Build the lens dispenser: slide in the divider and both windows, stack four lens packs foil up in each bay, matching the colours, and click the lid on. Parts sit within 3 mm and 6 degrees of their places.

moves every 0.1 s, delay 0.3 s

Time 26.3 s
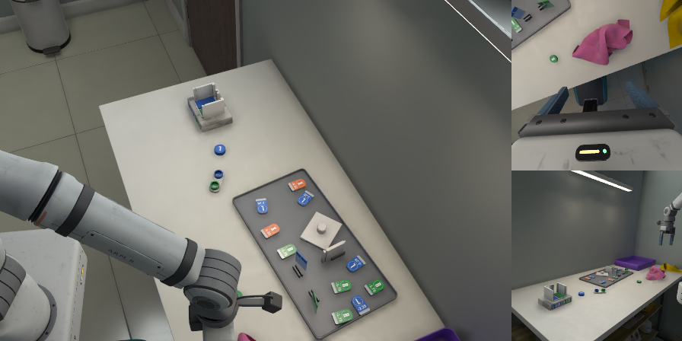C553 R486730330500600500511500401110e407624346

hold
B503500503
B509500511
B518500523
R502501501 B527501537
B535501550
R501500501 B542502562
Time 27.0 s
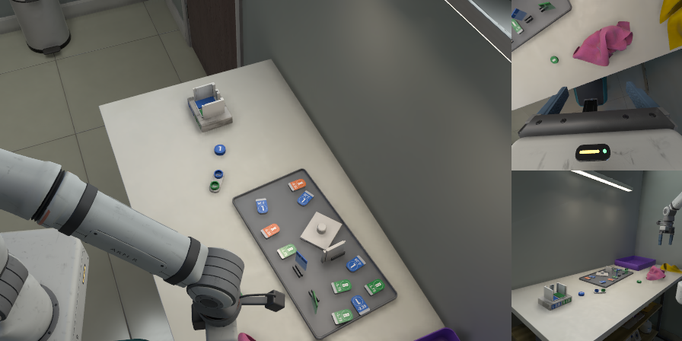C553 R487729331500600500511500401110e408624347

B547503571
B550504578
R500500501 B551506582
B550507580
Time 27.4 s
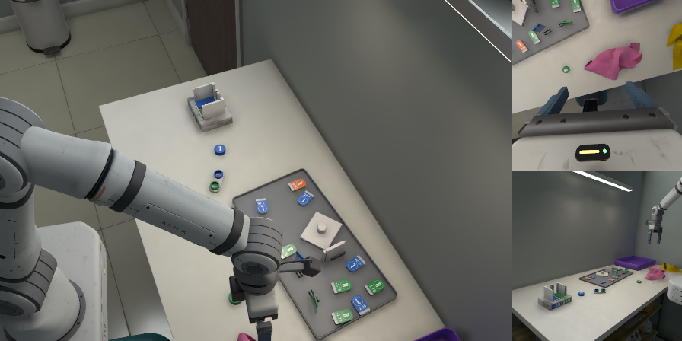C553 R504729346500600500521500402110e421624353

B546508573
B541510562
B534511546
B525513526
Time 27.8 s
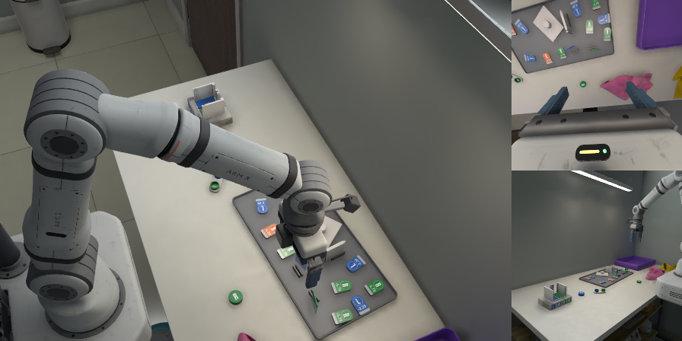C553 R523729374500600500538500408110e441624365

R499500499 B515514511
R499499496 B507516496
hold
hold
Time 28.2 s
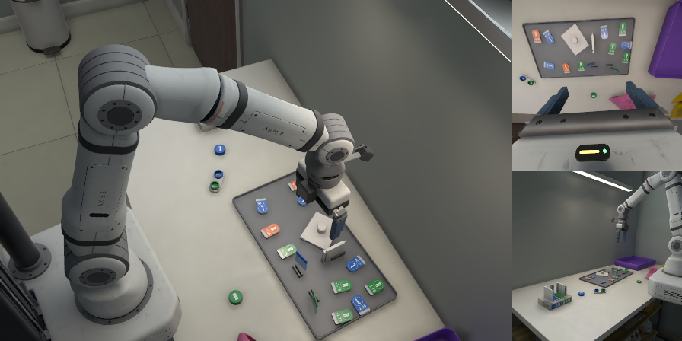C553 R533730397499600499552500414110e453624377

R499500500
hold
hold
hold
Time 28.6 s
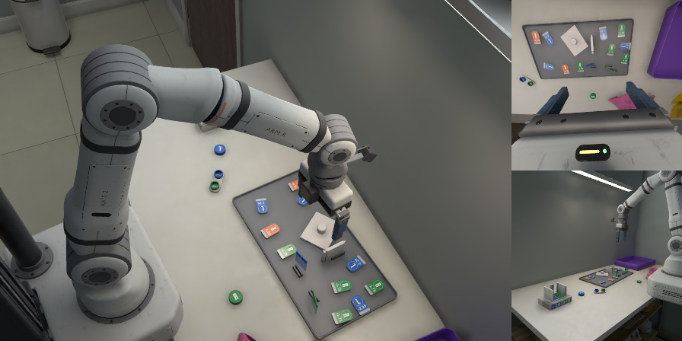C553 R533729395500600500551500414110e455624377

R504508503 B500500500
R509518507
R516533511
R523544516500501500460
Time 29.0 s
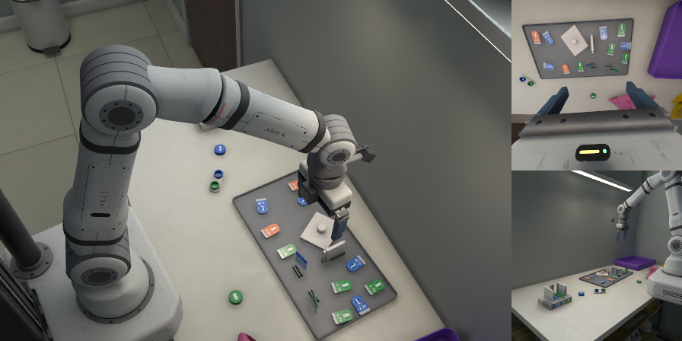C553 R533730395500600500551500414110e454624377

R528553519500501500460
R529555520500501499460
R528555519501501499460
R527552519501501499460
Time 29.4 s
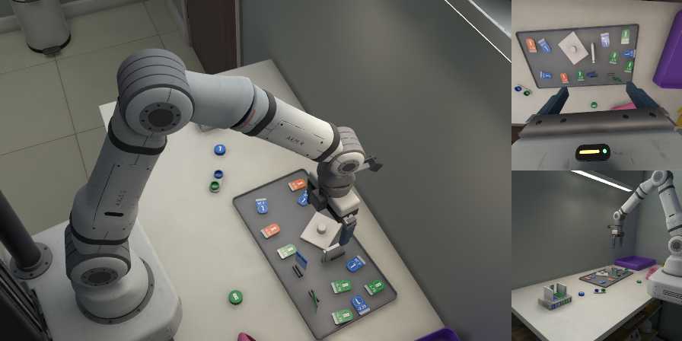C553 R540744401499600500550500413110e466629381

R523544516500501499460
R518534512500500499460
R512523508500500499460
R507514505501500500468
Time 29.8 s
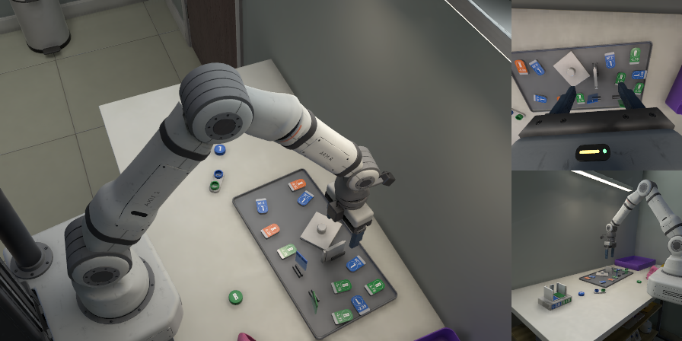C553 R551764407500600500549500413080e486641388

R503507503
hold
hold
hold
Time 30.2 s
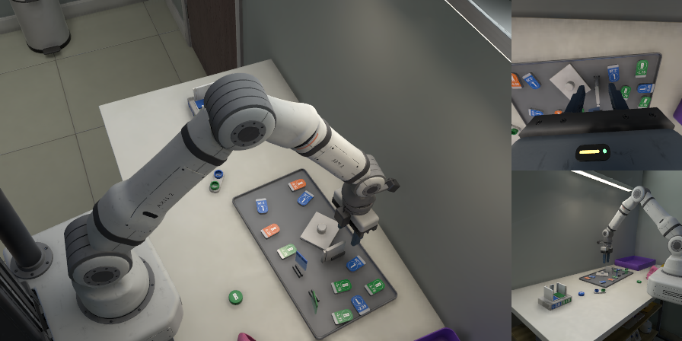C553 R556776412500600500549500413039e494649392

hold
R493505496
R485512492
R481518490499501500500
R482520490
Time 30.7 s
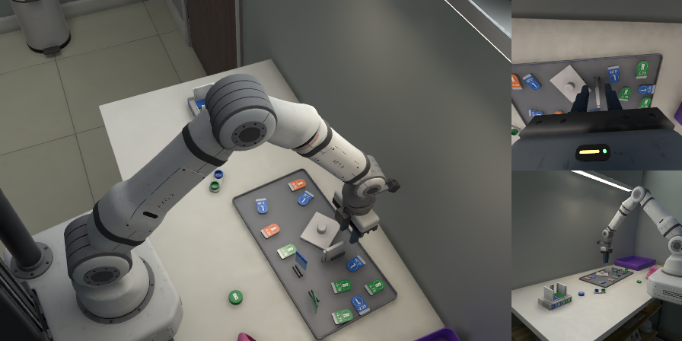C553 R556776412500600500549500413030e494650392

R488519493
R494515496
R498508499
hold
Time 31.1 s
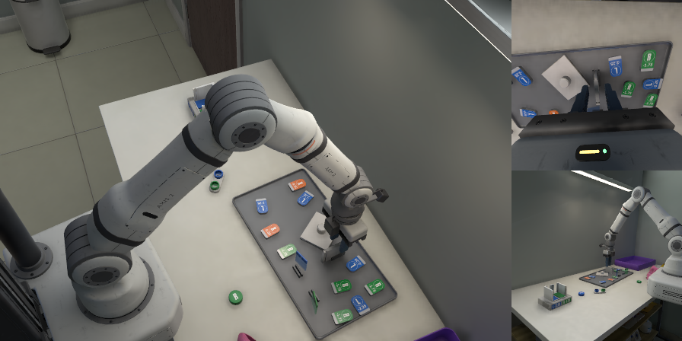C553 R550782408500600500548500412030e495650392

hold
R500500500500500500470
hold
hold
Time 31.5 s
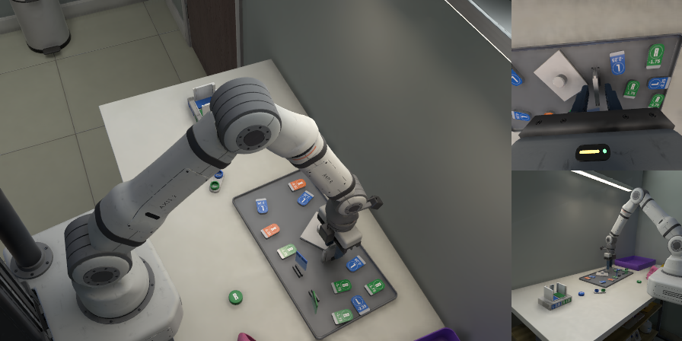C553 R548786407500600500548500412030e496651392

R500499500
hold
hold
hold
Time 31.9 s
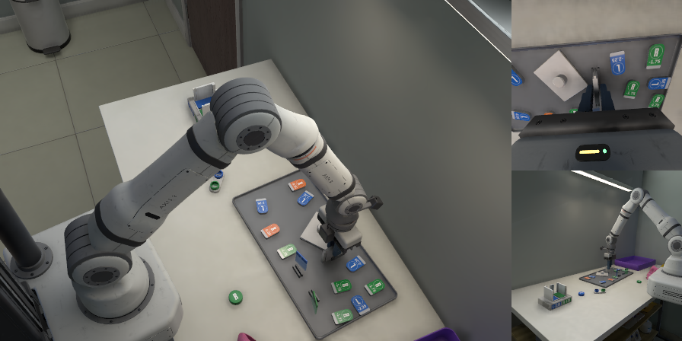C553 R548786407500600500548500412013e496652392

hold
R500490500
R499478501
R496463504
R492454510
R484455524500501500500
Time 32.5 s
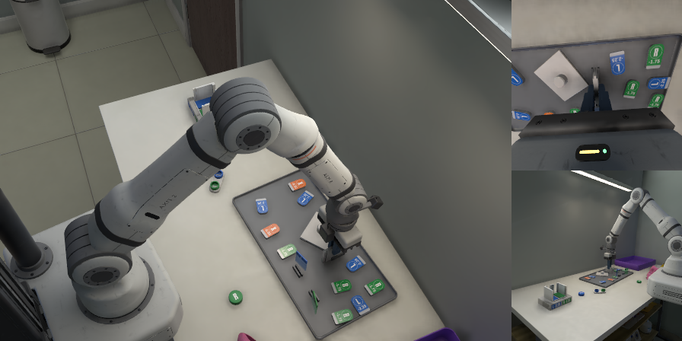C553 R548786407500600500548500412007e496651392

R475465537
R467480548500501500500
R463491554
R462497556501501500500
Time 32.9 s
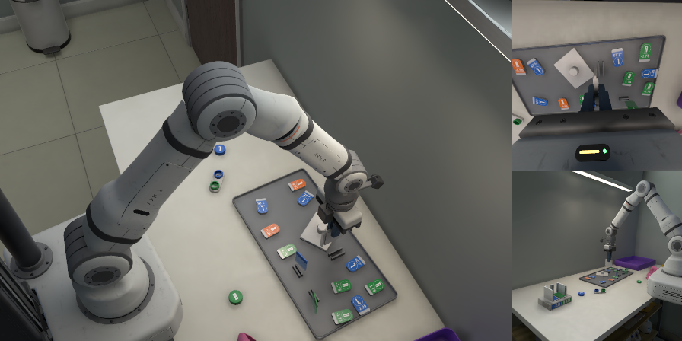C553 R545768412500600500548500412007e485641391

R461499557
R461499557501501501500
R461499557500501501500
R462499556
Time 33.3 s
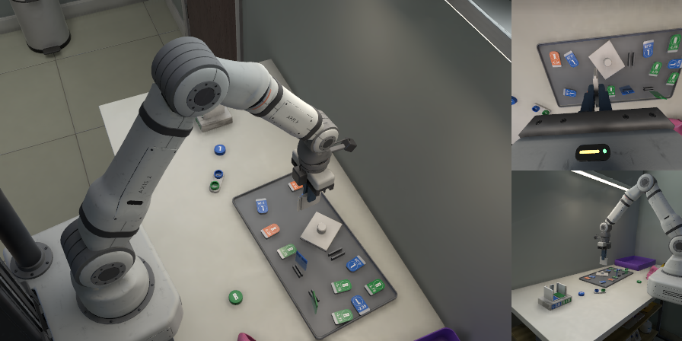C553 R531763433501600499546499411007e474637400

R462499556501502500500
R461498556
R461498557
R462498557500501501500
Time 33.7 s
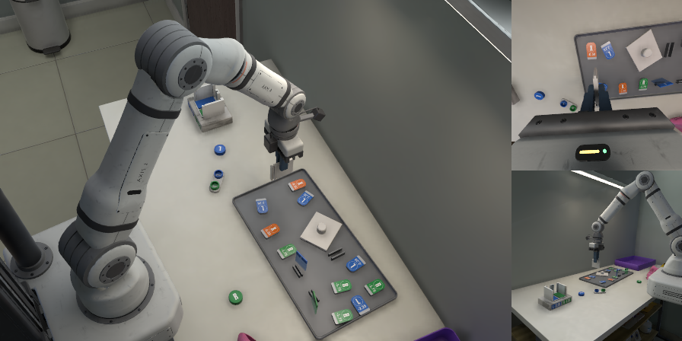C553 R515762456500600499545499411007e467638411

R462499557
R462499556501501500500
R461499556501501500500
R461498556501501500500
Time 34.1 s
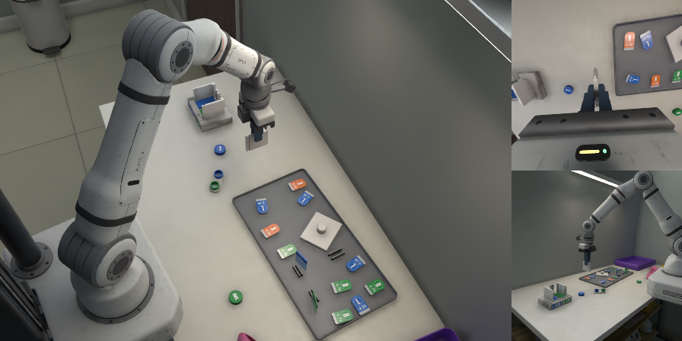C553 R501762477501600499544499410007e460641422

R462498556501501501500
R463498555501501501500
R465499551500501500500
R470500544500501500500
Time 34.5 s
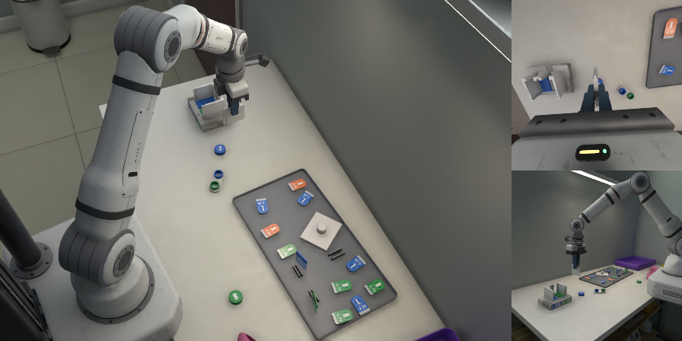C553 R485761500501600499542499409007e453647434

R476501535
R484502524
R489505515
R495507507
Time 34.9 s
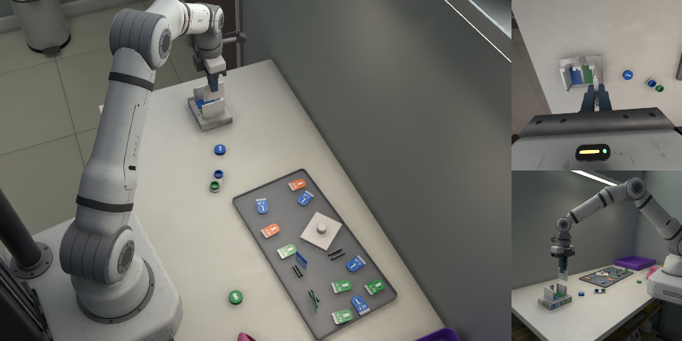C553 R469761524500600499541499409007e447657446

R499507502
R500505500
hold
hold
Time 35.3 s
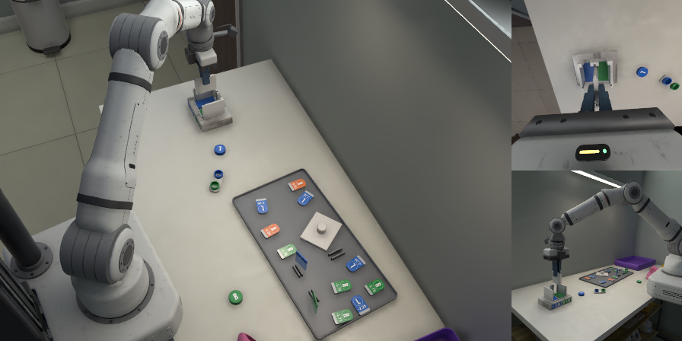C553 R464763531500600499541499409007e445662450

hold
hold
R501502501
R502504501
R502506501
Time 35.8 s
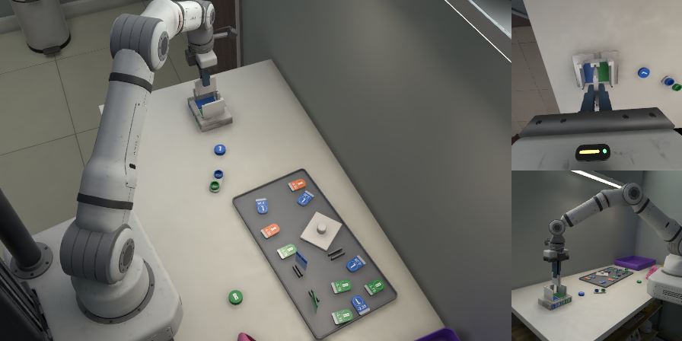C553 R464764531500600500541500409007e445663451

R501506500
R500505500
R500504500
hold
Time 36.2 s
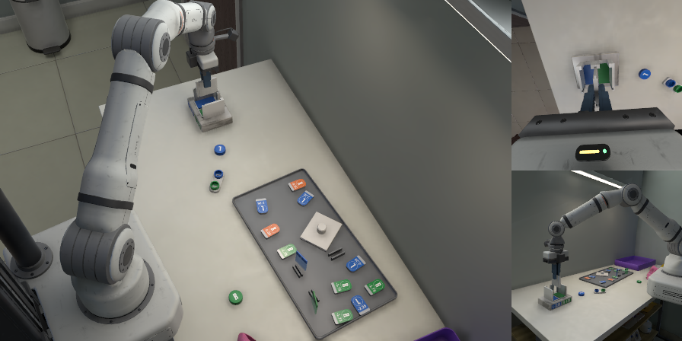C553 R465766531500600499541500409007e445664451

R500501500
hold
hold
R500506500
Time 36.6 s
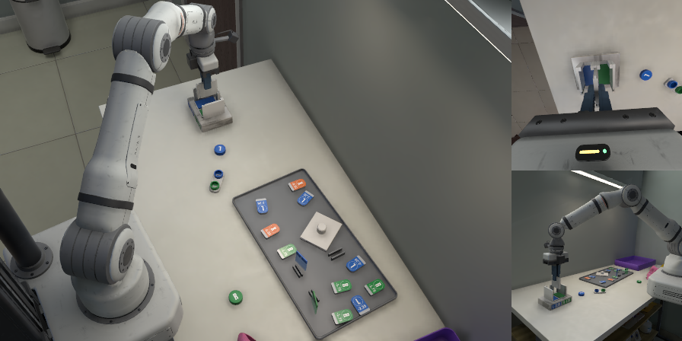C553 R465768531500600500541500409007e445664452

R500513500
R500519500
R500520500
R500519500501500500500
R500517500
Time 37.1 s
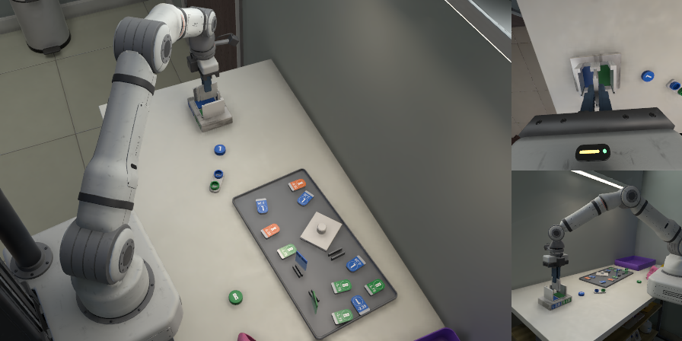C553 R465771531500600499541499409007e445666453

R500512500
R500507499500500500515
R500503499
R500501500
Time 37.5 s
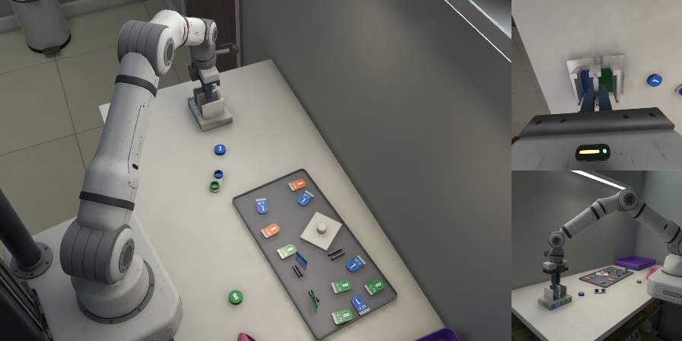C553 R465779532500600500541500409007e446669455

hold
R500500500
hold
hold
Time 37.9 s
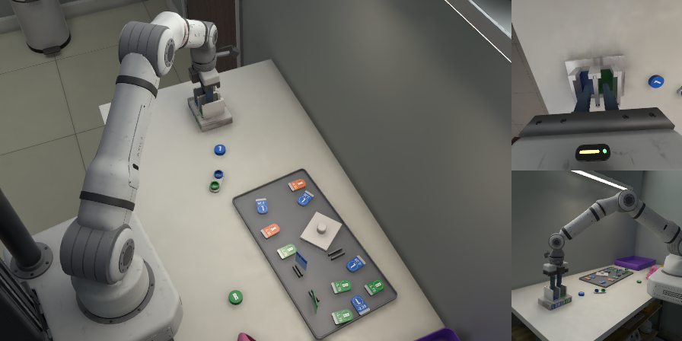C553 R465780531500600500541500409022e446670455

hold
hold
hold
hold
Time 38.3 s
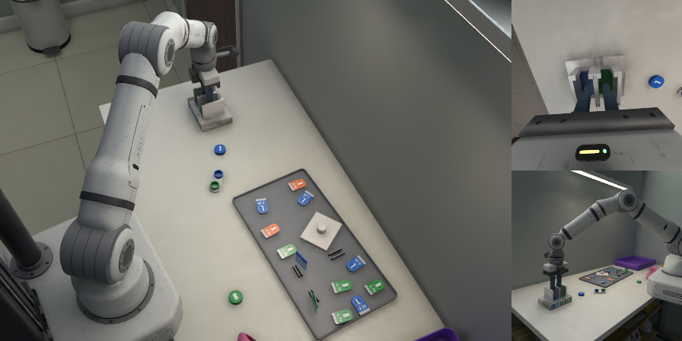C553 R465780531500600500541500409022e446670455

hold
R500498500
R500491500
R500480500
R499464499500501500500
R500451499500502500504
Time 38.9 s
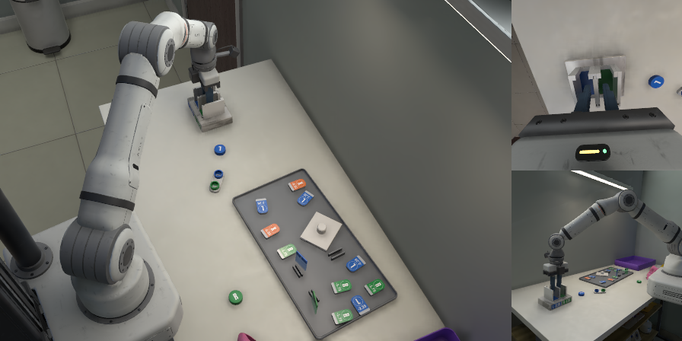C553 R465780531500600500541500409022e446670455

R502444495500504500500
R506445489500507500500
R512458476500509500500
R518474463499511500500
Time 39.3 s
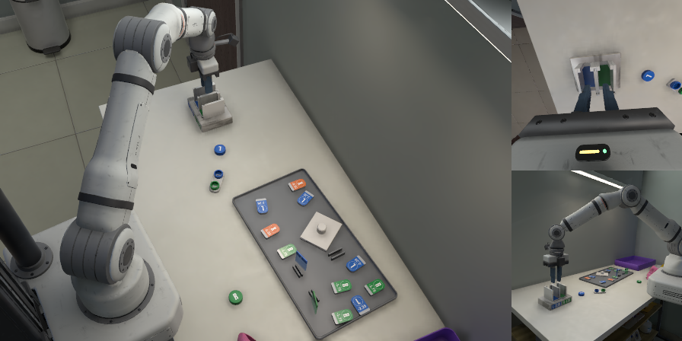C553 R465767531500600500539500408022e445664451

R524493452499514500500
R528506446500516500500
R530513443500517500500
R530514442500517500500
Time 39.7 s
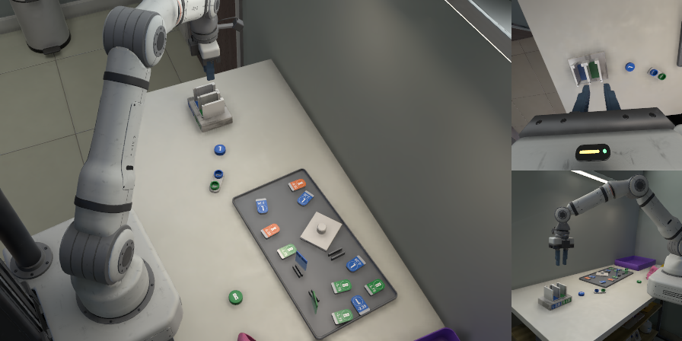C553 R469750522500600500528500404026e446651441

R529514442499517500500
R529514442499518500500
R529514443500518500500
R529514442500517500500
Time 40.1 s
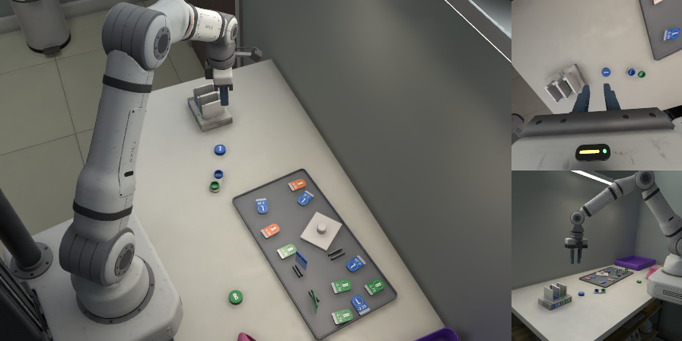C553 R481753500500600501505501400026e450642428

R529514442499517500500
R530514442499517500500
R530515443499517500500
R530514443500517499500
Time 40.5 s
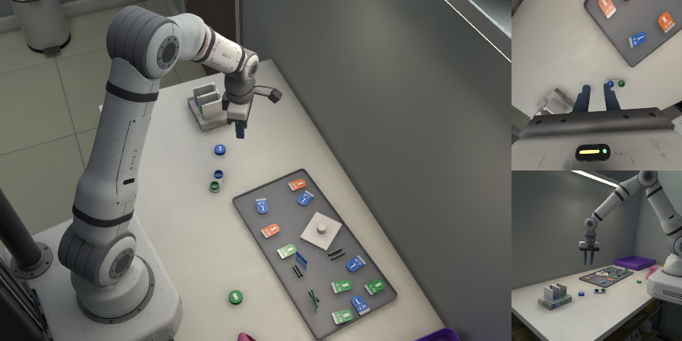C553 R491759479500600501483501402026e456637418

R529514443500517499500
R529514442499517500500
R530515442499517500500
R531515442499517500500
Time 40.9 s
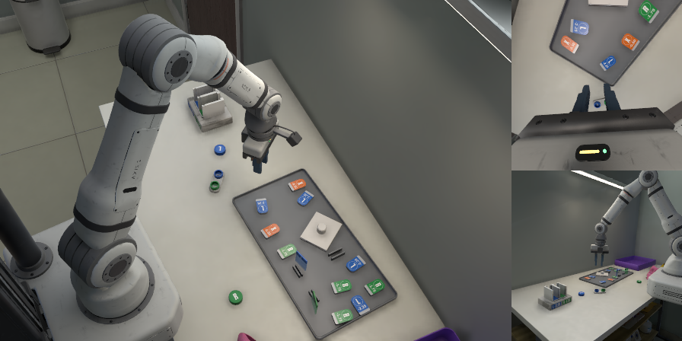C553 R505765452500600501456500410026e463635409

R530514442499516499500
R530514443500515499500
R528514446500512500500
R526513449499508500500
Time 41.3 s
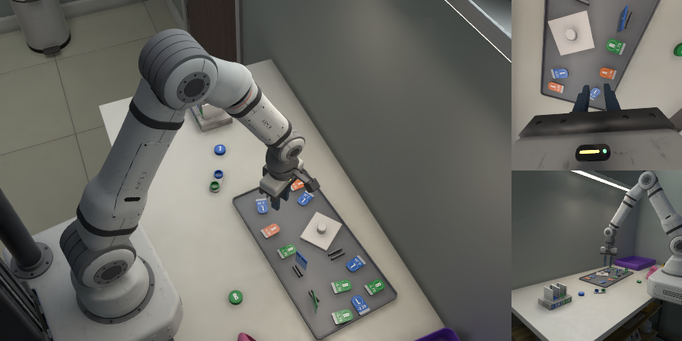C553 R515771431500600500438500421026e472636400

R523510457499504499500
R518508466499502499500
R513505477
R508504486
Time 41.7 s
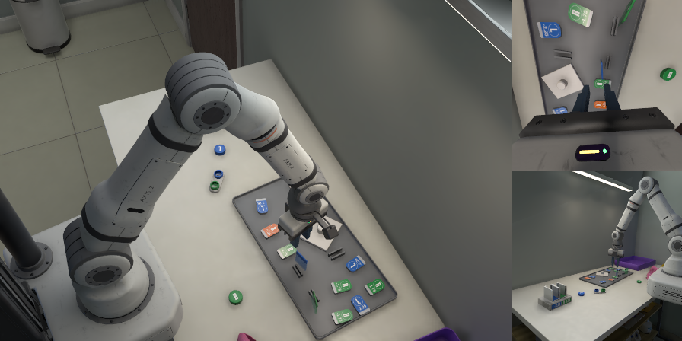C553 R527776408499600501424500435026e482639390

R504501494
R501500498
R500500500500500500500
hold
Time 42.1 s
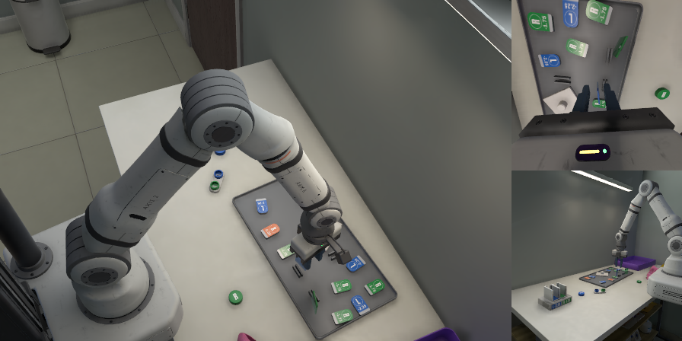C553 R534780395500600500422500437026e486641384

hold
R495502506
R490505512
R486509517500499500500
R486512517
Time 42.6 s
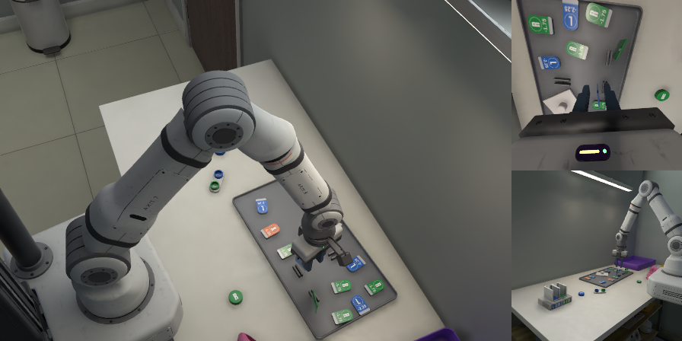C553 R534780394500600500422500437026e487641384

R490513512500499500500
R495511506
R498506501
hold
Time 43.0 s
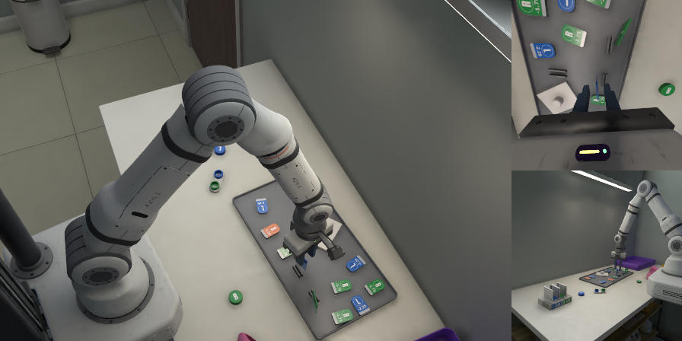C553 R529783400500600500423500436026e487642388

hold
R500500500500500500474
hold
hold
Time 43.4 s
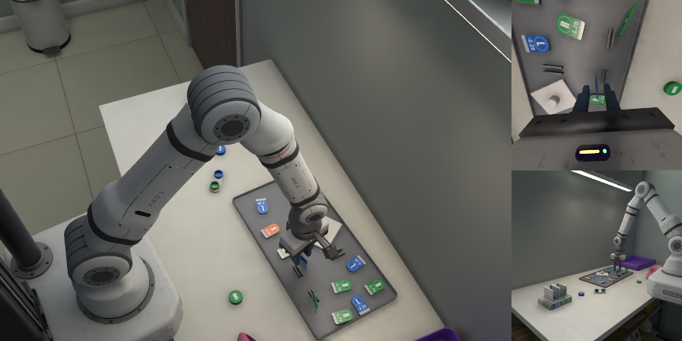C553 R528786402500600500423500436026e488644390

hold
hold
hold
hold
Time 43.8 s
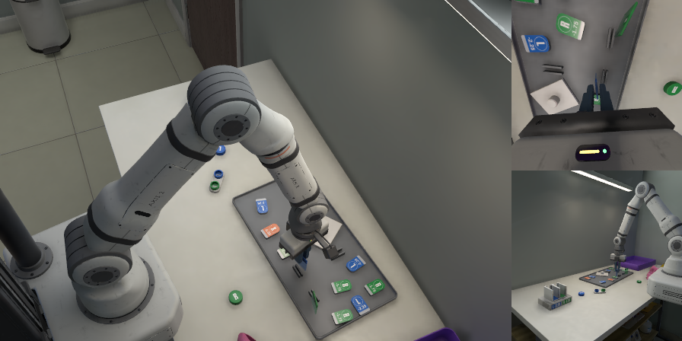C553 R528786402500600500423500436006e488644390

hold
R500490500
R500478500
R497463504
R493454511500501500500
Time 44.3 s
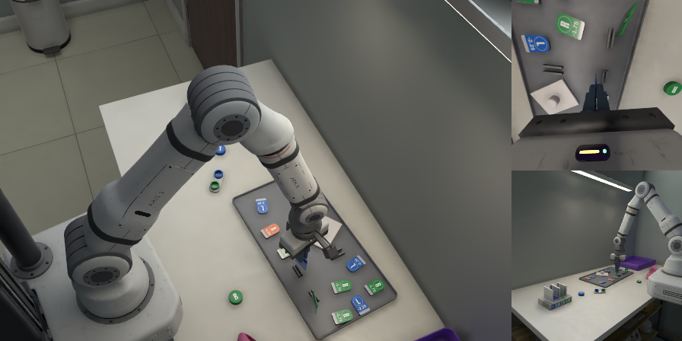C553 R528786402500600500423500436002e488644390

R486456526
R478465539500502501500
R472480551500503501500
R469491557501504501500
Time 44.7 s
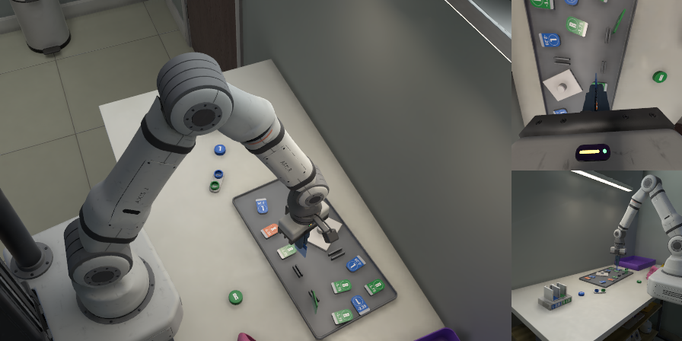C553 R526770405501600500423500437002e478636388

R468498560501504500500
R468499561501504500500
R467500561501504500500
R466500561501504501500
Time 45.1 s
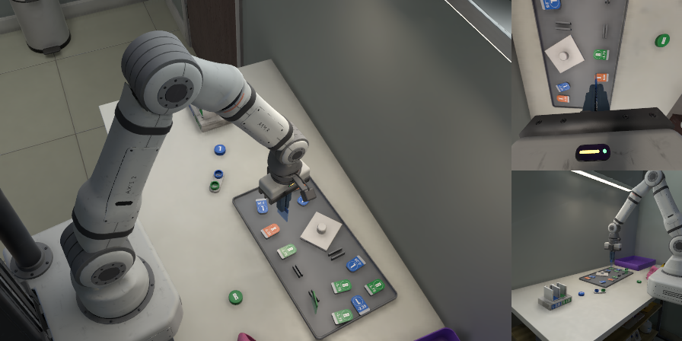C553 R515763426500600500420500440002e466631394

R467500561501504501500
R467499561500504501500
R467499561500504500500
R467499561501504500500
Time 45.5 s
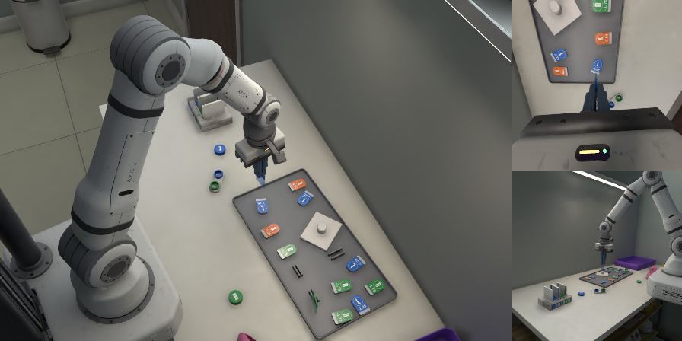C553 R501763450500600500417500445002e460632405

R467500560501504501500
R468500561501504501500
R468499561501504500500
R467499561501505500500
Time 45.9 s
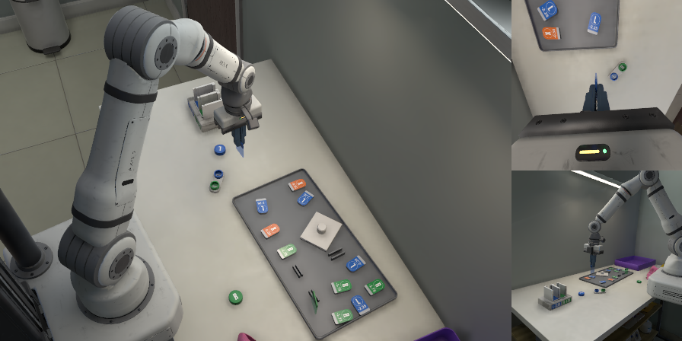C553 R488762475501600500414500450002e455636417

R467499560501505500500
R467499560500504501500
R468499558500503501500
R470499555501502500500
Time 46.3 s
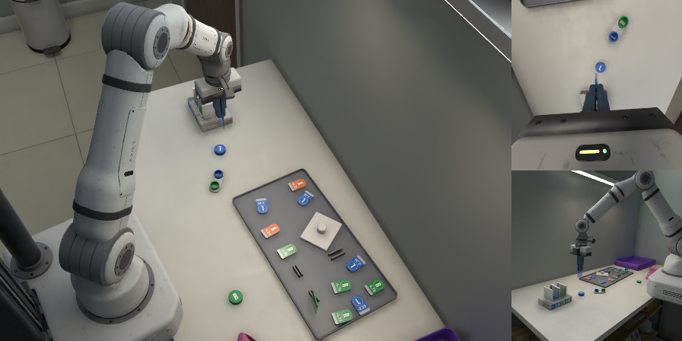C553 R475761500500600500411500455002e450643430

R475500547
R480501538501501500500
R486503526
R491506516
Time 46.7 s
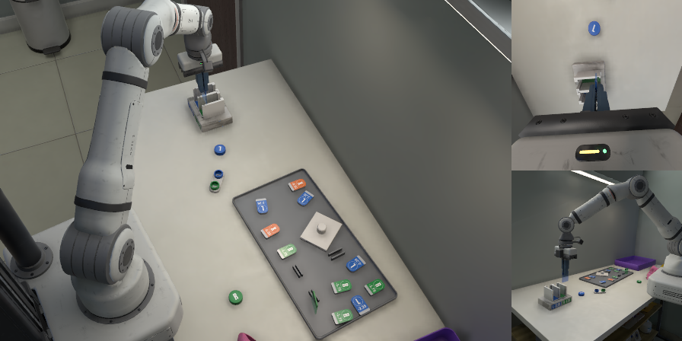C553 R462761524500600500409500459002e444654444

R496508507
R499508502
hold
hold
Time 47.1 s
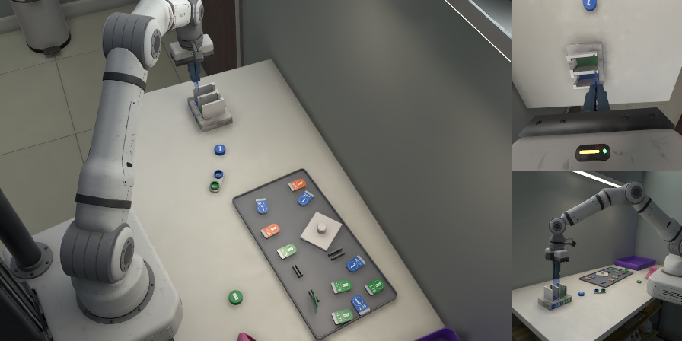C553 R457763533500600500409500460002e441662451

hold
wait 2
R501503501
R501506501
R501508501
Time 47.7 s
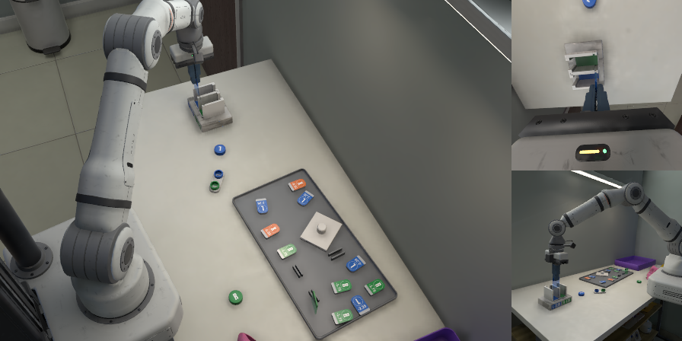C553 R457765533500600500409500459002e441663452

R500506501
hold
hold
hold
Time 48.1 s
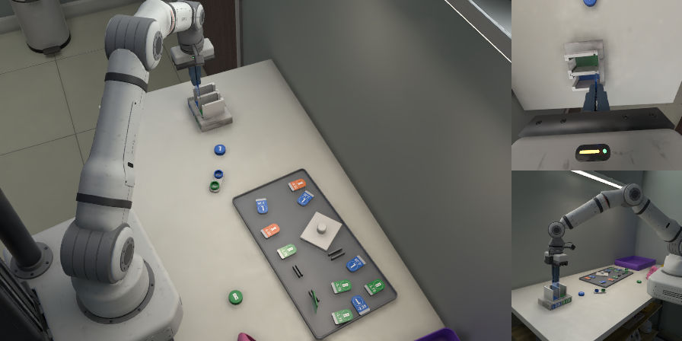C553 R457767534500600500409500459002e441664453

R500506499
R500513499
R500518500
R500518501
R500517500
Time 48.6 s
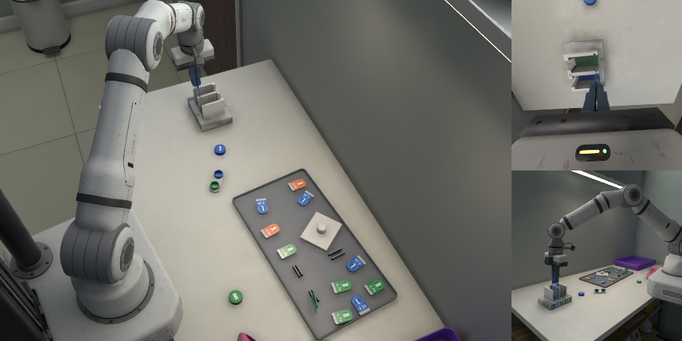C553 R457768534500600500409500459002e441665453

R500515499
R500511500
R500506501500499500514
R500503500
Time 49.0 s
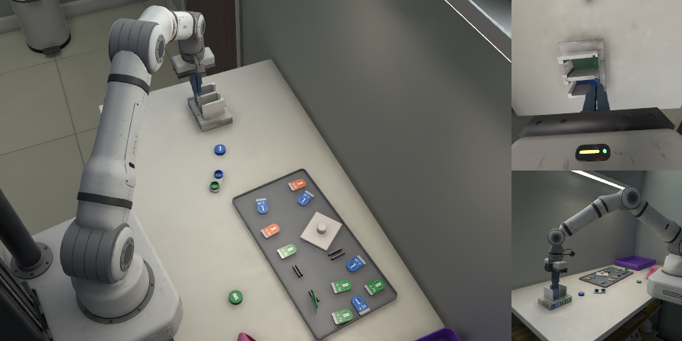C553 R457776534500600500409500459002e442669455

hold
hold
hold
hold
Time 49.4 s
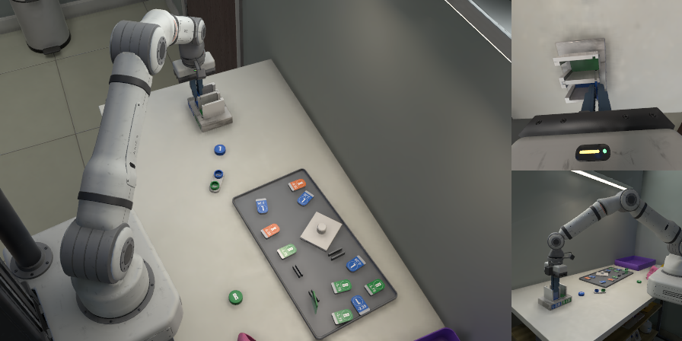C553 R457779534500600500409500459010e442670456

hold
R500490500
R500478500
R500460498500501500500
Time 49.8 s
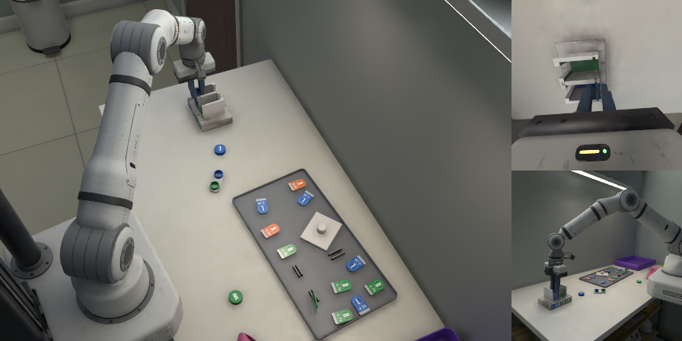C553 R457779534500600500409500459016e442670456

R502450495500501500510
R508451484
R514460471500501500500
R521478456499502500500
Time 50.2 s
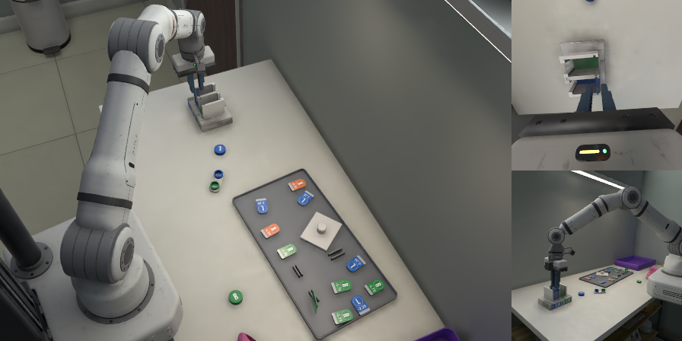C553 R457773534500600500409500459016e441666454

R525494445499502500500
R528506439500503500500
R529508438500503500500
R529509438499503500500
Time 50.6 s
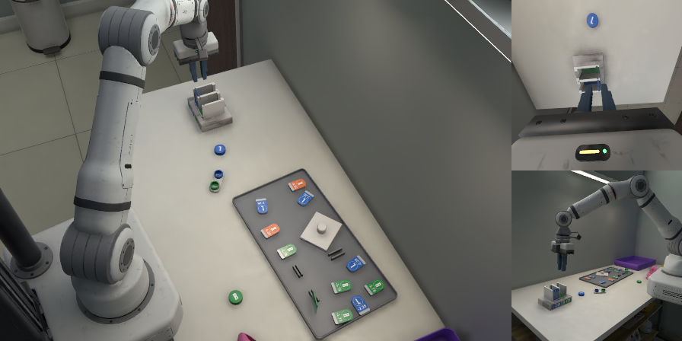C553 R461755526500600501408500460016e443652442

R529510439499503500500
R530511439499503500500
R529510438500503500500
R529510438500503500500
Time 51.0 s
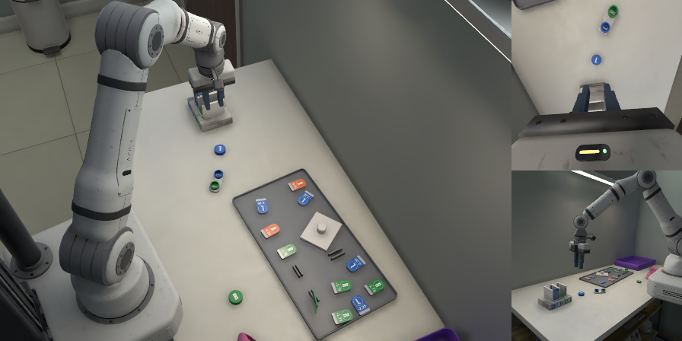C553 R474757498500600500407500464026e448641429

R529510438499503499500
R530510439499503499500
R529510439499503500500
R529510438500503500500
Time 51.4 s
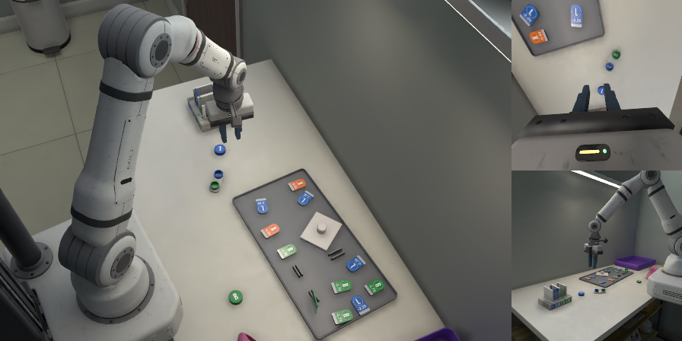C553 R484761475499600501405500468026e453635417

R530511438499503499500
R530510438499503499500
R530510439499503500500
R530510438500503500500
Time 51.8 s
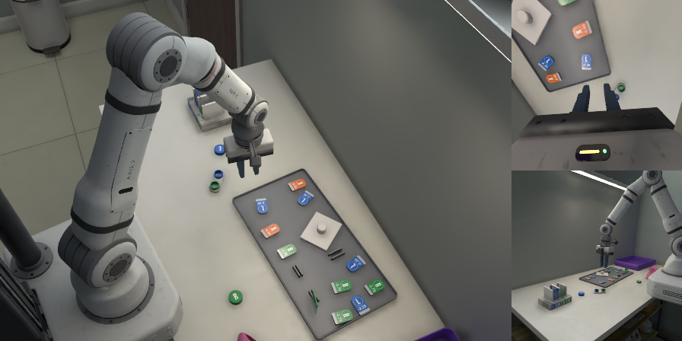C553 R497766447499600501404500473026e459632406

R530510438499503499500
R530510438499503499500
R530510439499503500500
R531510438499503500500
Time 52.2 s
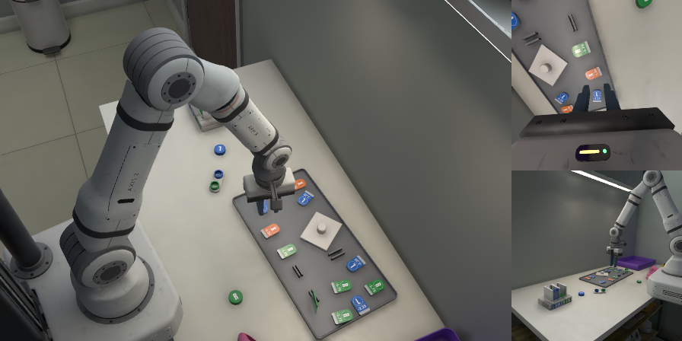C553 R509770421499600501403500477026e467632396

R531510438
R530510440499502499500
R528509444
R524508453
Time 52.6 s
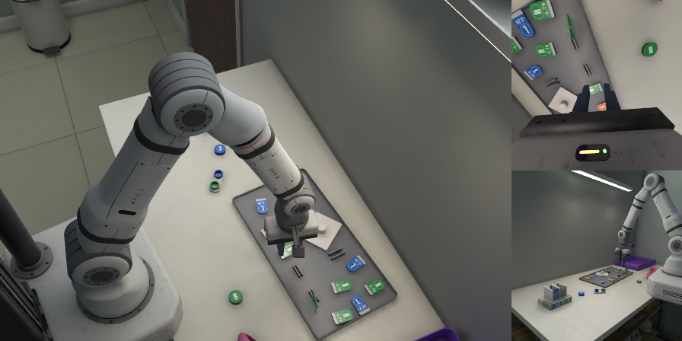C553 R521774396499600500402499481026e477634384

R519506463
R514504474
R509503483
hold
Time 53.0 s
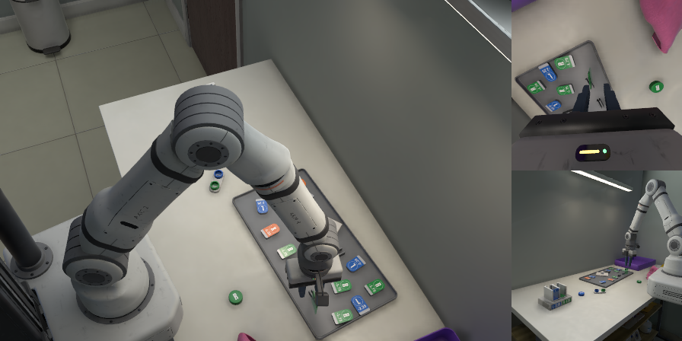C553 R532778373500600500401500483026e485638372

R501500498
hold
hold
R499503508
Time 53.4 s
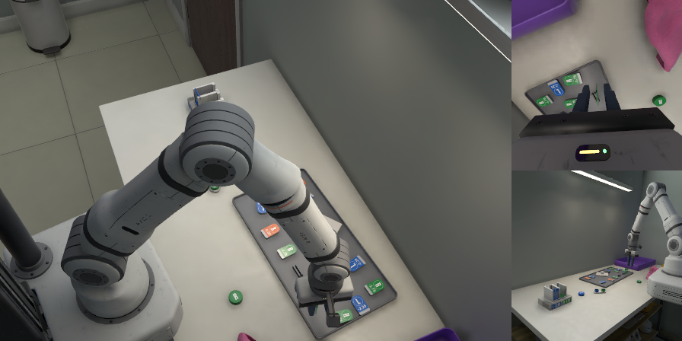C553 R535780365500600500401500483026e488641368

R498507516
R497511521
R498513521500499500500
R498513515
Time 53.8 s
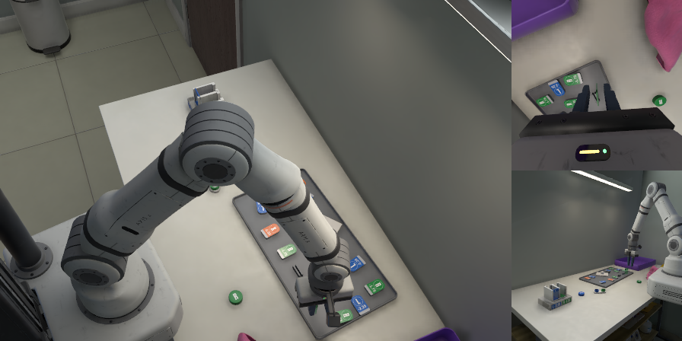C553 R536779366500600500401500483026e488641369

R499510507
R500506501
R500502500
hold
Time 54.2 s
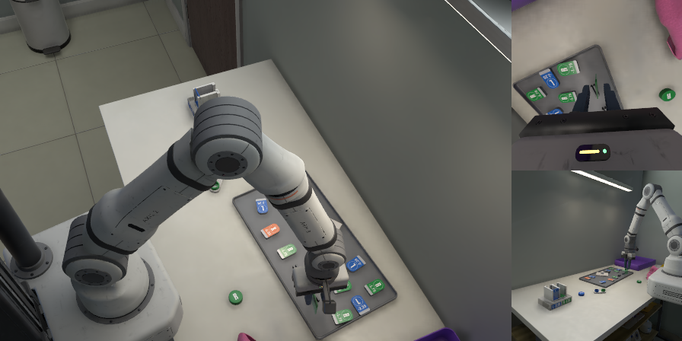C553 R535785374500600499402500482026e491643373

R500499500501500500474
hold
hold
hold
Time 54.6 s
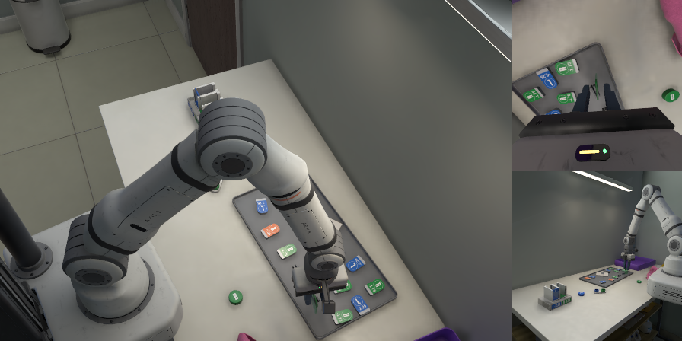C553 R535786375500600500402500482026e492644373

hold
hold
hold
hold
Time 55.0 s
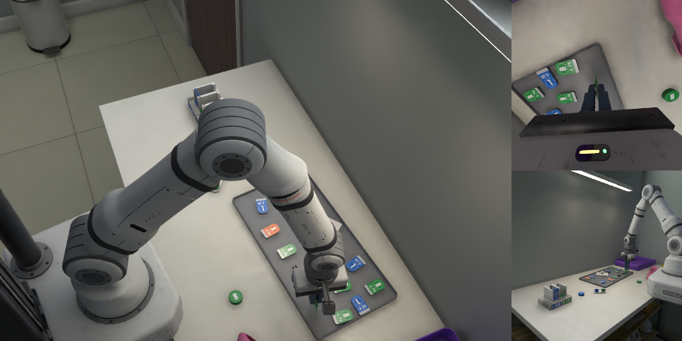C553 R535786375500600500402500482006e492644373

R499491500
R499479500
R499463501
R498452504
R493450514500499500500
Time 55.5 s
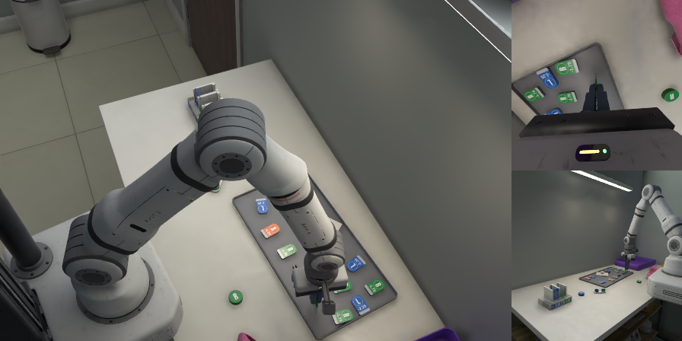C553 R535785375500600500402500482002e491644373

R487455527
R480470542500498501500
R474484553500497501500
R471495558500497501500
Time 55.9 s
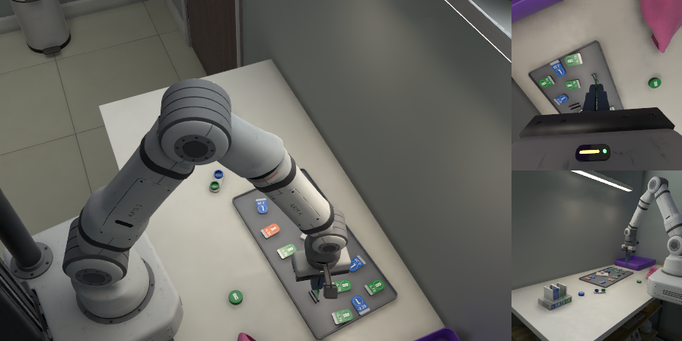C553 R533768377500600500402501482002e477634374

R470499560500497500500
R470501560501497500500
R471502560501497500500
R471502560501497501500
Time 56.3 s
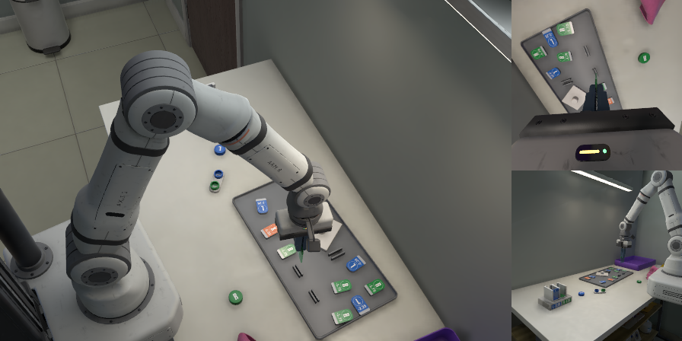C553 R524759397500600499402500478002e466629381

R470501561501497501500
R470501561501497500500
R470501560501497500500
R471502560501497501500
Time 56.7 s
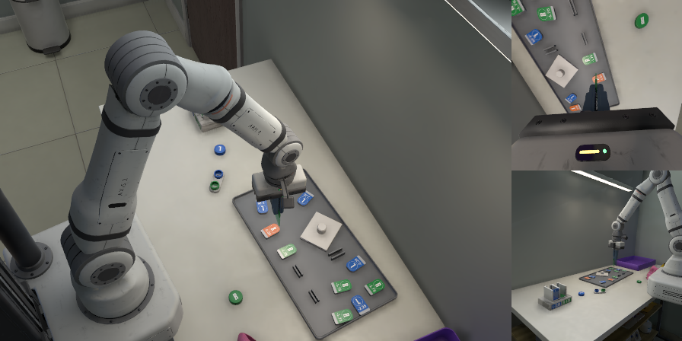C553 R512759421500600499403500474002e461628391

R471502561501497501500
R471502561501497500500
R470501561501497500500
R470501561501497501500
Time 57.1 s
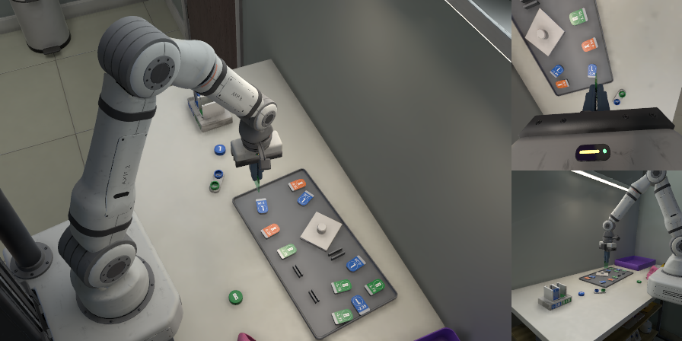C553 R500760446500600499405500470002e457630402

R471502561500497501500
R471502561500497500500
R470502561501497500500
R470501560501497500500
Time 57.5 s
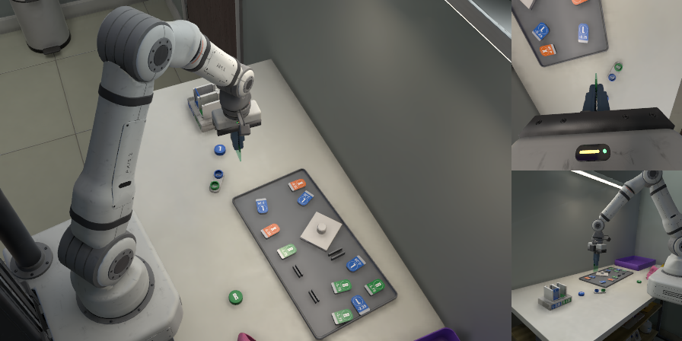C553 R487760470500600500406500466002e453634415

R471501560501497501500
R472501558
R474502554501499500500
R478502546501499500500
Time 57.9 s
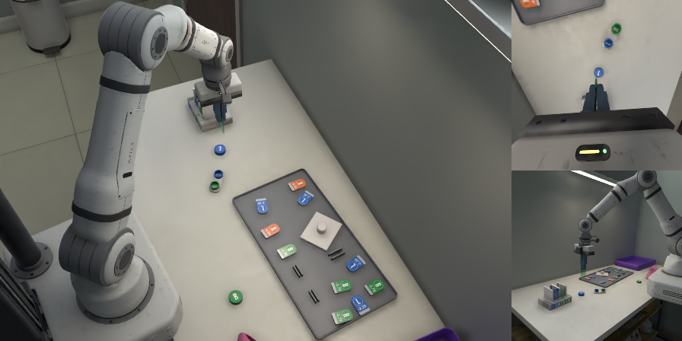C553 R475760495500600499408500462002e449642429

R482502537
R488504525
R493506515
R497508507
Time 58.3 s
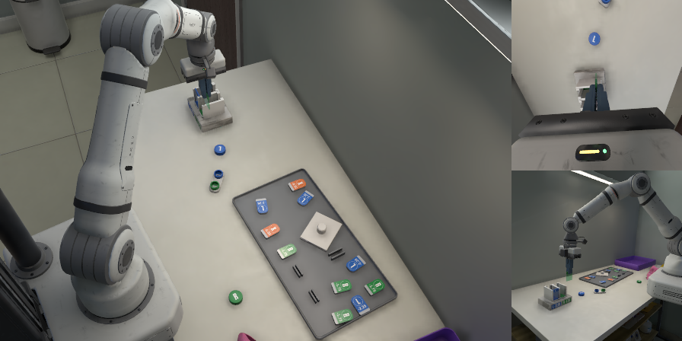C553 R465761517500600500408500460002e445652441

R499508502
hold
hold
hold
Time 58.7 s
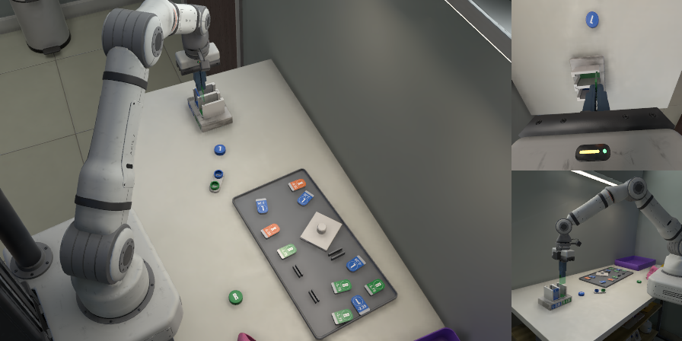C553 R461764525500600500409500460002e443657446

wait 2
R499504499
R499507499499499500500
R499508499
R499505500
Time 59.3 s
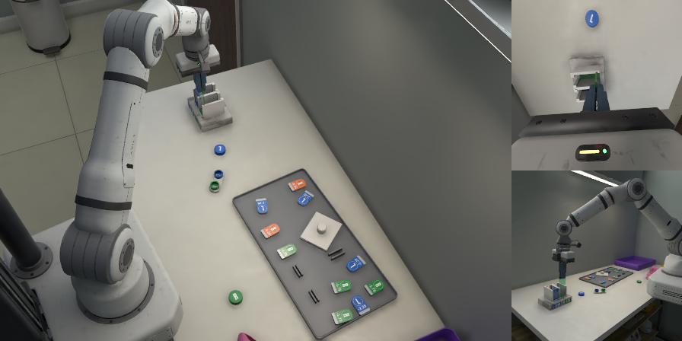C553 R461765525500600500409500460002e443657447

R500503500
hold
hold
hold
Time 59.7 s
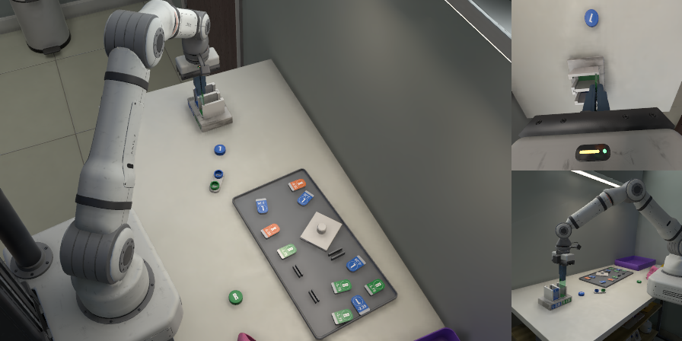C553 R461767525500600499409500459002e443659448

R500505499
R500512500
R500518500
R500519500
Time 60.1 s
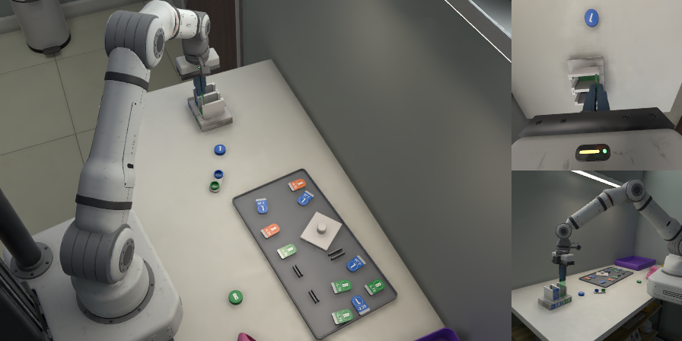C553 R461768525500600499409500459002e443659448

R500518500
R500515500
R500511500
R500506500501500500514
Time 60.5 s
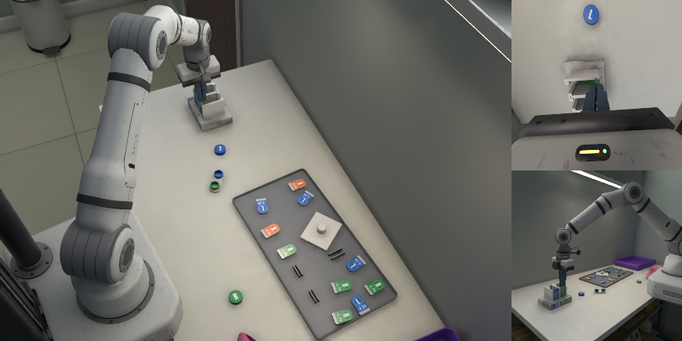C553 R461775525500600499409499459002e444662450

R500502499
hold
hold
R500500501
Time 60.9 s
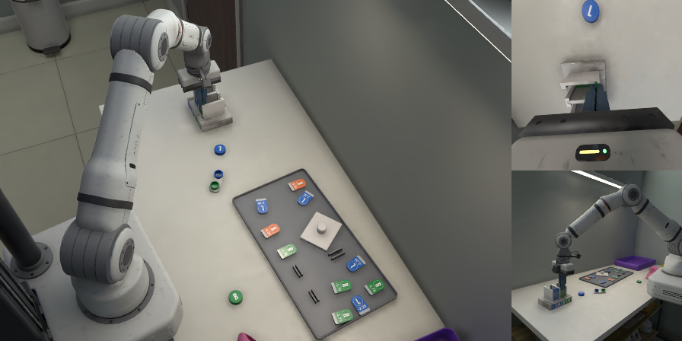C553 R461779525500600500409500459002e444664452

hold
hold
hold
hold
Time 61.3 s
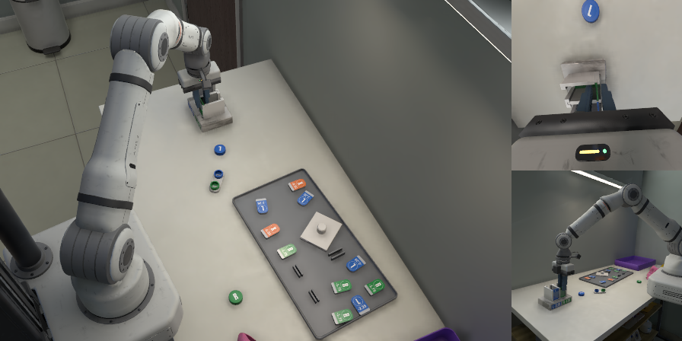C553 R461779524500600500409500459016e444664452

hold
hold
hold
hold
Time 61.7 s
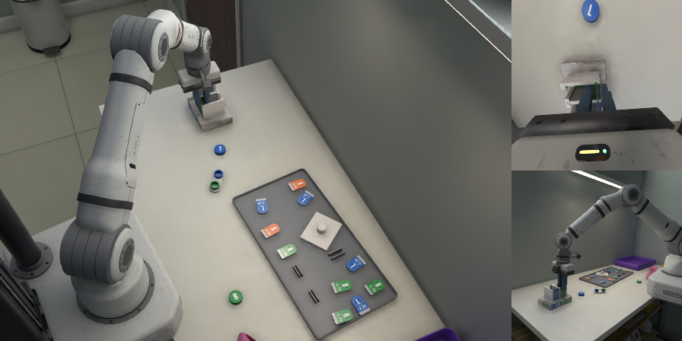C553 R461779525500600500409500459016e444664452

hold
hold
R500490499
R500479499
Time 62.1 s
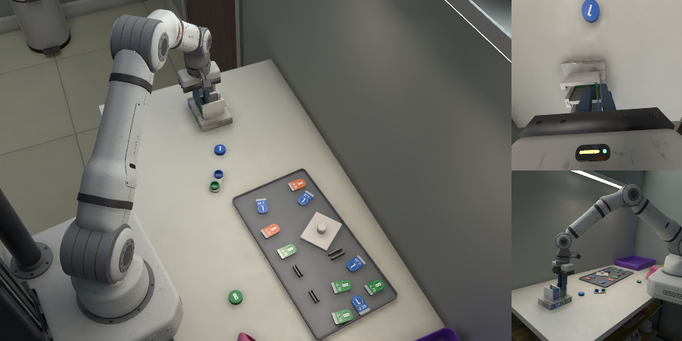C553 R461779525500600500409500459016e444664452

R500463499500501500500
R501455496499501500522
R506455489500502500500
R512465478500503500500
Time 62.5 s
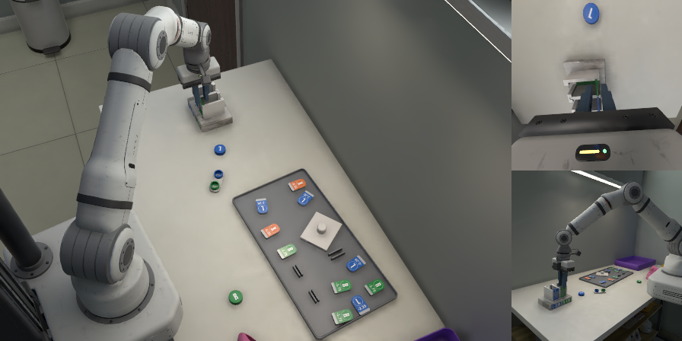C553 R461774524500600500409500459016e444662450

R519484465500504500500
R525502455499505500500
R529516448499506500500
R530522446500506500500
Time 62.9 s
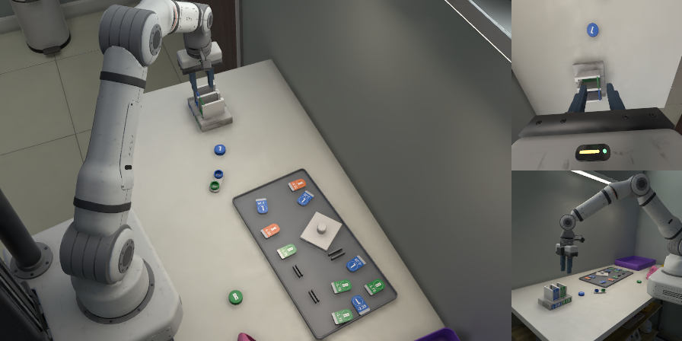C553 R464757518500600500407500462038e444652442

R530525445500506500500
R530524446500506499500
R531524446499505499500
R530524446499505500500
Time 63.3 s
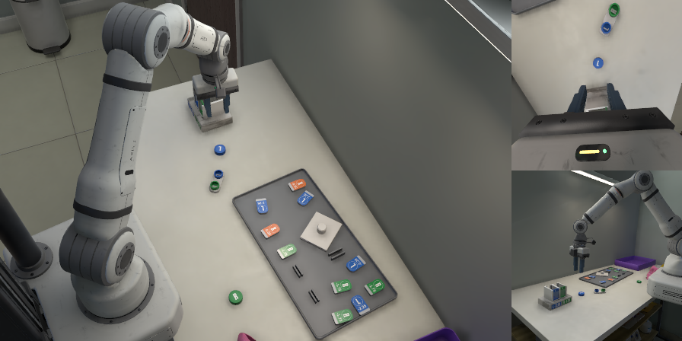C553 R476764497500600500405500470038e449644432

R530524446500506500500
R530524446500506500500
R529523448499505499500
R527521452499504499500
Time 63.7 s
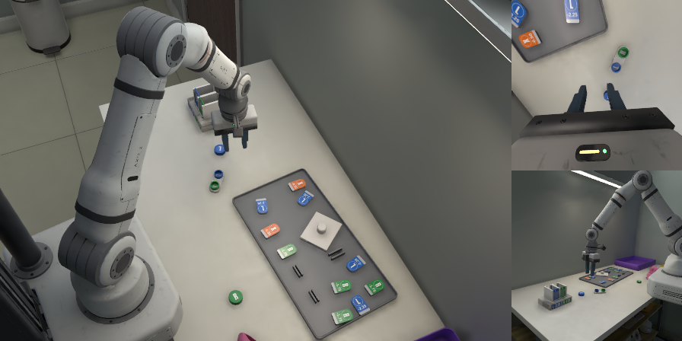C553 R488774475500600500403500477038e457642426

R522518460
R518514468500502500500
R512510478
R507506486
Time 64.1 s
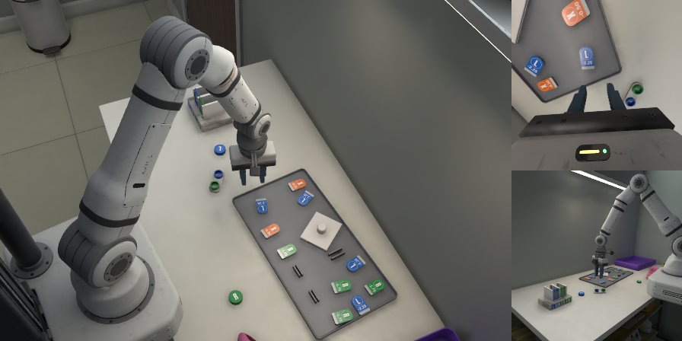C553 R500783454500600500401500484038e467643420

R503502493
hold
hold
hold
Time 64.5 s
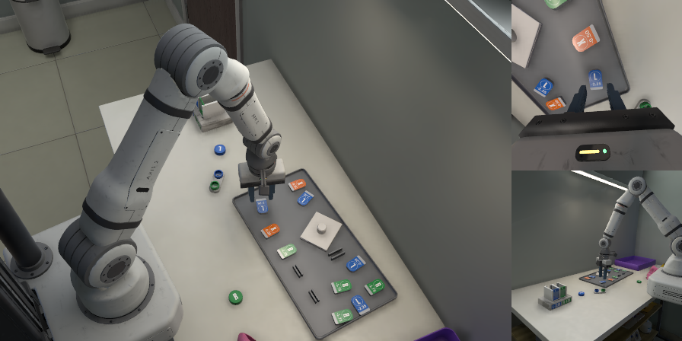C553 R504787446500600500401500485038e474645417

R500509500
R501517500500499500500
R501519500
R500514500
R499508499
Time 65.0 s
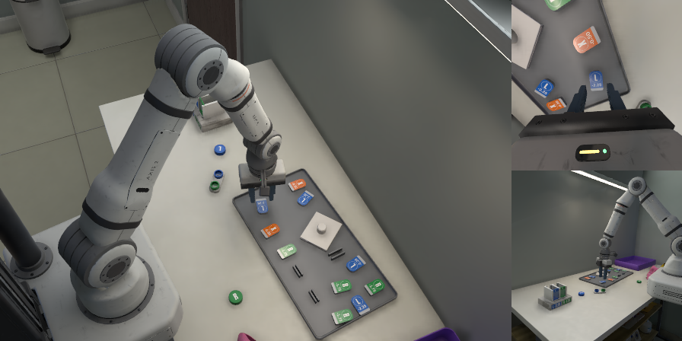C553 R504788445500600500401500485038e474645417

hold
hold
R500500500500500500487
hold
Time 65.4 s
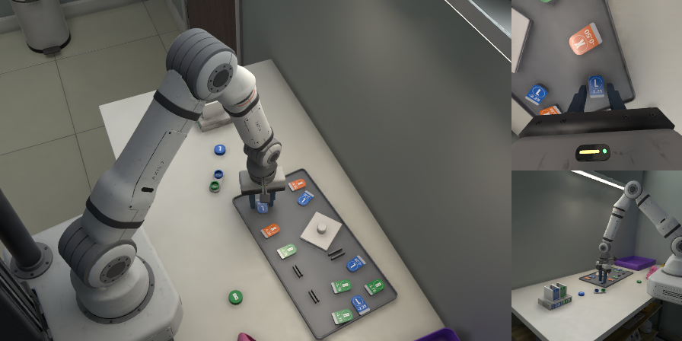C553 R504794445500600500401500484038e478650420

hold
hold
hold
R500499500500500500497
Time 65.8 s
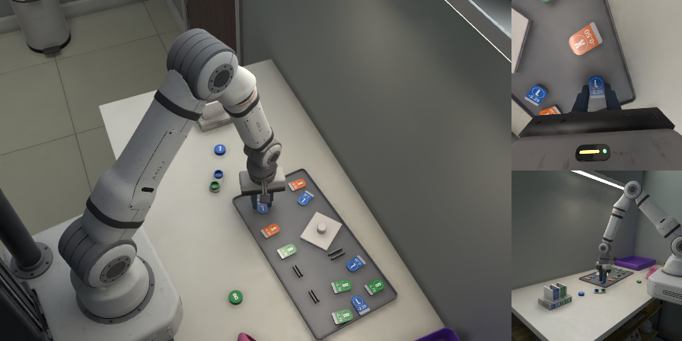C553 R504794445500600500401500484028e478650420

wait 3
R500491500
R499480501
R498465504500496500500
R495455509500490500500
R489455523500481500500
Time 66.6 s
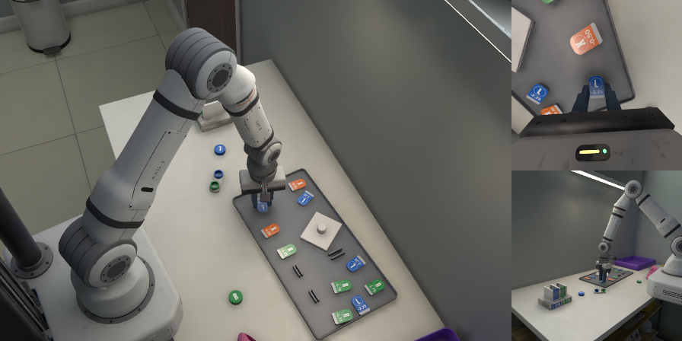C553 R505792446500600500401500484027e477649420

R482464537500474500500
R477478550500468500500
R474489557500464500500
R472496559500462500500
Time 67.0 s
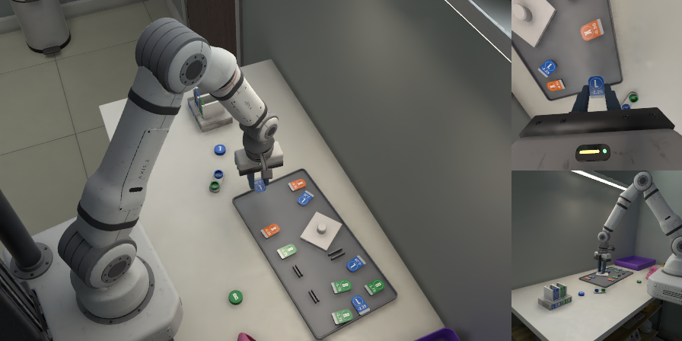C553 R501775452500600500406500466027e467639414

R472498560500462500500
R472499560500463500500
R472498560500463500500
R472498560500463501500
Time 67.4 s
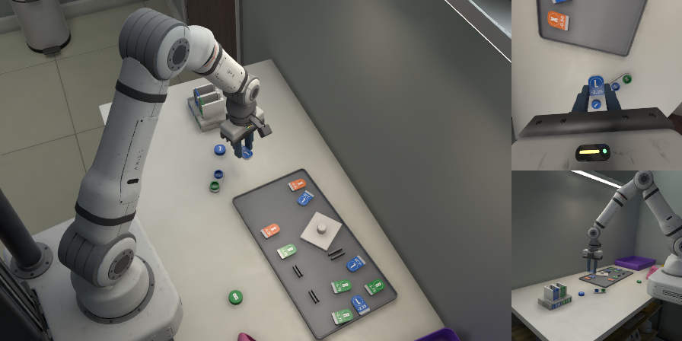C553 R491771475501600500435500424027e459640422

R472498559500463501500
R472498559500463500500
R473498559501464500500
R474498557501468500500
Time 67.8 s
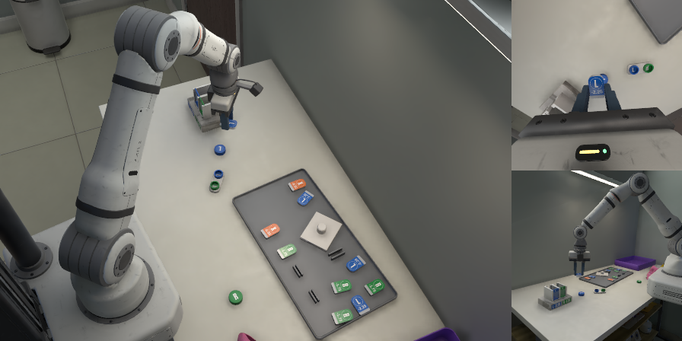C553 R479770500500600499482499402027e453648434

R476500552501475501500
R479502543500484500500
R484505534500491500500
R491507521
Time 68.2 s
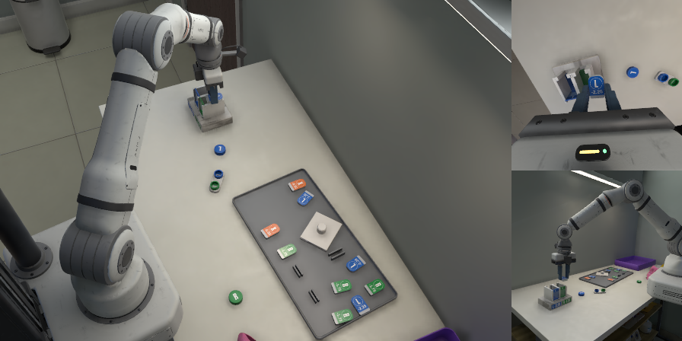C553 R468769524501600499530499405027e448658447

R495508511
R499505503501500500500
hold
hold
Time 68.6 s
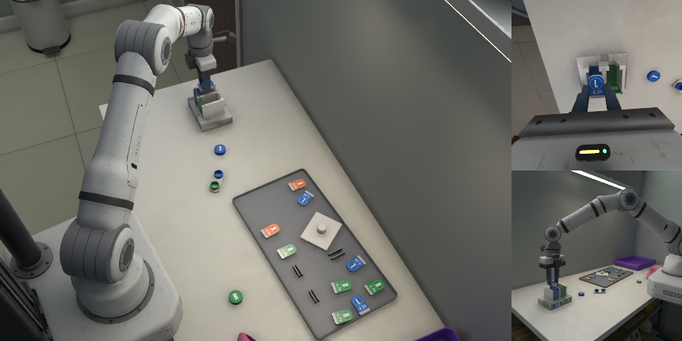C553 R463771535500600499541499409027e444669455

R500499500
R500500500
R500503500
R501506499
R501507499
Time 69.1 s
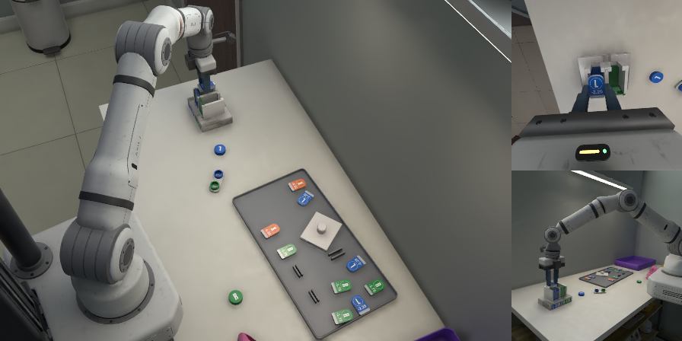C553 R463773536500600500541500409027e444670456

R500506500500500501510
hold
R500501500
hold
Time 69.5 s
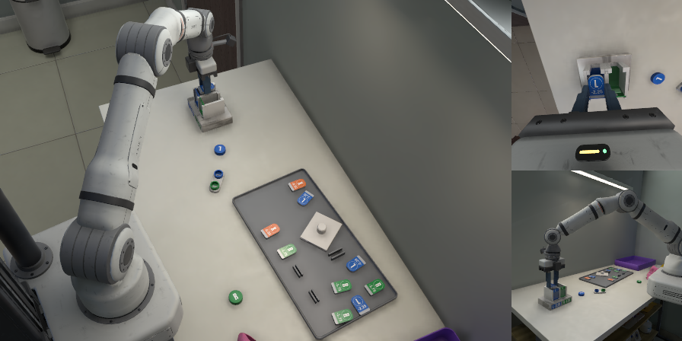C553 R463775536500600500541500409027e445671456

R500499500
R500496500
R500493500
R500493500
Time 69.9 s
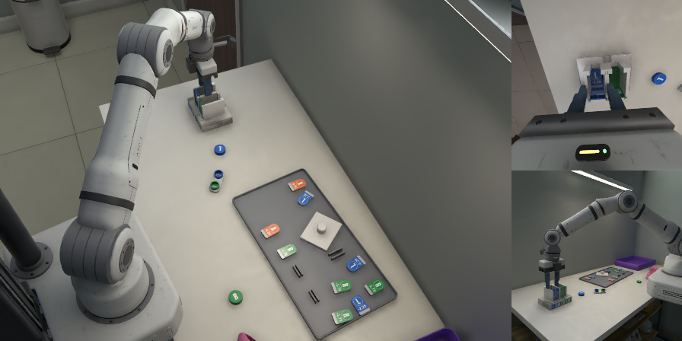C553 R463775536500600500541500409037e445672456

hold
hold
hold
R503493496
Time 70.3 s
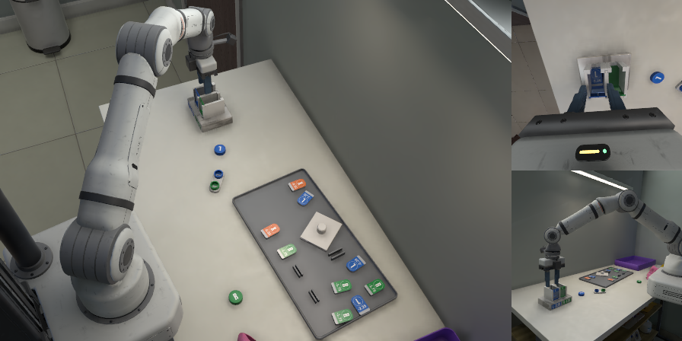C553 R463773536500600500541500409037e445671456

R507487490500502500500
R518488477500508500500
R528495466500515500500
R534503461500526500500
R533507461500534500500
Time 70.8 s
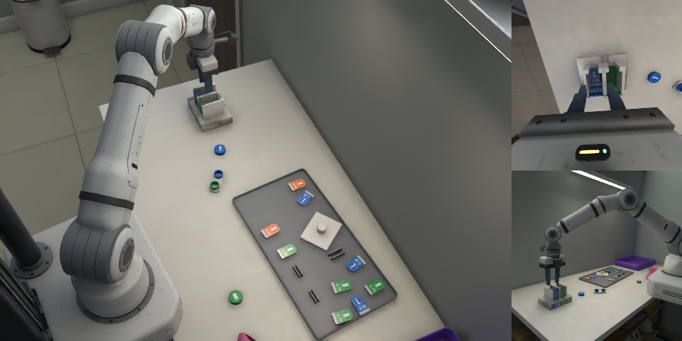C553 R464771535500600500540500408037e445668454

R531509463500538500500
R530508464500539500500
R529508465500539500500
R529508465500539500500
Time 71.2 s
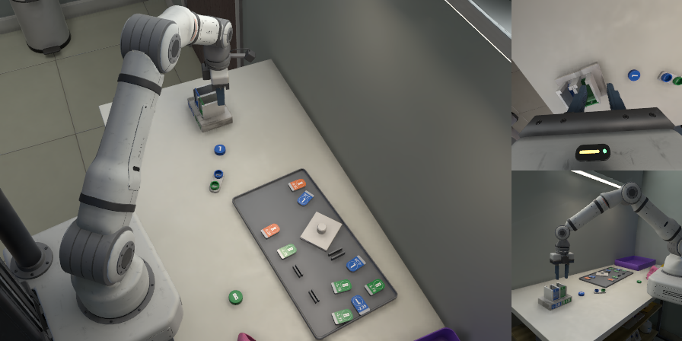C553 R476771520500600500508500400037e452660447

R529508465499539500500
R530508465499539500500
R529508465500539500500
R529508465500540500500
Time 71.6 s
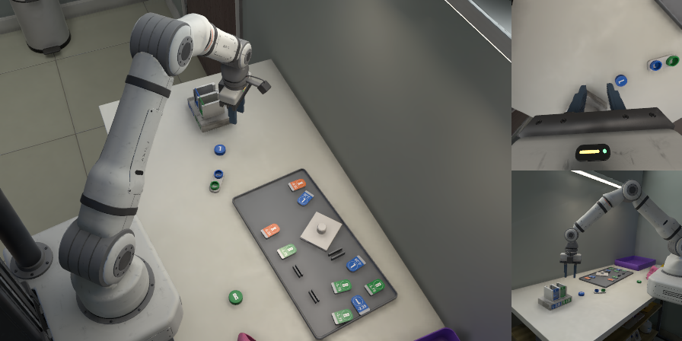C553 R488775505500600501454501411037e458655440

R529508465500540500500
R530508465500539500500
R530508465500539500500
R529508464499539500500
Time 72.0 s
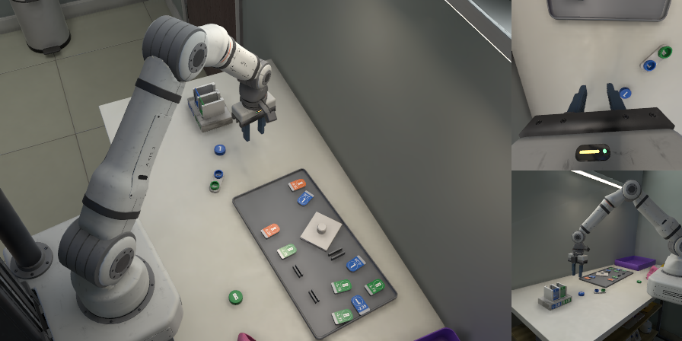C553 R501778491500600501414500450037e465653434

R529508465499539500500
R529508465500539500500
R531509463500537500500
R532509461500533500500
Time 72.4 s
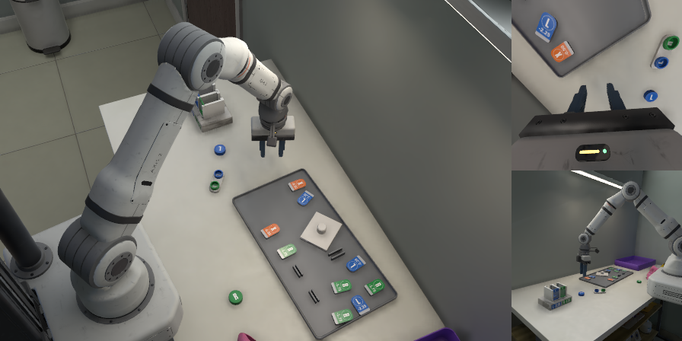C553 R513781476500600501400500504037e473653428

R530508464499524500500
R525506470499514499500
R518505479500506499500
R511503487
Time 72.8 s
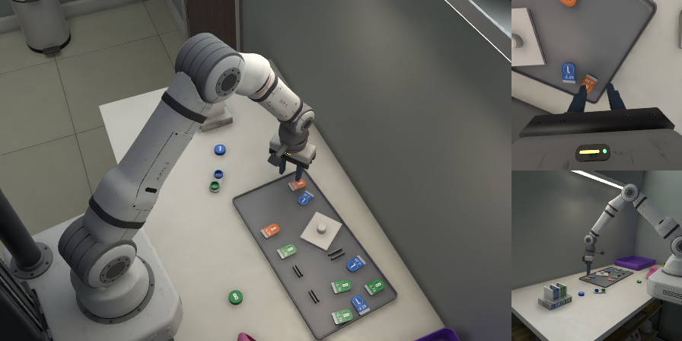C553 R525785461500600501415499553037e482654421

R505501494
R501500498
hold
R500500500
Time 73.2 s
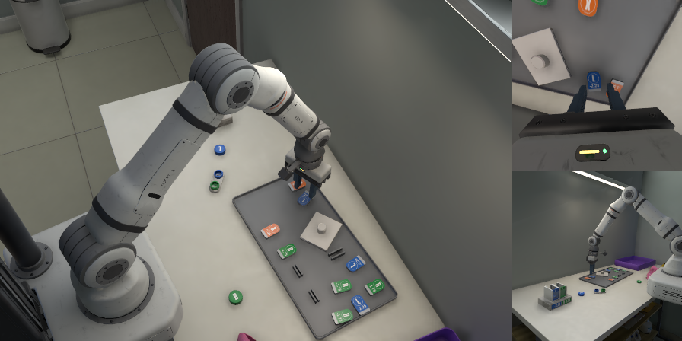C553 R533787451500600501423500564037e487655417

R500501500
R501508501
R502515501499501500500
R502517501
R501514501
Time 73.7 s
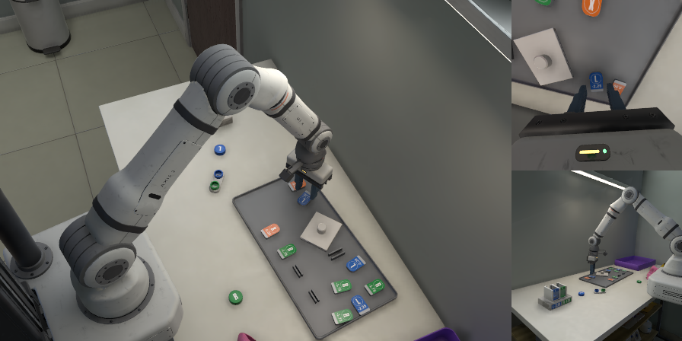C553 R534787451500600501423500564037e487655417

R500507500
hold
hold
R500500500500500500488
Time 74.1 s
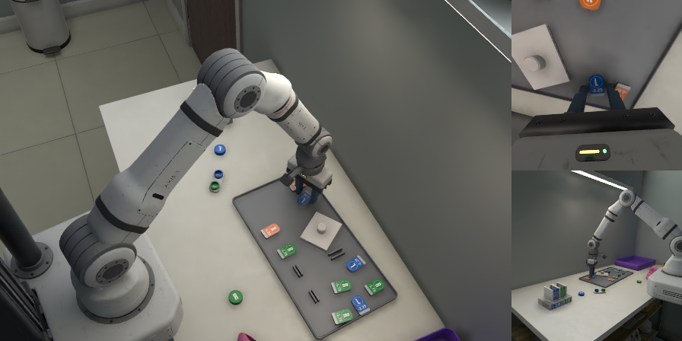C553 R534794451500600500424500565037e490659419

hold
hold
hold
hold
hold
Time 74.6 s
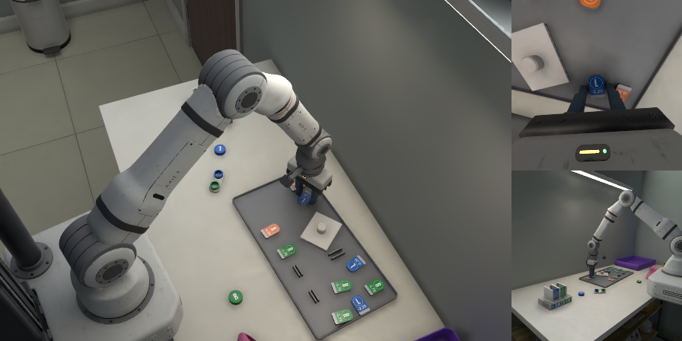C553 R534794451500600500424501565033e490660419

hold
R499500500500500500497
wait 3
R500491500
R500480500500499500500
R497465503500495500500
R493456507500489500500
R485456517500479500500
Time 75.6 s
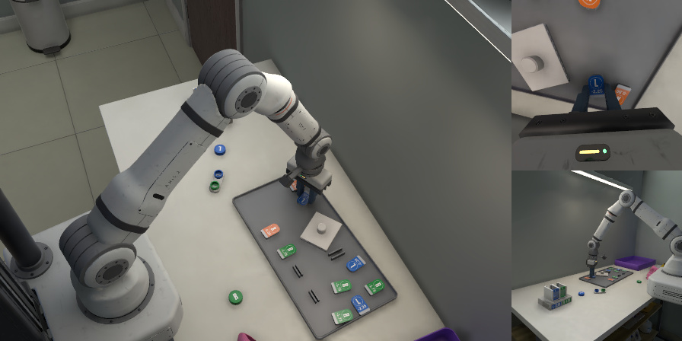C553 R534793451500600500424500565027e490659419

R477464526500471500500
R472477534500466501500
R470488536500464501500
R469496537500463500500
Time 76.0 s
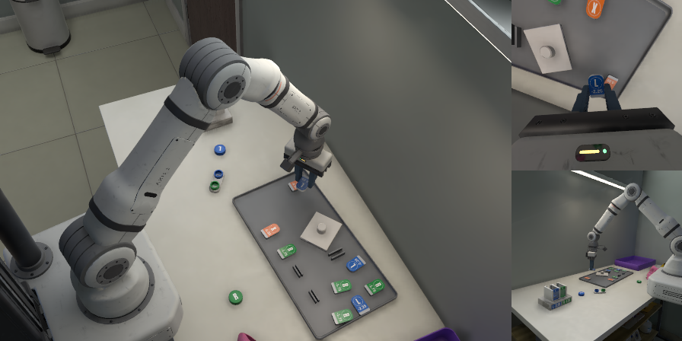C553 R531777455501600500414501552027e482650416

R468498538500463500500
R468498538500463500500
R468498537500463500500
R468499537500463500500
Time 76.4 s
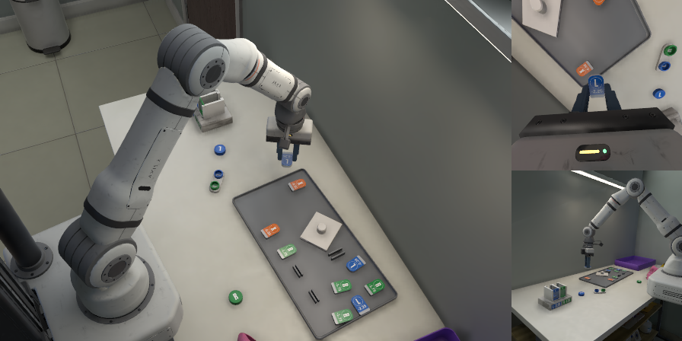C553 R520771469500600500400500504027e473647421

R468499537500463501500
R469499537500463501500
R469498537501463500500
R468498537501463500500
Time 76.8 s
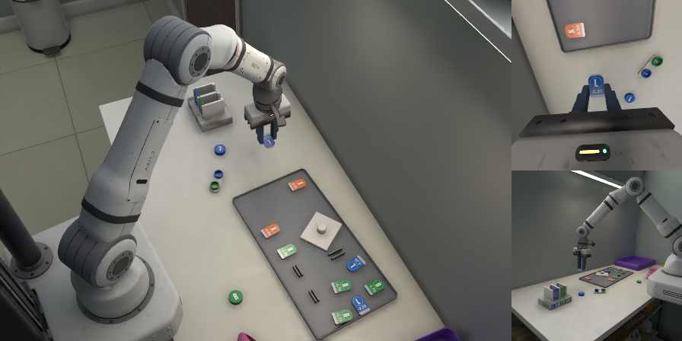C553 R506770485501600499412500452027e466649428

R468498538500463500500
R468498538500463500500
R468498537500463500500
R468498537500463500500
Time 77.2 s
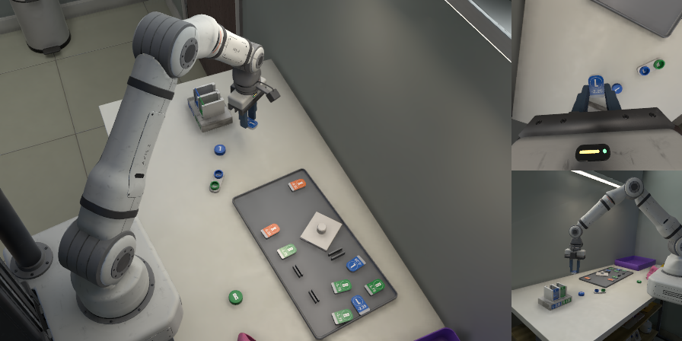C553 R493770500500600500448500414027e460652436

R468498538500463501500
R467499540500467501500
R467500539501473500500
R470503534501482500500
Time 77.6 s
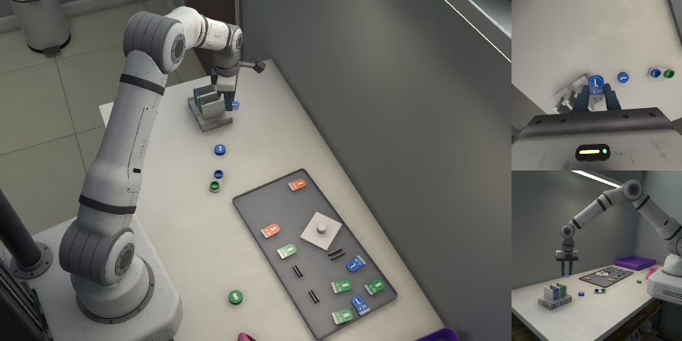C553 R480769516501600499499499400027e453657444

R476505527500490500500
R486507517500496500500
R493507509
R498505503
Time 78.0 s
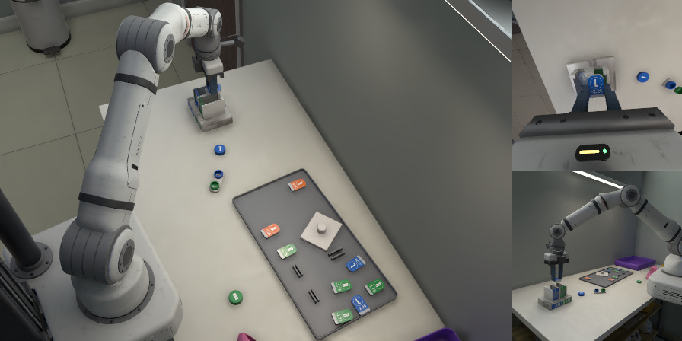C553 R467769531500600500537500407027e447665452

hold
R500500500
hold
hold
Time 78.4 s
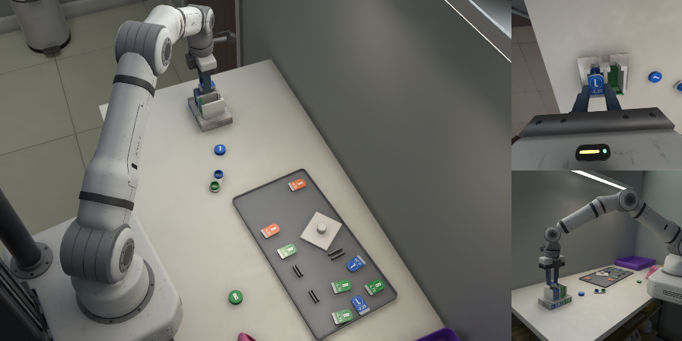C553 R463772536500600500541499409027e445670456

hold
R500504500
R499507500
R499509500
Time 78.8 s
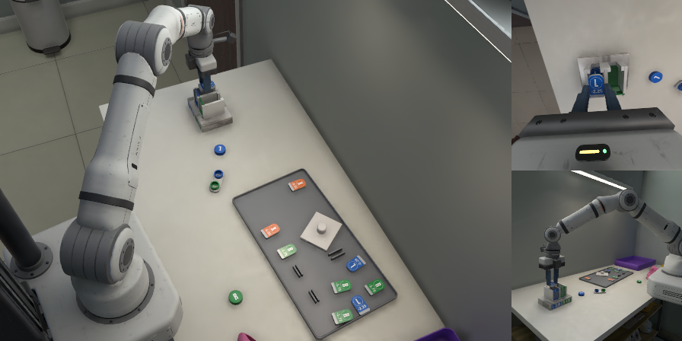C553 R463772536500600500541500409027e445670456

R499507500500500500510
R500504499
hold
hold
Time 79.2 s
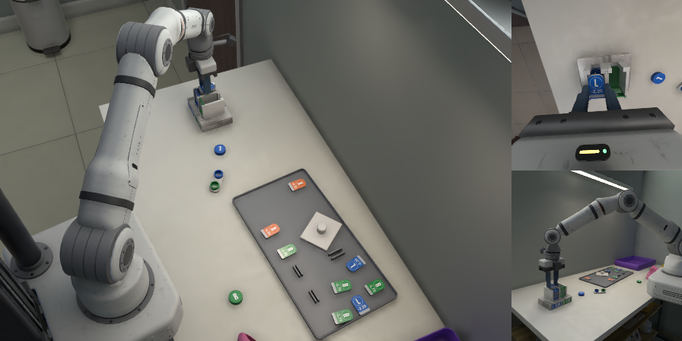C553 R463774536500600500541500409027e445671456

R500499500
R500496500
R500493500
R500493500
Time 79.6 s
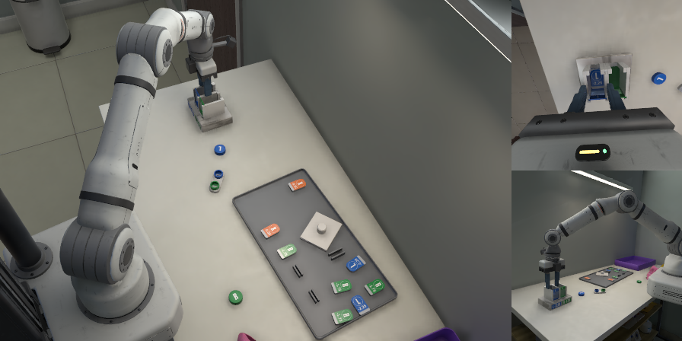C553 R463776536500600500541500409037e445672456

hold
hold
hold
R502493496
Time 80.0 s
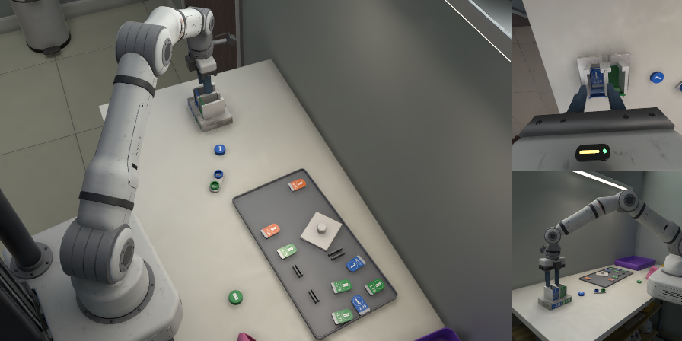C553 R463773536500600500541500409037e445671456

R506487491
R517487478500503500500
R526493466500508500500
R534500455500516501500
R537504450500524501500
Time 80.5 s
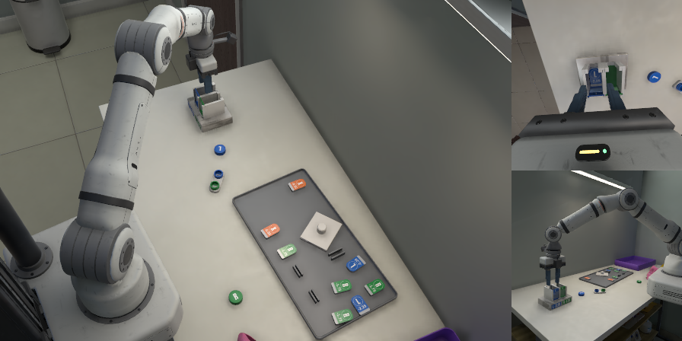C553 R464771535500600500541500409037e445668454

R538507449500531500500
R536507452500536500500
R535507454499538500500
R535507454499538500500
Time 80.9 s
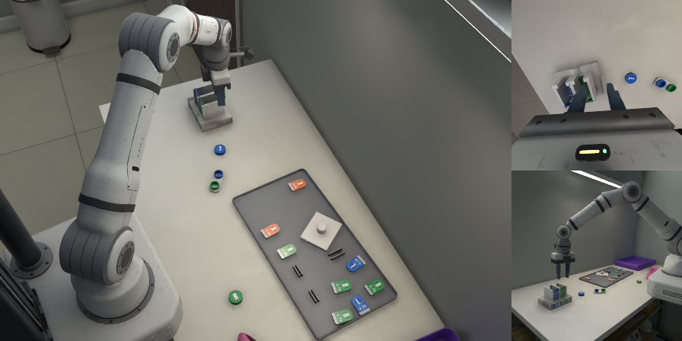C553 R477770518499600500521500402037e452658445

R535507454500537500500
R535507454500537500500
R535506454499537500500
R534507454499538500500
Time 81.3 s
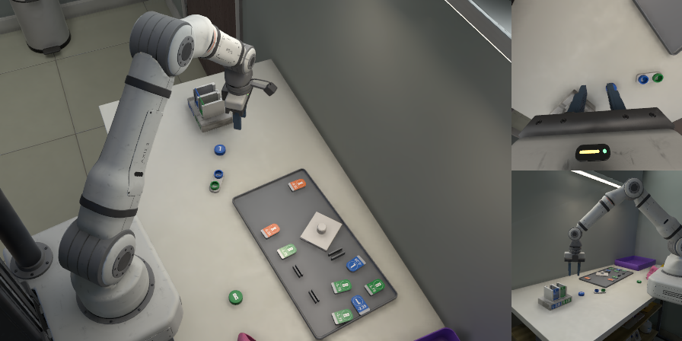C553 R489773501499600500475500403037e460652436

R534507454500538500500
R535507454500538500500
R535507454499537500500
R535507454499537500500
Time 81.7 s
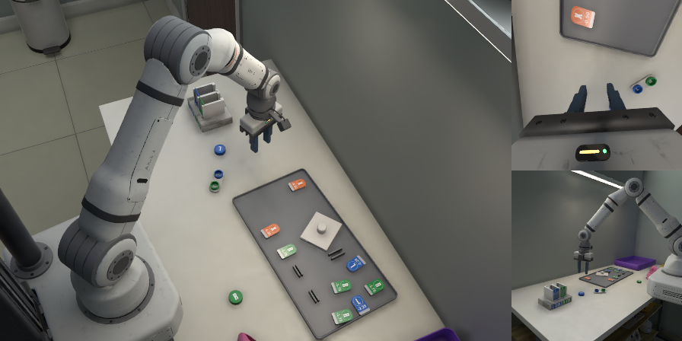C553 R505776479499600500425500434037e468649428

R534507454499538500500
R534507454500538500500
R535507454500537499500
R535506454499537499500
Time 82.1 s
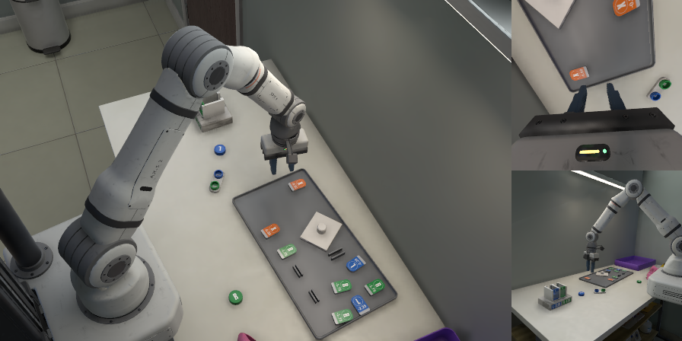C553 R520779460499600500402499483037e477648419

R535506454499538500500
R535507454500538500500
R536507453500537500500
R536507452499534500500
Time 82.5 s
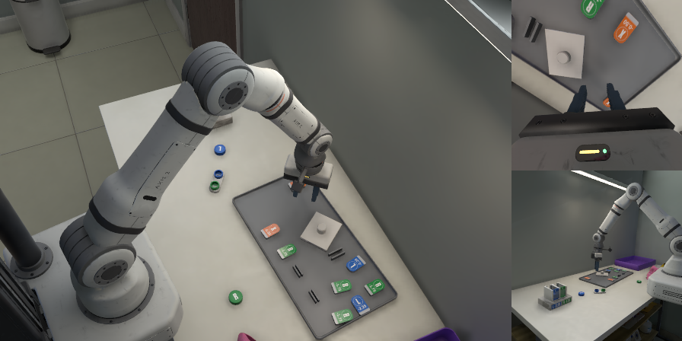C553 R534782441500600501407499536037e486649410

R536507453499528500500
R534507455500521500500
R529505461500513499500
R522504469499507499500
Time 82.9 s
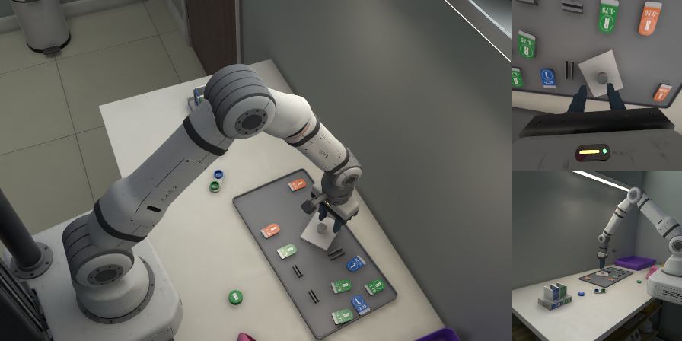C553 R549785422499600501437499578037e495653400

R515503480
R510502487
hold
hold
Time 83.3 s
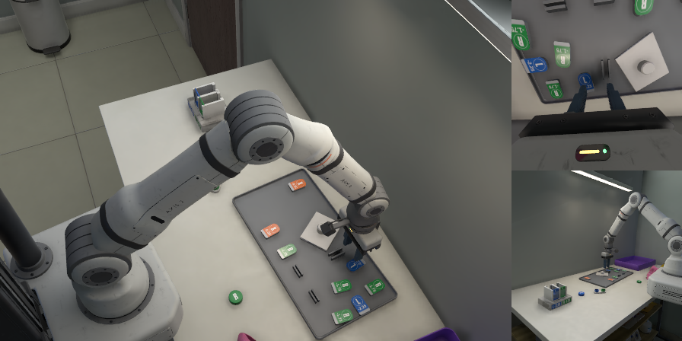C553 R561787406500600501456499590037e502657391

hold
R500500500
R500501499500498500500
R499507499500491500500
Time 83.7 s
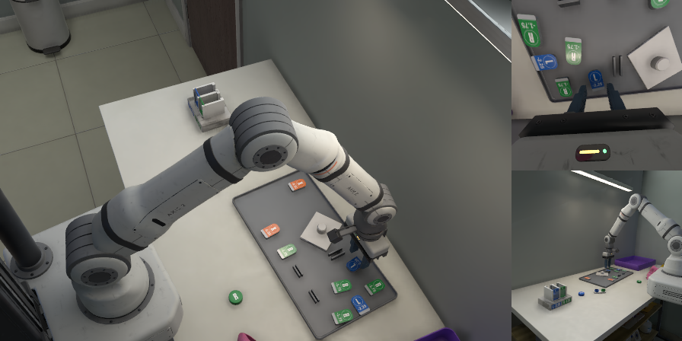C553 R563788402500600500456500590037e503659389

R498514499500485500500
R499516499500488500500
R499513500500495500488
R500506500
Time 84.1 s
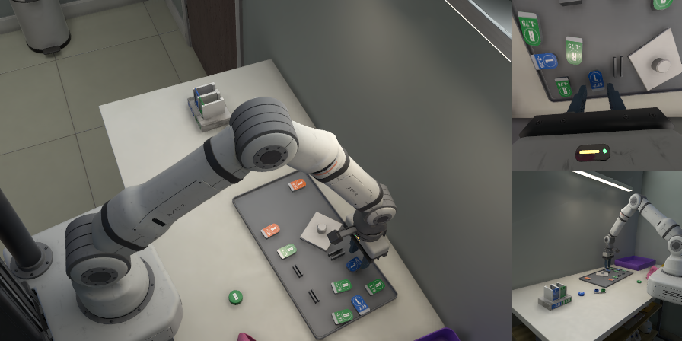C553 R563789402500600500452500588037e504659389

R500502500
hold
hold
hold
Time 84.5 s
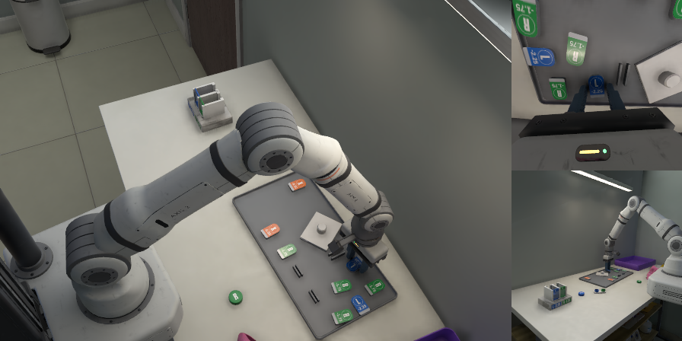C553 R563794402500600500443500582032e506662389

R499491500500500500497
R499480500500499500500
R497464503501497500500
R493455509501494500500
R485456521500488500500
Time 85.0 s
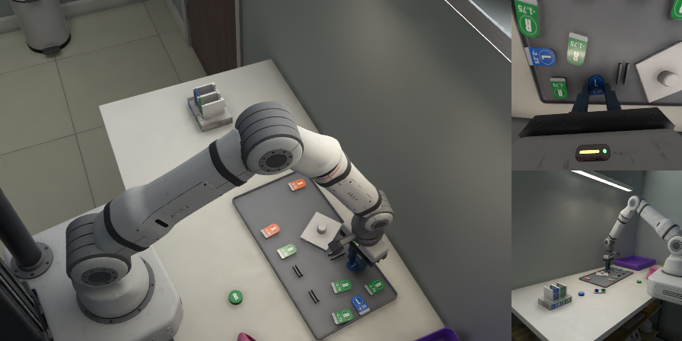C553 R563792402500600500443500582027e506662389

R475464532499482500500
R468478543500474500500
R463489549500468500500
R461497552500465500500
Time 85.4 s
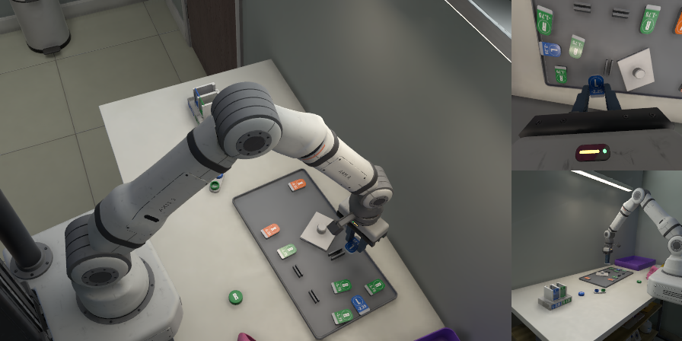C553 R558775408500600500433500574027e497651389

R460499553500463500500
R460498553500462501500
R460498552500462501500
R461499553501463500500
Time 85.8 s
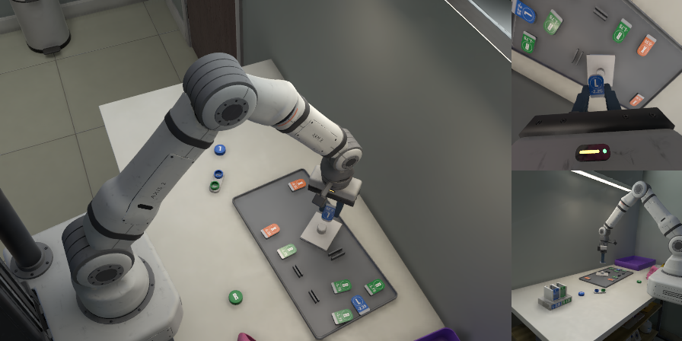C553 R544771428501600500407501537027e486645398

R460499552501463500500
R460498552500463500500
R460498553500462500500
R461498553500462501500
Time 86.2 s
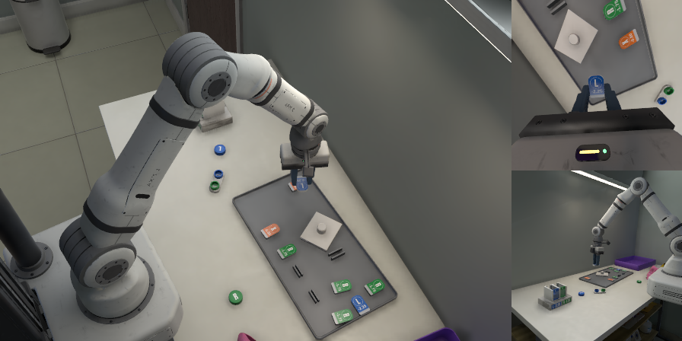C553 R527770450500600500401500484027e478643409

R461498552501463501500
R461498552501463500500
R460498552501463500500
R460498553500463500500
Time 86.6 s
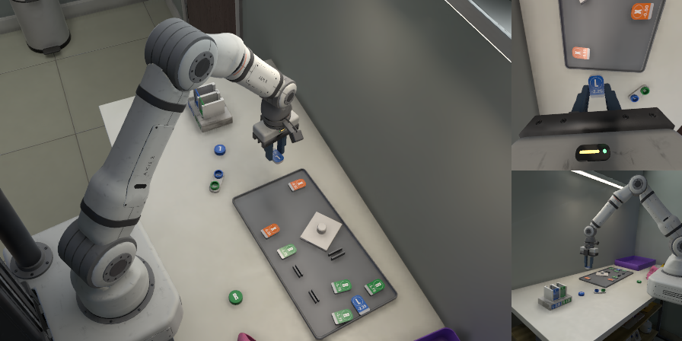C553 R511770471500600500424500435027e469644420

R461499552500463500500
R461498552500462500500
R460498552500463501500
R460498552501465501500
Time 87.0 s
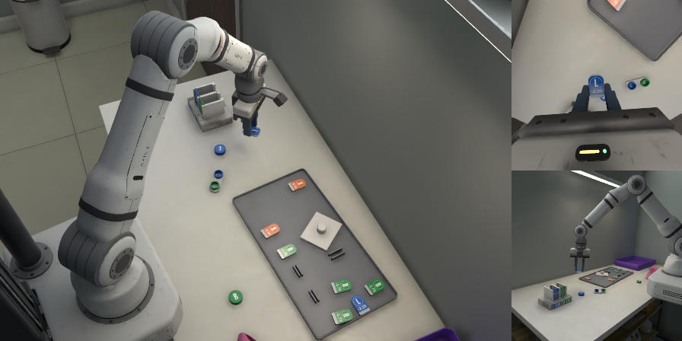C553 R495769493500600500467500405027e461648431

R461499552501468500500
R463499549501475500500
R465500546500483500500
R471502538500490500500
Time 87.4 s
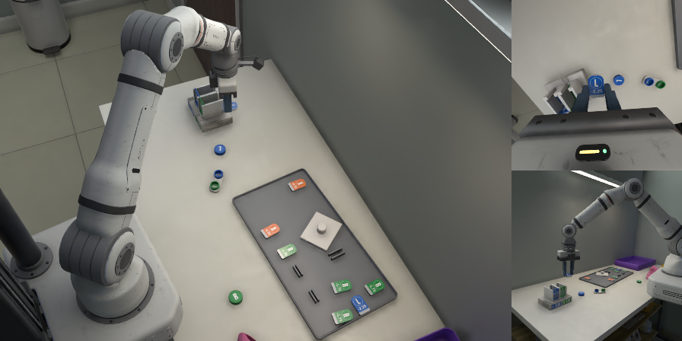C553 R479768514500600500518500402027e453655442

R478505529501495500500
R487507518
R493508510
R497506504500500500500
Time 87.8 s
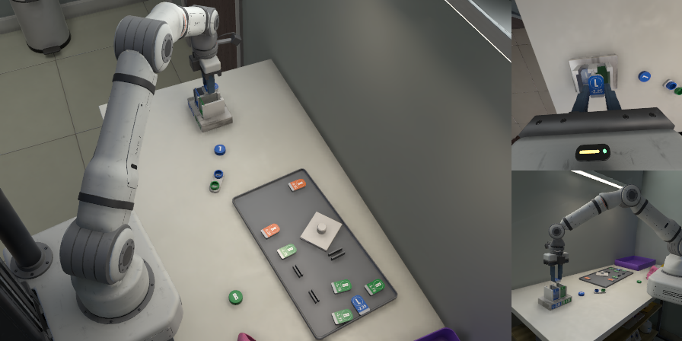C553 R466769531500600499539499408027e446664452

hold
hold
hold
hold
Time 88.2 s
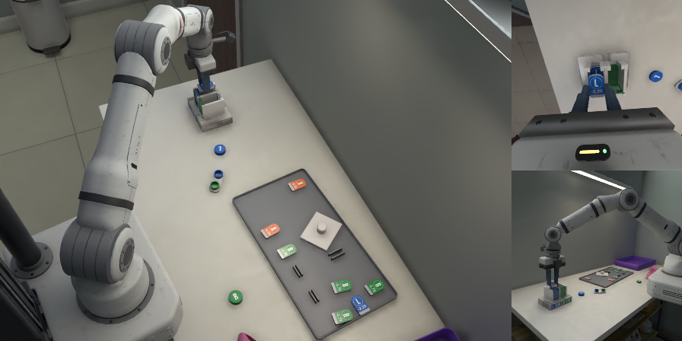C553 R462772536500600500541500409027e444669455

R501504500
R502508500
R501510500
R500508500500500500510
hold
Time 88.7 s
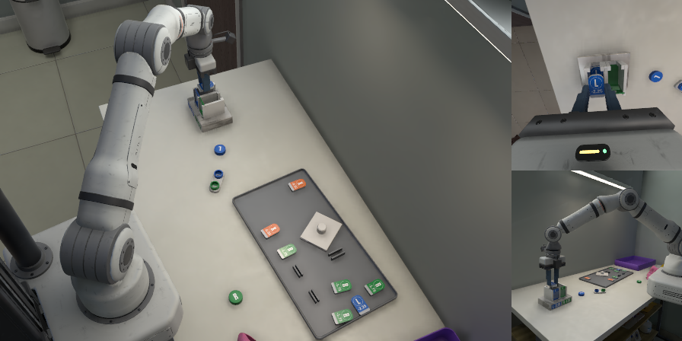C553 R462772536500600500541500409027e444670455

R500501500
hold
hold
R500496500
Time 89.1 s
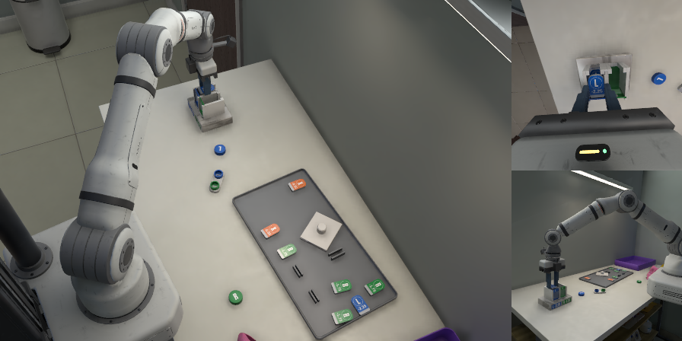C553 R463775536500600500541500409030e445671456

R500493500
R500493500
hold
hold
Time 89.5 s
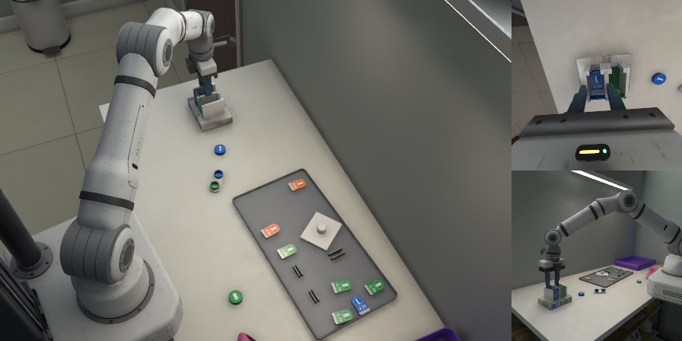C553 R463775536500600500541500409037e445671456

hold
R498500506500500500496
R496500512
R495500514
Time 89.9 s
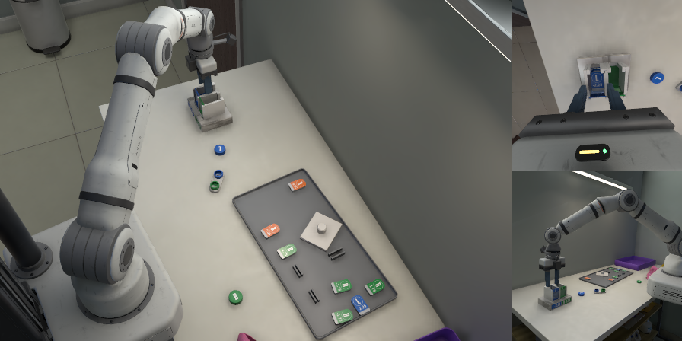C553 R463773536500600500541500409037e445670456

R496500511
R497500506
hold
hold
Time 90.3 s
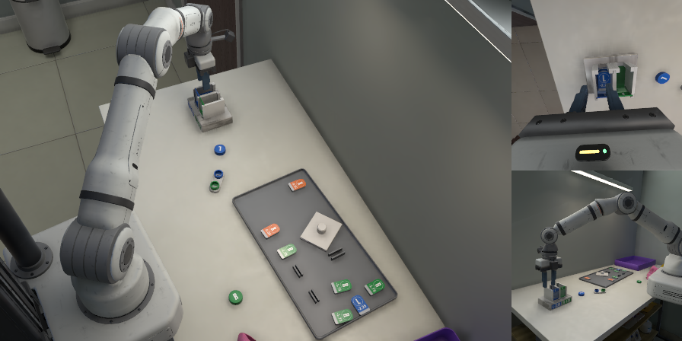C553 R462773540500600500541500409033e444674458

hold
R500507500
R500515500
R500519500
R500516500
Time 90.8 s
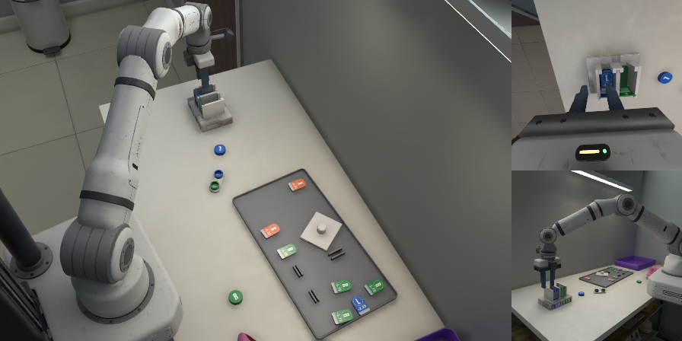C553 R461774541500600500541500409033e444675459

R500511500
R500507500
R500504500
hold
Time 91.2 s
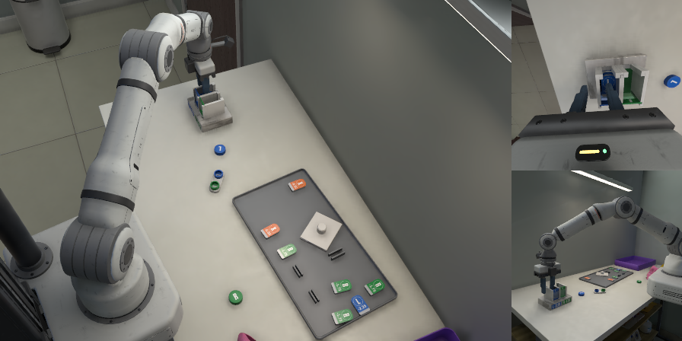C553 R461780541500600500541500409033e444678460

R501501500
R502501501
hold
R502501501
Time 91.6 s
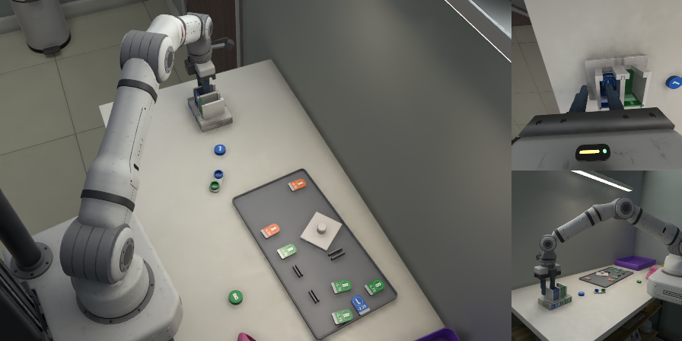C553 R461782541500600500541500409033e444679460

hold
R501500500
R501495500
R500489500
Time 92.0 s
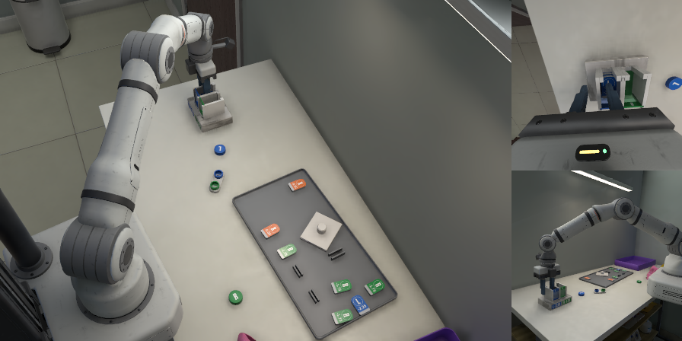C553 R462782542500600500541500409033e444680461

R500482500
R500481499
R500484499
R500490500
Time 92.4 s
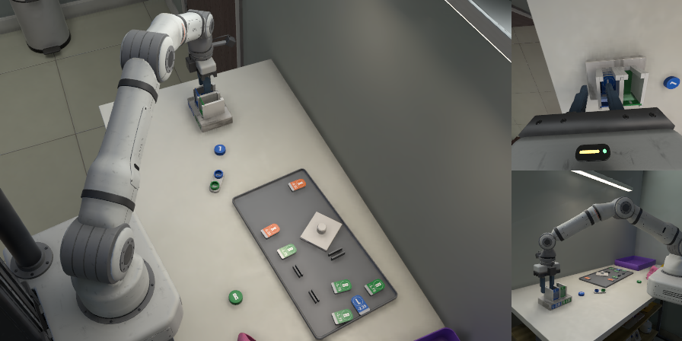C553 R462780542500600500541500409033e444679460

R500495500
hold
hold
hold
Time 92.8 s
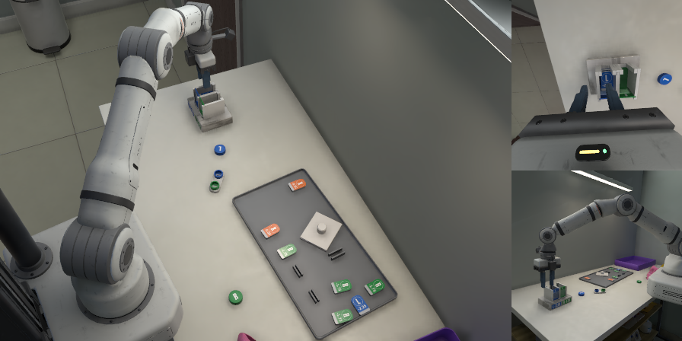C553 R462773542500600500541500409033e444676459

R501493496
R504487489
R512486474
R518493459500500501504
R524501448
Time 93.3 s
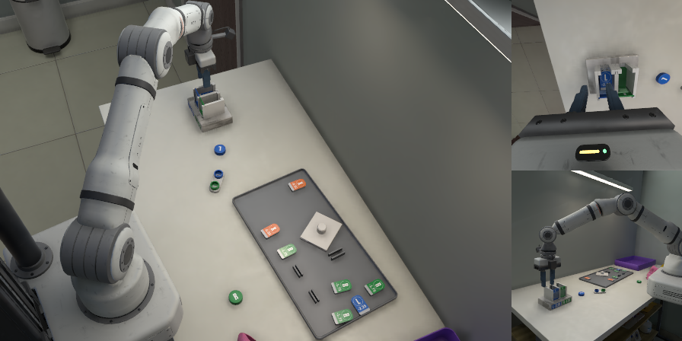C553 R462772541500600500541500409033e444675458

R526506442500499500500
R527509439
R526509439499498500500
R527509439
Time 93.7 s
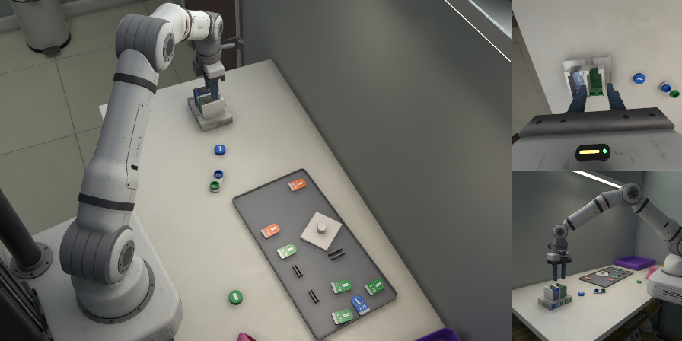C553 R470770524499600501541501409037e448662449

R527510440499498500500
R527510440
R526509440
R526509439500499499500
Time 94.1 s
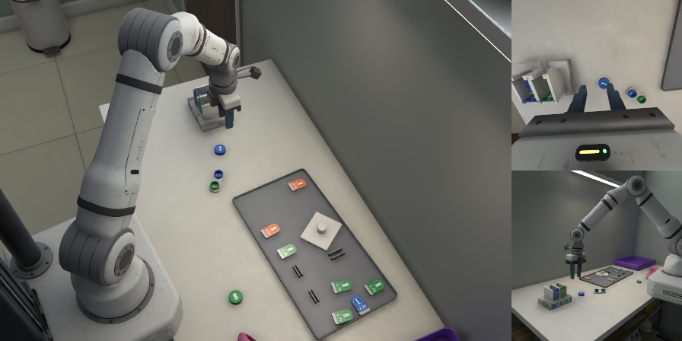C553 R480773502499600500543501410037e454651438

R527509439500498499500
R527509440
R527510440499499500500
R527510440499499500500
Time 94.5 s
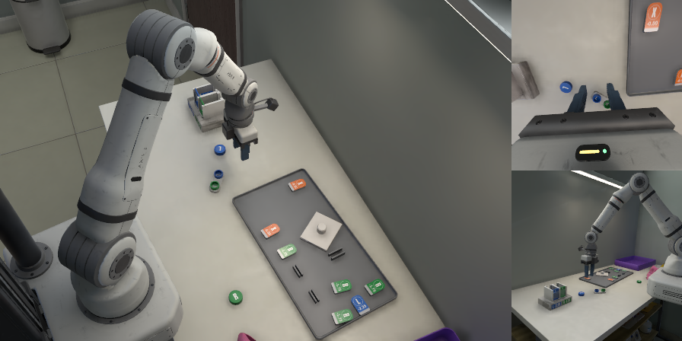C553 R492777473500600501545501411037e460645427

R527509439499498500500
R527509439
R527509440
R526509443499499499500
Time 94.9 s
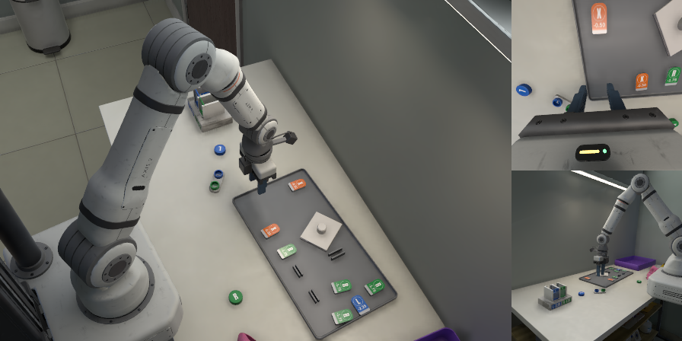C553 R501781452499600501546501411037e469642417

R524508447
R520507455
R516506464
R511504476
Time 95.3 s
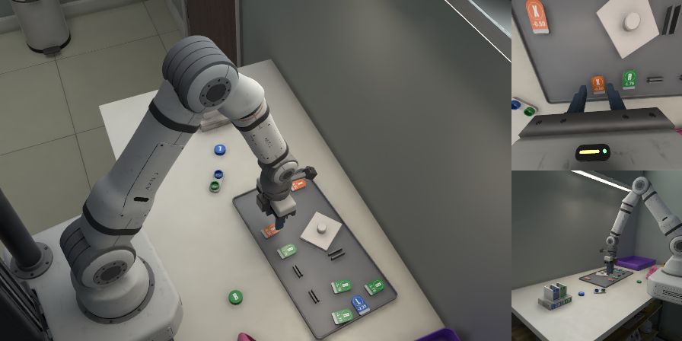C553 R513785425500600500548501413037e478642405

R507502485
R504501493
hold
hold
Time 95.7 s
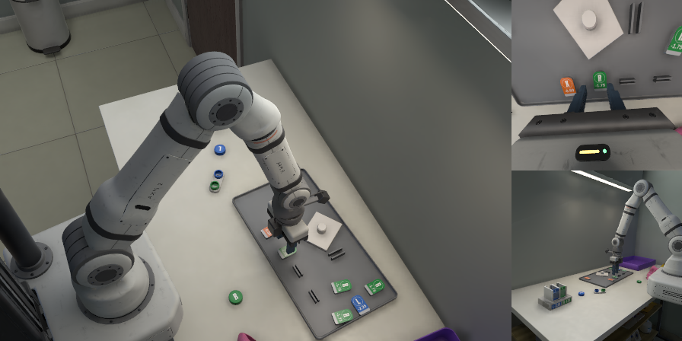C553 R519787411500600500549500413037e485643397

hold
R499507501
R499515501
R499518501
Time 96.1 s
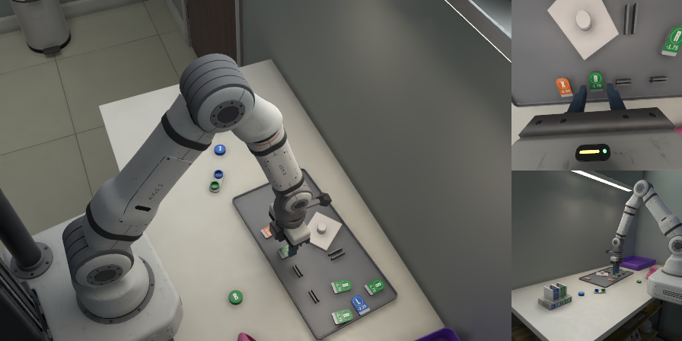C553 R520787410500600500549500413037e485643396

R500514500
hold
R500502500
hold
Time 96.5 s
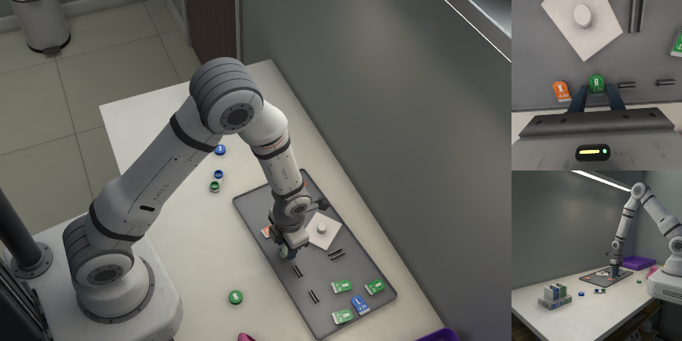C553 R519793410500600500549500413037e489646398

R500500500500500500488
hold
hold
hold
hold
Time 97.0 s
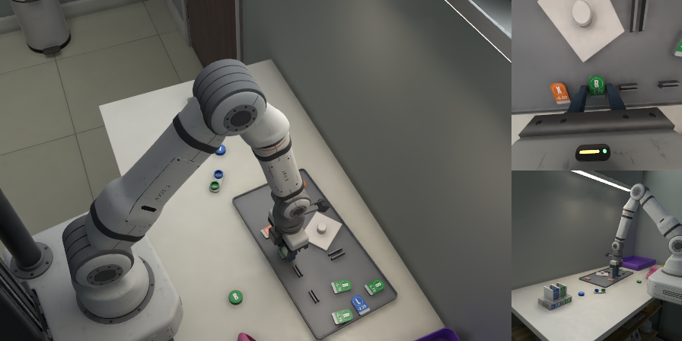C553 R519794410500600500549500413037e490648398

hold
R500500500500500500497
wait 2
R499491500
R499479500
R498464504
R495455510
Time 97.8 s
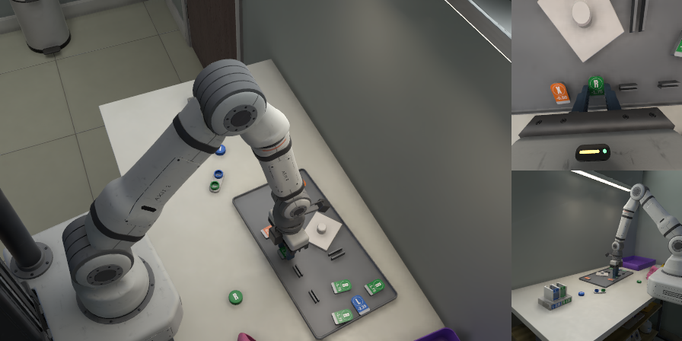C553 R519794410500600500549500413027e490648398

R489456524500501500500
R482464537
R477478550500501501500
R474490557500501501500
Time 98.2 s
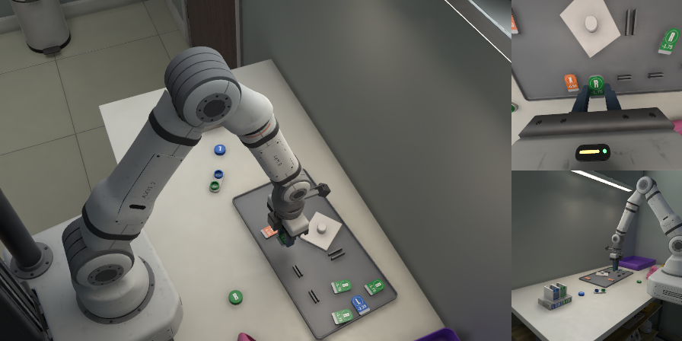C553 R518779413500600500548500412027e480639395

R473497560
R473498561501501500500
R473498561501502500500
R472499561
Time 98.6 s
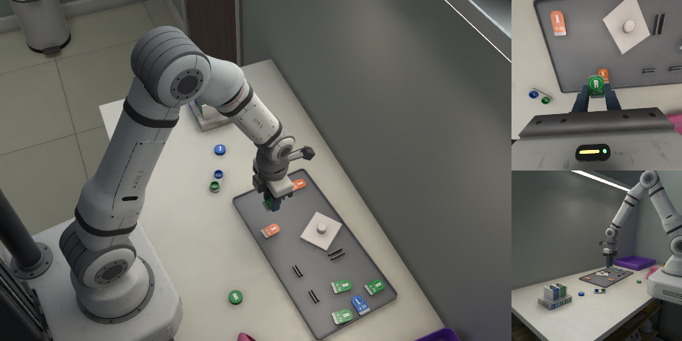C553 R509771434500600499547499412027e468634401

R472499561501501501500
R472499561501501501500
R473498561501502500500
R473499561
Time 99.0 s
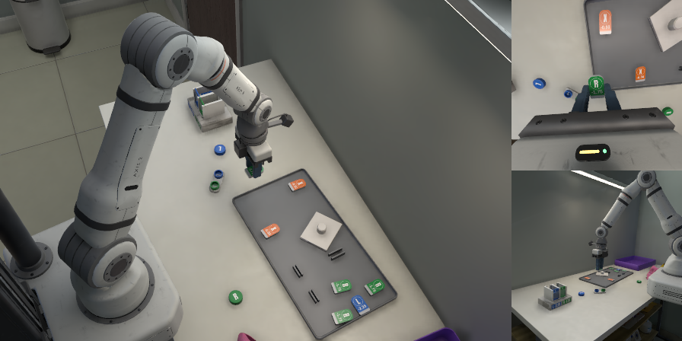C553 R497770459500600499545499411027e462637413

R473499561500501501500
R473499560500501501500
R473498561501502500500
R472498560
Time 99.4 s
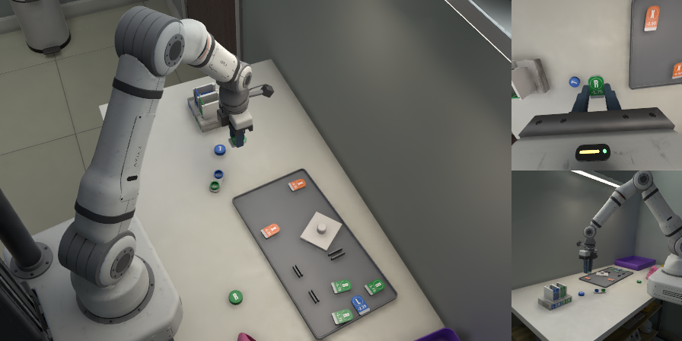C553 R486769484500600500543500410027e456642425

R474499557501501500500
R476500552
R480502544
R484504534
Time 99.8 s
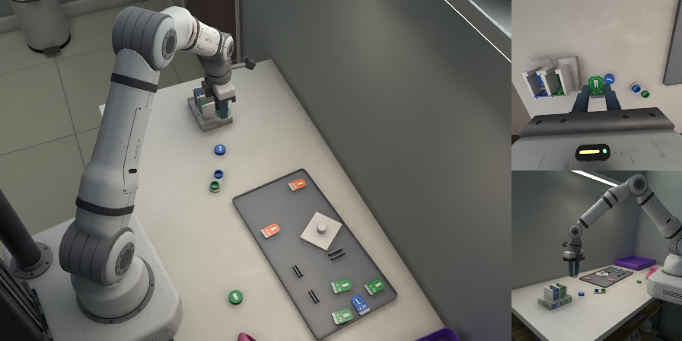C553 R476769505500600500542500409027e451650438

R491507521
R496508511
R498506504
hold
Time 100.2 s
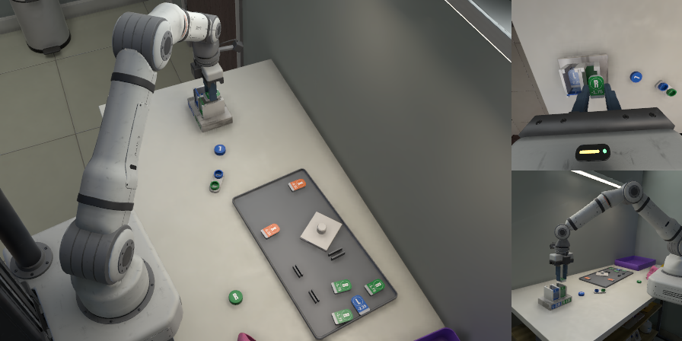C553 R468769524500600500541500409027e447660448

hold
hold
hold
hold
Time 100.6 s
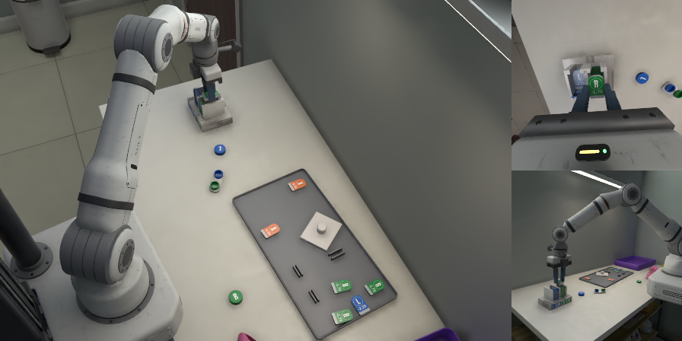C553 R467772527500600500541500409027e447663451

R501504500
R501508501
R501509501500501501500
R500507501500501500510
R500504500500500500500
hold
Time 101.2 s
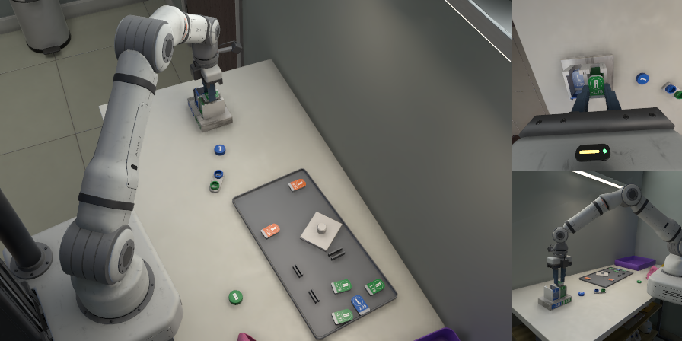C553 R467774527500600500541500409027e447664451

hold
hold
R500496499
R500493499
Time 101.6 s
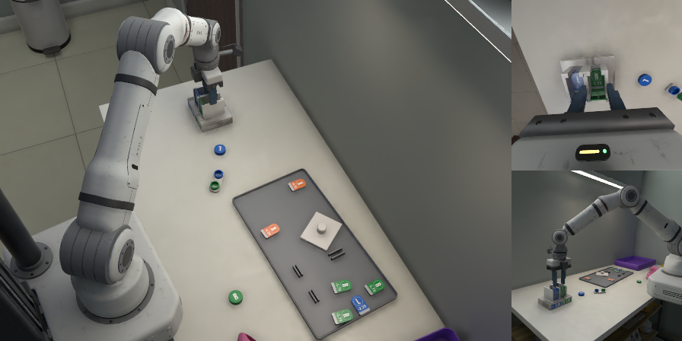C553 R467775527500600500541500409037e447665452

R500493500
R500497500
hold
hold
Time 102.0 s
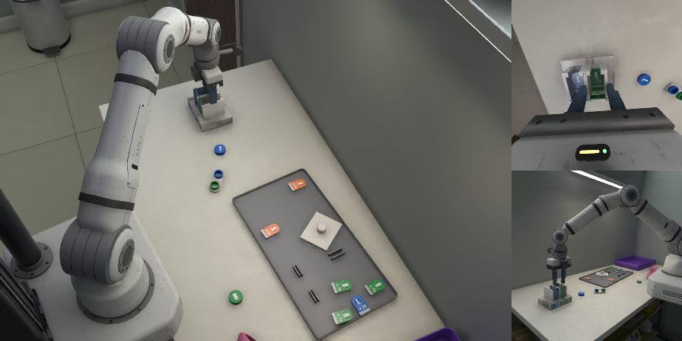C553 R467774527500600500541500409037e447664451

R503492496
R506486489
R515487474
R524494459500501500500
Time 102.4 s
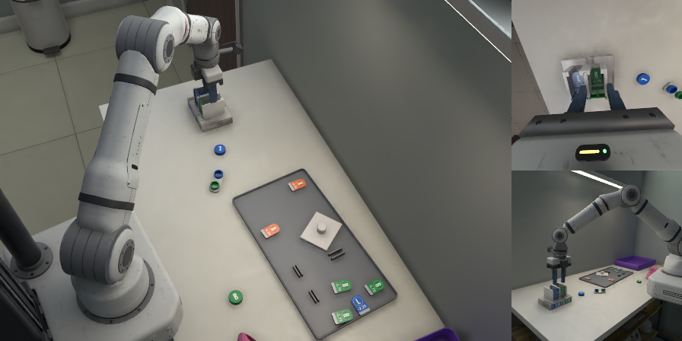C553 R467773527500600500541500409037e447664451

R532501449
R535505444500501500500
R535508441500502500500
R536508441
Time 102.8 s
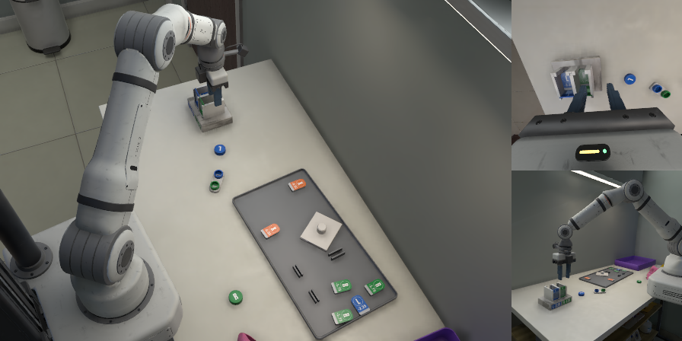C553 R471769520500600500541500409037e450657445

R536508441499502500500
R535508442499503499500
R535509441
R535508441499502499500
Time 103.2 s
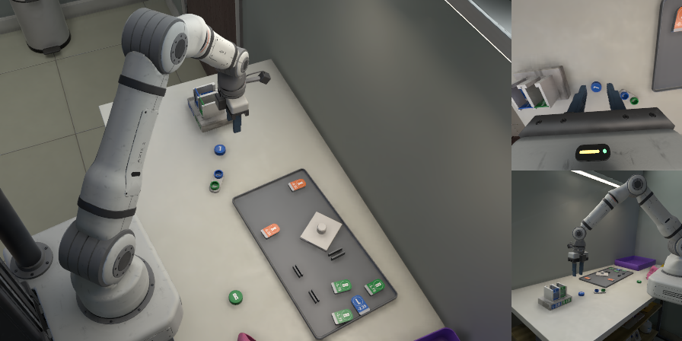C553 R485772497499600501539501408037e457648433

R536508441499502500500
R536508442500503500500
R535508442
R535508441499502499500
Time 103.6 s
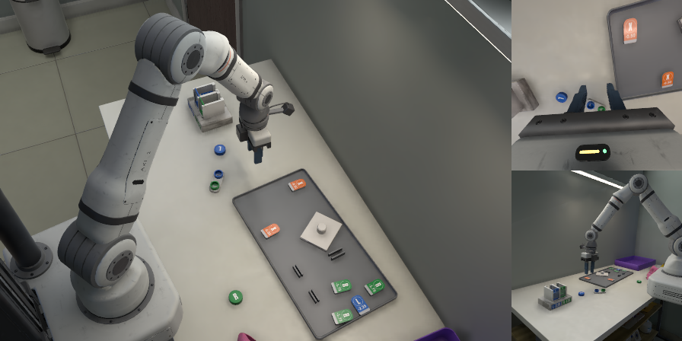C553 R502776469500600500536500407037e466644423

R535508441499502499500
R536508442499502500500
R536508442499502500500
R536508441499503500500
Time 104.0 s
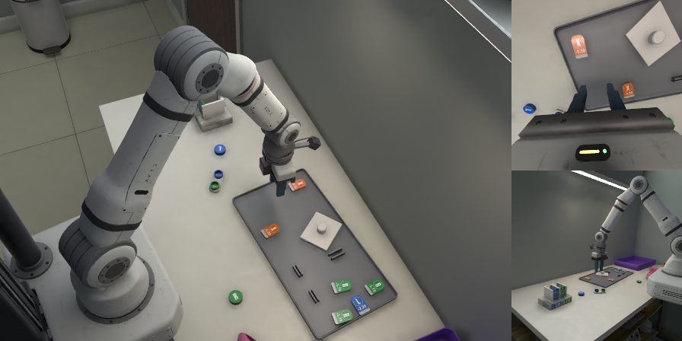C553 R514778448499600501533501406037e475643412

R536509441
R536508442500502499500
R534508444
R532507447499502499500
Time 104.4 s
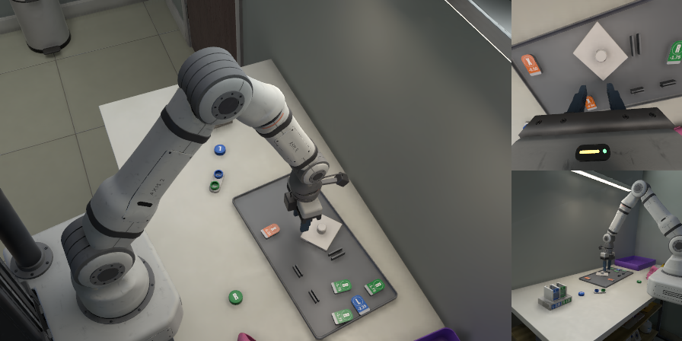C553 R530782421499600500529500404037e486645400

R528506455499501500500
R522505465
R515503476
R509502485
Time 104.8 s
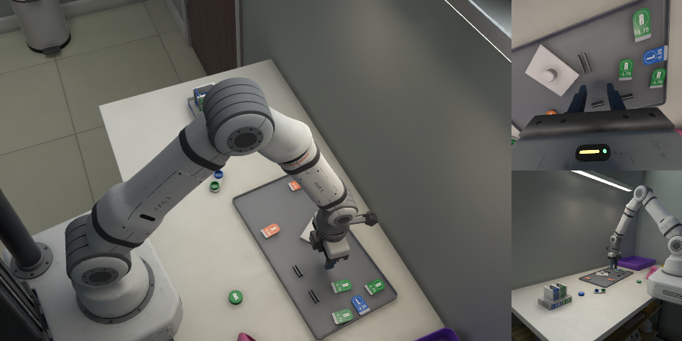C553 R544786398500600501527501404037e495648387

R505501493
hold
hold
hold
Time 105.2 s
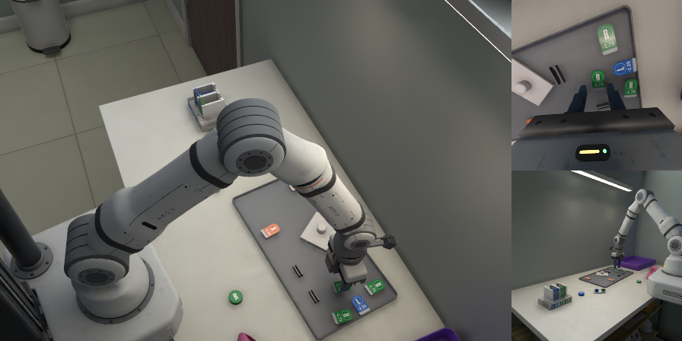C553 R551787387499600500527500404037e499651380

hold
R499507501
R499515501
R499518501
R500514501
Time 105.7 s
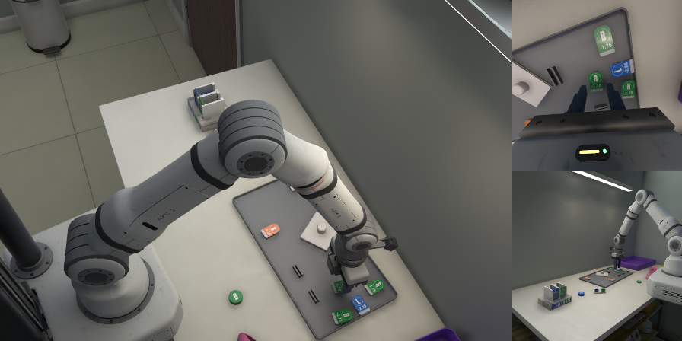C553 R551787386500600500527500404037e499652380

R500507500
R500502500
hold
R500499500500500499488
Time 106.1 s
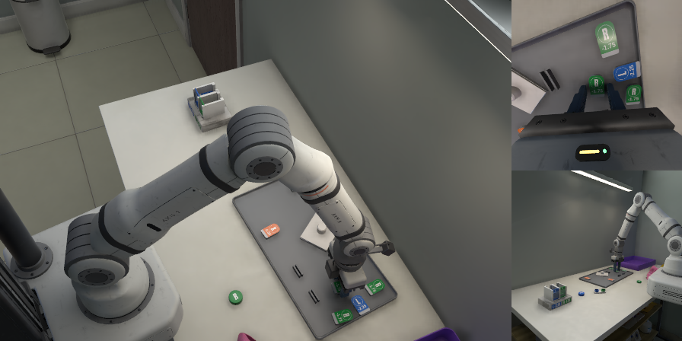C553 R551794387500600500527500404037e502655381

hold
hold
hold
hold
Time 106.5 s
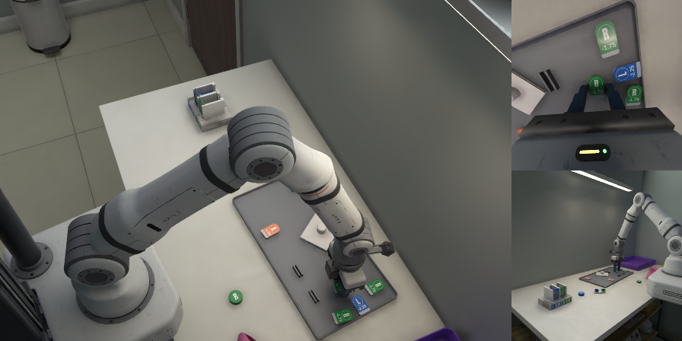C553 R551794387500600500527500404037e503656381

hold
R500490500500500500497
R499478501
R496462505
R492454511
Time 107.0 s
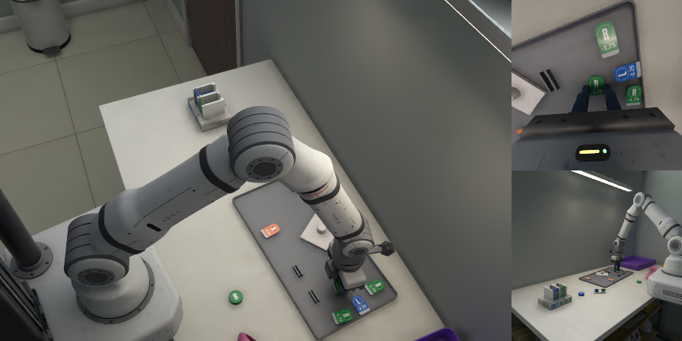C553 R551794387500600500527500404028e502656381

R485456525
R476466539500499501500
R469480551500498501500
R466491557
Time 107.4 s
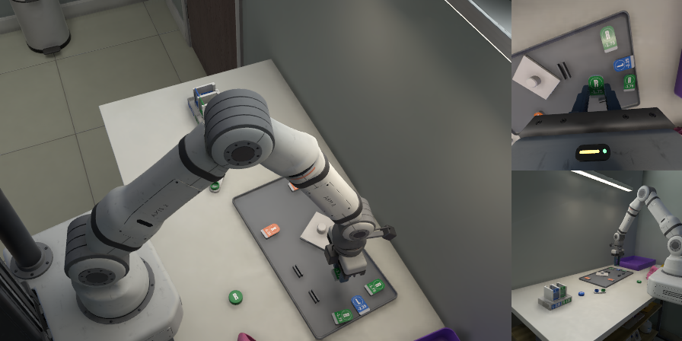C553 R550781389501600500527500404027e494647381

R464498559500498500500
R464500560500498500500
R465499560501497500500
R464499559
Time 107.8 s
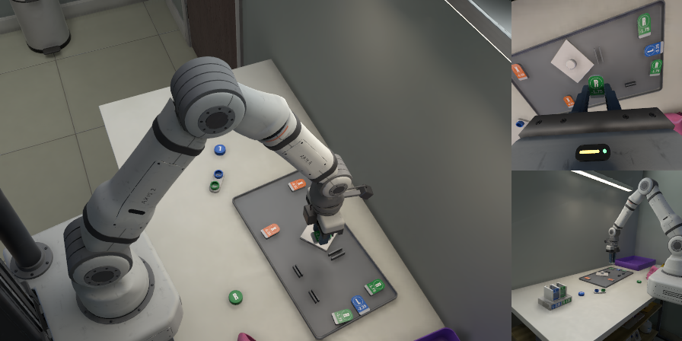C553 R537771411500600499529499404027e483639390

R464499559501498501500
R464499560500498501500
R465499560500498501500
R465499560501498500500
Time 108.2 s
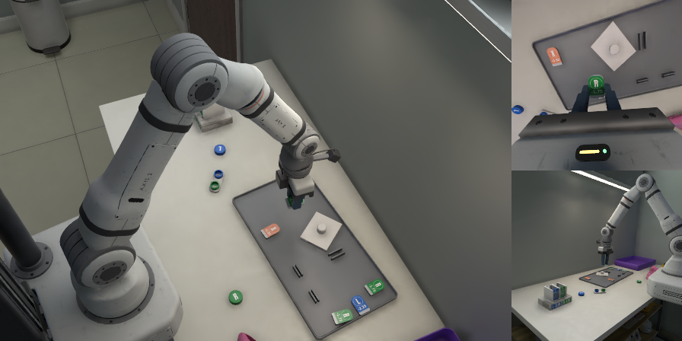C553 R522770435501600500532499405027e475638402

R464499560501498500500
R464499560501498500500
R464499560501498501500
R465499559501498501500
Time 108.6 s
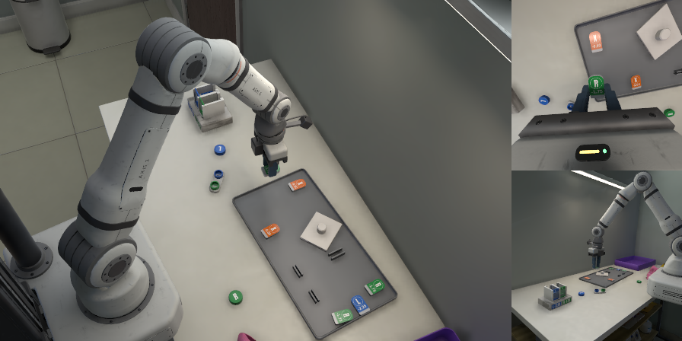C553 R508770460501600499534499406027e467639414

R465499559500498501500
R464499560500498500500
R464499560501498500500
R464499559501498500500
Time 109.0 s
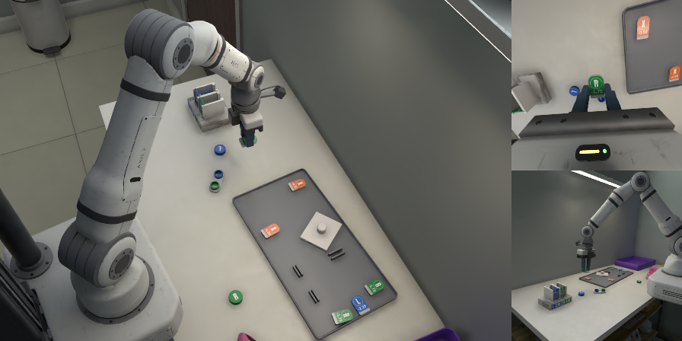C553 R493769484500600500537500407027e460644426

R466499556501498501500
R468500553
R474502544
R479505535
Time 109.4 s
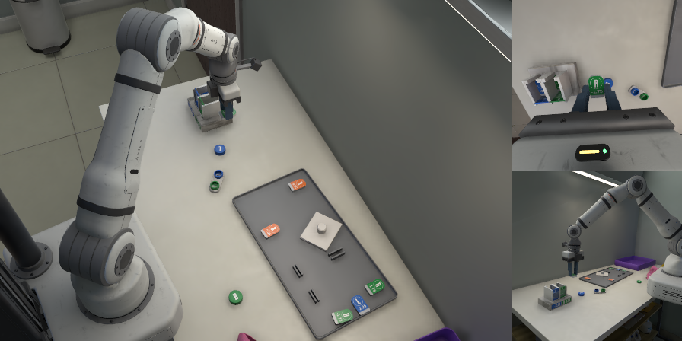C553 R478769508501600499540499408027e453651438

R487508522
R493509511
R498505504
hold
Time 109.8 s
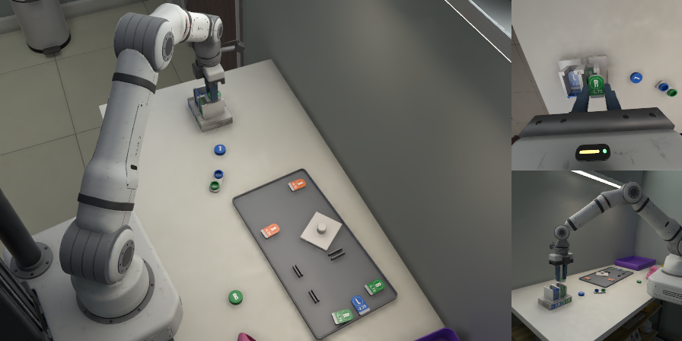C553 R468770525500600500540500408027e448661449

hold
hold
hold
R500504499500499499500
R499507499
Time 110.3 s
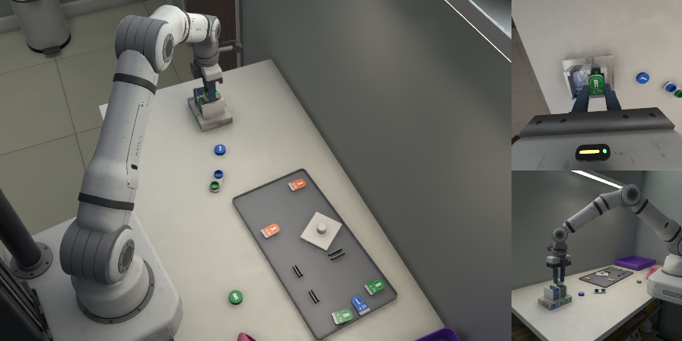C553 R467772527500600500540500408027e447664451

R499509499
R500507500500500500510
hold
hold
hold
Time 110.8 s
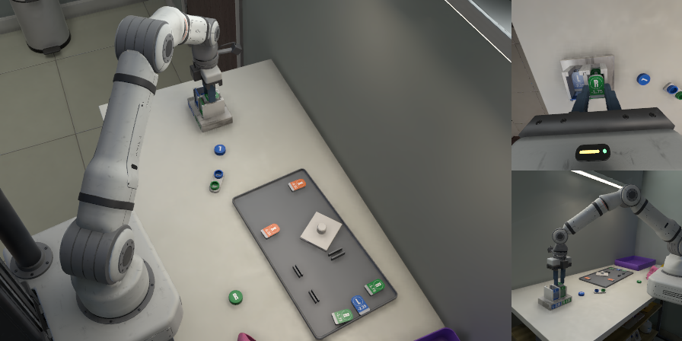C553 R467775527501600500541500409027e447664451

hold
R500496500
R500493500
R500494500
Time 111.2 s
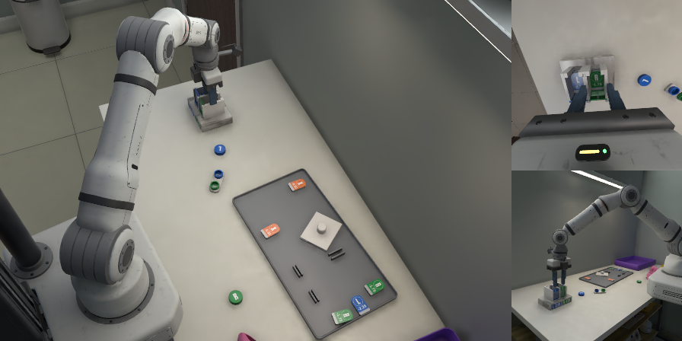C553 R467776527501600500541500409037e447665452

hold
hold
R503492496
R507486490
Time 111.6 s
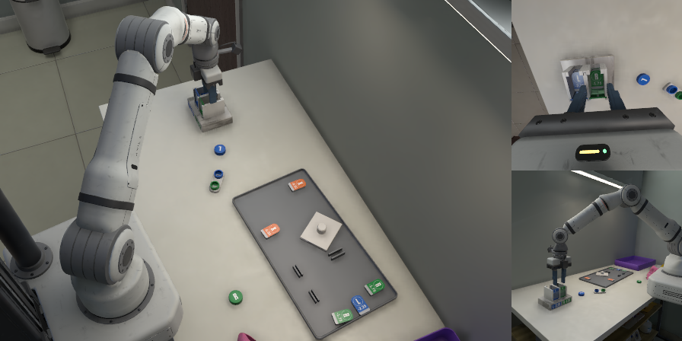C553 R467774527501600500541500409037e447664451

R517486476
R527493463
R536499453
R539504448500499500500
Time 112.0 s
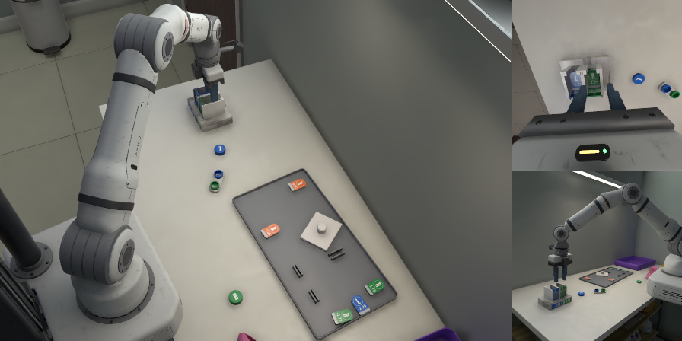C553 R469770524501600500541500409037e447662449

R540507446
R540507446499499500500
R541507446499499500500
R541508446
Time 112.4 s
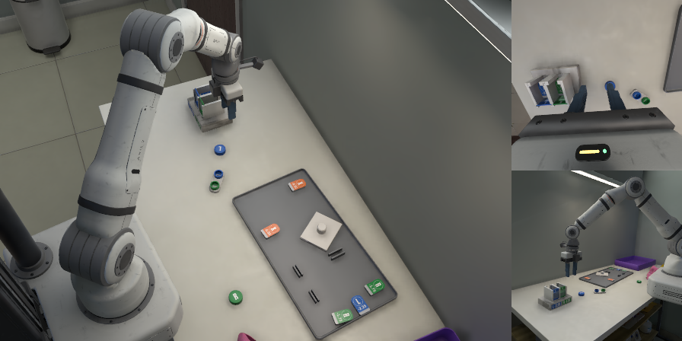C553 R481770508500600500541500409037e454653440

R540508446500499500500
R540507446
R540507446499499499500
R541507446499499499500
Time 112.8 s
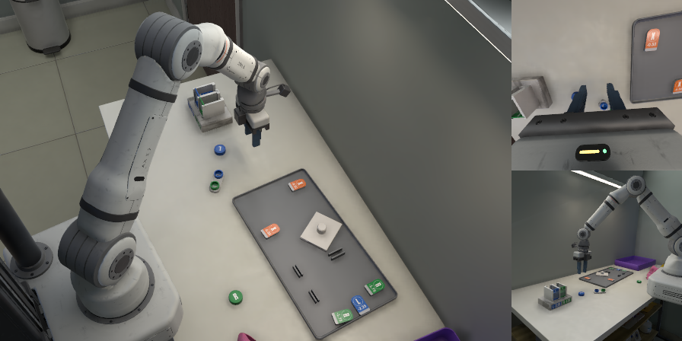C553 R500774483500600500543500410037e463648430

R540507446
R540507446500499500500
R540507446500498500500
R540508446
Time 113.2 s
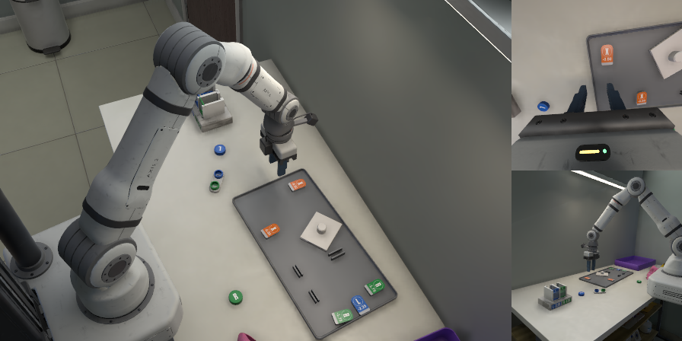C553 R517777460500600500544500410037e473646420

R541508446499499499500
R541507446499499499500
R540507446
R540507446499499500500
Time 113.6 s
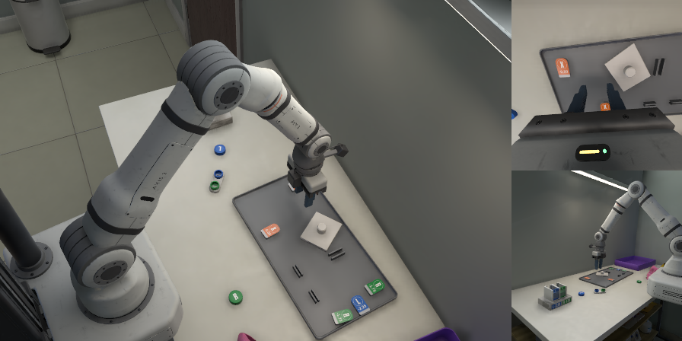C553 R533780438499600501546501411037e483647409

R540507446
R540507447500499499500
R539507449500499499500
R536507452
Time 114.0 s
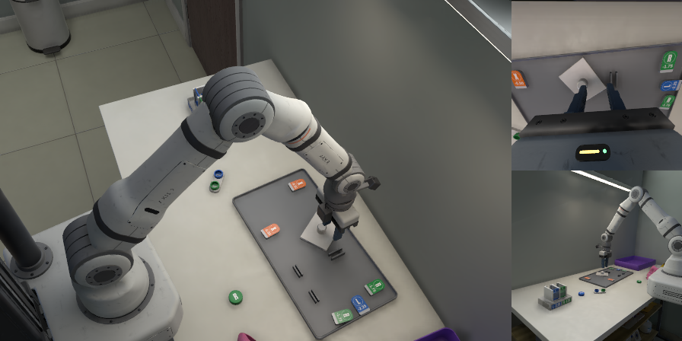C553 R550783416500600500547500412037e493650397

R531505460
R524504468
R516502478
R510502486
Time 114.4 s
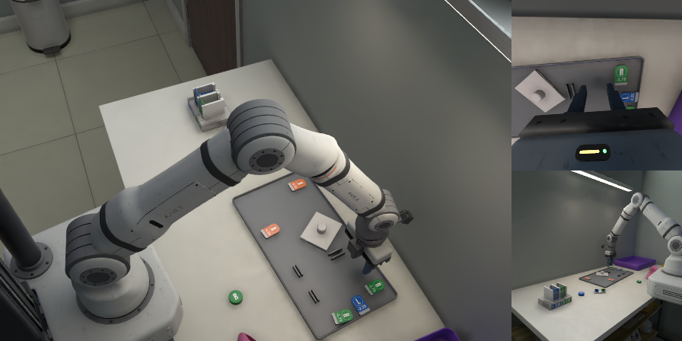C553 R565786395500600500548500412037e503657386

R505501493
R501500498
hold
hold
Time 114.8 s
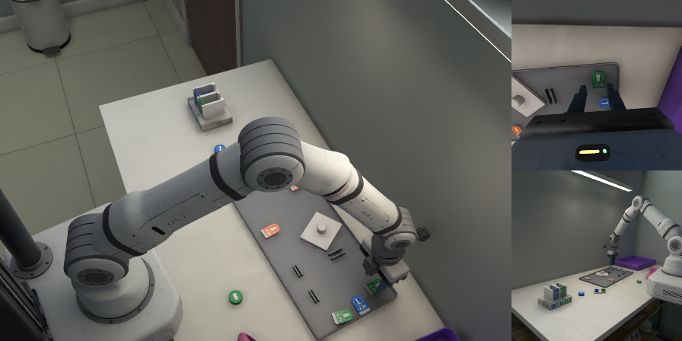C553 R571787387500600500548500412037e507661380

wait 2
R500508500
R500517499
R500520498
R500515499
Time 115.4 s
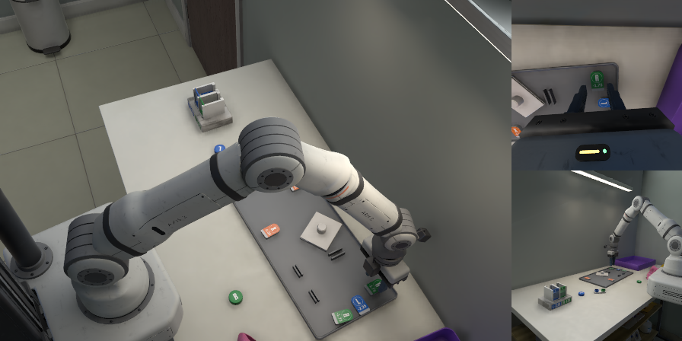C553 R571787387500600500548500412037e507661380

R500507500
hold
hold
R500500500500500500488
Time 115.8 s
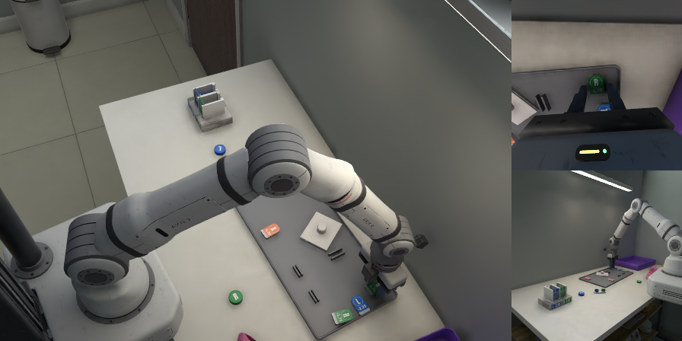C553 R571794386500600500548500412037e509665380

hold
hold
hold
hold
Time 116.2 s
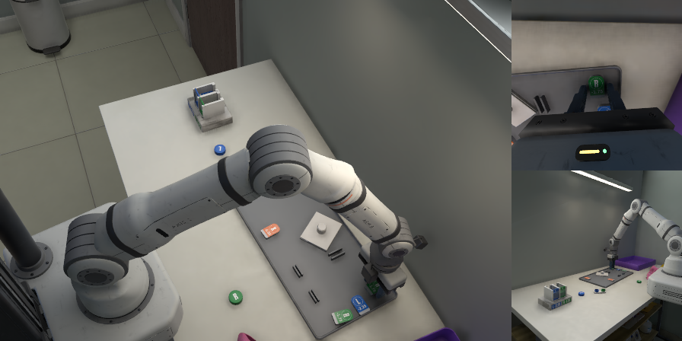C553 R571794386500600500548500412037e510665380

hold
R500490500500500500497
R499478500
R496462504
R492453510
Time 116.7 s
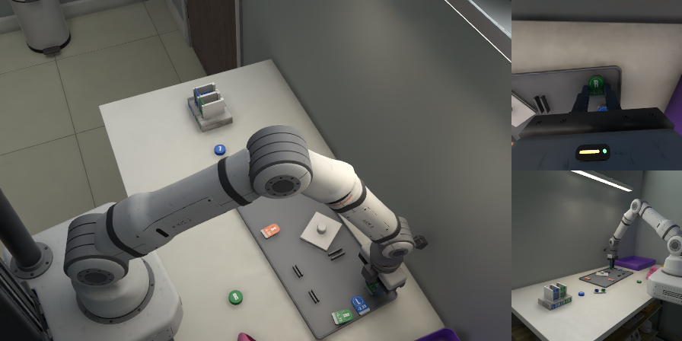C553 R571794386500600500548500412028e510665380

R483456523
R473466536500501501500
R465480546
R461491552
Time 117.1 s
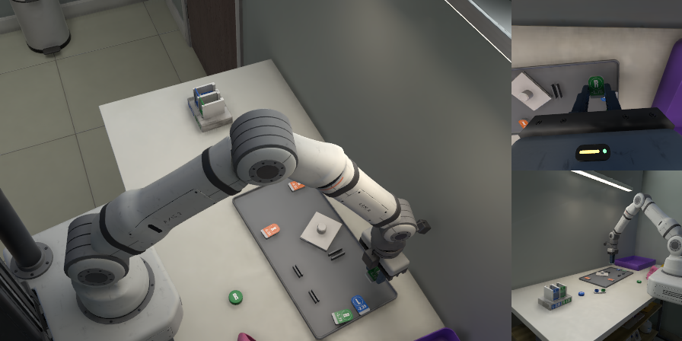C553 R570781388501600500548500412027e503657380

R459497554500501500500
R459499555
R459499555
R459499555501501501500
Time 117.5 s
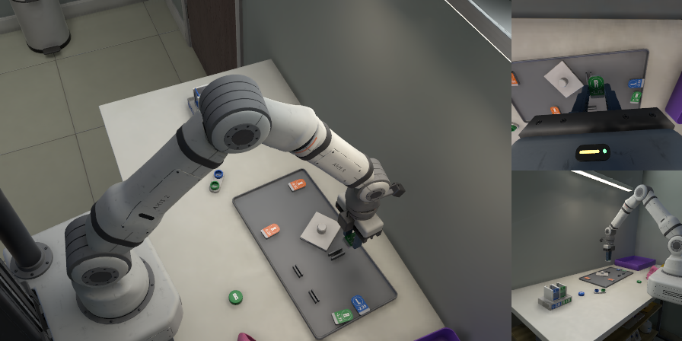C553 R557771405500600500547500412027e493647389

R459498554
R459498554
R460498555500501500500
R459499555
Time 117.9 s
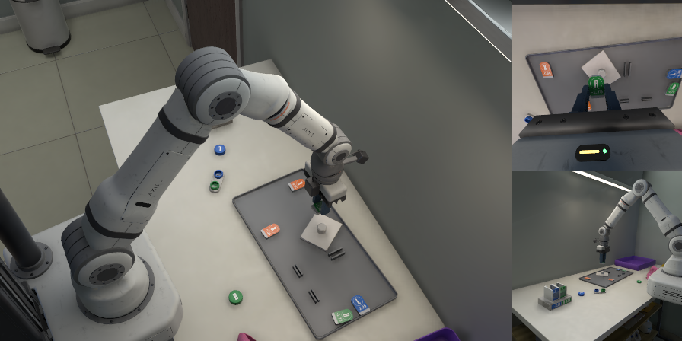C553 R540771428500600500546499411027e484643400

R459499555501501500500
R459499554501501500500
R460498554501501501500
R460498555500501501500
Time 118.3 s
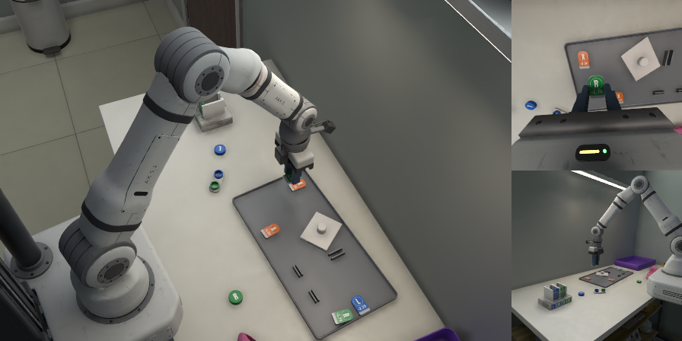C553 R521770453500600499545499411027e475642411

R459498555
R459499555501501500500
R459499554501501500500
R459499554
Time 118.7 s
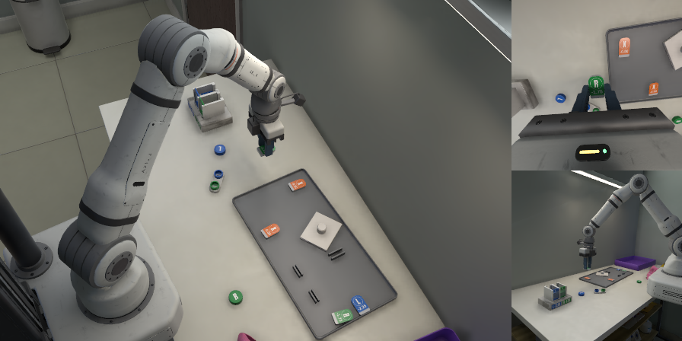C553 R505769476500600499543499410027e466644422

R459498554500501501500
R460498554
R462499552
R464500548
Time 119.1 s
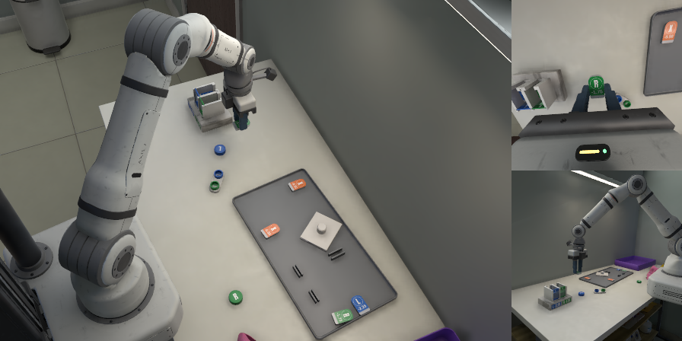C553 R488769498501600499542499409027e458648433

R469502541501501500500
R476505532
R485508520
R492508510
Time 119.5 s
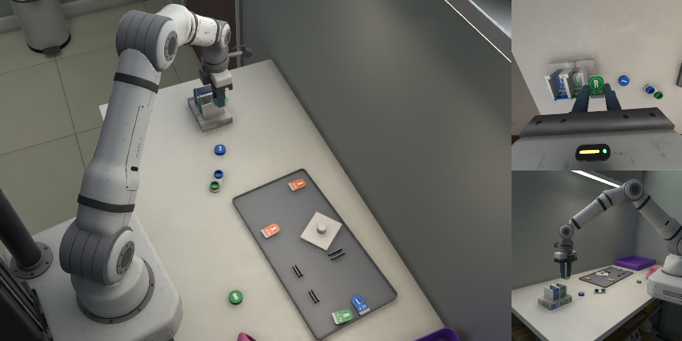C553 R472769519500600499541499409027e450657445

R497505504
hold
hold
hold
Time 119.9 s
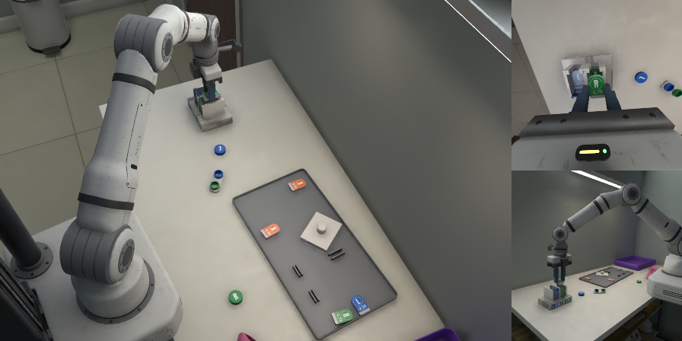C553 R467772527500600500541500409027e447663450

hold
R501504500
R502507500500499500500
R501509500
R500507501500500500510
R500504500
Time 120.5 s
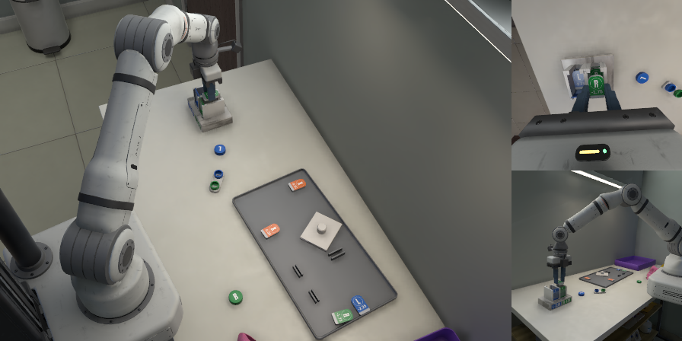C553 R467773527500600500541500409027e447663451

hold
hold
hold
R499496500
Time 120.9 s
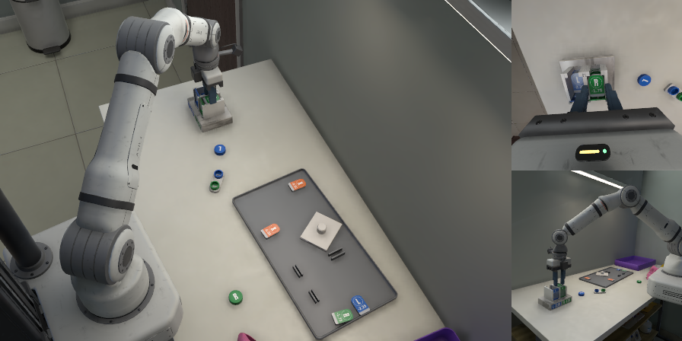C553 R467776527500600500541500409035e447665452

R500493500
R500494500
hold
hold
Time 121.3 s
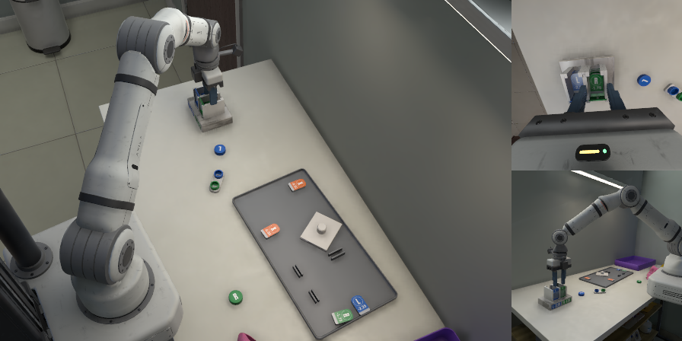C553 R467775527500600500541500409037e447665452

R502499494500500500496
R505498489
R507498487
R505500490
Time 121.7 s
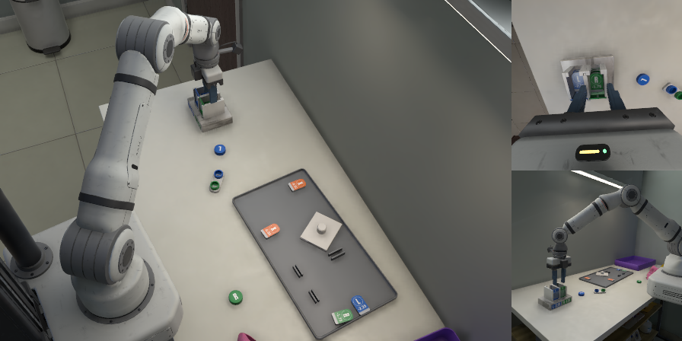C553 R467774527500600500541500409037e447664451

R503501494
hold
hold
hold
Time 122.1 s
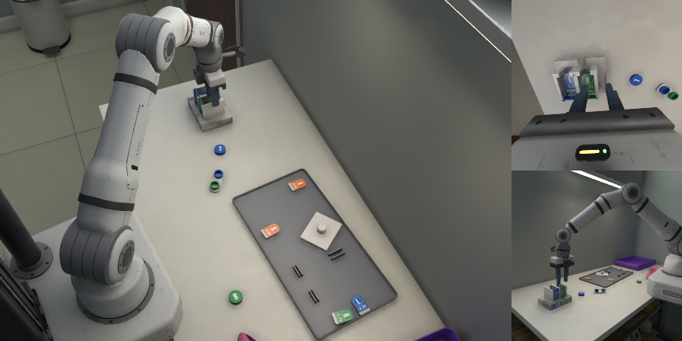C553 R469773522500600500541500409033e448661449

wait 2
R500507500
R500515500
R500518500
R500516500
R500511500
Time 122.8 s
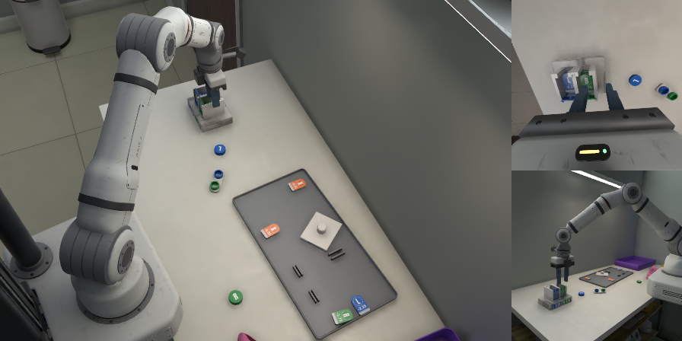C553 R470774522500600500541500409033e448662449

R500507500
R500504500
hold
R501501500
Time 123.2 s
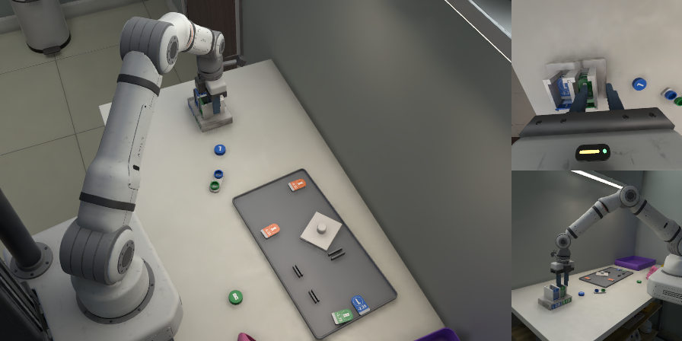C553 R470781522500600500541500409033e449665451

R502501501
R504500501
R504500501
hold
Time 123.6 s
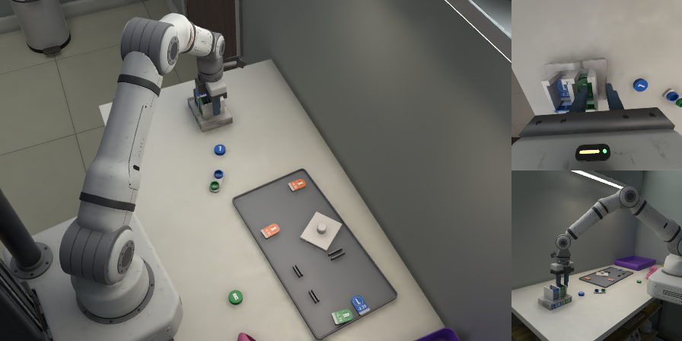C553 R470782522500600500541500409033e449665452

hold
R500495500
R500488500
R500482500
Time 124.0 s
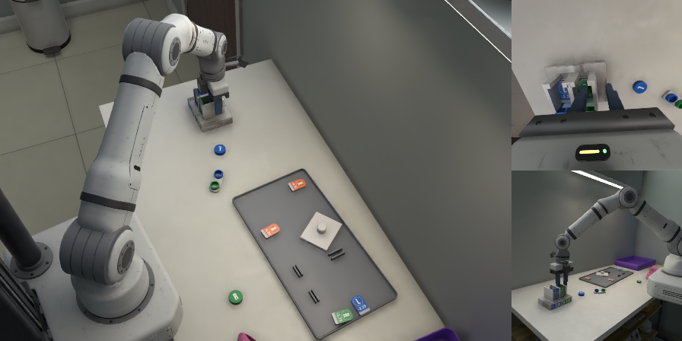C553 R471782523500600500541500409033e450666452

R500481500
R500485500
R500489500
hold
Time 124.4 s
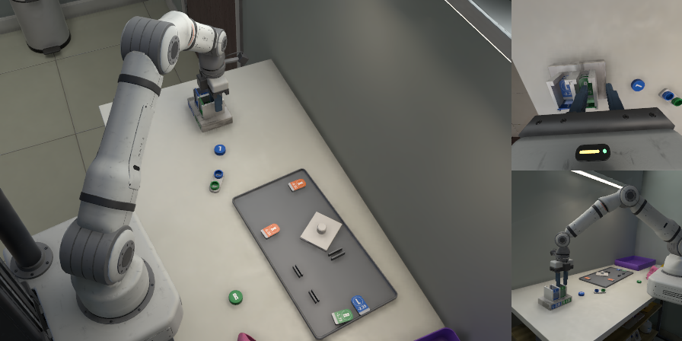C553 R471779523500600500541500409033e449664450

hold
hold
R504500492
R509501482
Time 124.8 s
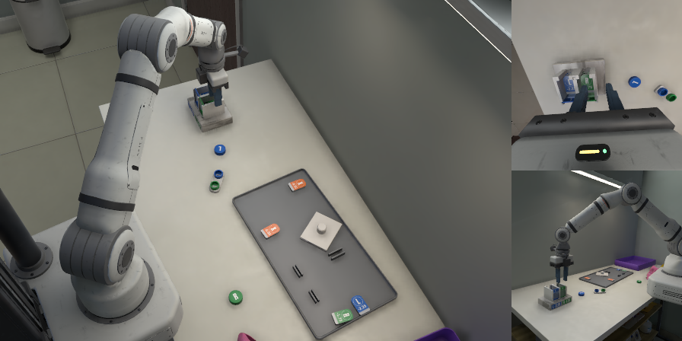C553 R471773523500600500541500409033e449662449

R517502467
R523503456500500500473
R528503447
R530503442500501500500
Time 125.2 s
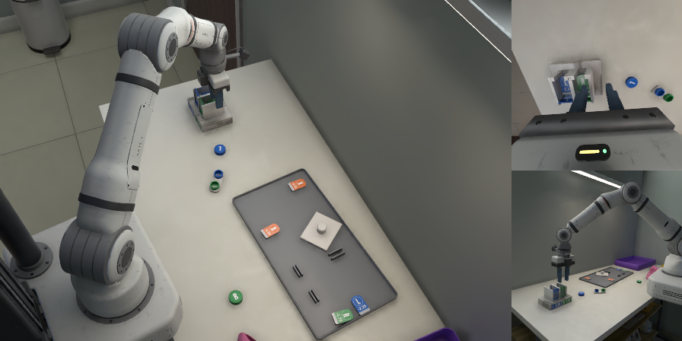C553 R473773519500600500541500409033e450660447

R530504440500502500500
R530504441
R530504441500501500500
R531504441499501500500
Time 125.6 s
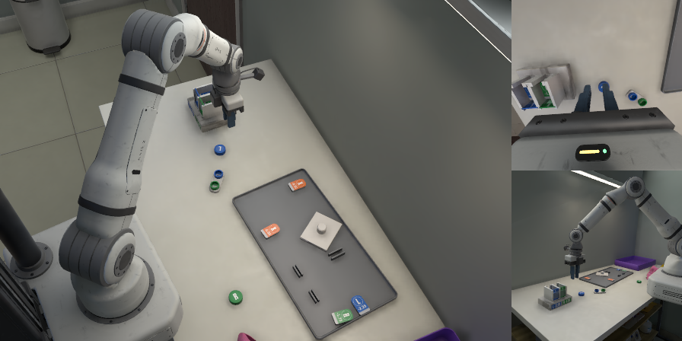C553 R483775499500600500541500409017e456651437

R531504440499502499500
R531505441
R530504441500502500500
R531504441
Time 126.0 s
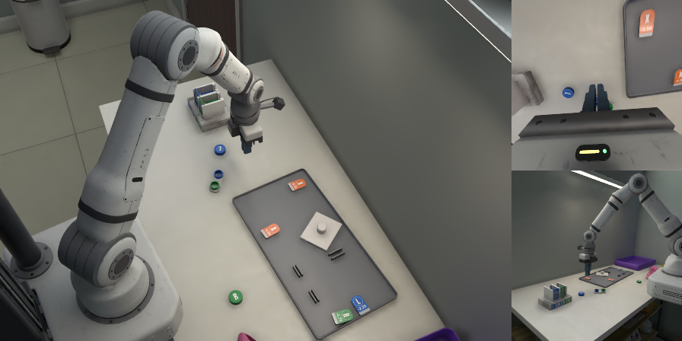C553 R494776478499600501539501408003e463645426

R531504440499501500500
R531504441499501499500
R531504441499502499500
R531504441
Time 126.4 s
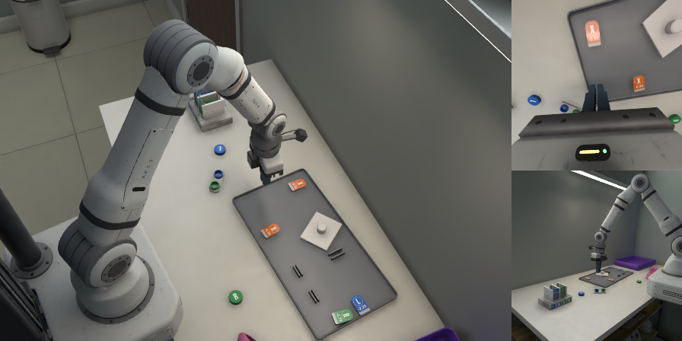C553 R508778450499600501536501407003e471641414

R531504441499502500500
R531504440
R531504440
R531504440500501499500
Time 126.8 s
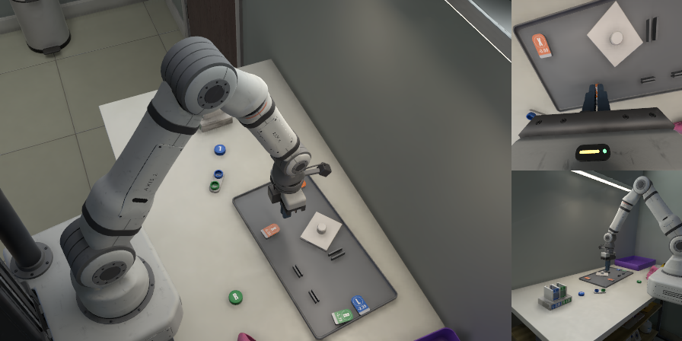C553 R521780426500600501535501406003e479641402

R531504441500502499500
R531504441499502500500
R530504444
R528505448499501500500
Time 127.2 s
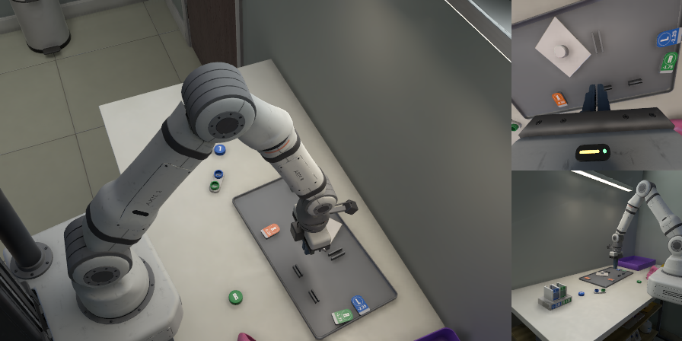C553 R533781401500600501533501406003e487642388

R523507457
R518509466
R511509479
R506509489
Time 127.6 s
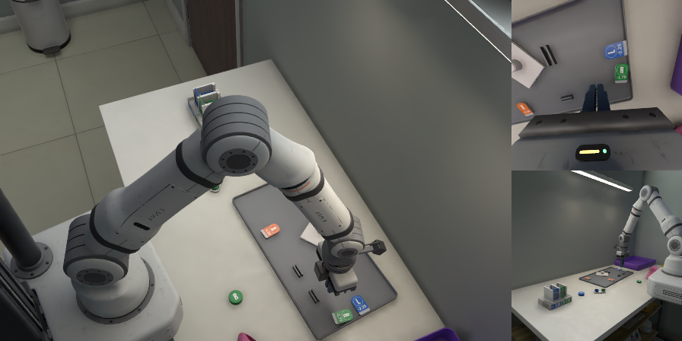C553 R544783381499600501531501405003e494646375

hold
R501502499
hold
hold
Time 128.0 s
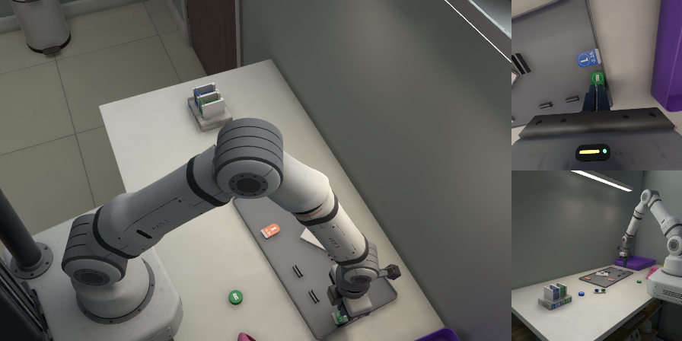C553 R550787368500600501531501405003e499650369

R501508500500501500500
R501515500500502499500
R501516500
R500511500
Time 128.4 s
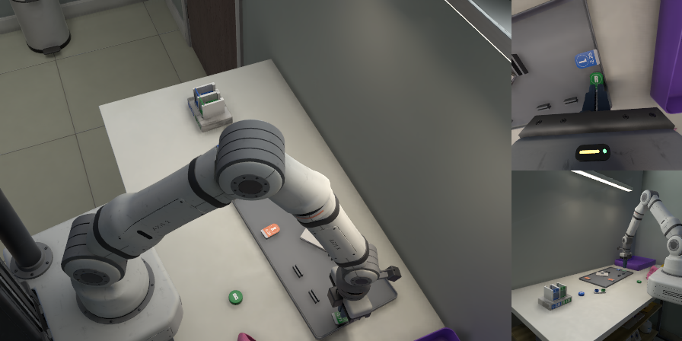C553 R550788368500600500531500405003e499651369

R500505500500500500500
R500502500
hold
hold
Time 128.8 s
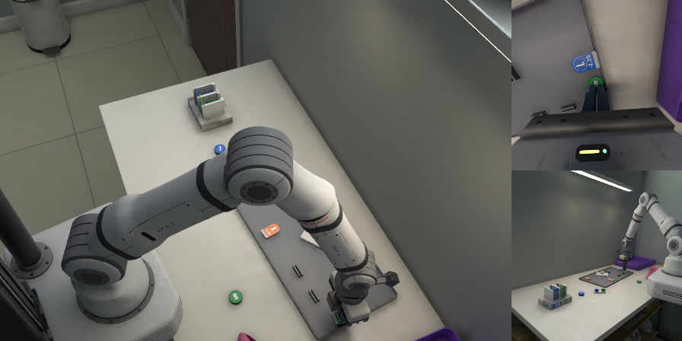C553 R551793368501600500529500404003e502654369

hold
R500501501
R499501504
R499501508
R498500510
R498501511
R499500510
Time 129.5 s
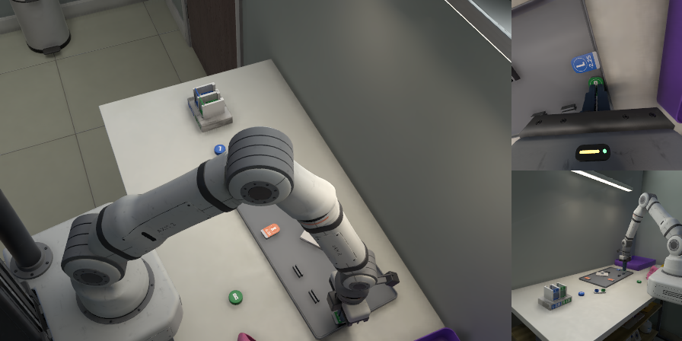C553 R551793368500600500529500404003e502655369

R499501508
hold
R500499502
R500493501
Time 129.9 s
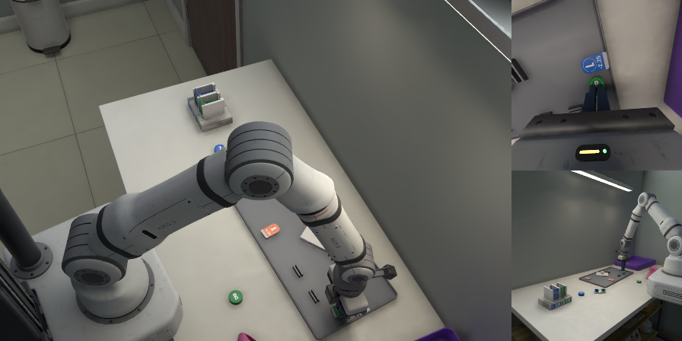C553 R550793372500600500529500404003e502654372

R500486501500500500535
R499483500
R500486500
R500492500
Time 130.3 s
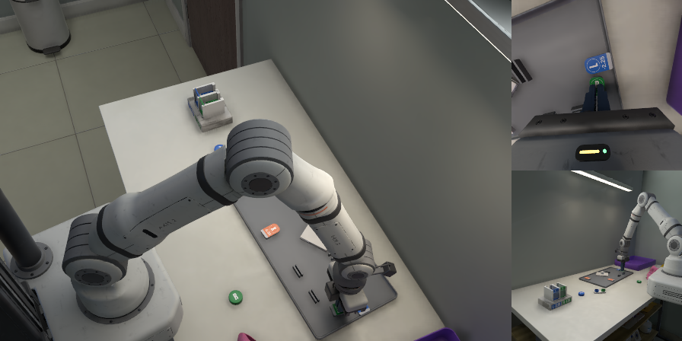C553 R550793374500600500529500404003e502654373

hold
hold
hold
hold
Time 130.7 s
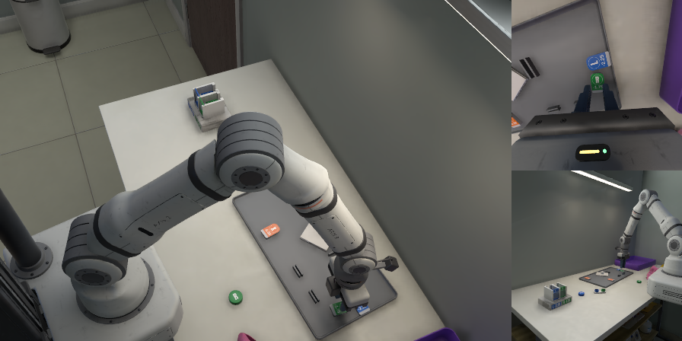C553 R550787374500600500529500404026e498650373

R499508498
R498516497
R498519497
R499515499
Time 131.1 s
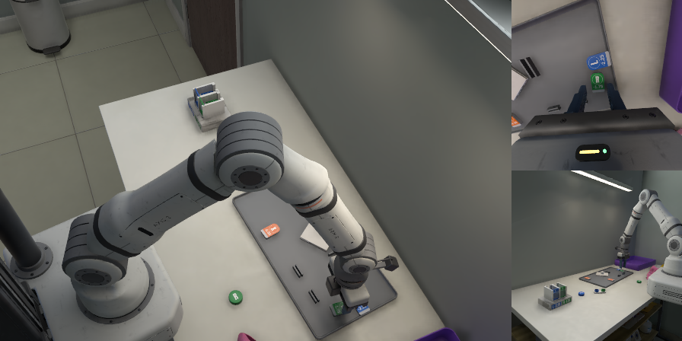C553 R550787374500600500529500404038e498650373

R499508500
hold
hold
R500500500500500500487
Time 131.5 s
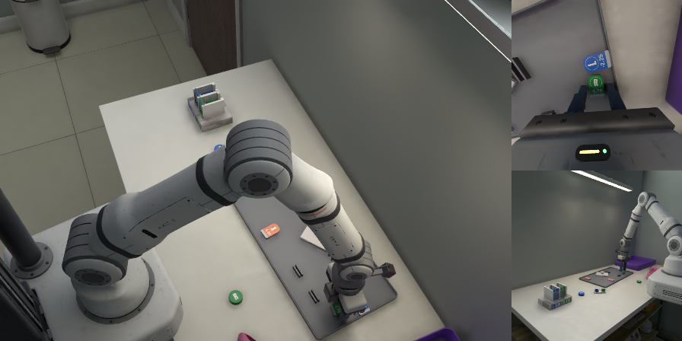C553 R549794373500600500529500404038e502654372

hold
hold
hold
hold
hold
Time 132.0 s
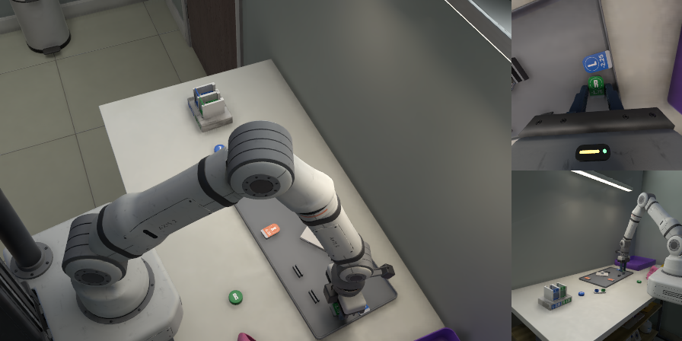C553 R549794373500600500529500404029e502655372

R500490500500500500497
R499478500
R497463504
R493454511
R486455526500499500500
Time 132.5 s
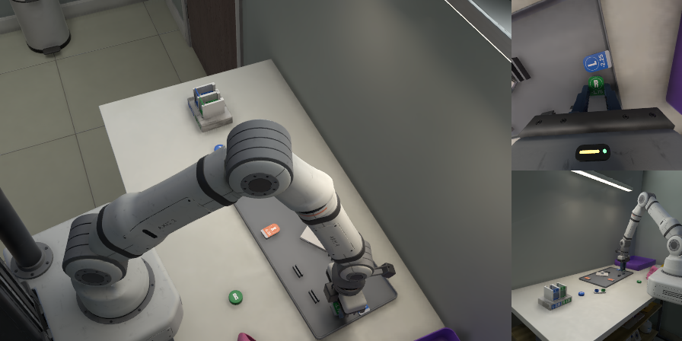C553 R549792373500600500529500404027e502654372

R479465539
R473480551
R469491557500499501500
R467498560500498501500
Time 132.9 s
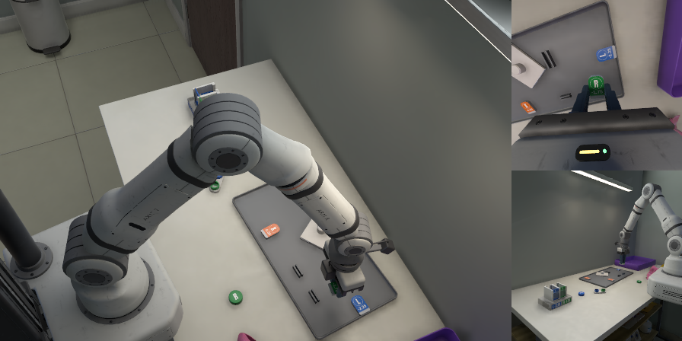C553 R545775380500600500530500405027e490643375

R468499560501498500500
R468499560501498500500
R467499560
R467499560
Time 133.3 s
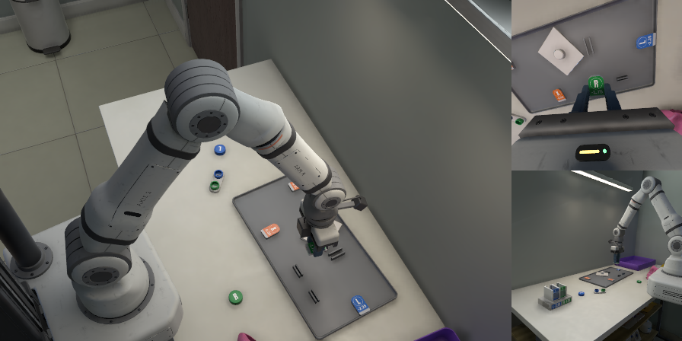C553 R533771403500600499532499405027e481637386

R468499560501498500500
R468499560
R467499561501498501500
R467499561
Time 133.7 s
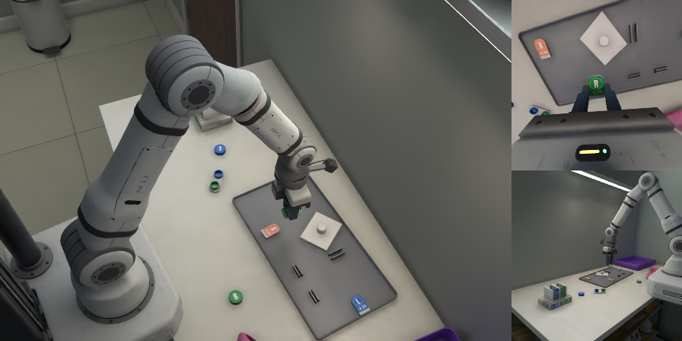C553 R520770428500600499533499406027e474636398

R468499561500498501500
R468499561
R468499561501498500500
R468499561
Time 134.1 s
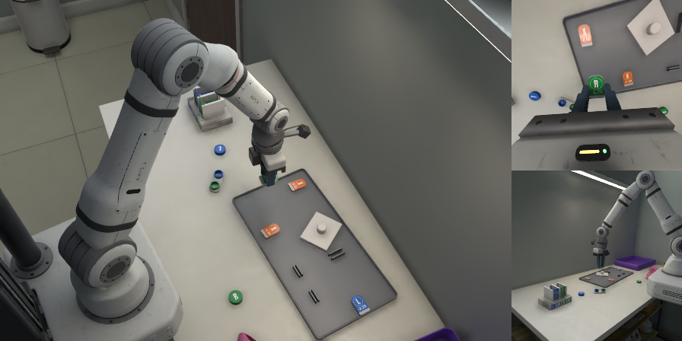C553 R506770452500600500536500407027e467637410

R468499561501498500500
R467499561
R467499560
R468498560501498501500
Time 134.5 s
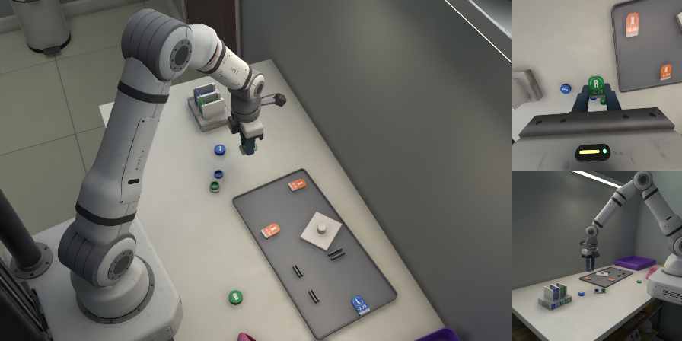C553 R493769477501600500538499407027e460641422

R468499560
R469500558
R471500553
R476502544500499500500
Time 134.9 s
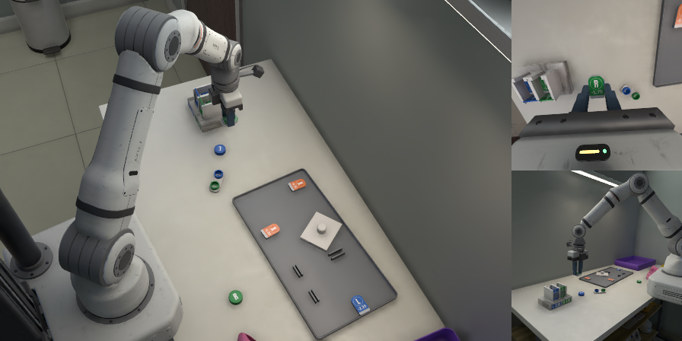C553 R480769502500600500540500408027e453648435

R481505535
R488508522
R494508511
R498505504
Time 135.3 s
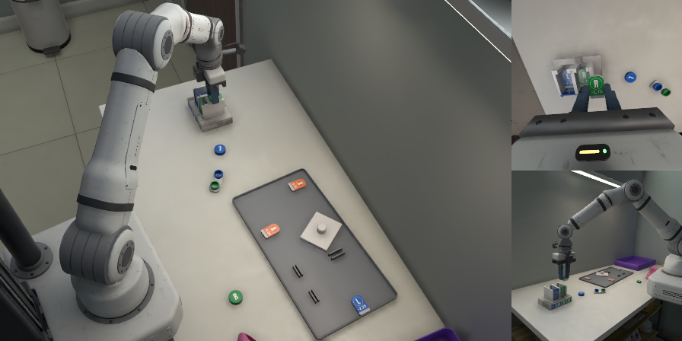C553 R469769522500600499541499409027e448658446

hold
hold
hold
hold
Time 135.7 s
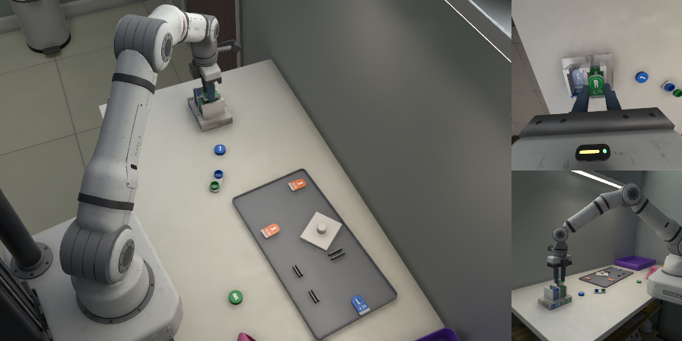C553 R466772527500600500541500409027e446663451

hold
R502503500
R502507501
R502509501
R501508501501500500510
R500504500
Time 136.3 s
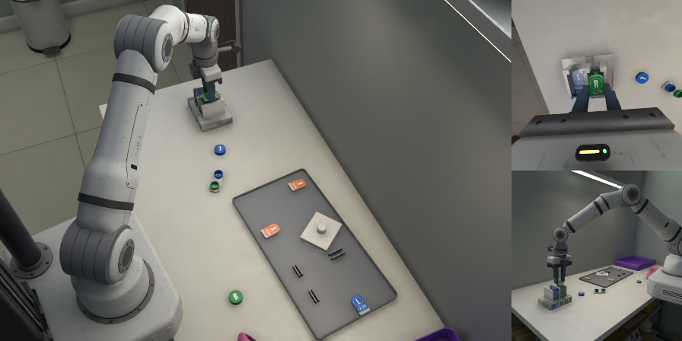C553 R467773527500600500541500409027e447663451

hold
hold
hold
R500496499
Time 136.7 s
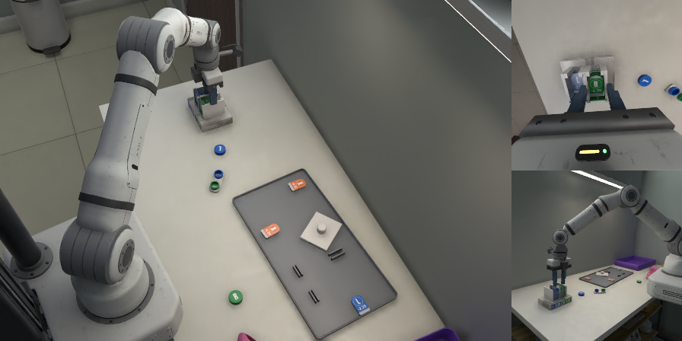C553 R467775527500600501541501409037e447665452

R500493499
R500494500
hold
hold
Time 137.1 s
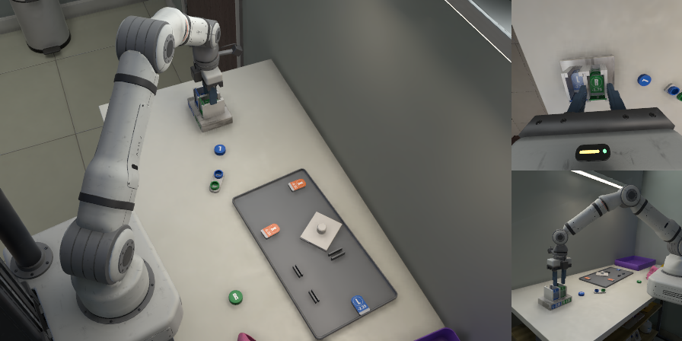C553 R467775527500600501541501409037e447664451

hold
R503499494500500500496
R506498489
R507498487
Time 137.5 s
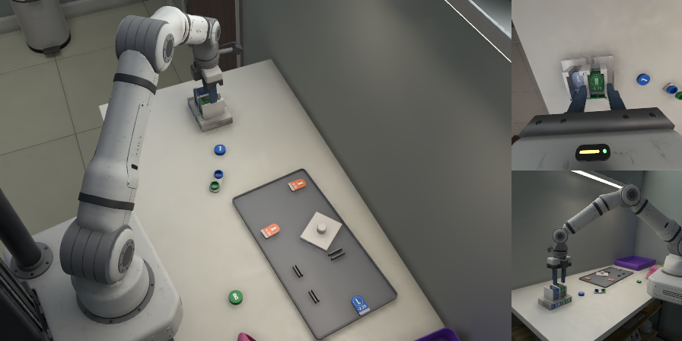C553 R467774527500600501541500409037e447664451

R505500489499500500500
R503501494
hold
hold
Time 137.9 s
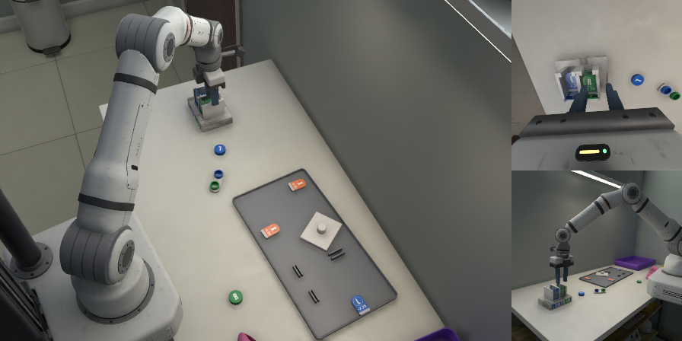C553 R469773523500600501541501409033e448662449

hold
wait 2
R500505500
R500511500
R500513500
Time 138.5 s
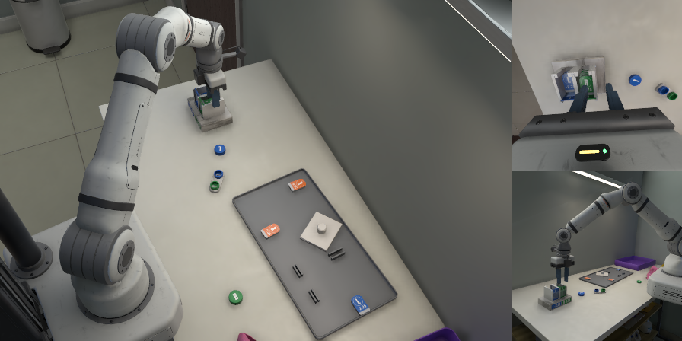C553 R470773522500600500541500409033e448661449

R500511500
R500508500
R500505500
R500502500
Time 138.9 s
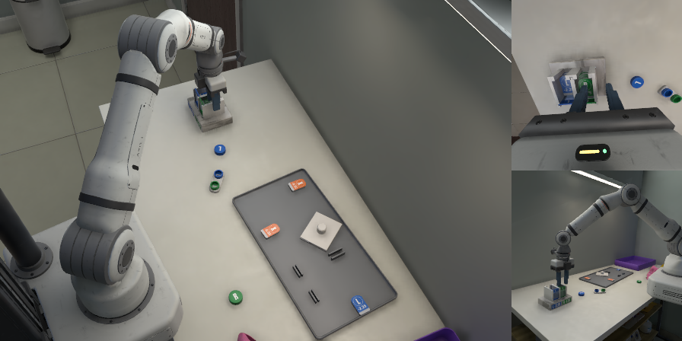C553 R470777522500600500541500409033e449663450

R500501500
R501500500
R503500501
R504500502
R504501502
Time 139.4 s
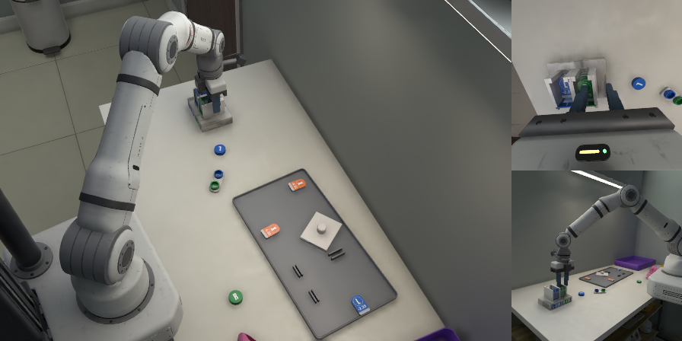C553 R470779522500600500541500409033e449664451

hold
R501499500
R500492500
R500485500
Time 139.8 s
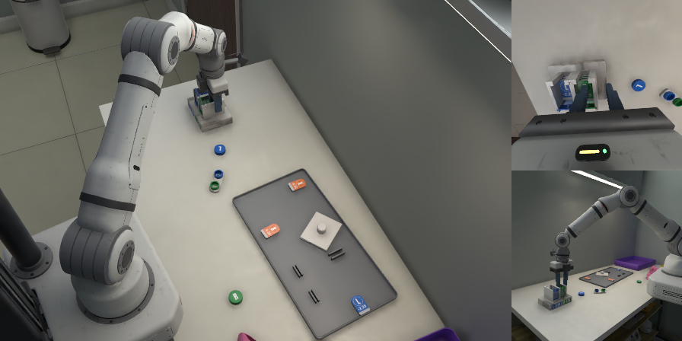C553 R471779523500600500541500409033e450665451

R499483500
R499486500
R500492500
hold
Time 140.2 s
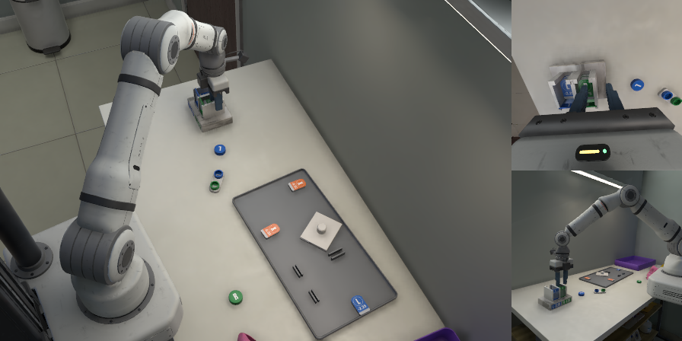C553 R471777523500600500541500409033e449664450

hold
hold
R502493496
R506486489
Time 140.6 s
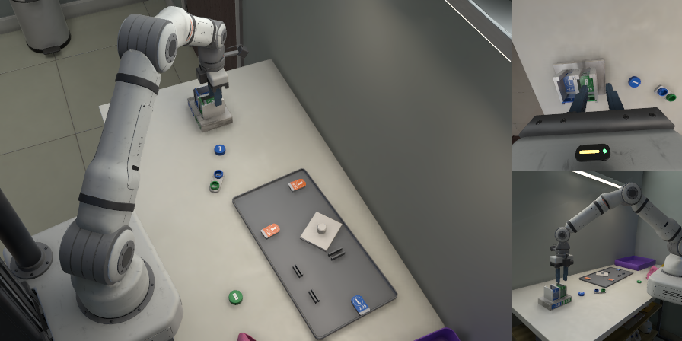C553 R471773523500600500541500409033e449662449

R515486475500499500500
R523493461500496500504
R531501450500492500500
R534505445500487500500
R535507443500483500500
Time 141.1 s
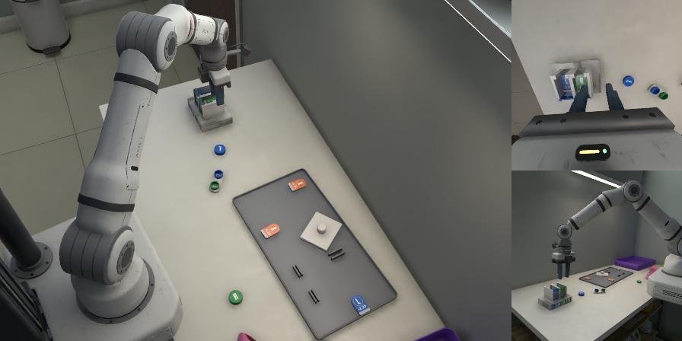C553 R474769518500600500542500409033e450657445

R535508443500480500500
R535508442499478499500
R535508442499478499500
R535507443499478499500
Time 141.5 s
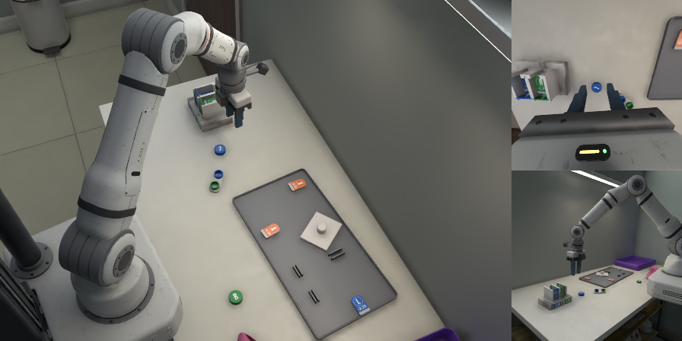C553 R487770497500600501556501417037e457649434

R535508443500478500500
R535508443500477500500
R535508443499477499500
R535507443499478499500
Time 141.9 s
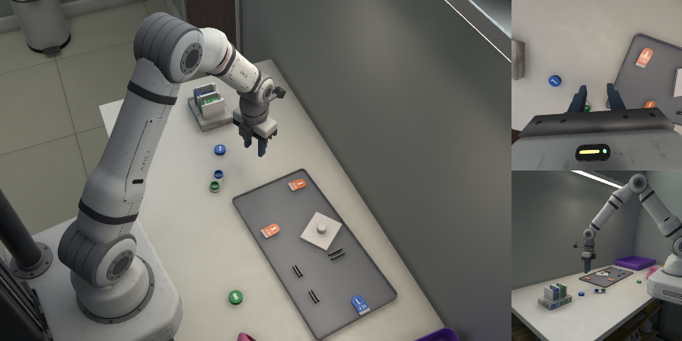C553 R502774473500600500579500438037e465644424

R535507443499478499500
R535508443499478500500
R535508443499477500500
R535508443500477499500
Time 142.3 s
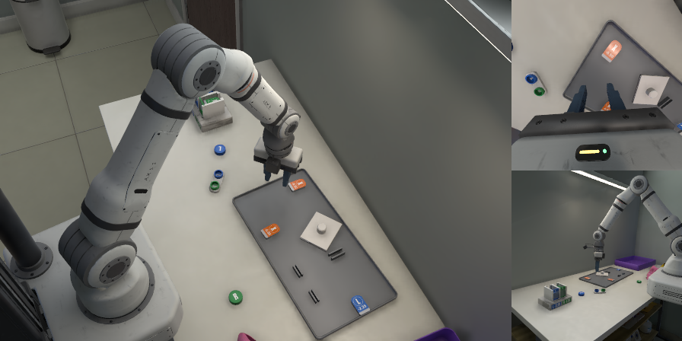C553 R516777449500600500594500466037e474643413

R536508443500477499500
R535508442499478499500
R536508443499478499500
R535508443499479500500
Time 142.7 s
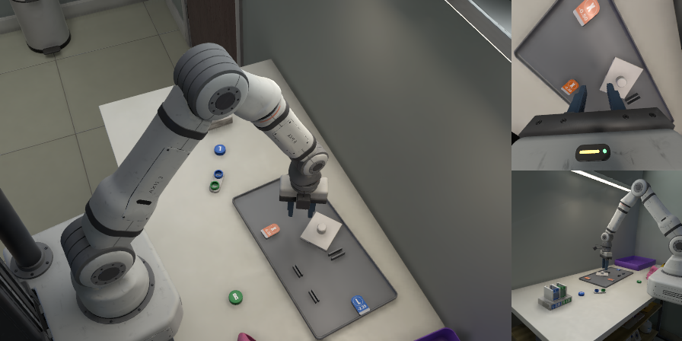C553 R530780426500600501600500497037e484644401

R535508443499480500500
R534507445499484500500
R532506449500488499500
R526505458500493499500
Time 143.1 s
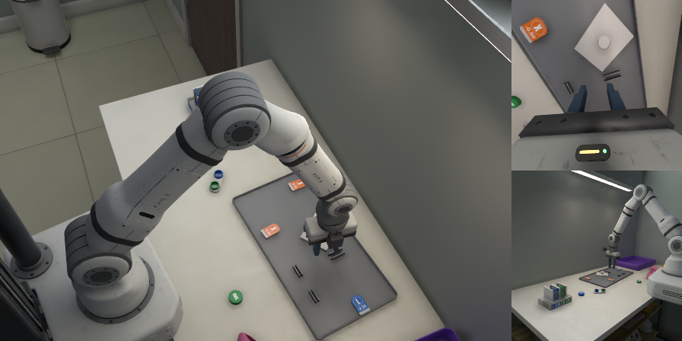C553 R544784402500600501596500528037e493648389

R521504467499496499500
R514503477
R509502485
R504501493
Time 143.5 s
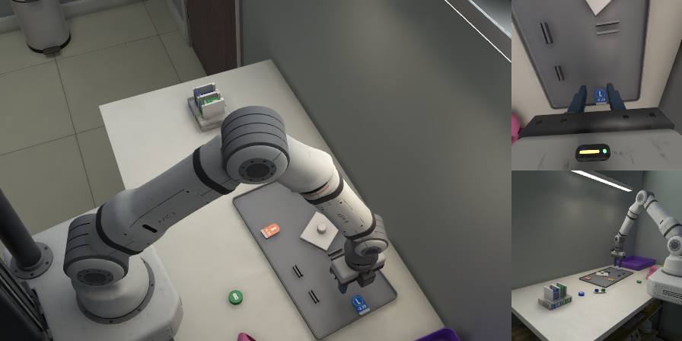C553 R557786381500600501589500545037e501653377

hold
hold
hold
hold
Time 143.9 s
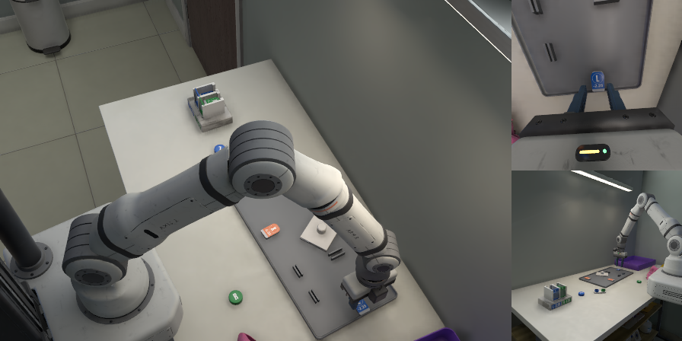C553 R561787374500600500589500546037e503655373

R501508500
R502516500501501500500
R502518500
R501513500
R500507501
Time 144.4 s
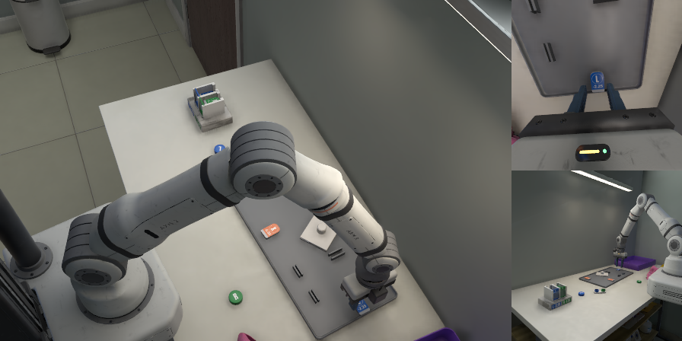C553 R561789374500600500589500546037e503656373

hold
R500500500
R500499499500500500488
hold
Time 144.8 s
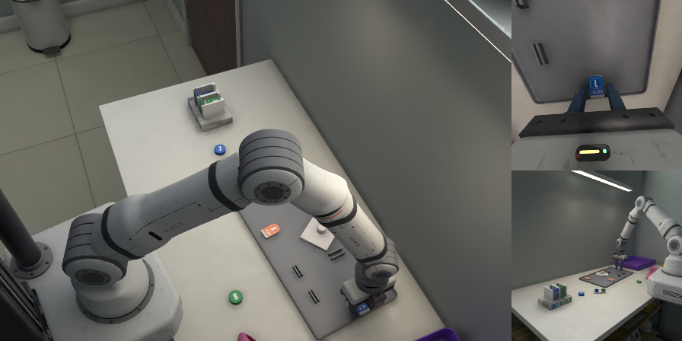C553 R562794375500600501589499545037e506660373

R500500500
hold
hold
hold
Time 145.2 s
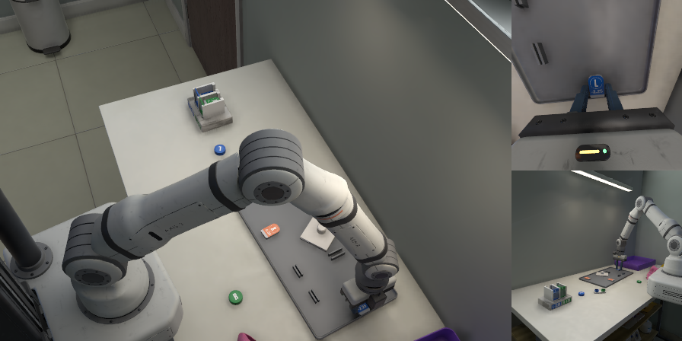C553 R562794374500600501589500545028e507660373

R500490500500500500497
R499479501
R497463504500502500500
R493454511500503500500
R485455524500506500500
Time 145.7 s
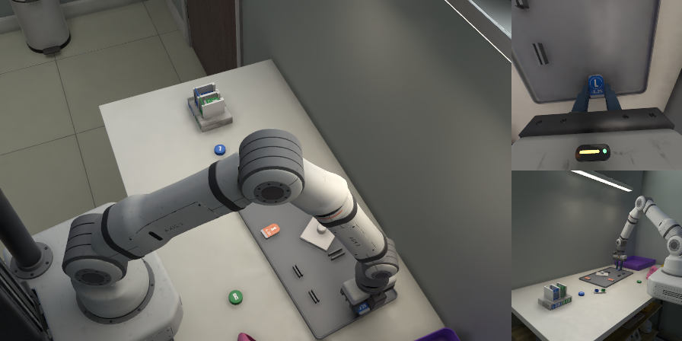C553 R562793374500600501589500545028e506659373

R476465538500509501500
R470480550500512501500
R466491556500515500500
R464498558500518500500
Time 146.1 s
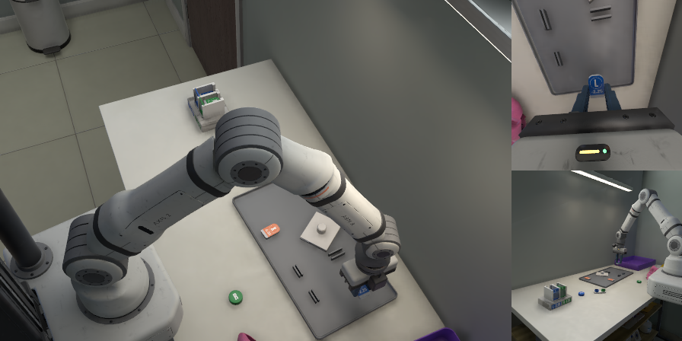C553 R559777379501600501591499541027e496648375

R464498558500519501500
R464499558501519501500
R465499558501519500500
R464499558501519500500
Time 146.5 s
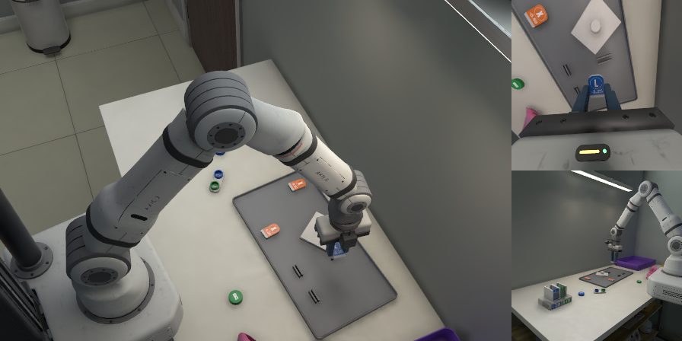C553 R546771401501600500598499521027e486641386

R464499559501519501500
R464498559501519501500
R465498559501520501500
R465498559501520500500
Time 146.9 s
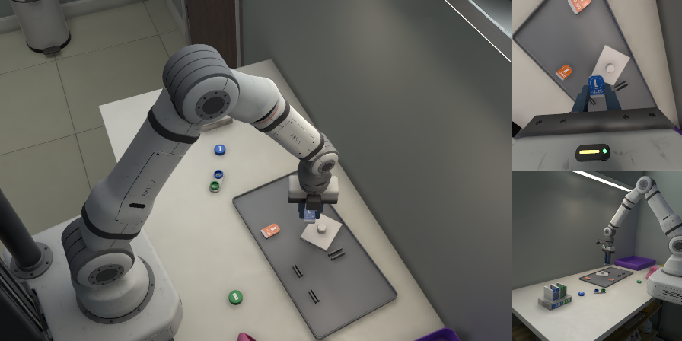C553 R531770425501600500600499495027e479639398

R464499559500519500500
R464499559500519501500
R464499559501519501500
R465499558501519501500
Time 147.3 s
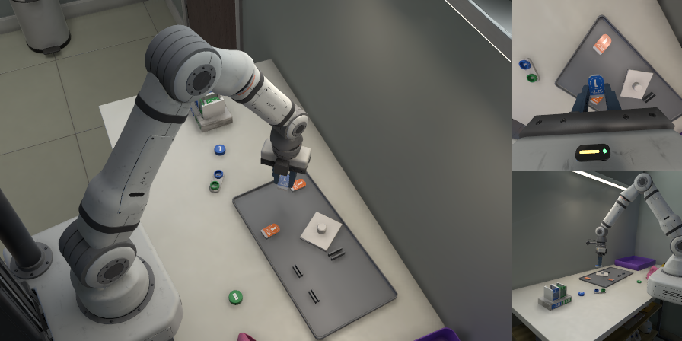C553 R516770449500600500595500467027e471639410

R464498559501519500500
R464498559501519500500
R465498559501519501500
R465499558501520501500
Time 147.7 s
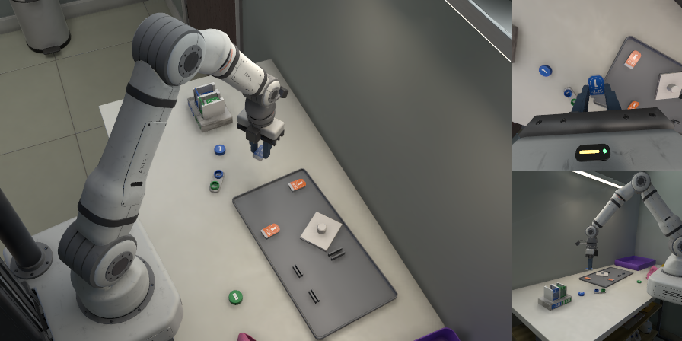C553 R502769473500600500582500443027e464642422

R465499558500519501500
R464498558500518500500
R464498558501516500500
R466499556501512500500
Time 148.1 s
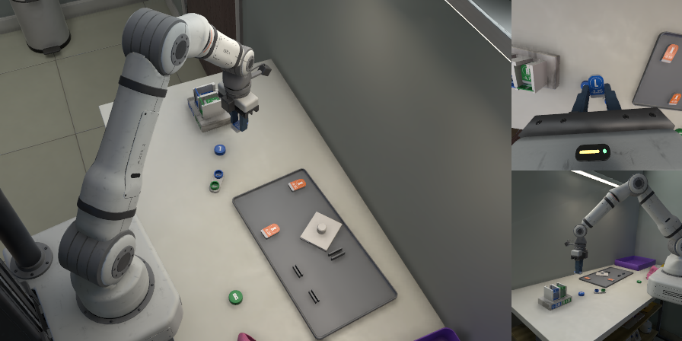C553 R487769497500600500564500423027e456648434

R468500552501508501500
R474503543501505501500
R479505533501503500500
R487507521
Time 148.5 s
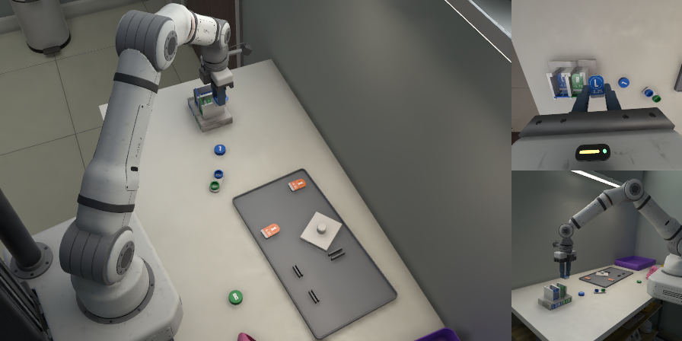C553 R473768521500600500545500411027e449658446

R493508511
R498506504
hold
hold
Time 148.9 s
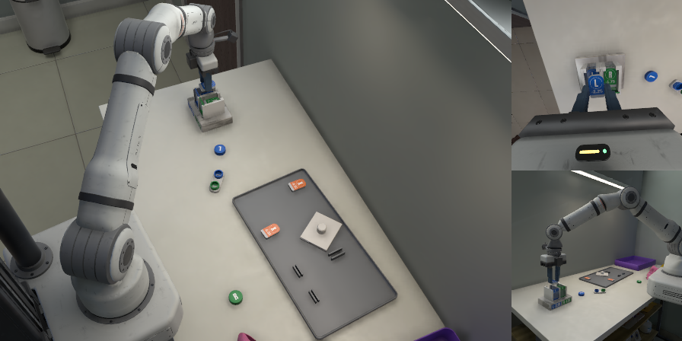C553 R464770535500600500541500409027e445668454

hold
hold
R500504500
R500508501
R500510501
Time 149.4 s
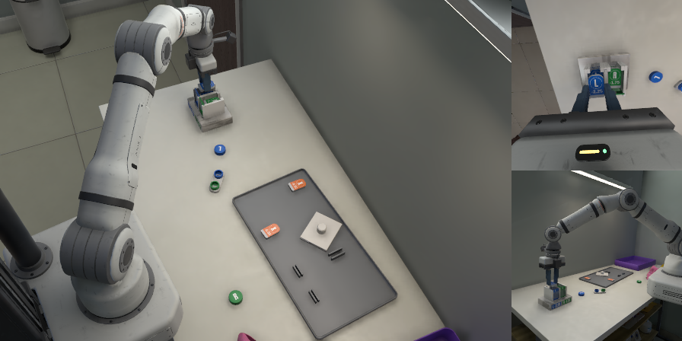C553 R463772536500600501541500409027e445669455

R500508500499500500510
hold
hold
hold
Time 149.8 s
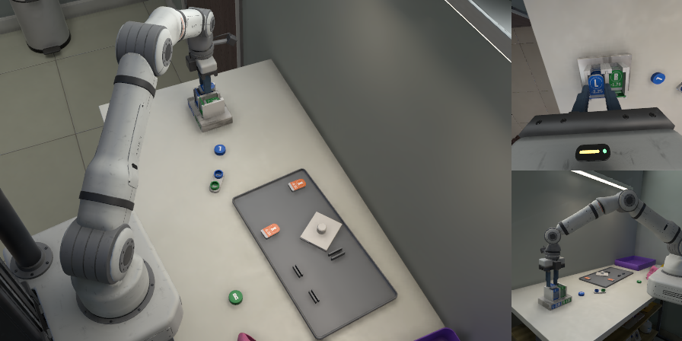C553 R463774536500600501541500409027e445671456

hold
R500496500
R500493500
R500494500
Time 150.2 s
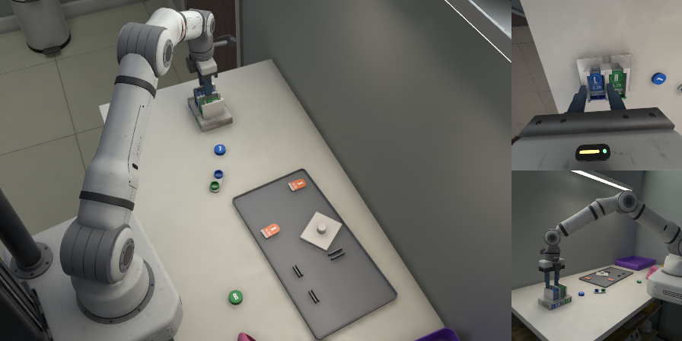C553 R463775536500600500541500409037e445672456

hold
R500500500
hold
R501499500500500500486
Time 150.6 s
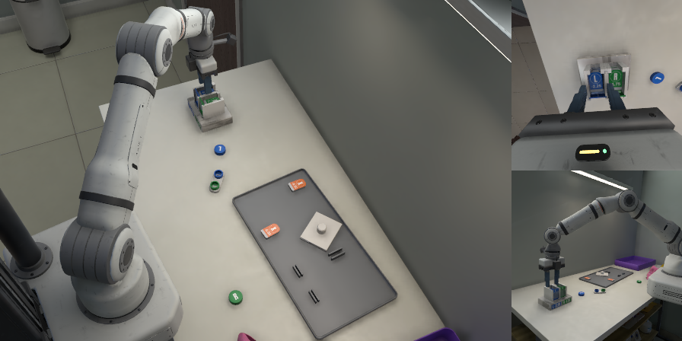C553 R463773536500600500541500409037e445671456

R509499500
R519499500
R527500500
R529501501
R522509501
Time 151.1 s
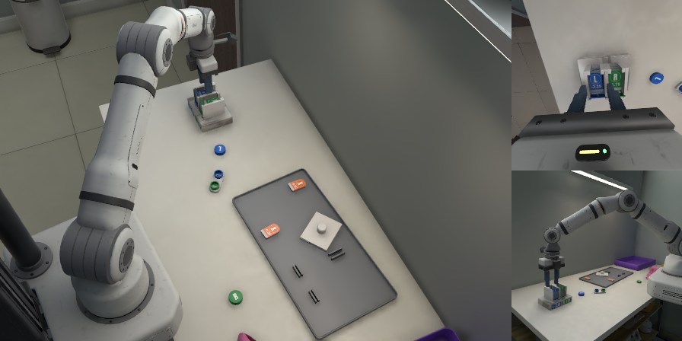C553 R463773536500600500541500409037e445671456

R512518500
R504526500
R500528500
R498524499
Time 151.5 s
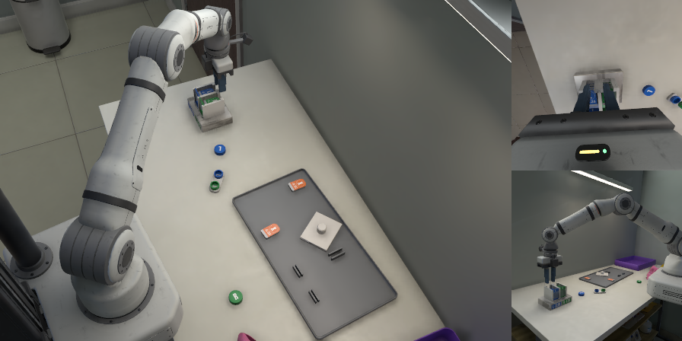C553 R475774537500600500541500409023e451675456

R497517498
R495508498
R494503498
R494500497
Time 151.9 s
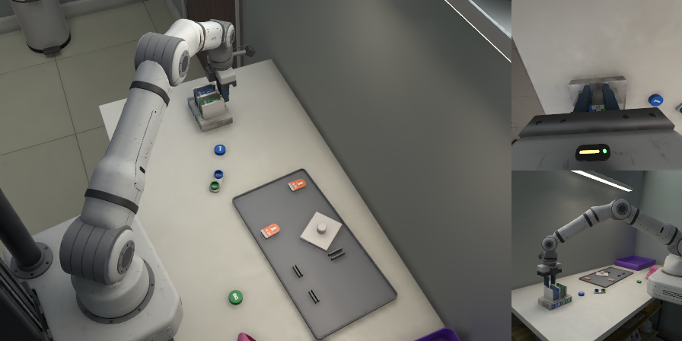C553 R476785536500600500541500409023e452680459

R495499497
hold
R499499500
R502497501
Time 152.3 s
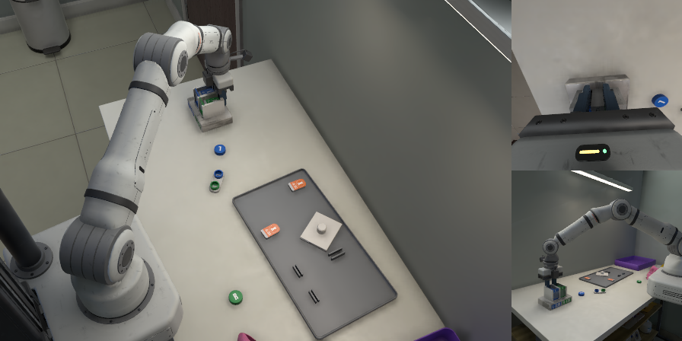C553 R473787535500600500541500409023e451680459

R504492501
R503483501
R501476500
R500472500
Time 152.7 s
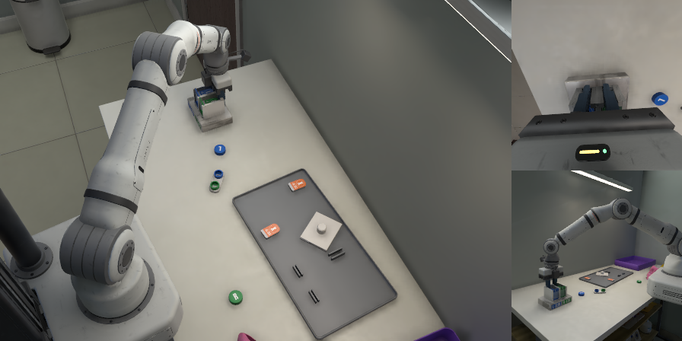C553 R473787535500600500541500409023e451679459

R500473500
R500480500
R500487500
R500494499
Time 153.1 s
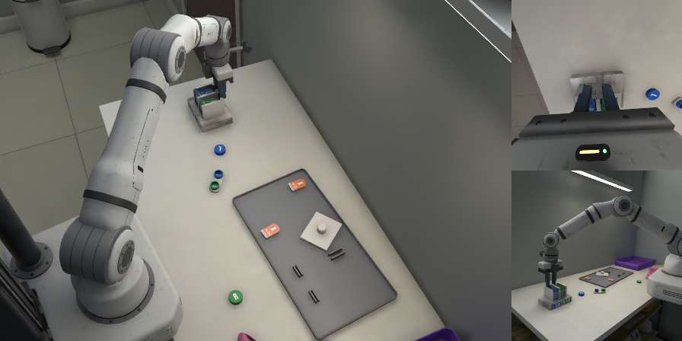C553 R474778536500600500541500409023e451675457

hold
hold
hold
R502493497
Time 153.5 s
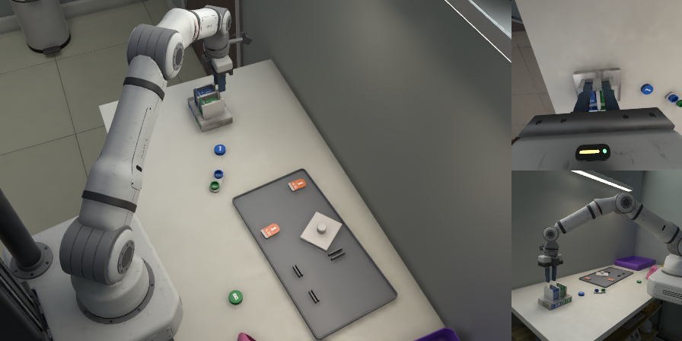C553 R474772536500600500541500409023e450672455

R506487490
R515487476501502500500
R523494462500504500518
R530501452500508500500
R534507446500512500500
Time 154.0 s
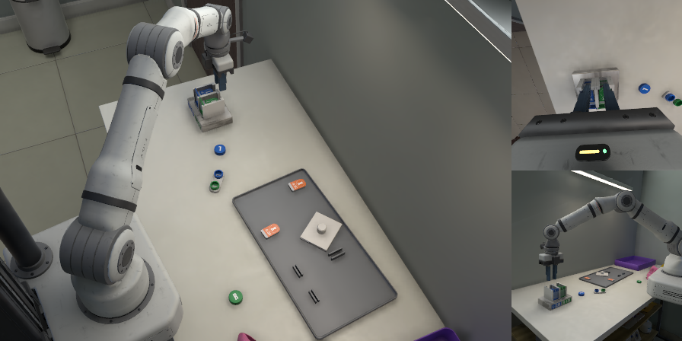C553 R475770534500600500541500409023e451670454

R535510444500515501500
R535510444499517501500
R535510444499517500500
R535510444499517499500
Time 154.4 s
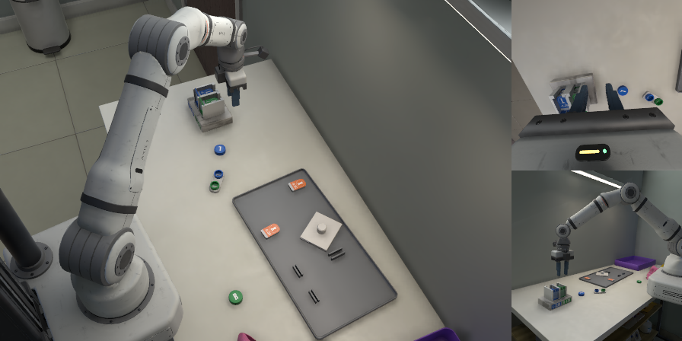C553 R486769516500600501531501405037e456659444

R535509444500517500500
R535510444500517500500
R536510444500517500500
R536510444499517500500
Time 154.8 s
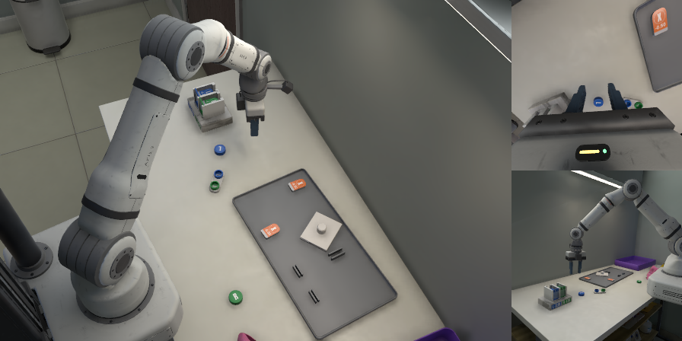C553 R501774493500600500507500400041e464652434

R535509444499517500500
R535509444499517499500
R535510444500517499500
R535510445500517500500
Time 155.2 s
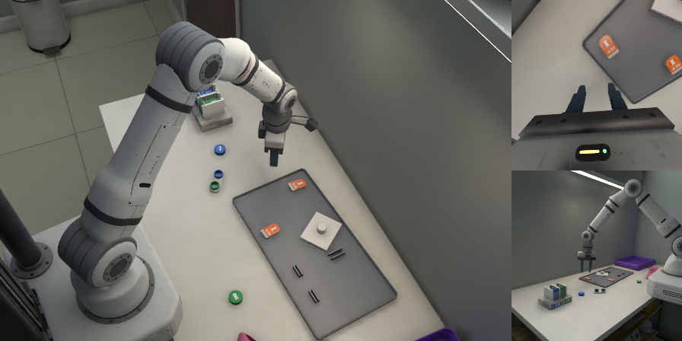C553 R515778470499600501483501402041e474649423

R534509447500514500500
R531508451499511500500
R525507459499507500500
R520506467
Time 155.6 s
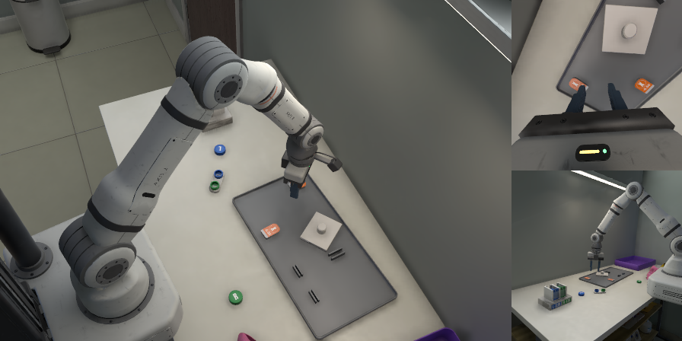C553 R530782447500600501459501409041e483649413

R514504477500501499500
R509502486
R504501494
R502500498499500500500
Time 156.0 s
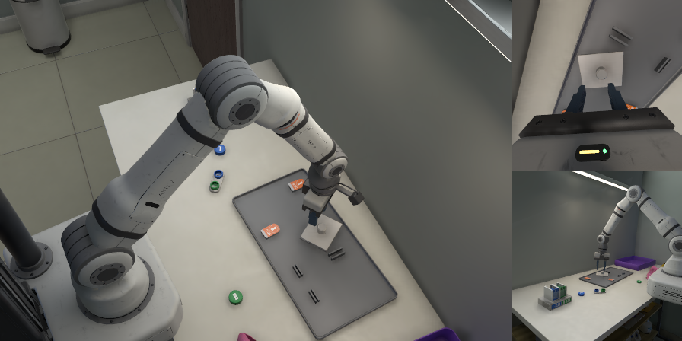C553 R540785429499600501449500414041e491651404

hold
hold
R498508501
R498517501
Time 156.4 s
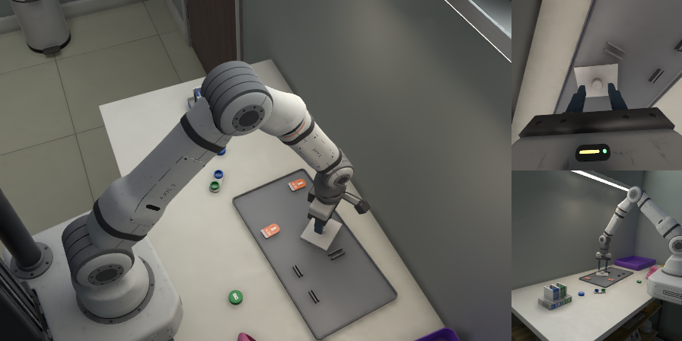C553 R543786425500600501449501414041e493652402

R498519501
R500515500
R499508500
hold
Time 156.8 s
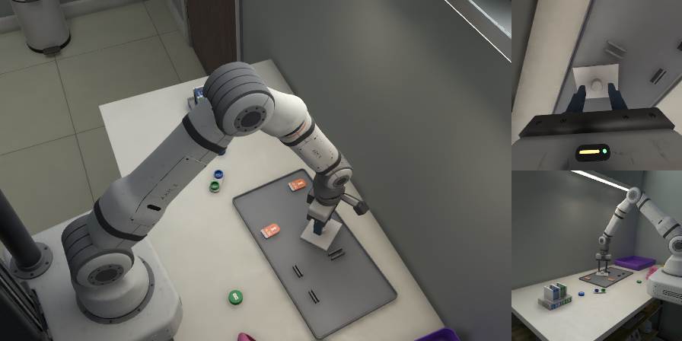C553 R542789426500600500449500414041e494654403

hold
R500499499500501500460
R500499499500501500460
R500500500500500500460
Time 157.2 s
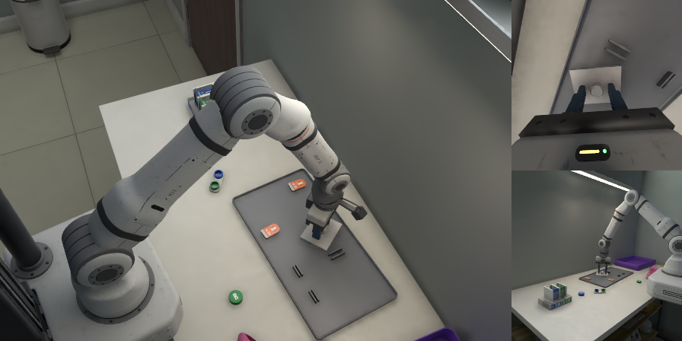C553 R542793426500600500449500414041e496656404

R500500500500500500461
hold
hold
hold
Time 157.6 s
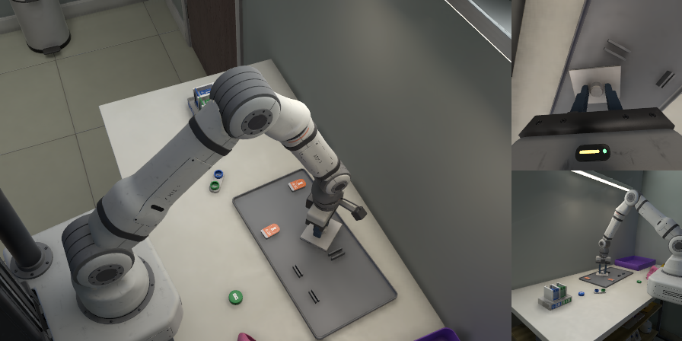C553 R542793426500600500448500414026e496656404

hold
R500490500
R500478501500499500500
R497462504500498500500
R492454510500497500500
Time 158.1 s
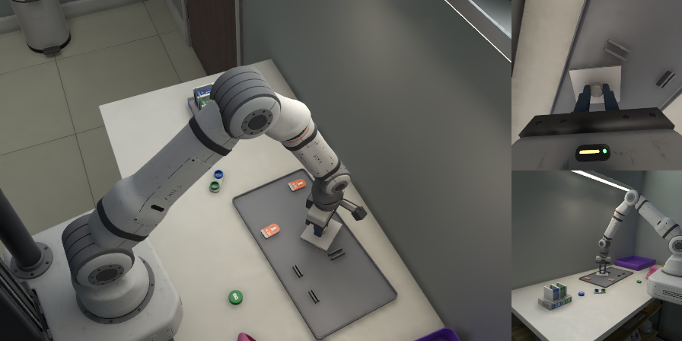C553 R542793425500600500448500414023e496656404

R482455522500494500500
R473464535500491500500
R466477546500488500500
R462489552500486501500
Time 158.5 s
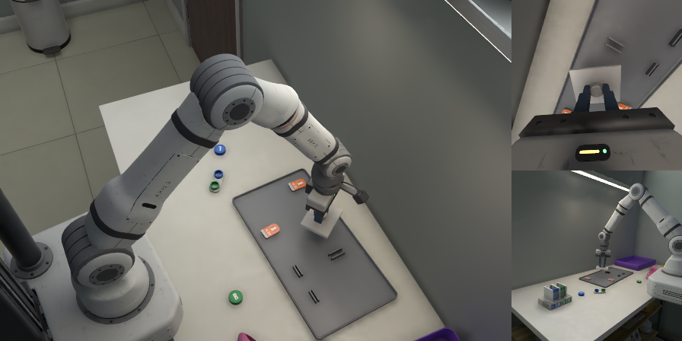C553 R540777428500600500451500413023e489648402

R460495554500484501500
R459497555500484500500
R459496555501485500500
R459497554501485500500
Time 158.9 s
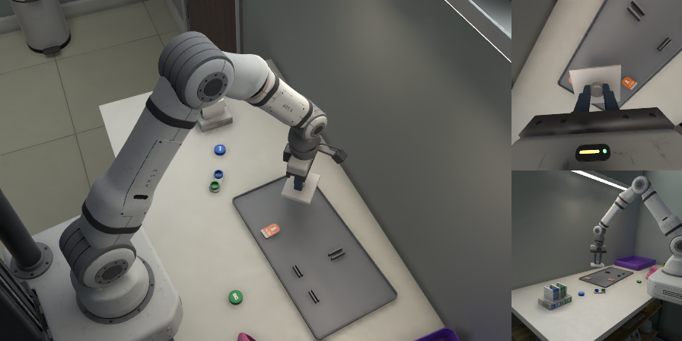C553 R526769447500600500467500405023e477642408

R460497554501484501500
R460497555500484501500
R460496555500485500500
R460496554501485500500
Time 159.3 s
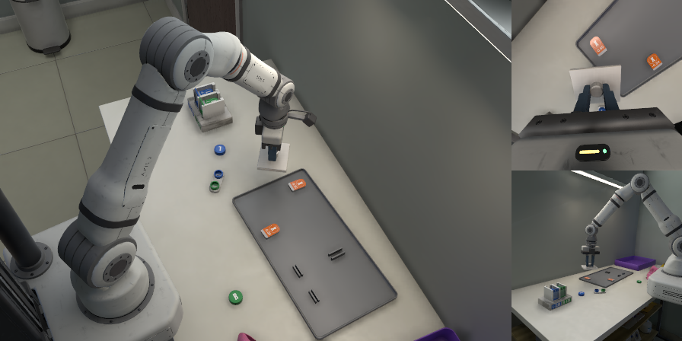C553 R510768470500600500489500401023e468642418

R460496554501484500500
R460496554500484501500
R460497555500485500500
R460497554501485500500
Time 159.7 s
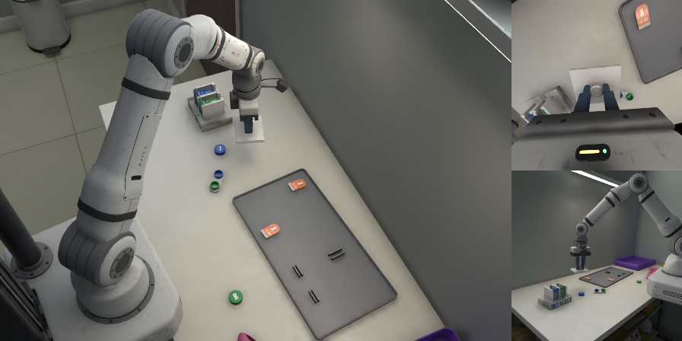C553 R493766492500600500511500401023e460646429

R461497551501487500500
R464497548501490501500
R470501540500494501500
R477504531500497500500
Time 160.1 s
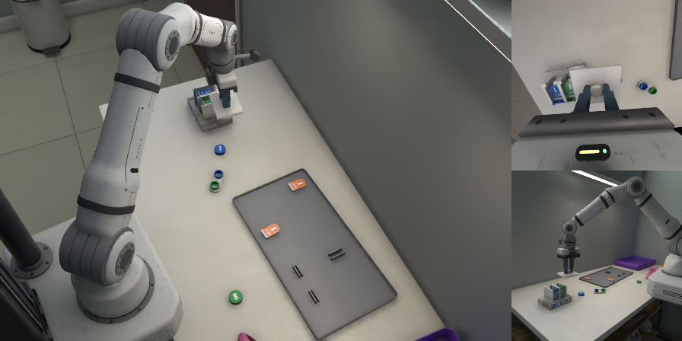C553 R477765515500600500533500406023e452653440

R487510519501498500500
R494514509501499500500
R499515502
R499510501
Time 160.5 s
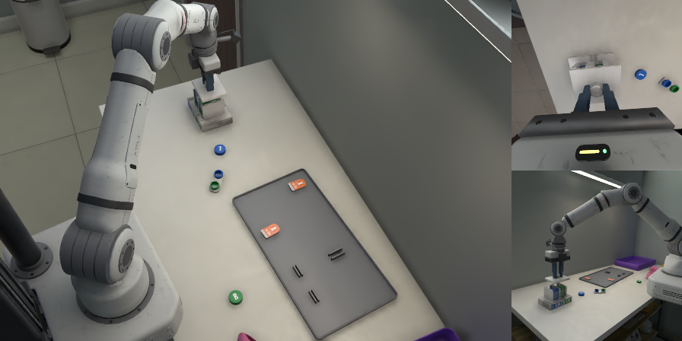C553 R465766530500600499540499408023e446662450

R499505500
hold
hold
hold
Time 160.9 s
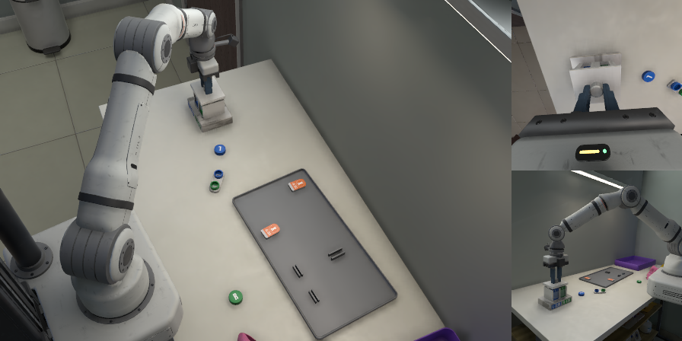C553 R464771532500600500541500409023e445666453

hold
R501503500501500500500
R501507500
R500508500501500499500
R500507500
hold
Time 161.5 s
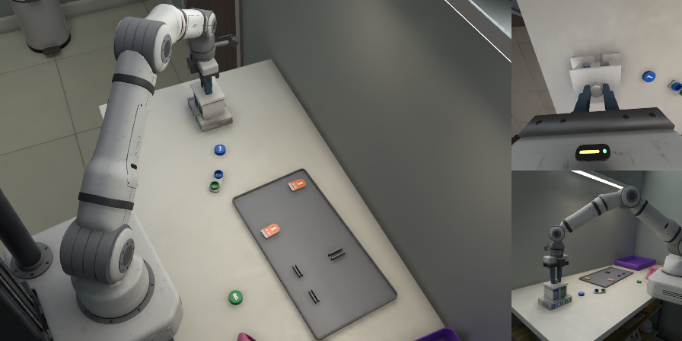C553 R464771531500600500541500409023e445666453

hold
hold
R500505500
R500508500
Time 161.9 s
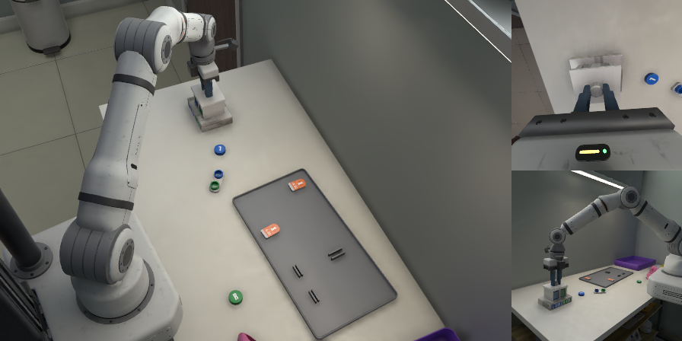C553 R465774532501600502541501409023e445667453

R500511500
R500514500
R500517500
R500521500
R500524500
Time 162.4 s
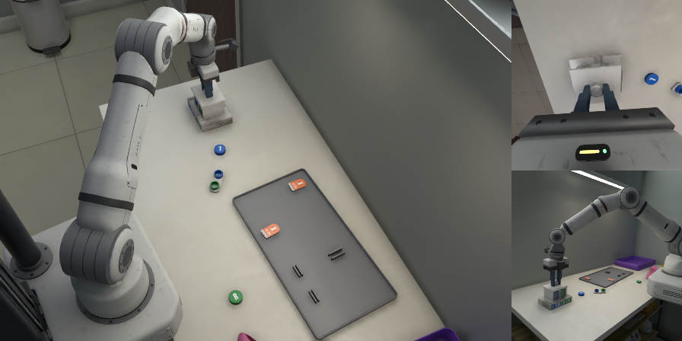C553 R465774532501600501541501409023e446667454

R500526499
R499527499
hold
hold
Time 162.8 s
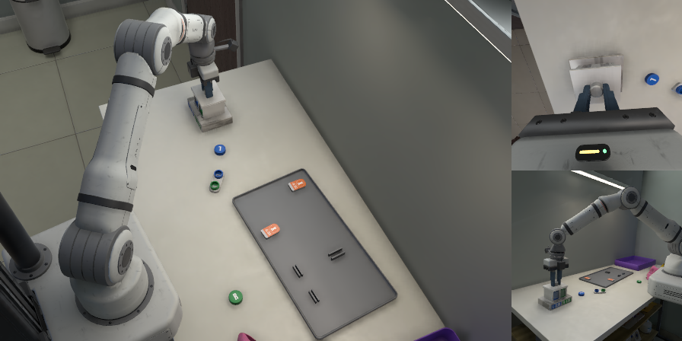C553 R465774532501600502541502409023e446668454

R499526499
R499521499
R499515499
R499509499
R499503499
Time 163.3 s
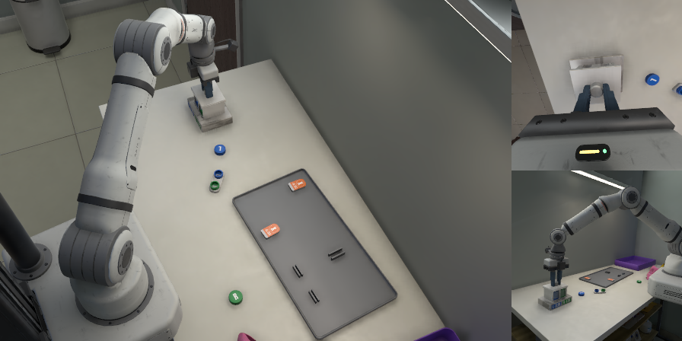C553 R465774532502600503541502409023e445667454

R499500499
R499498499499500501500
hold
hold
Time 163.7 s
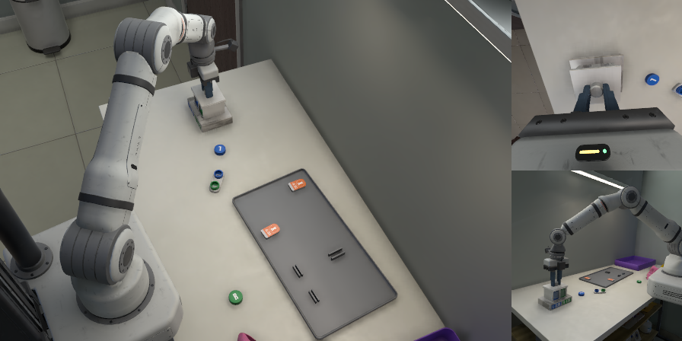C553 R465774532501600502541502409023e445667453

R500499499
R500500499499500501511
hold
hold
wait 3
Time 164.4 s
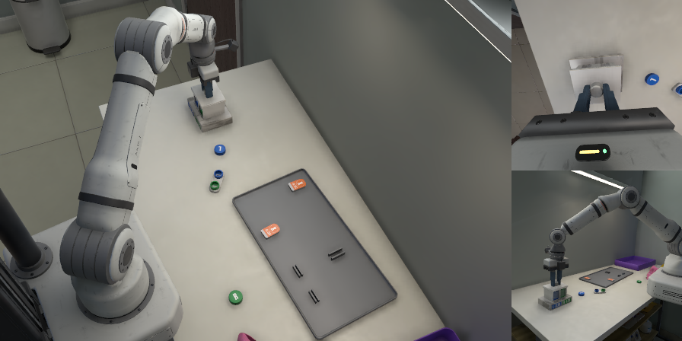C553 R465774532501600502541502409023e446666453

R499499500500500500540
R499490500500500500540
R499479498500500500540
R498466492500500500540
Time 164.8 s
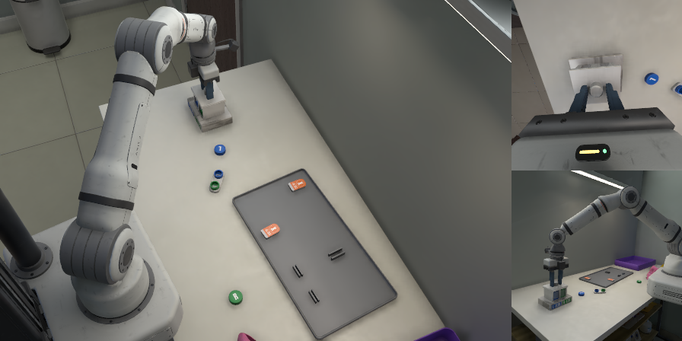C553 R465774531500600501541501409034e446667453

R497461484500500500540
R495463477500500500540
R494472474
R495482478
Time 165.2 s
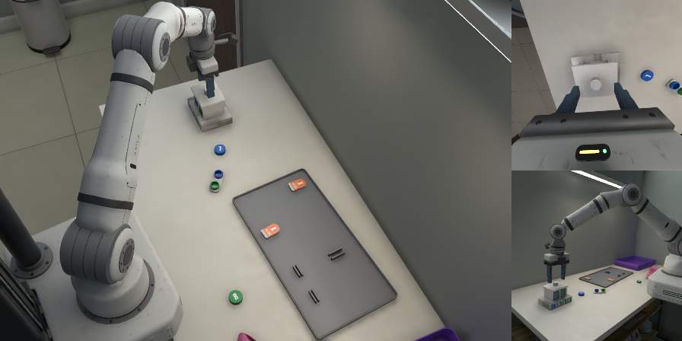C553 R464767530500600501541501409069e445662450

R496489486
R498495493
hold
hold
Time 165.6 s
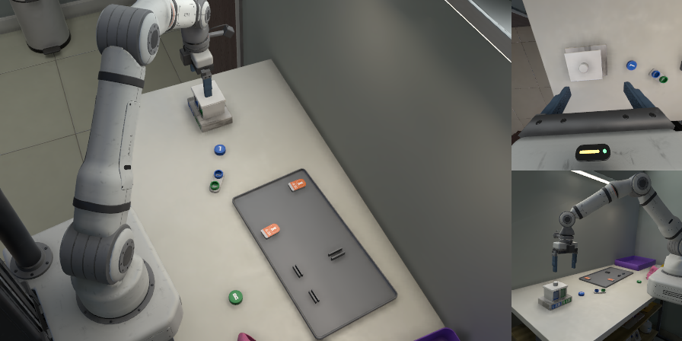C553 R462755522500600502541502409101e443650441

hold
hold
hold
hold
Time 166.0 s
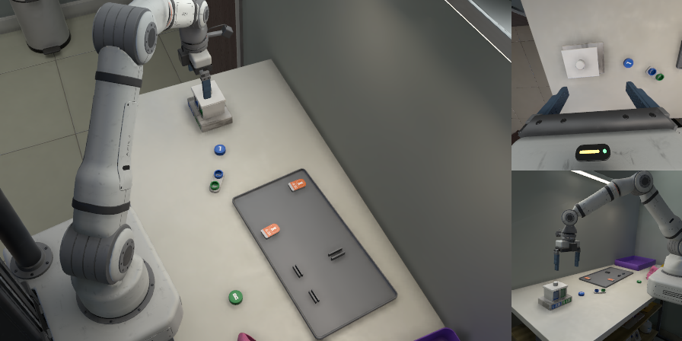C553 R462753519500600502541501409109e442649439

hold
hold
hold
hold
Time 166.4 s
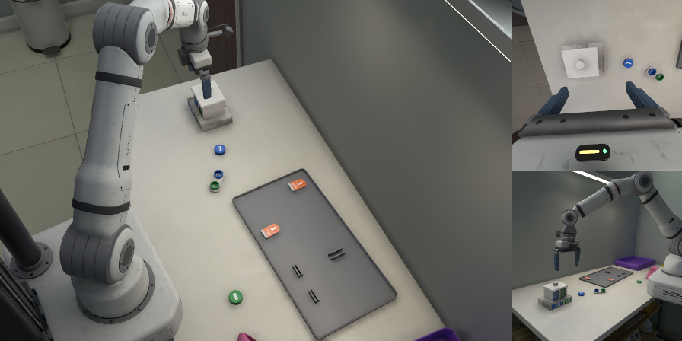C553 R462753519500600501541501409109e442649439

hold
hold
hold
hold
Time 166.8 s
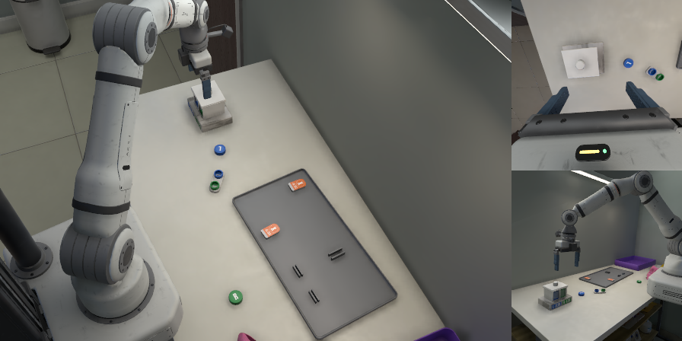C553 R462753519500600501541501409109e442649439

done
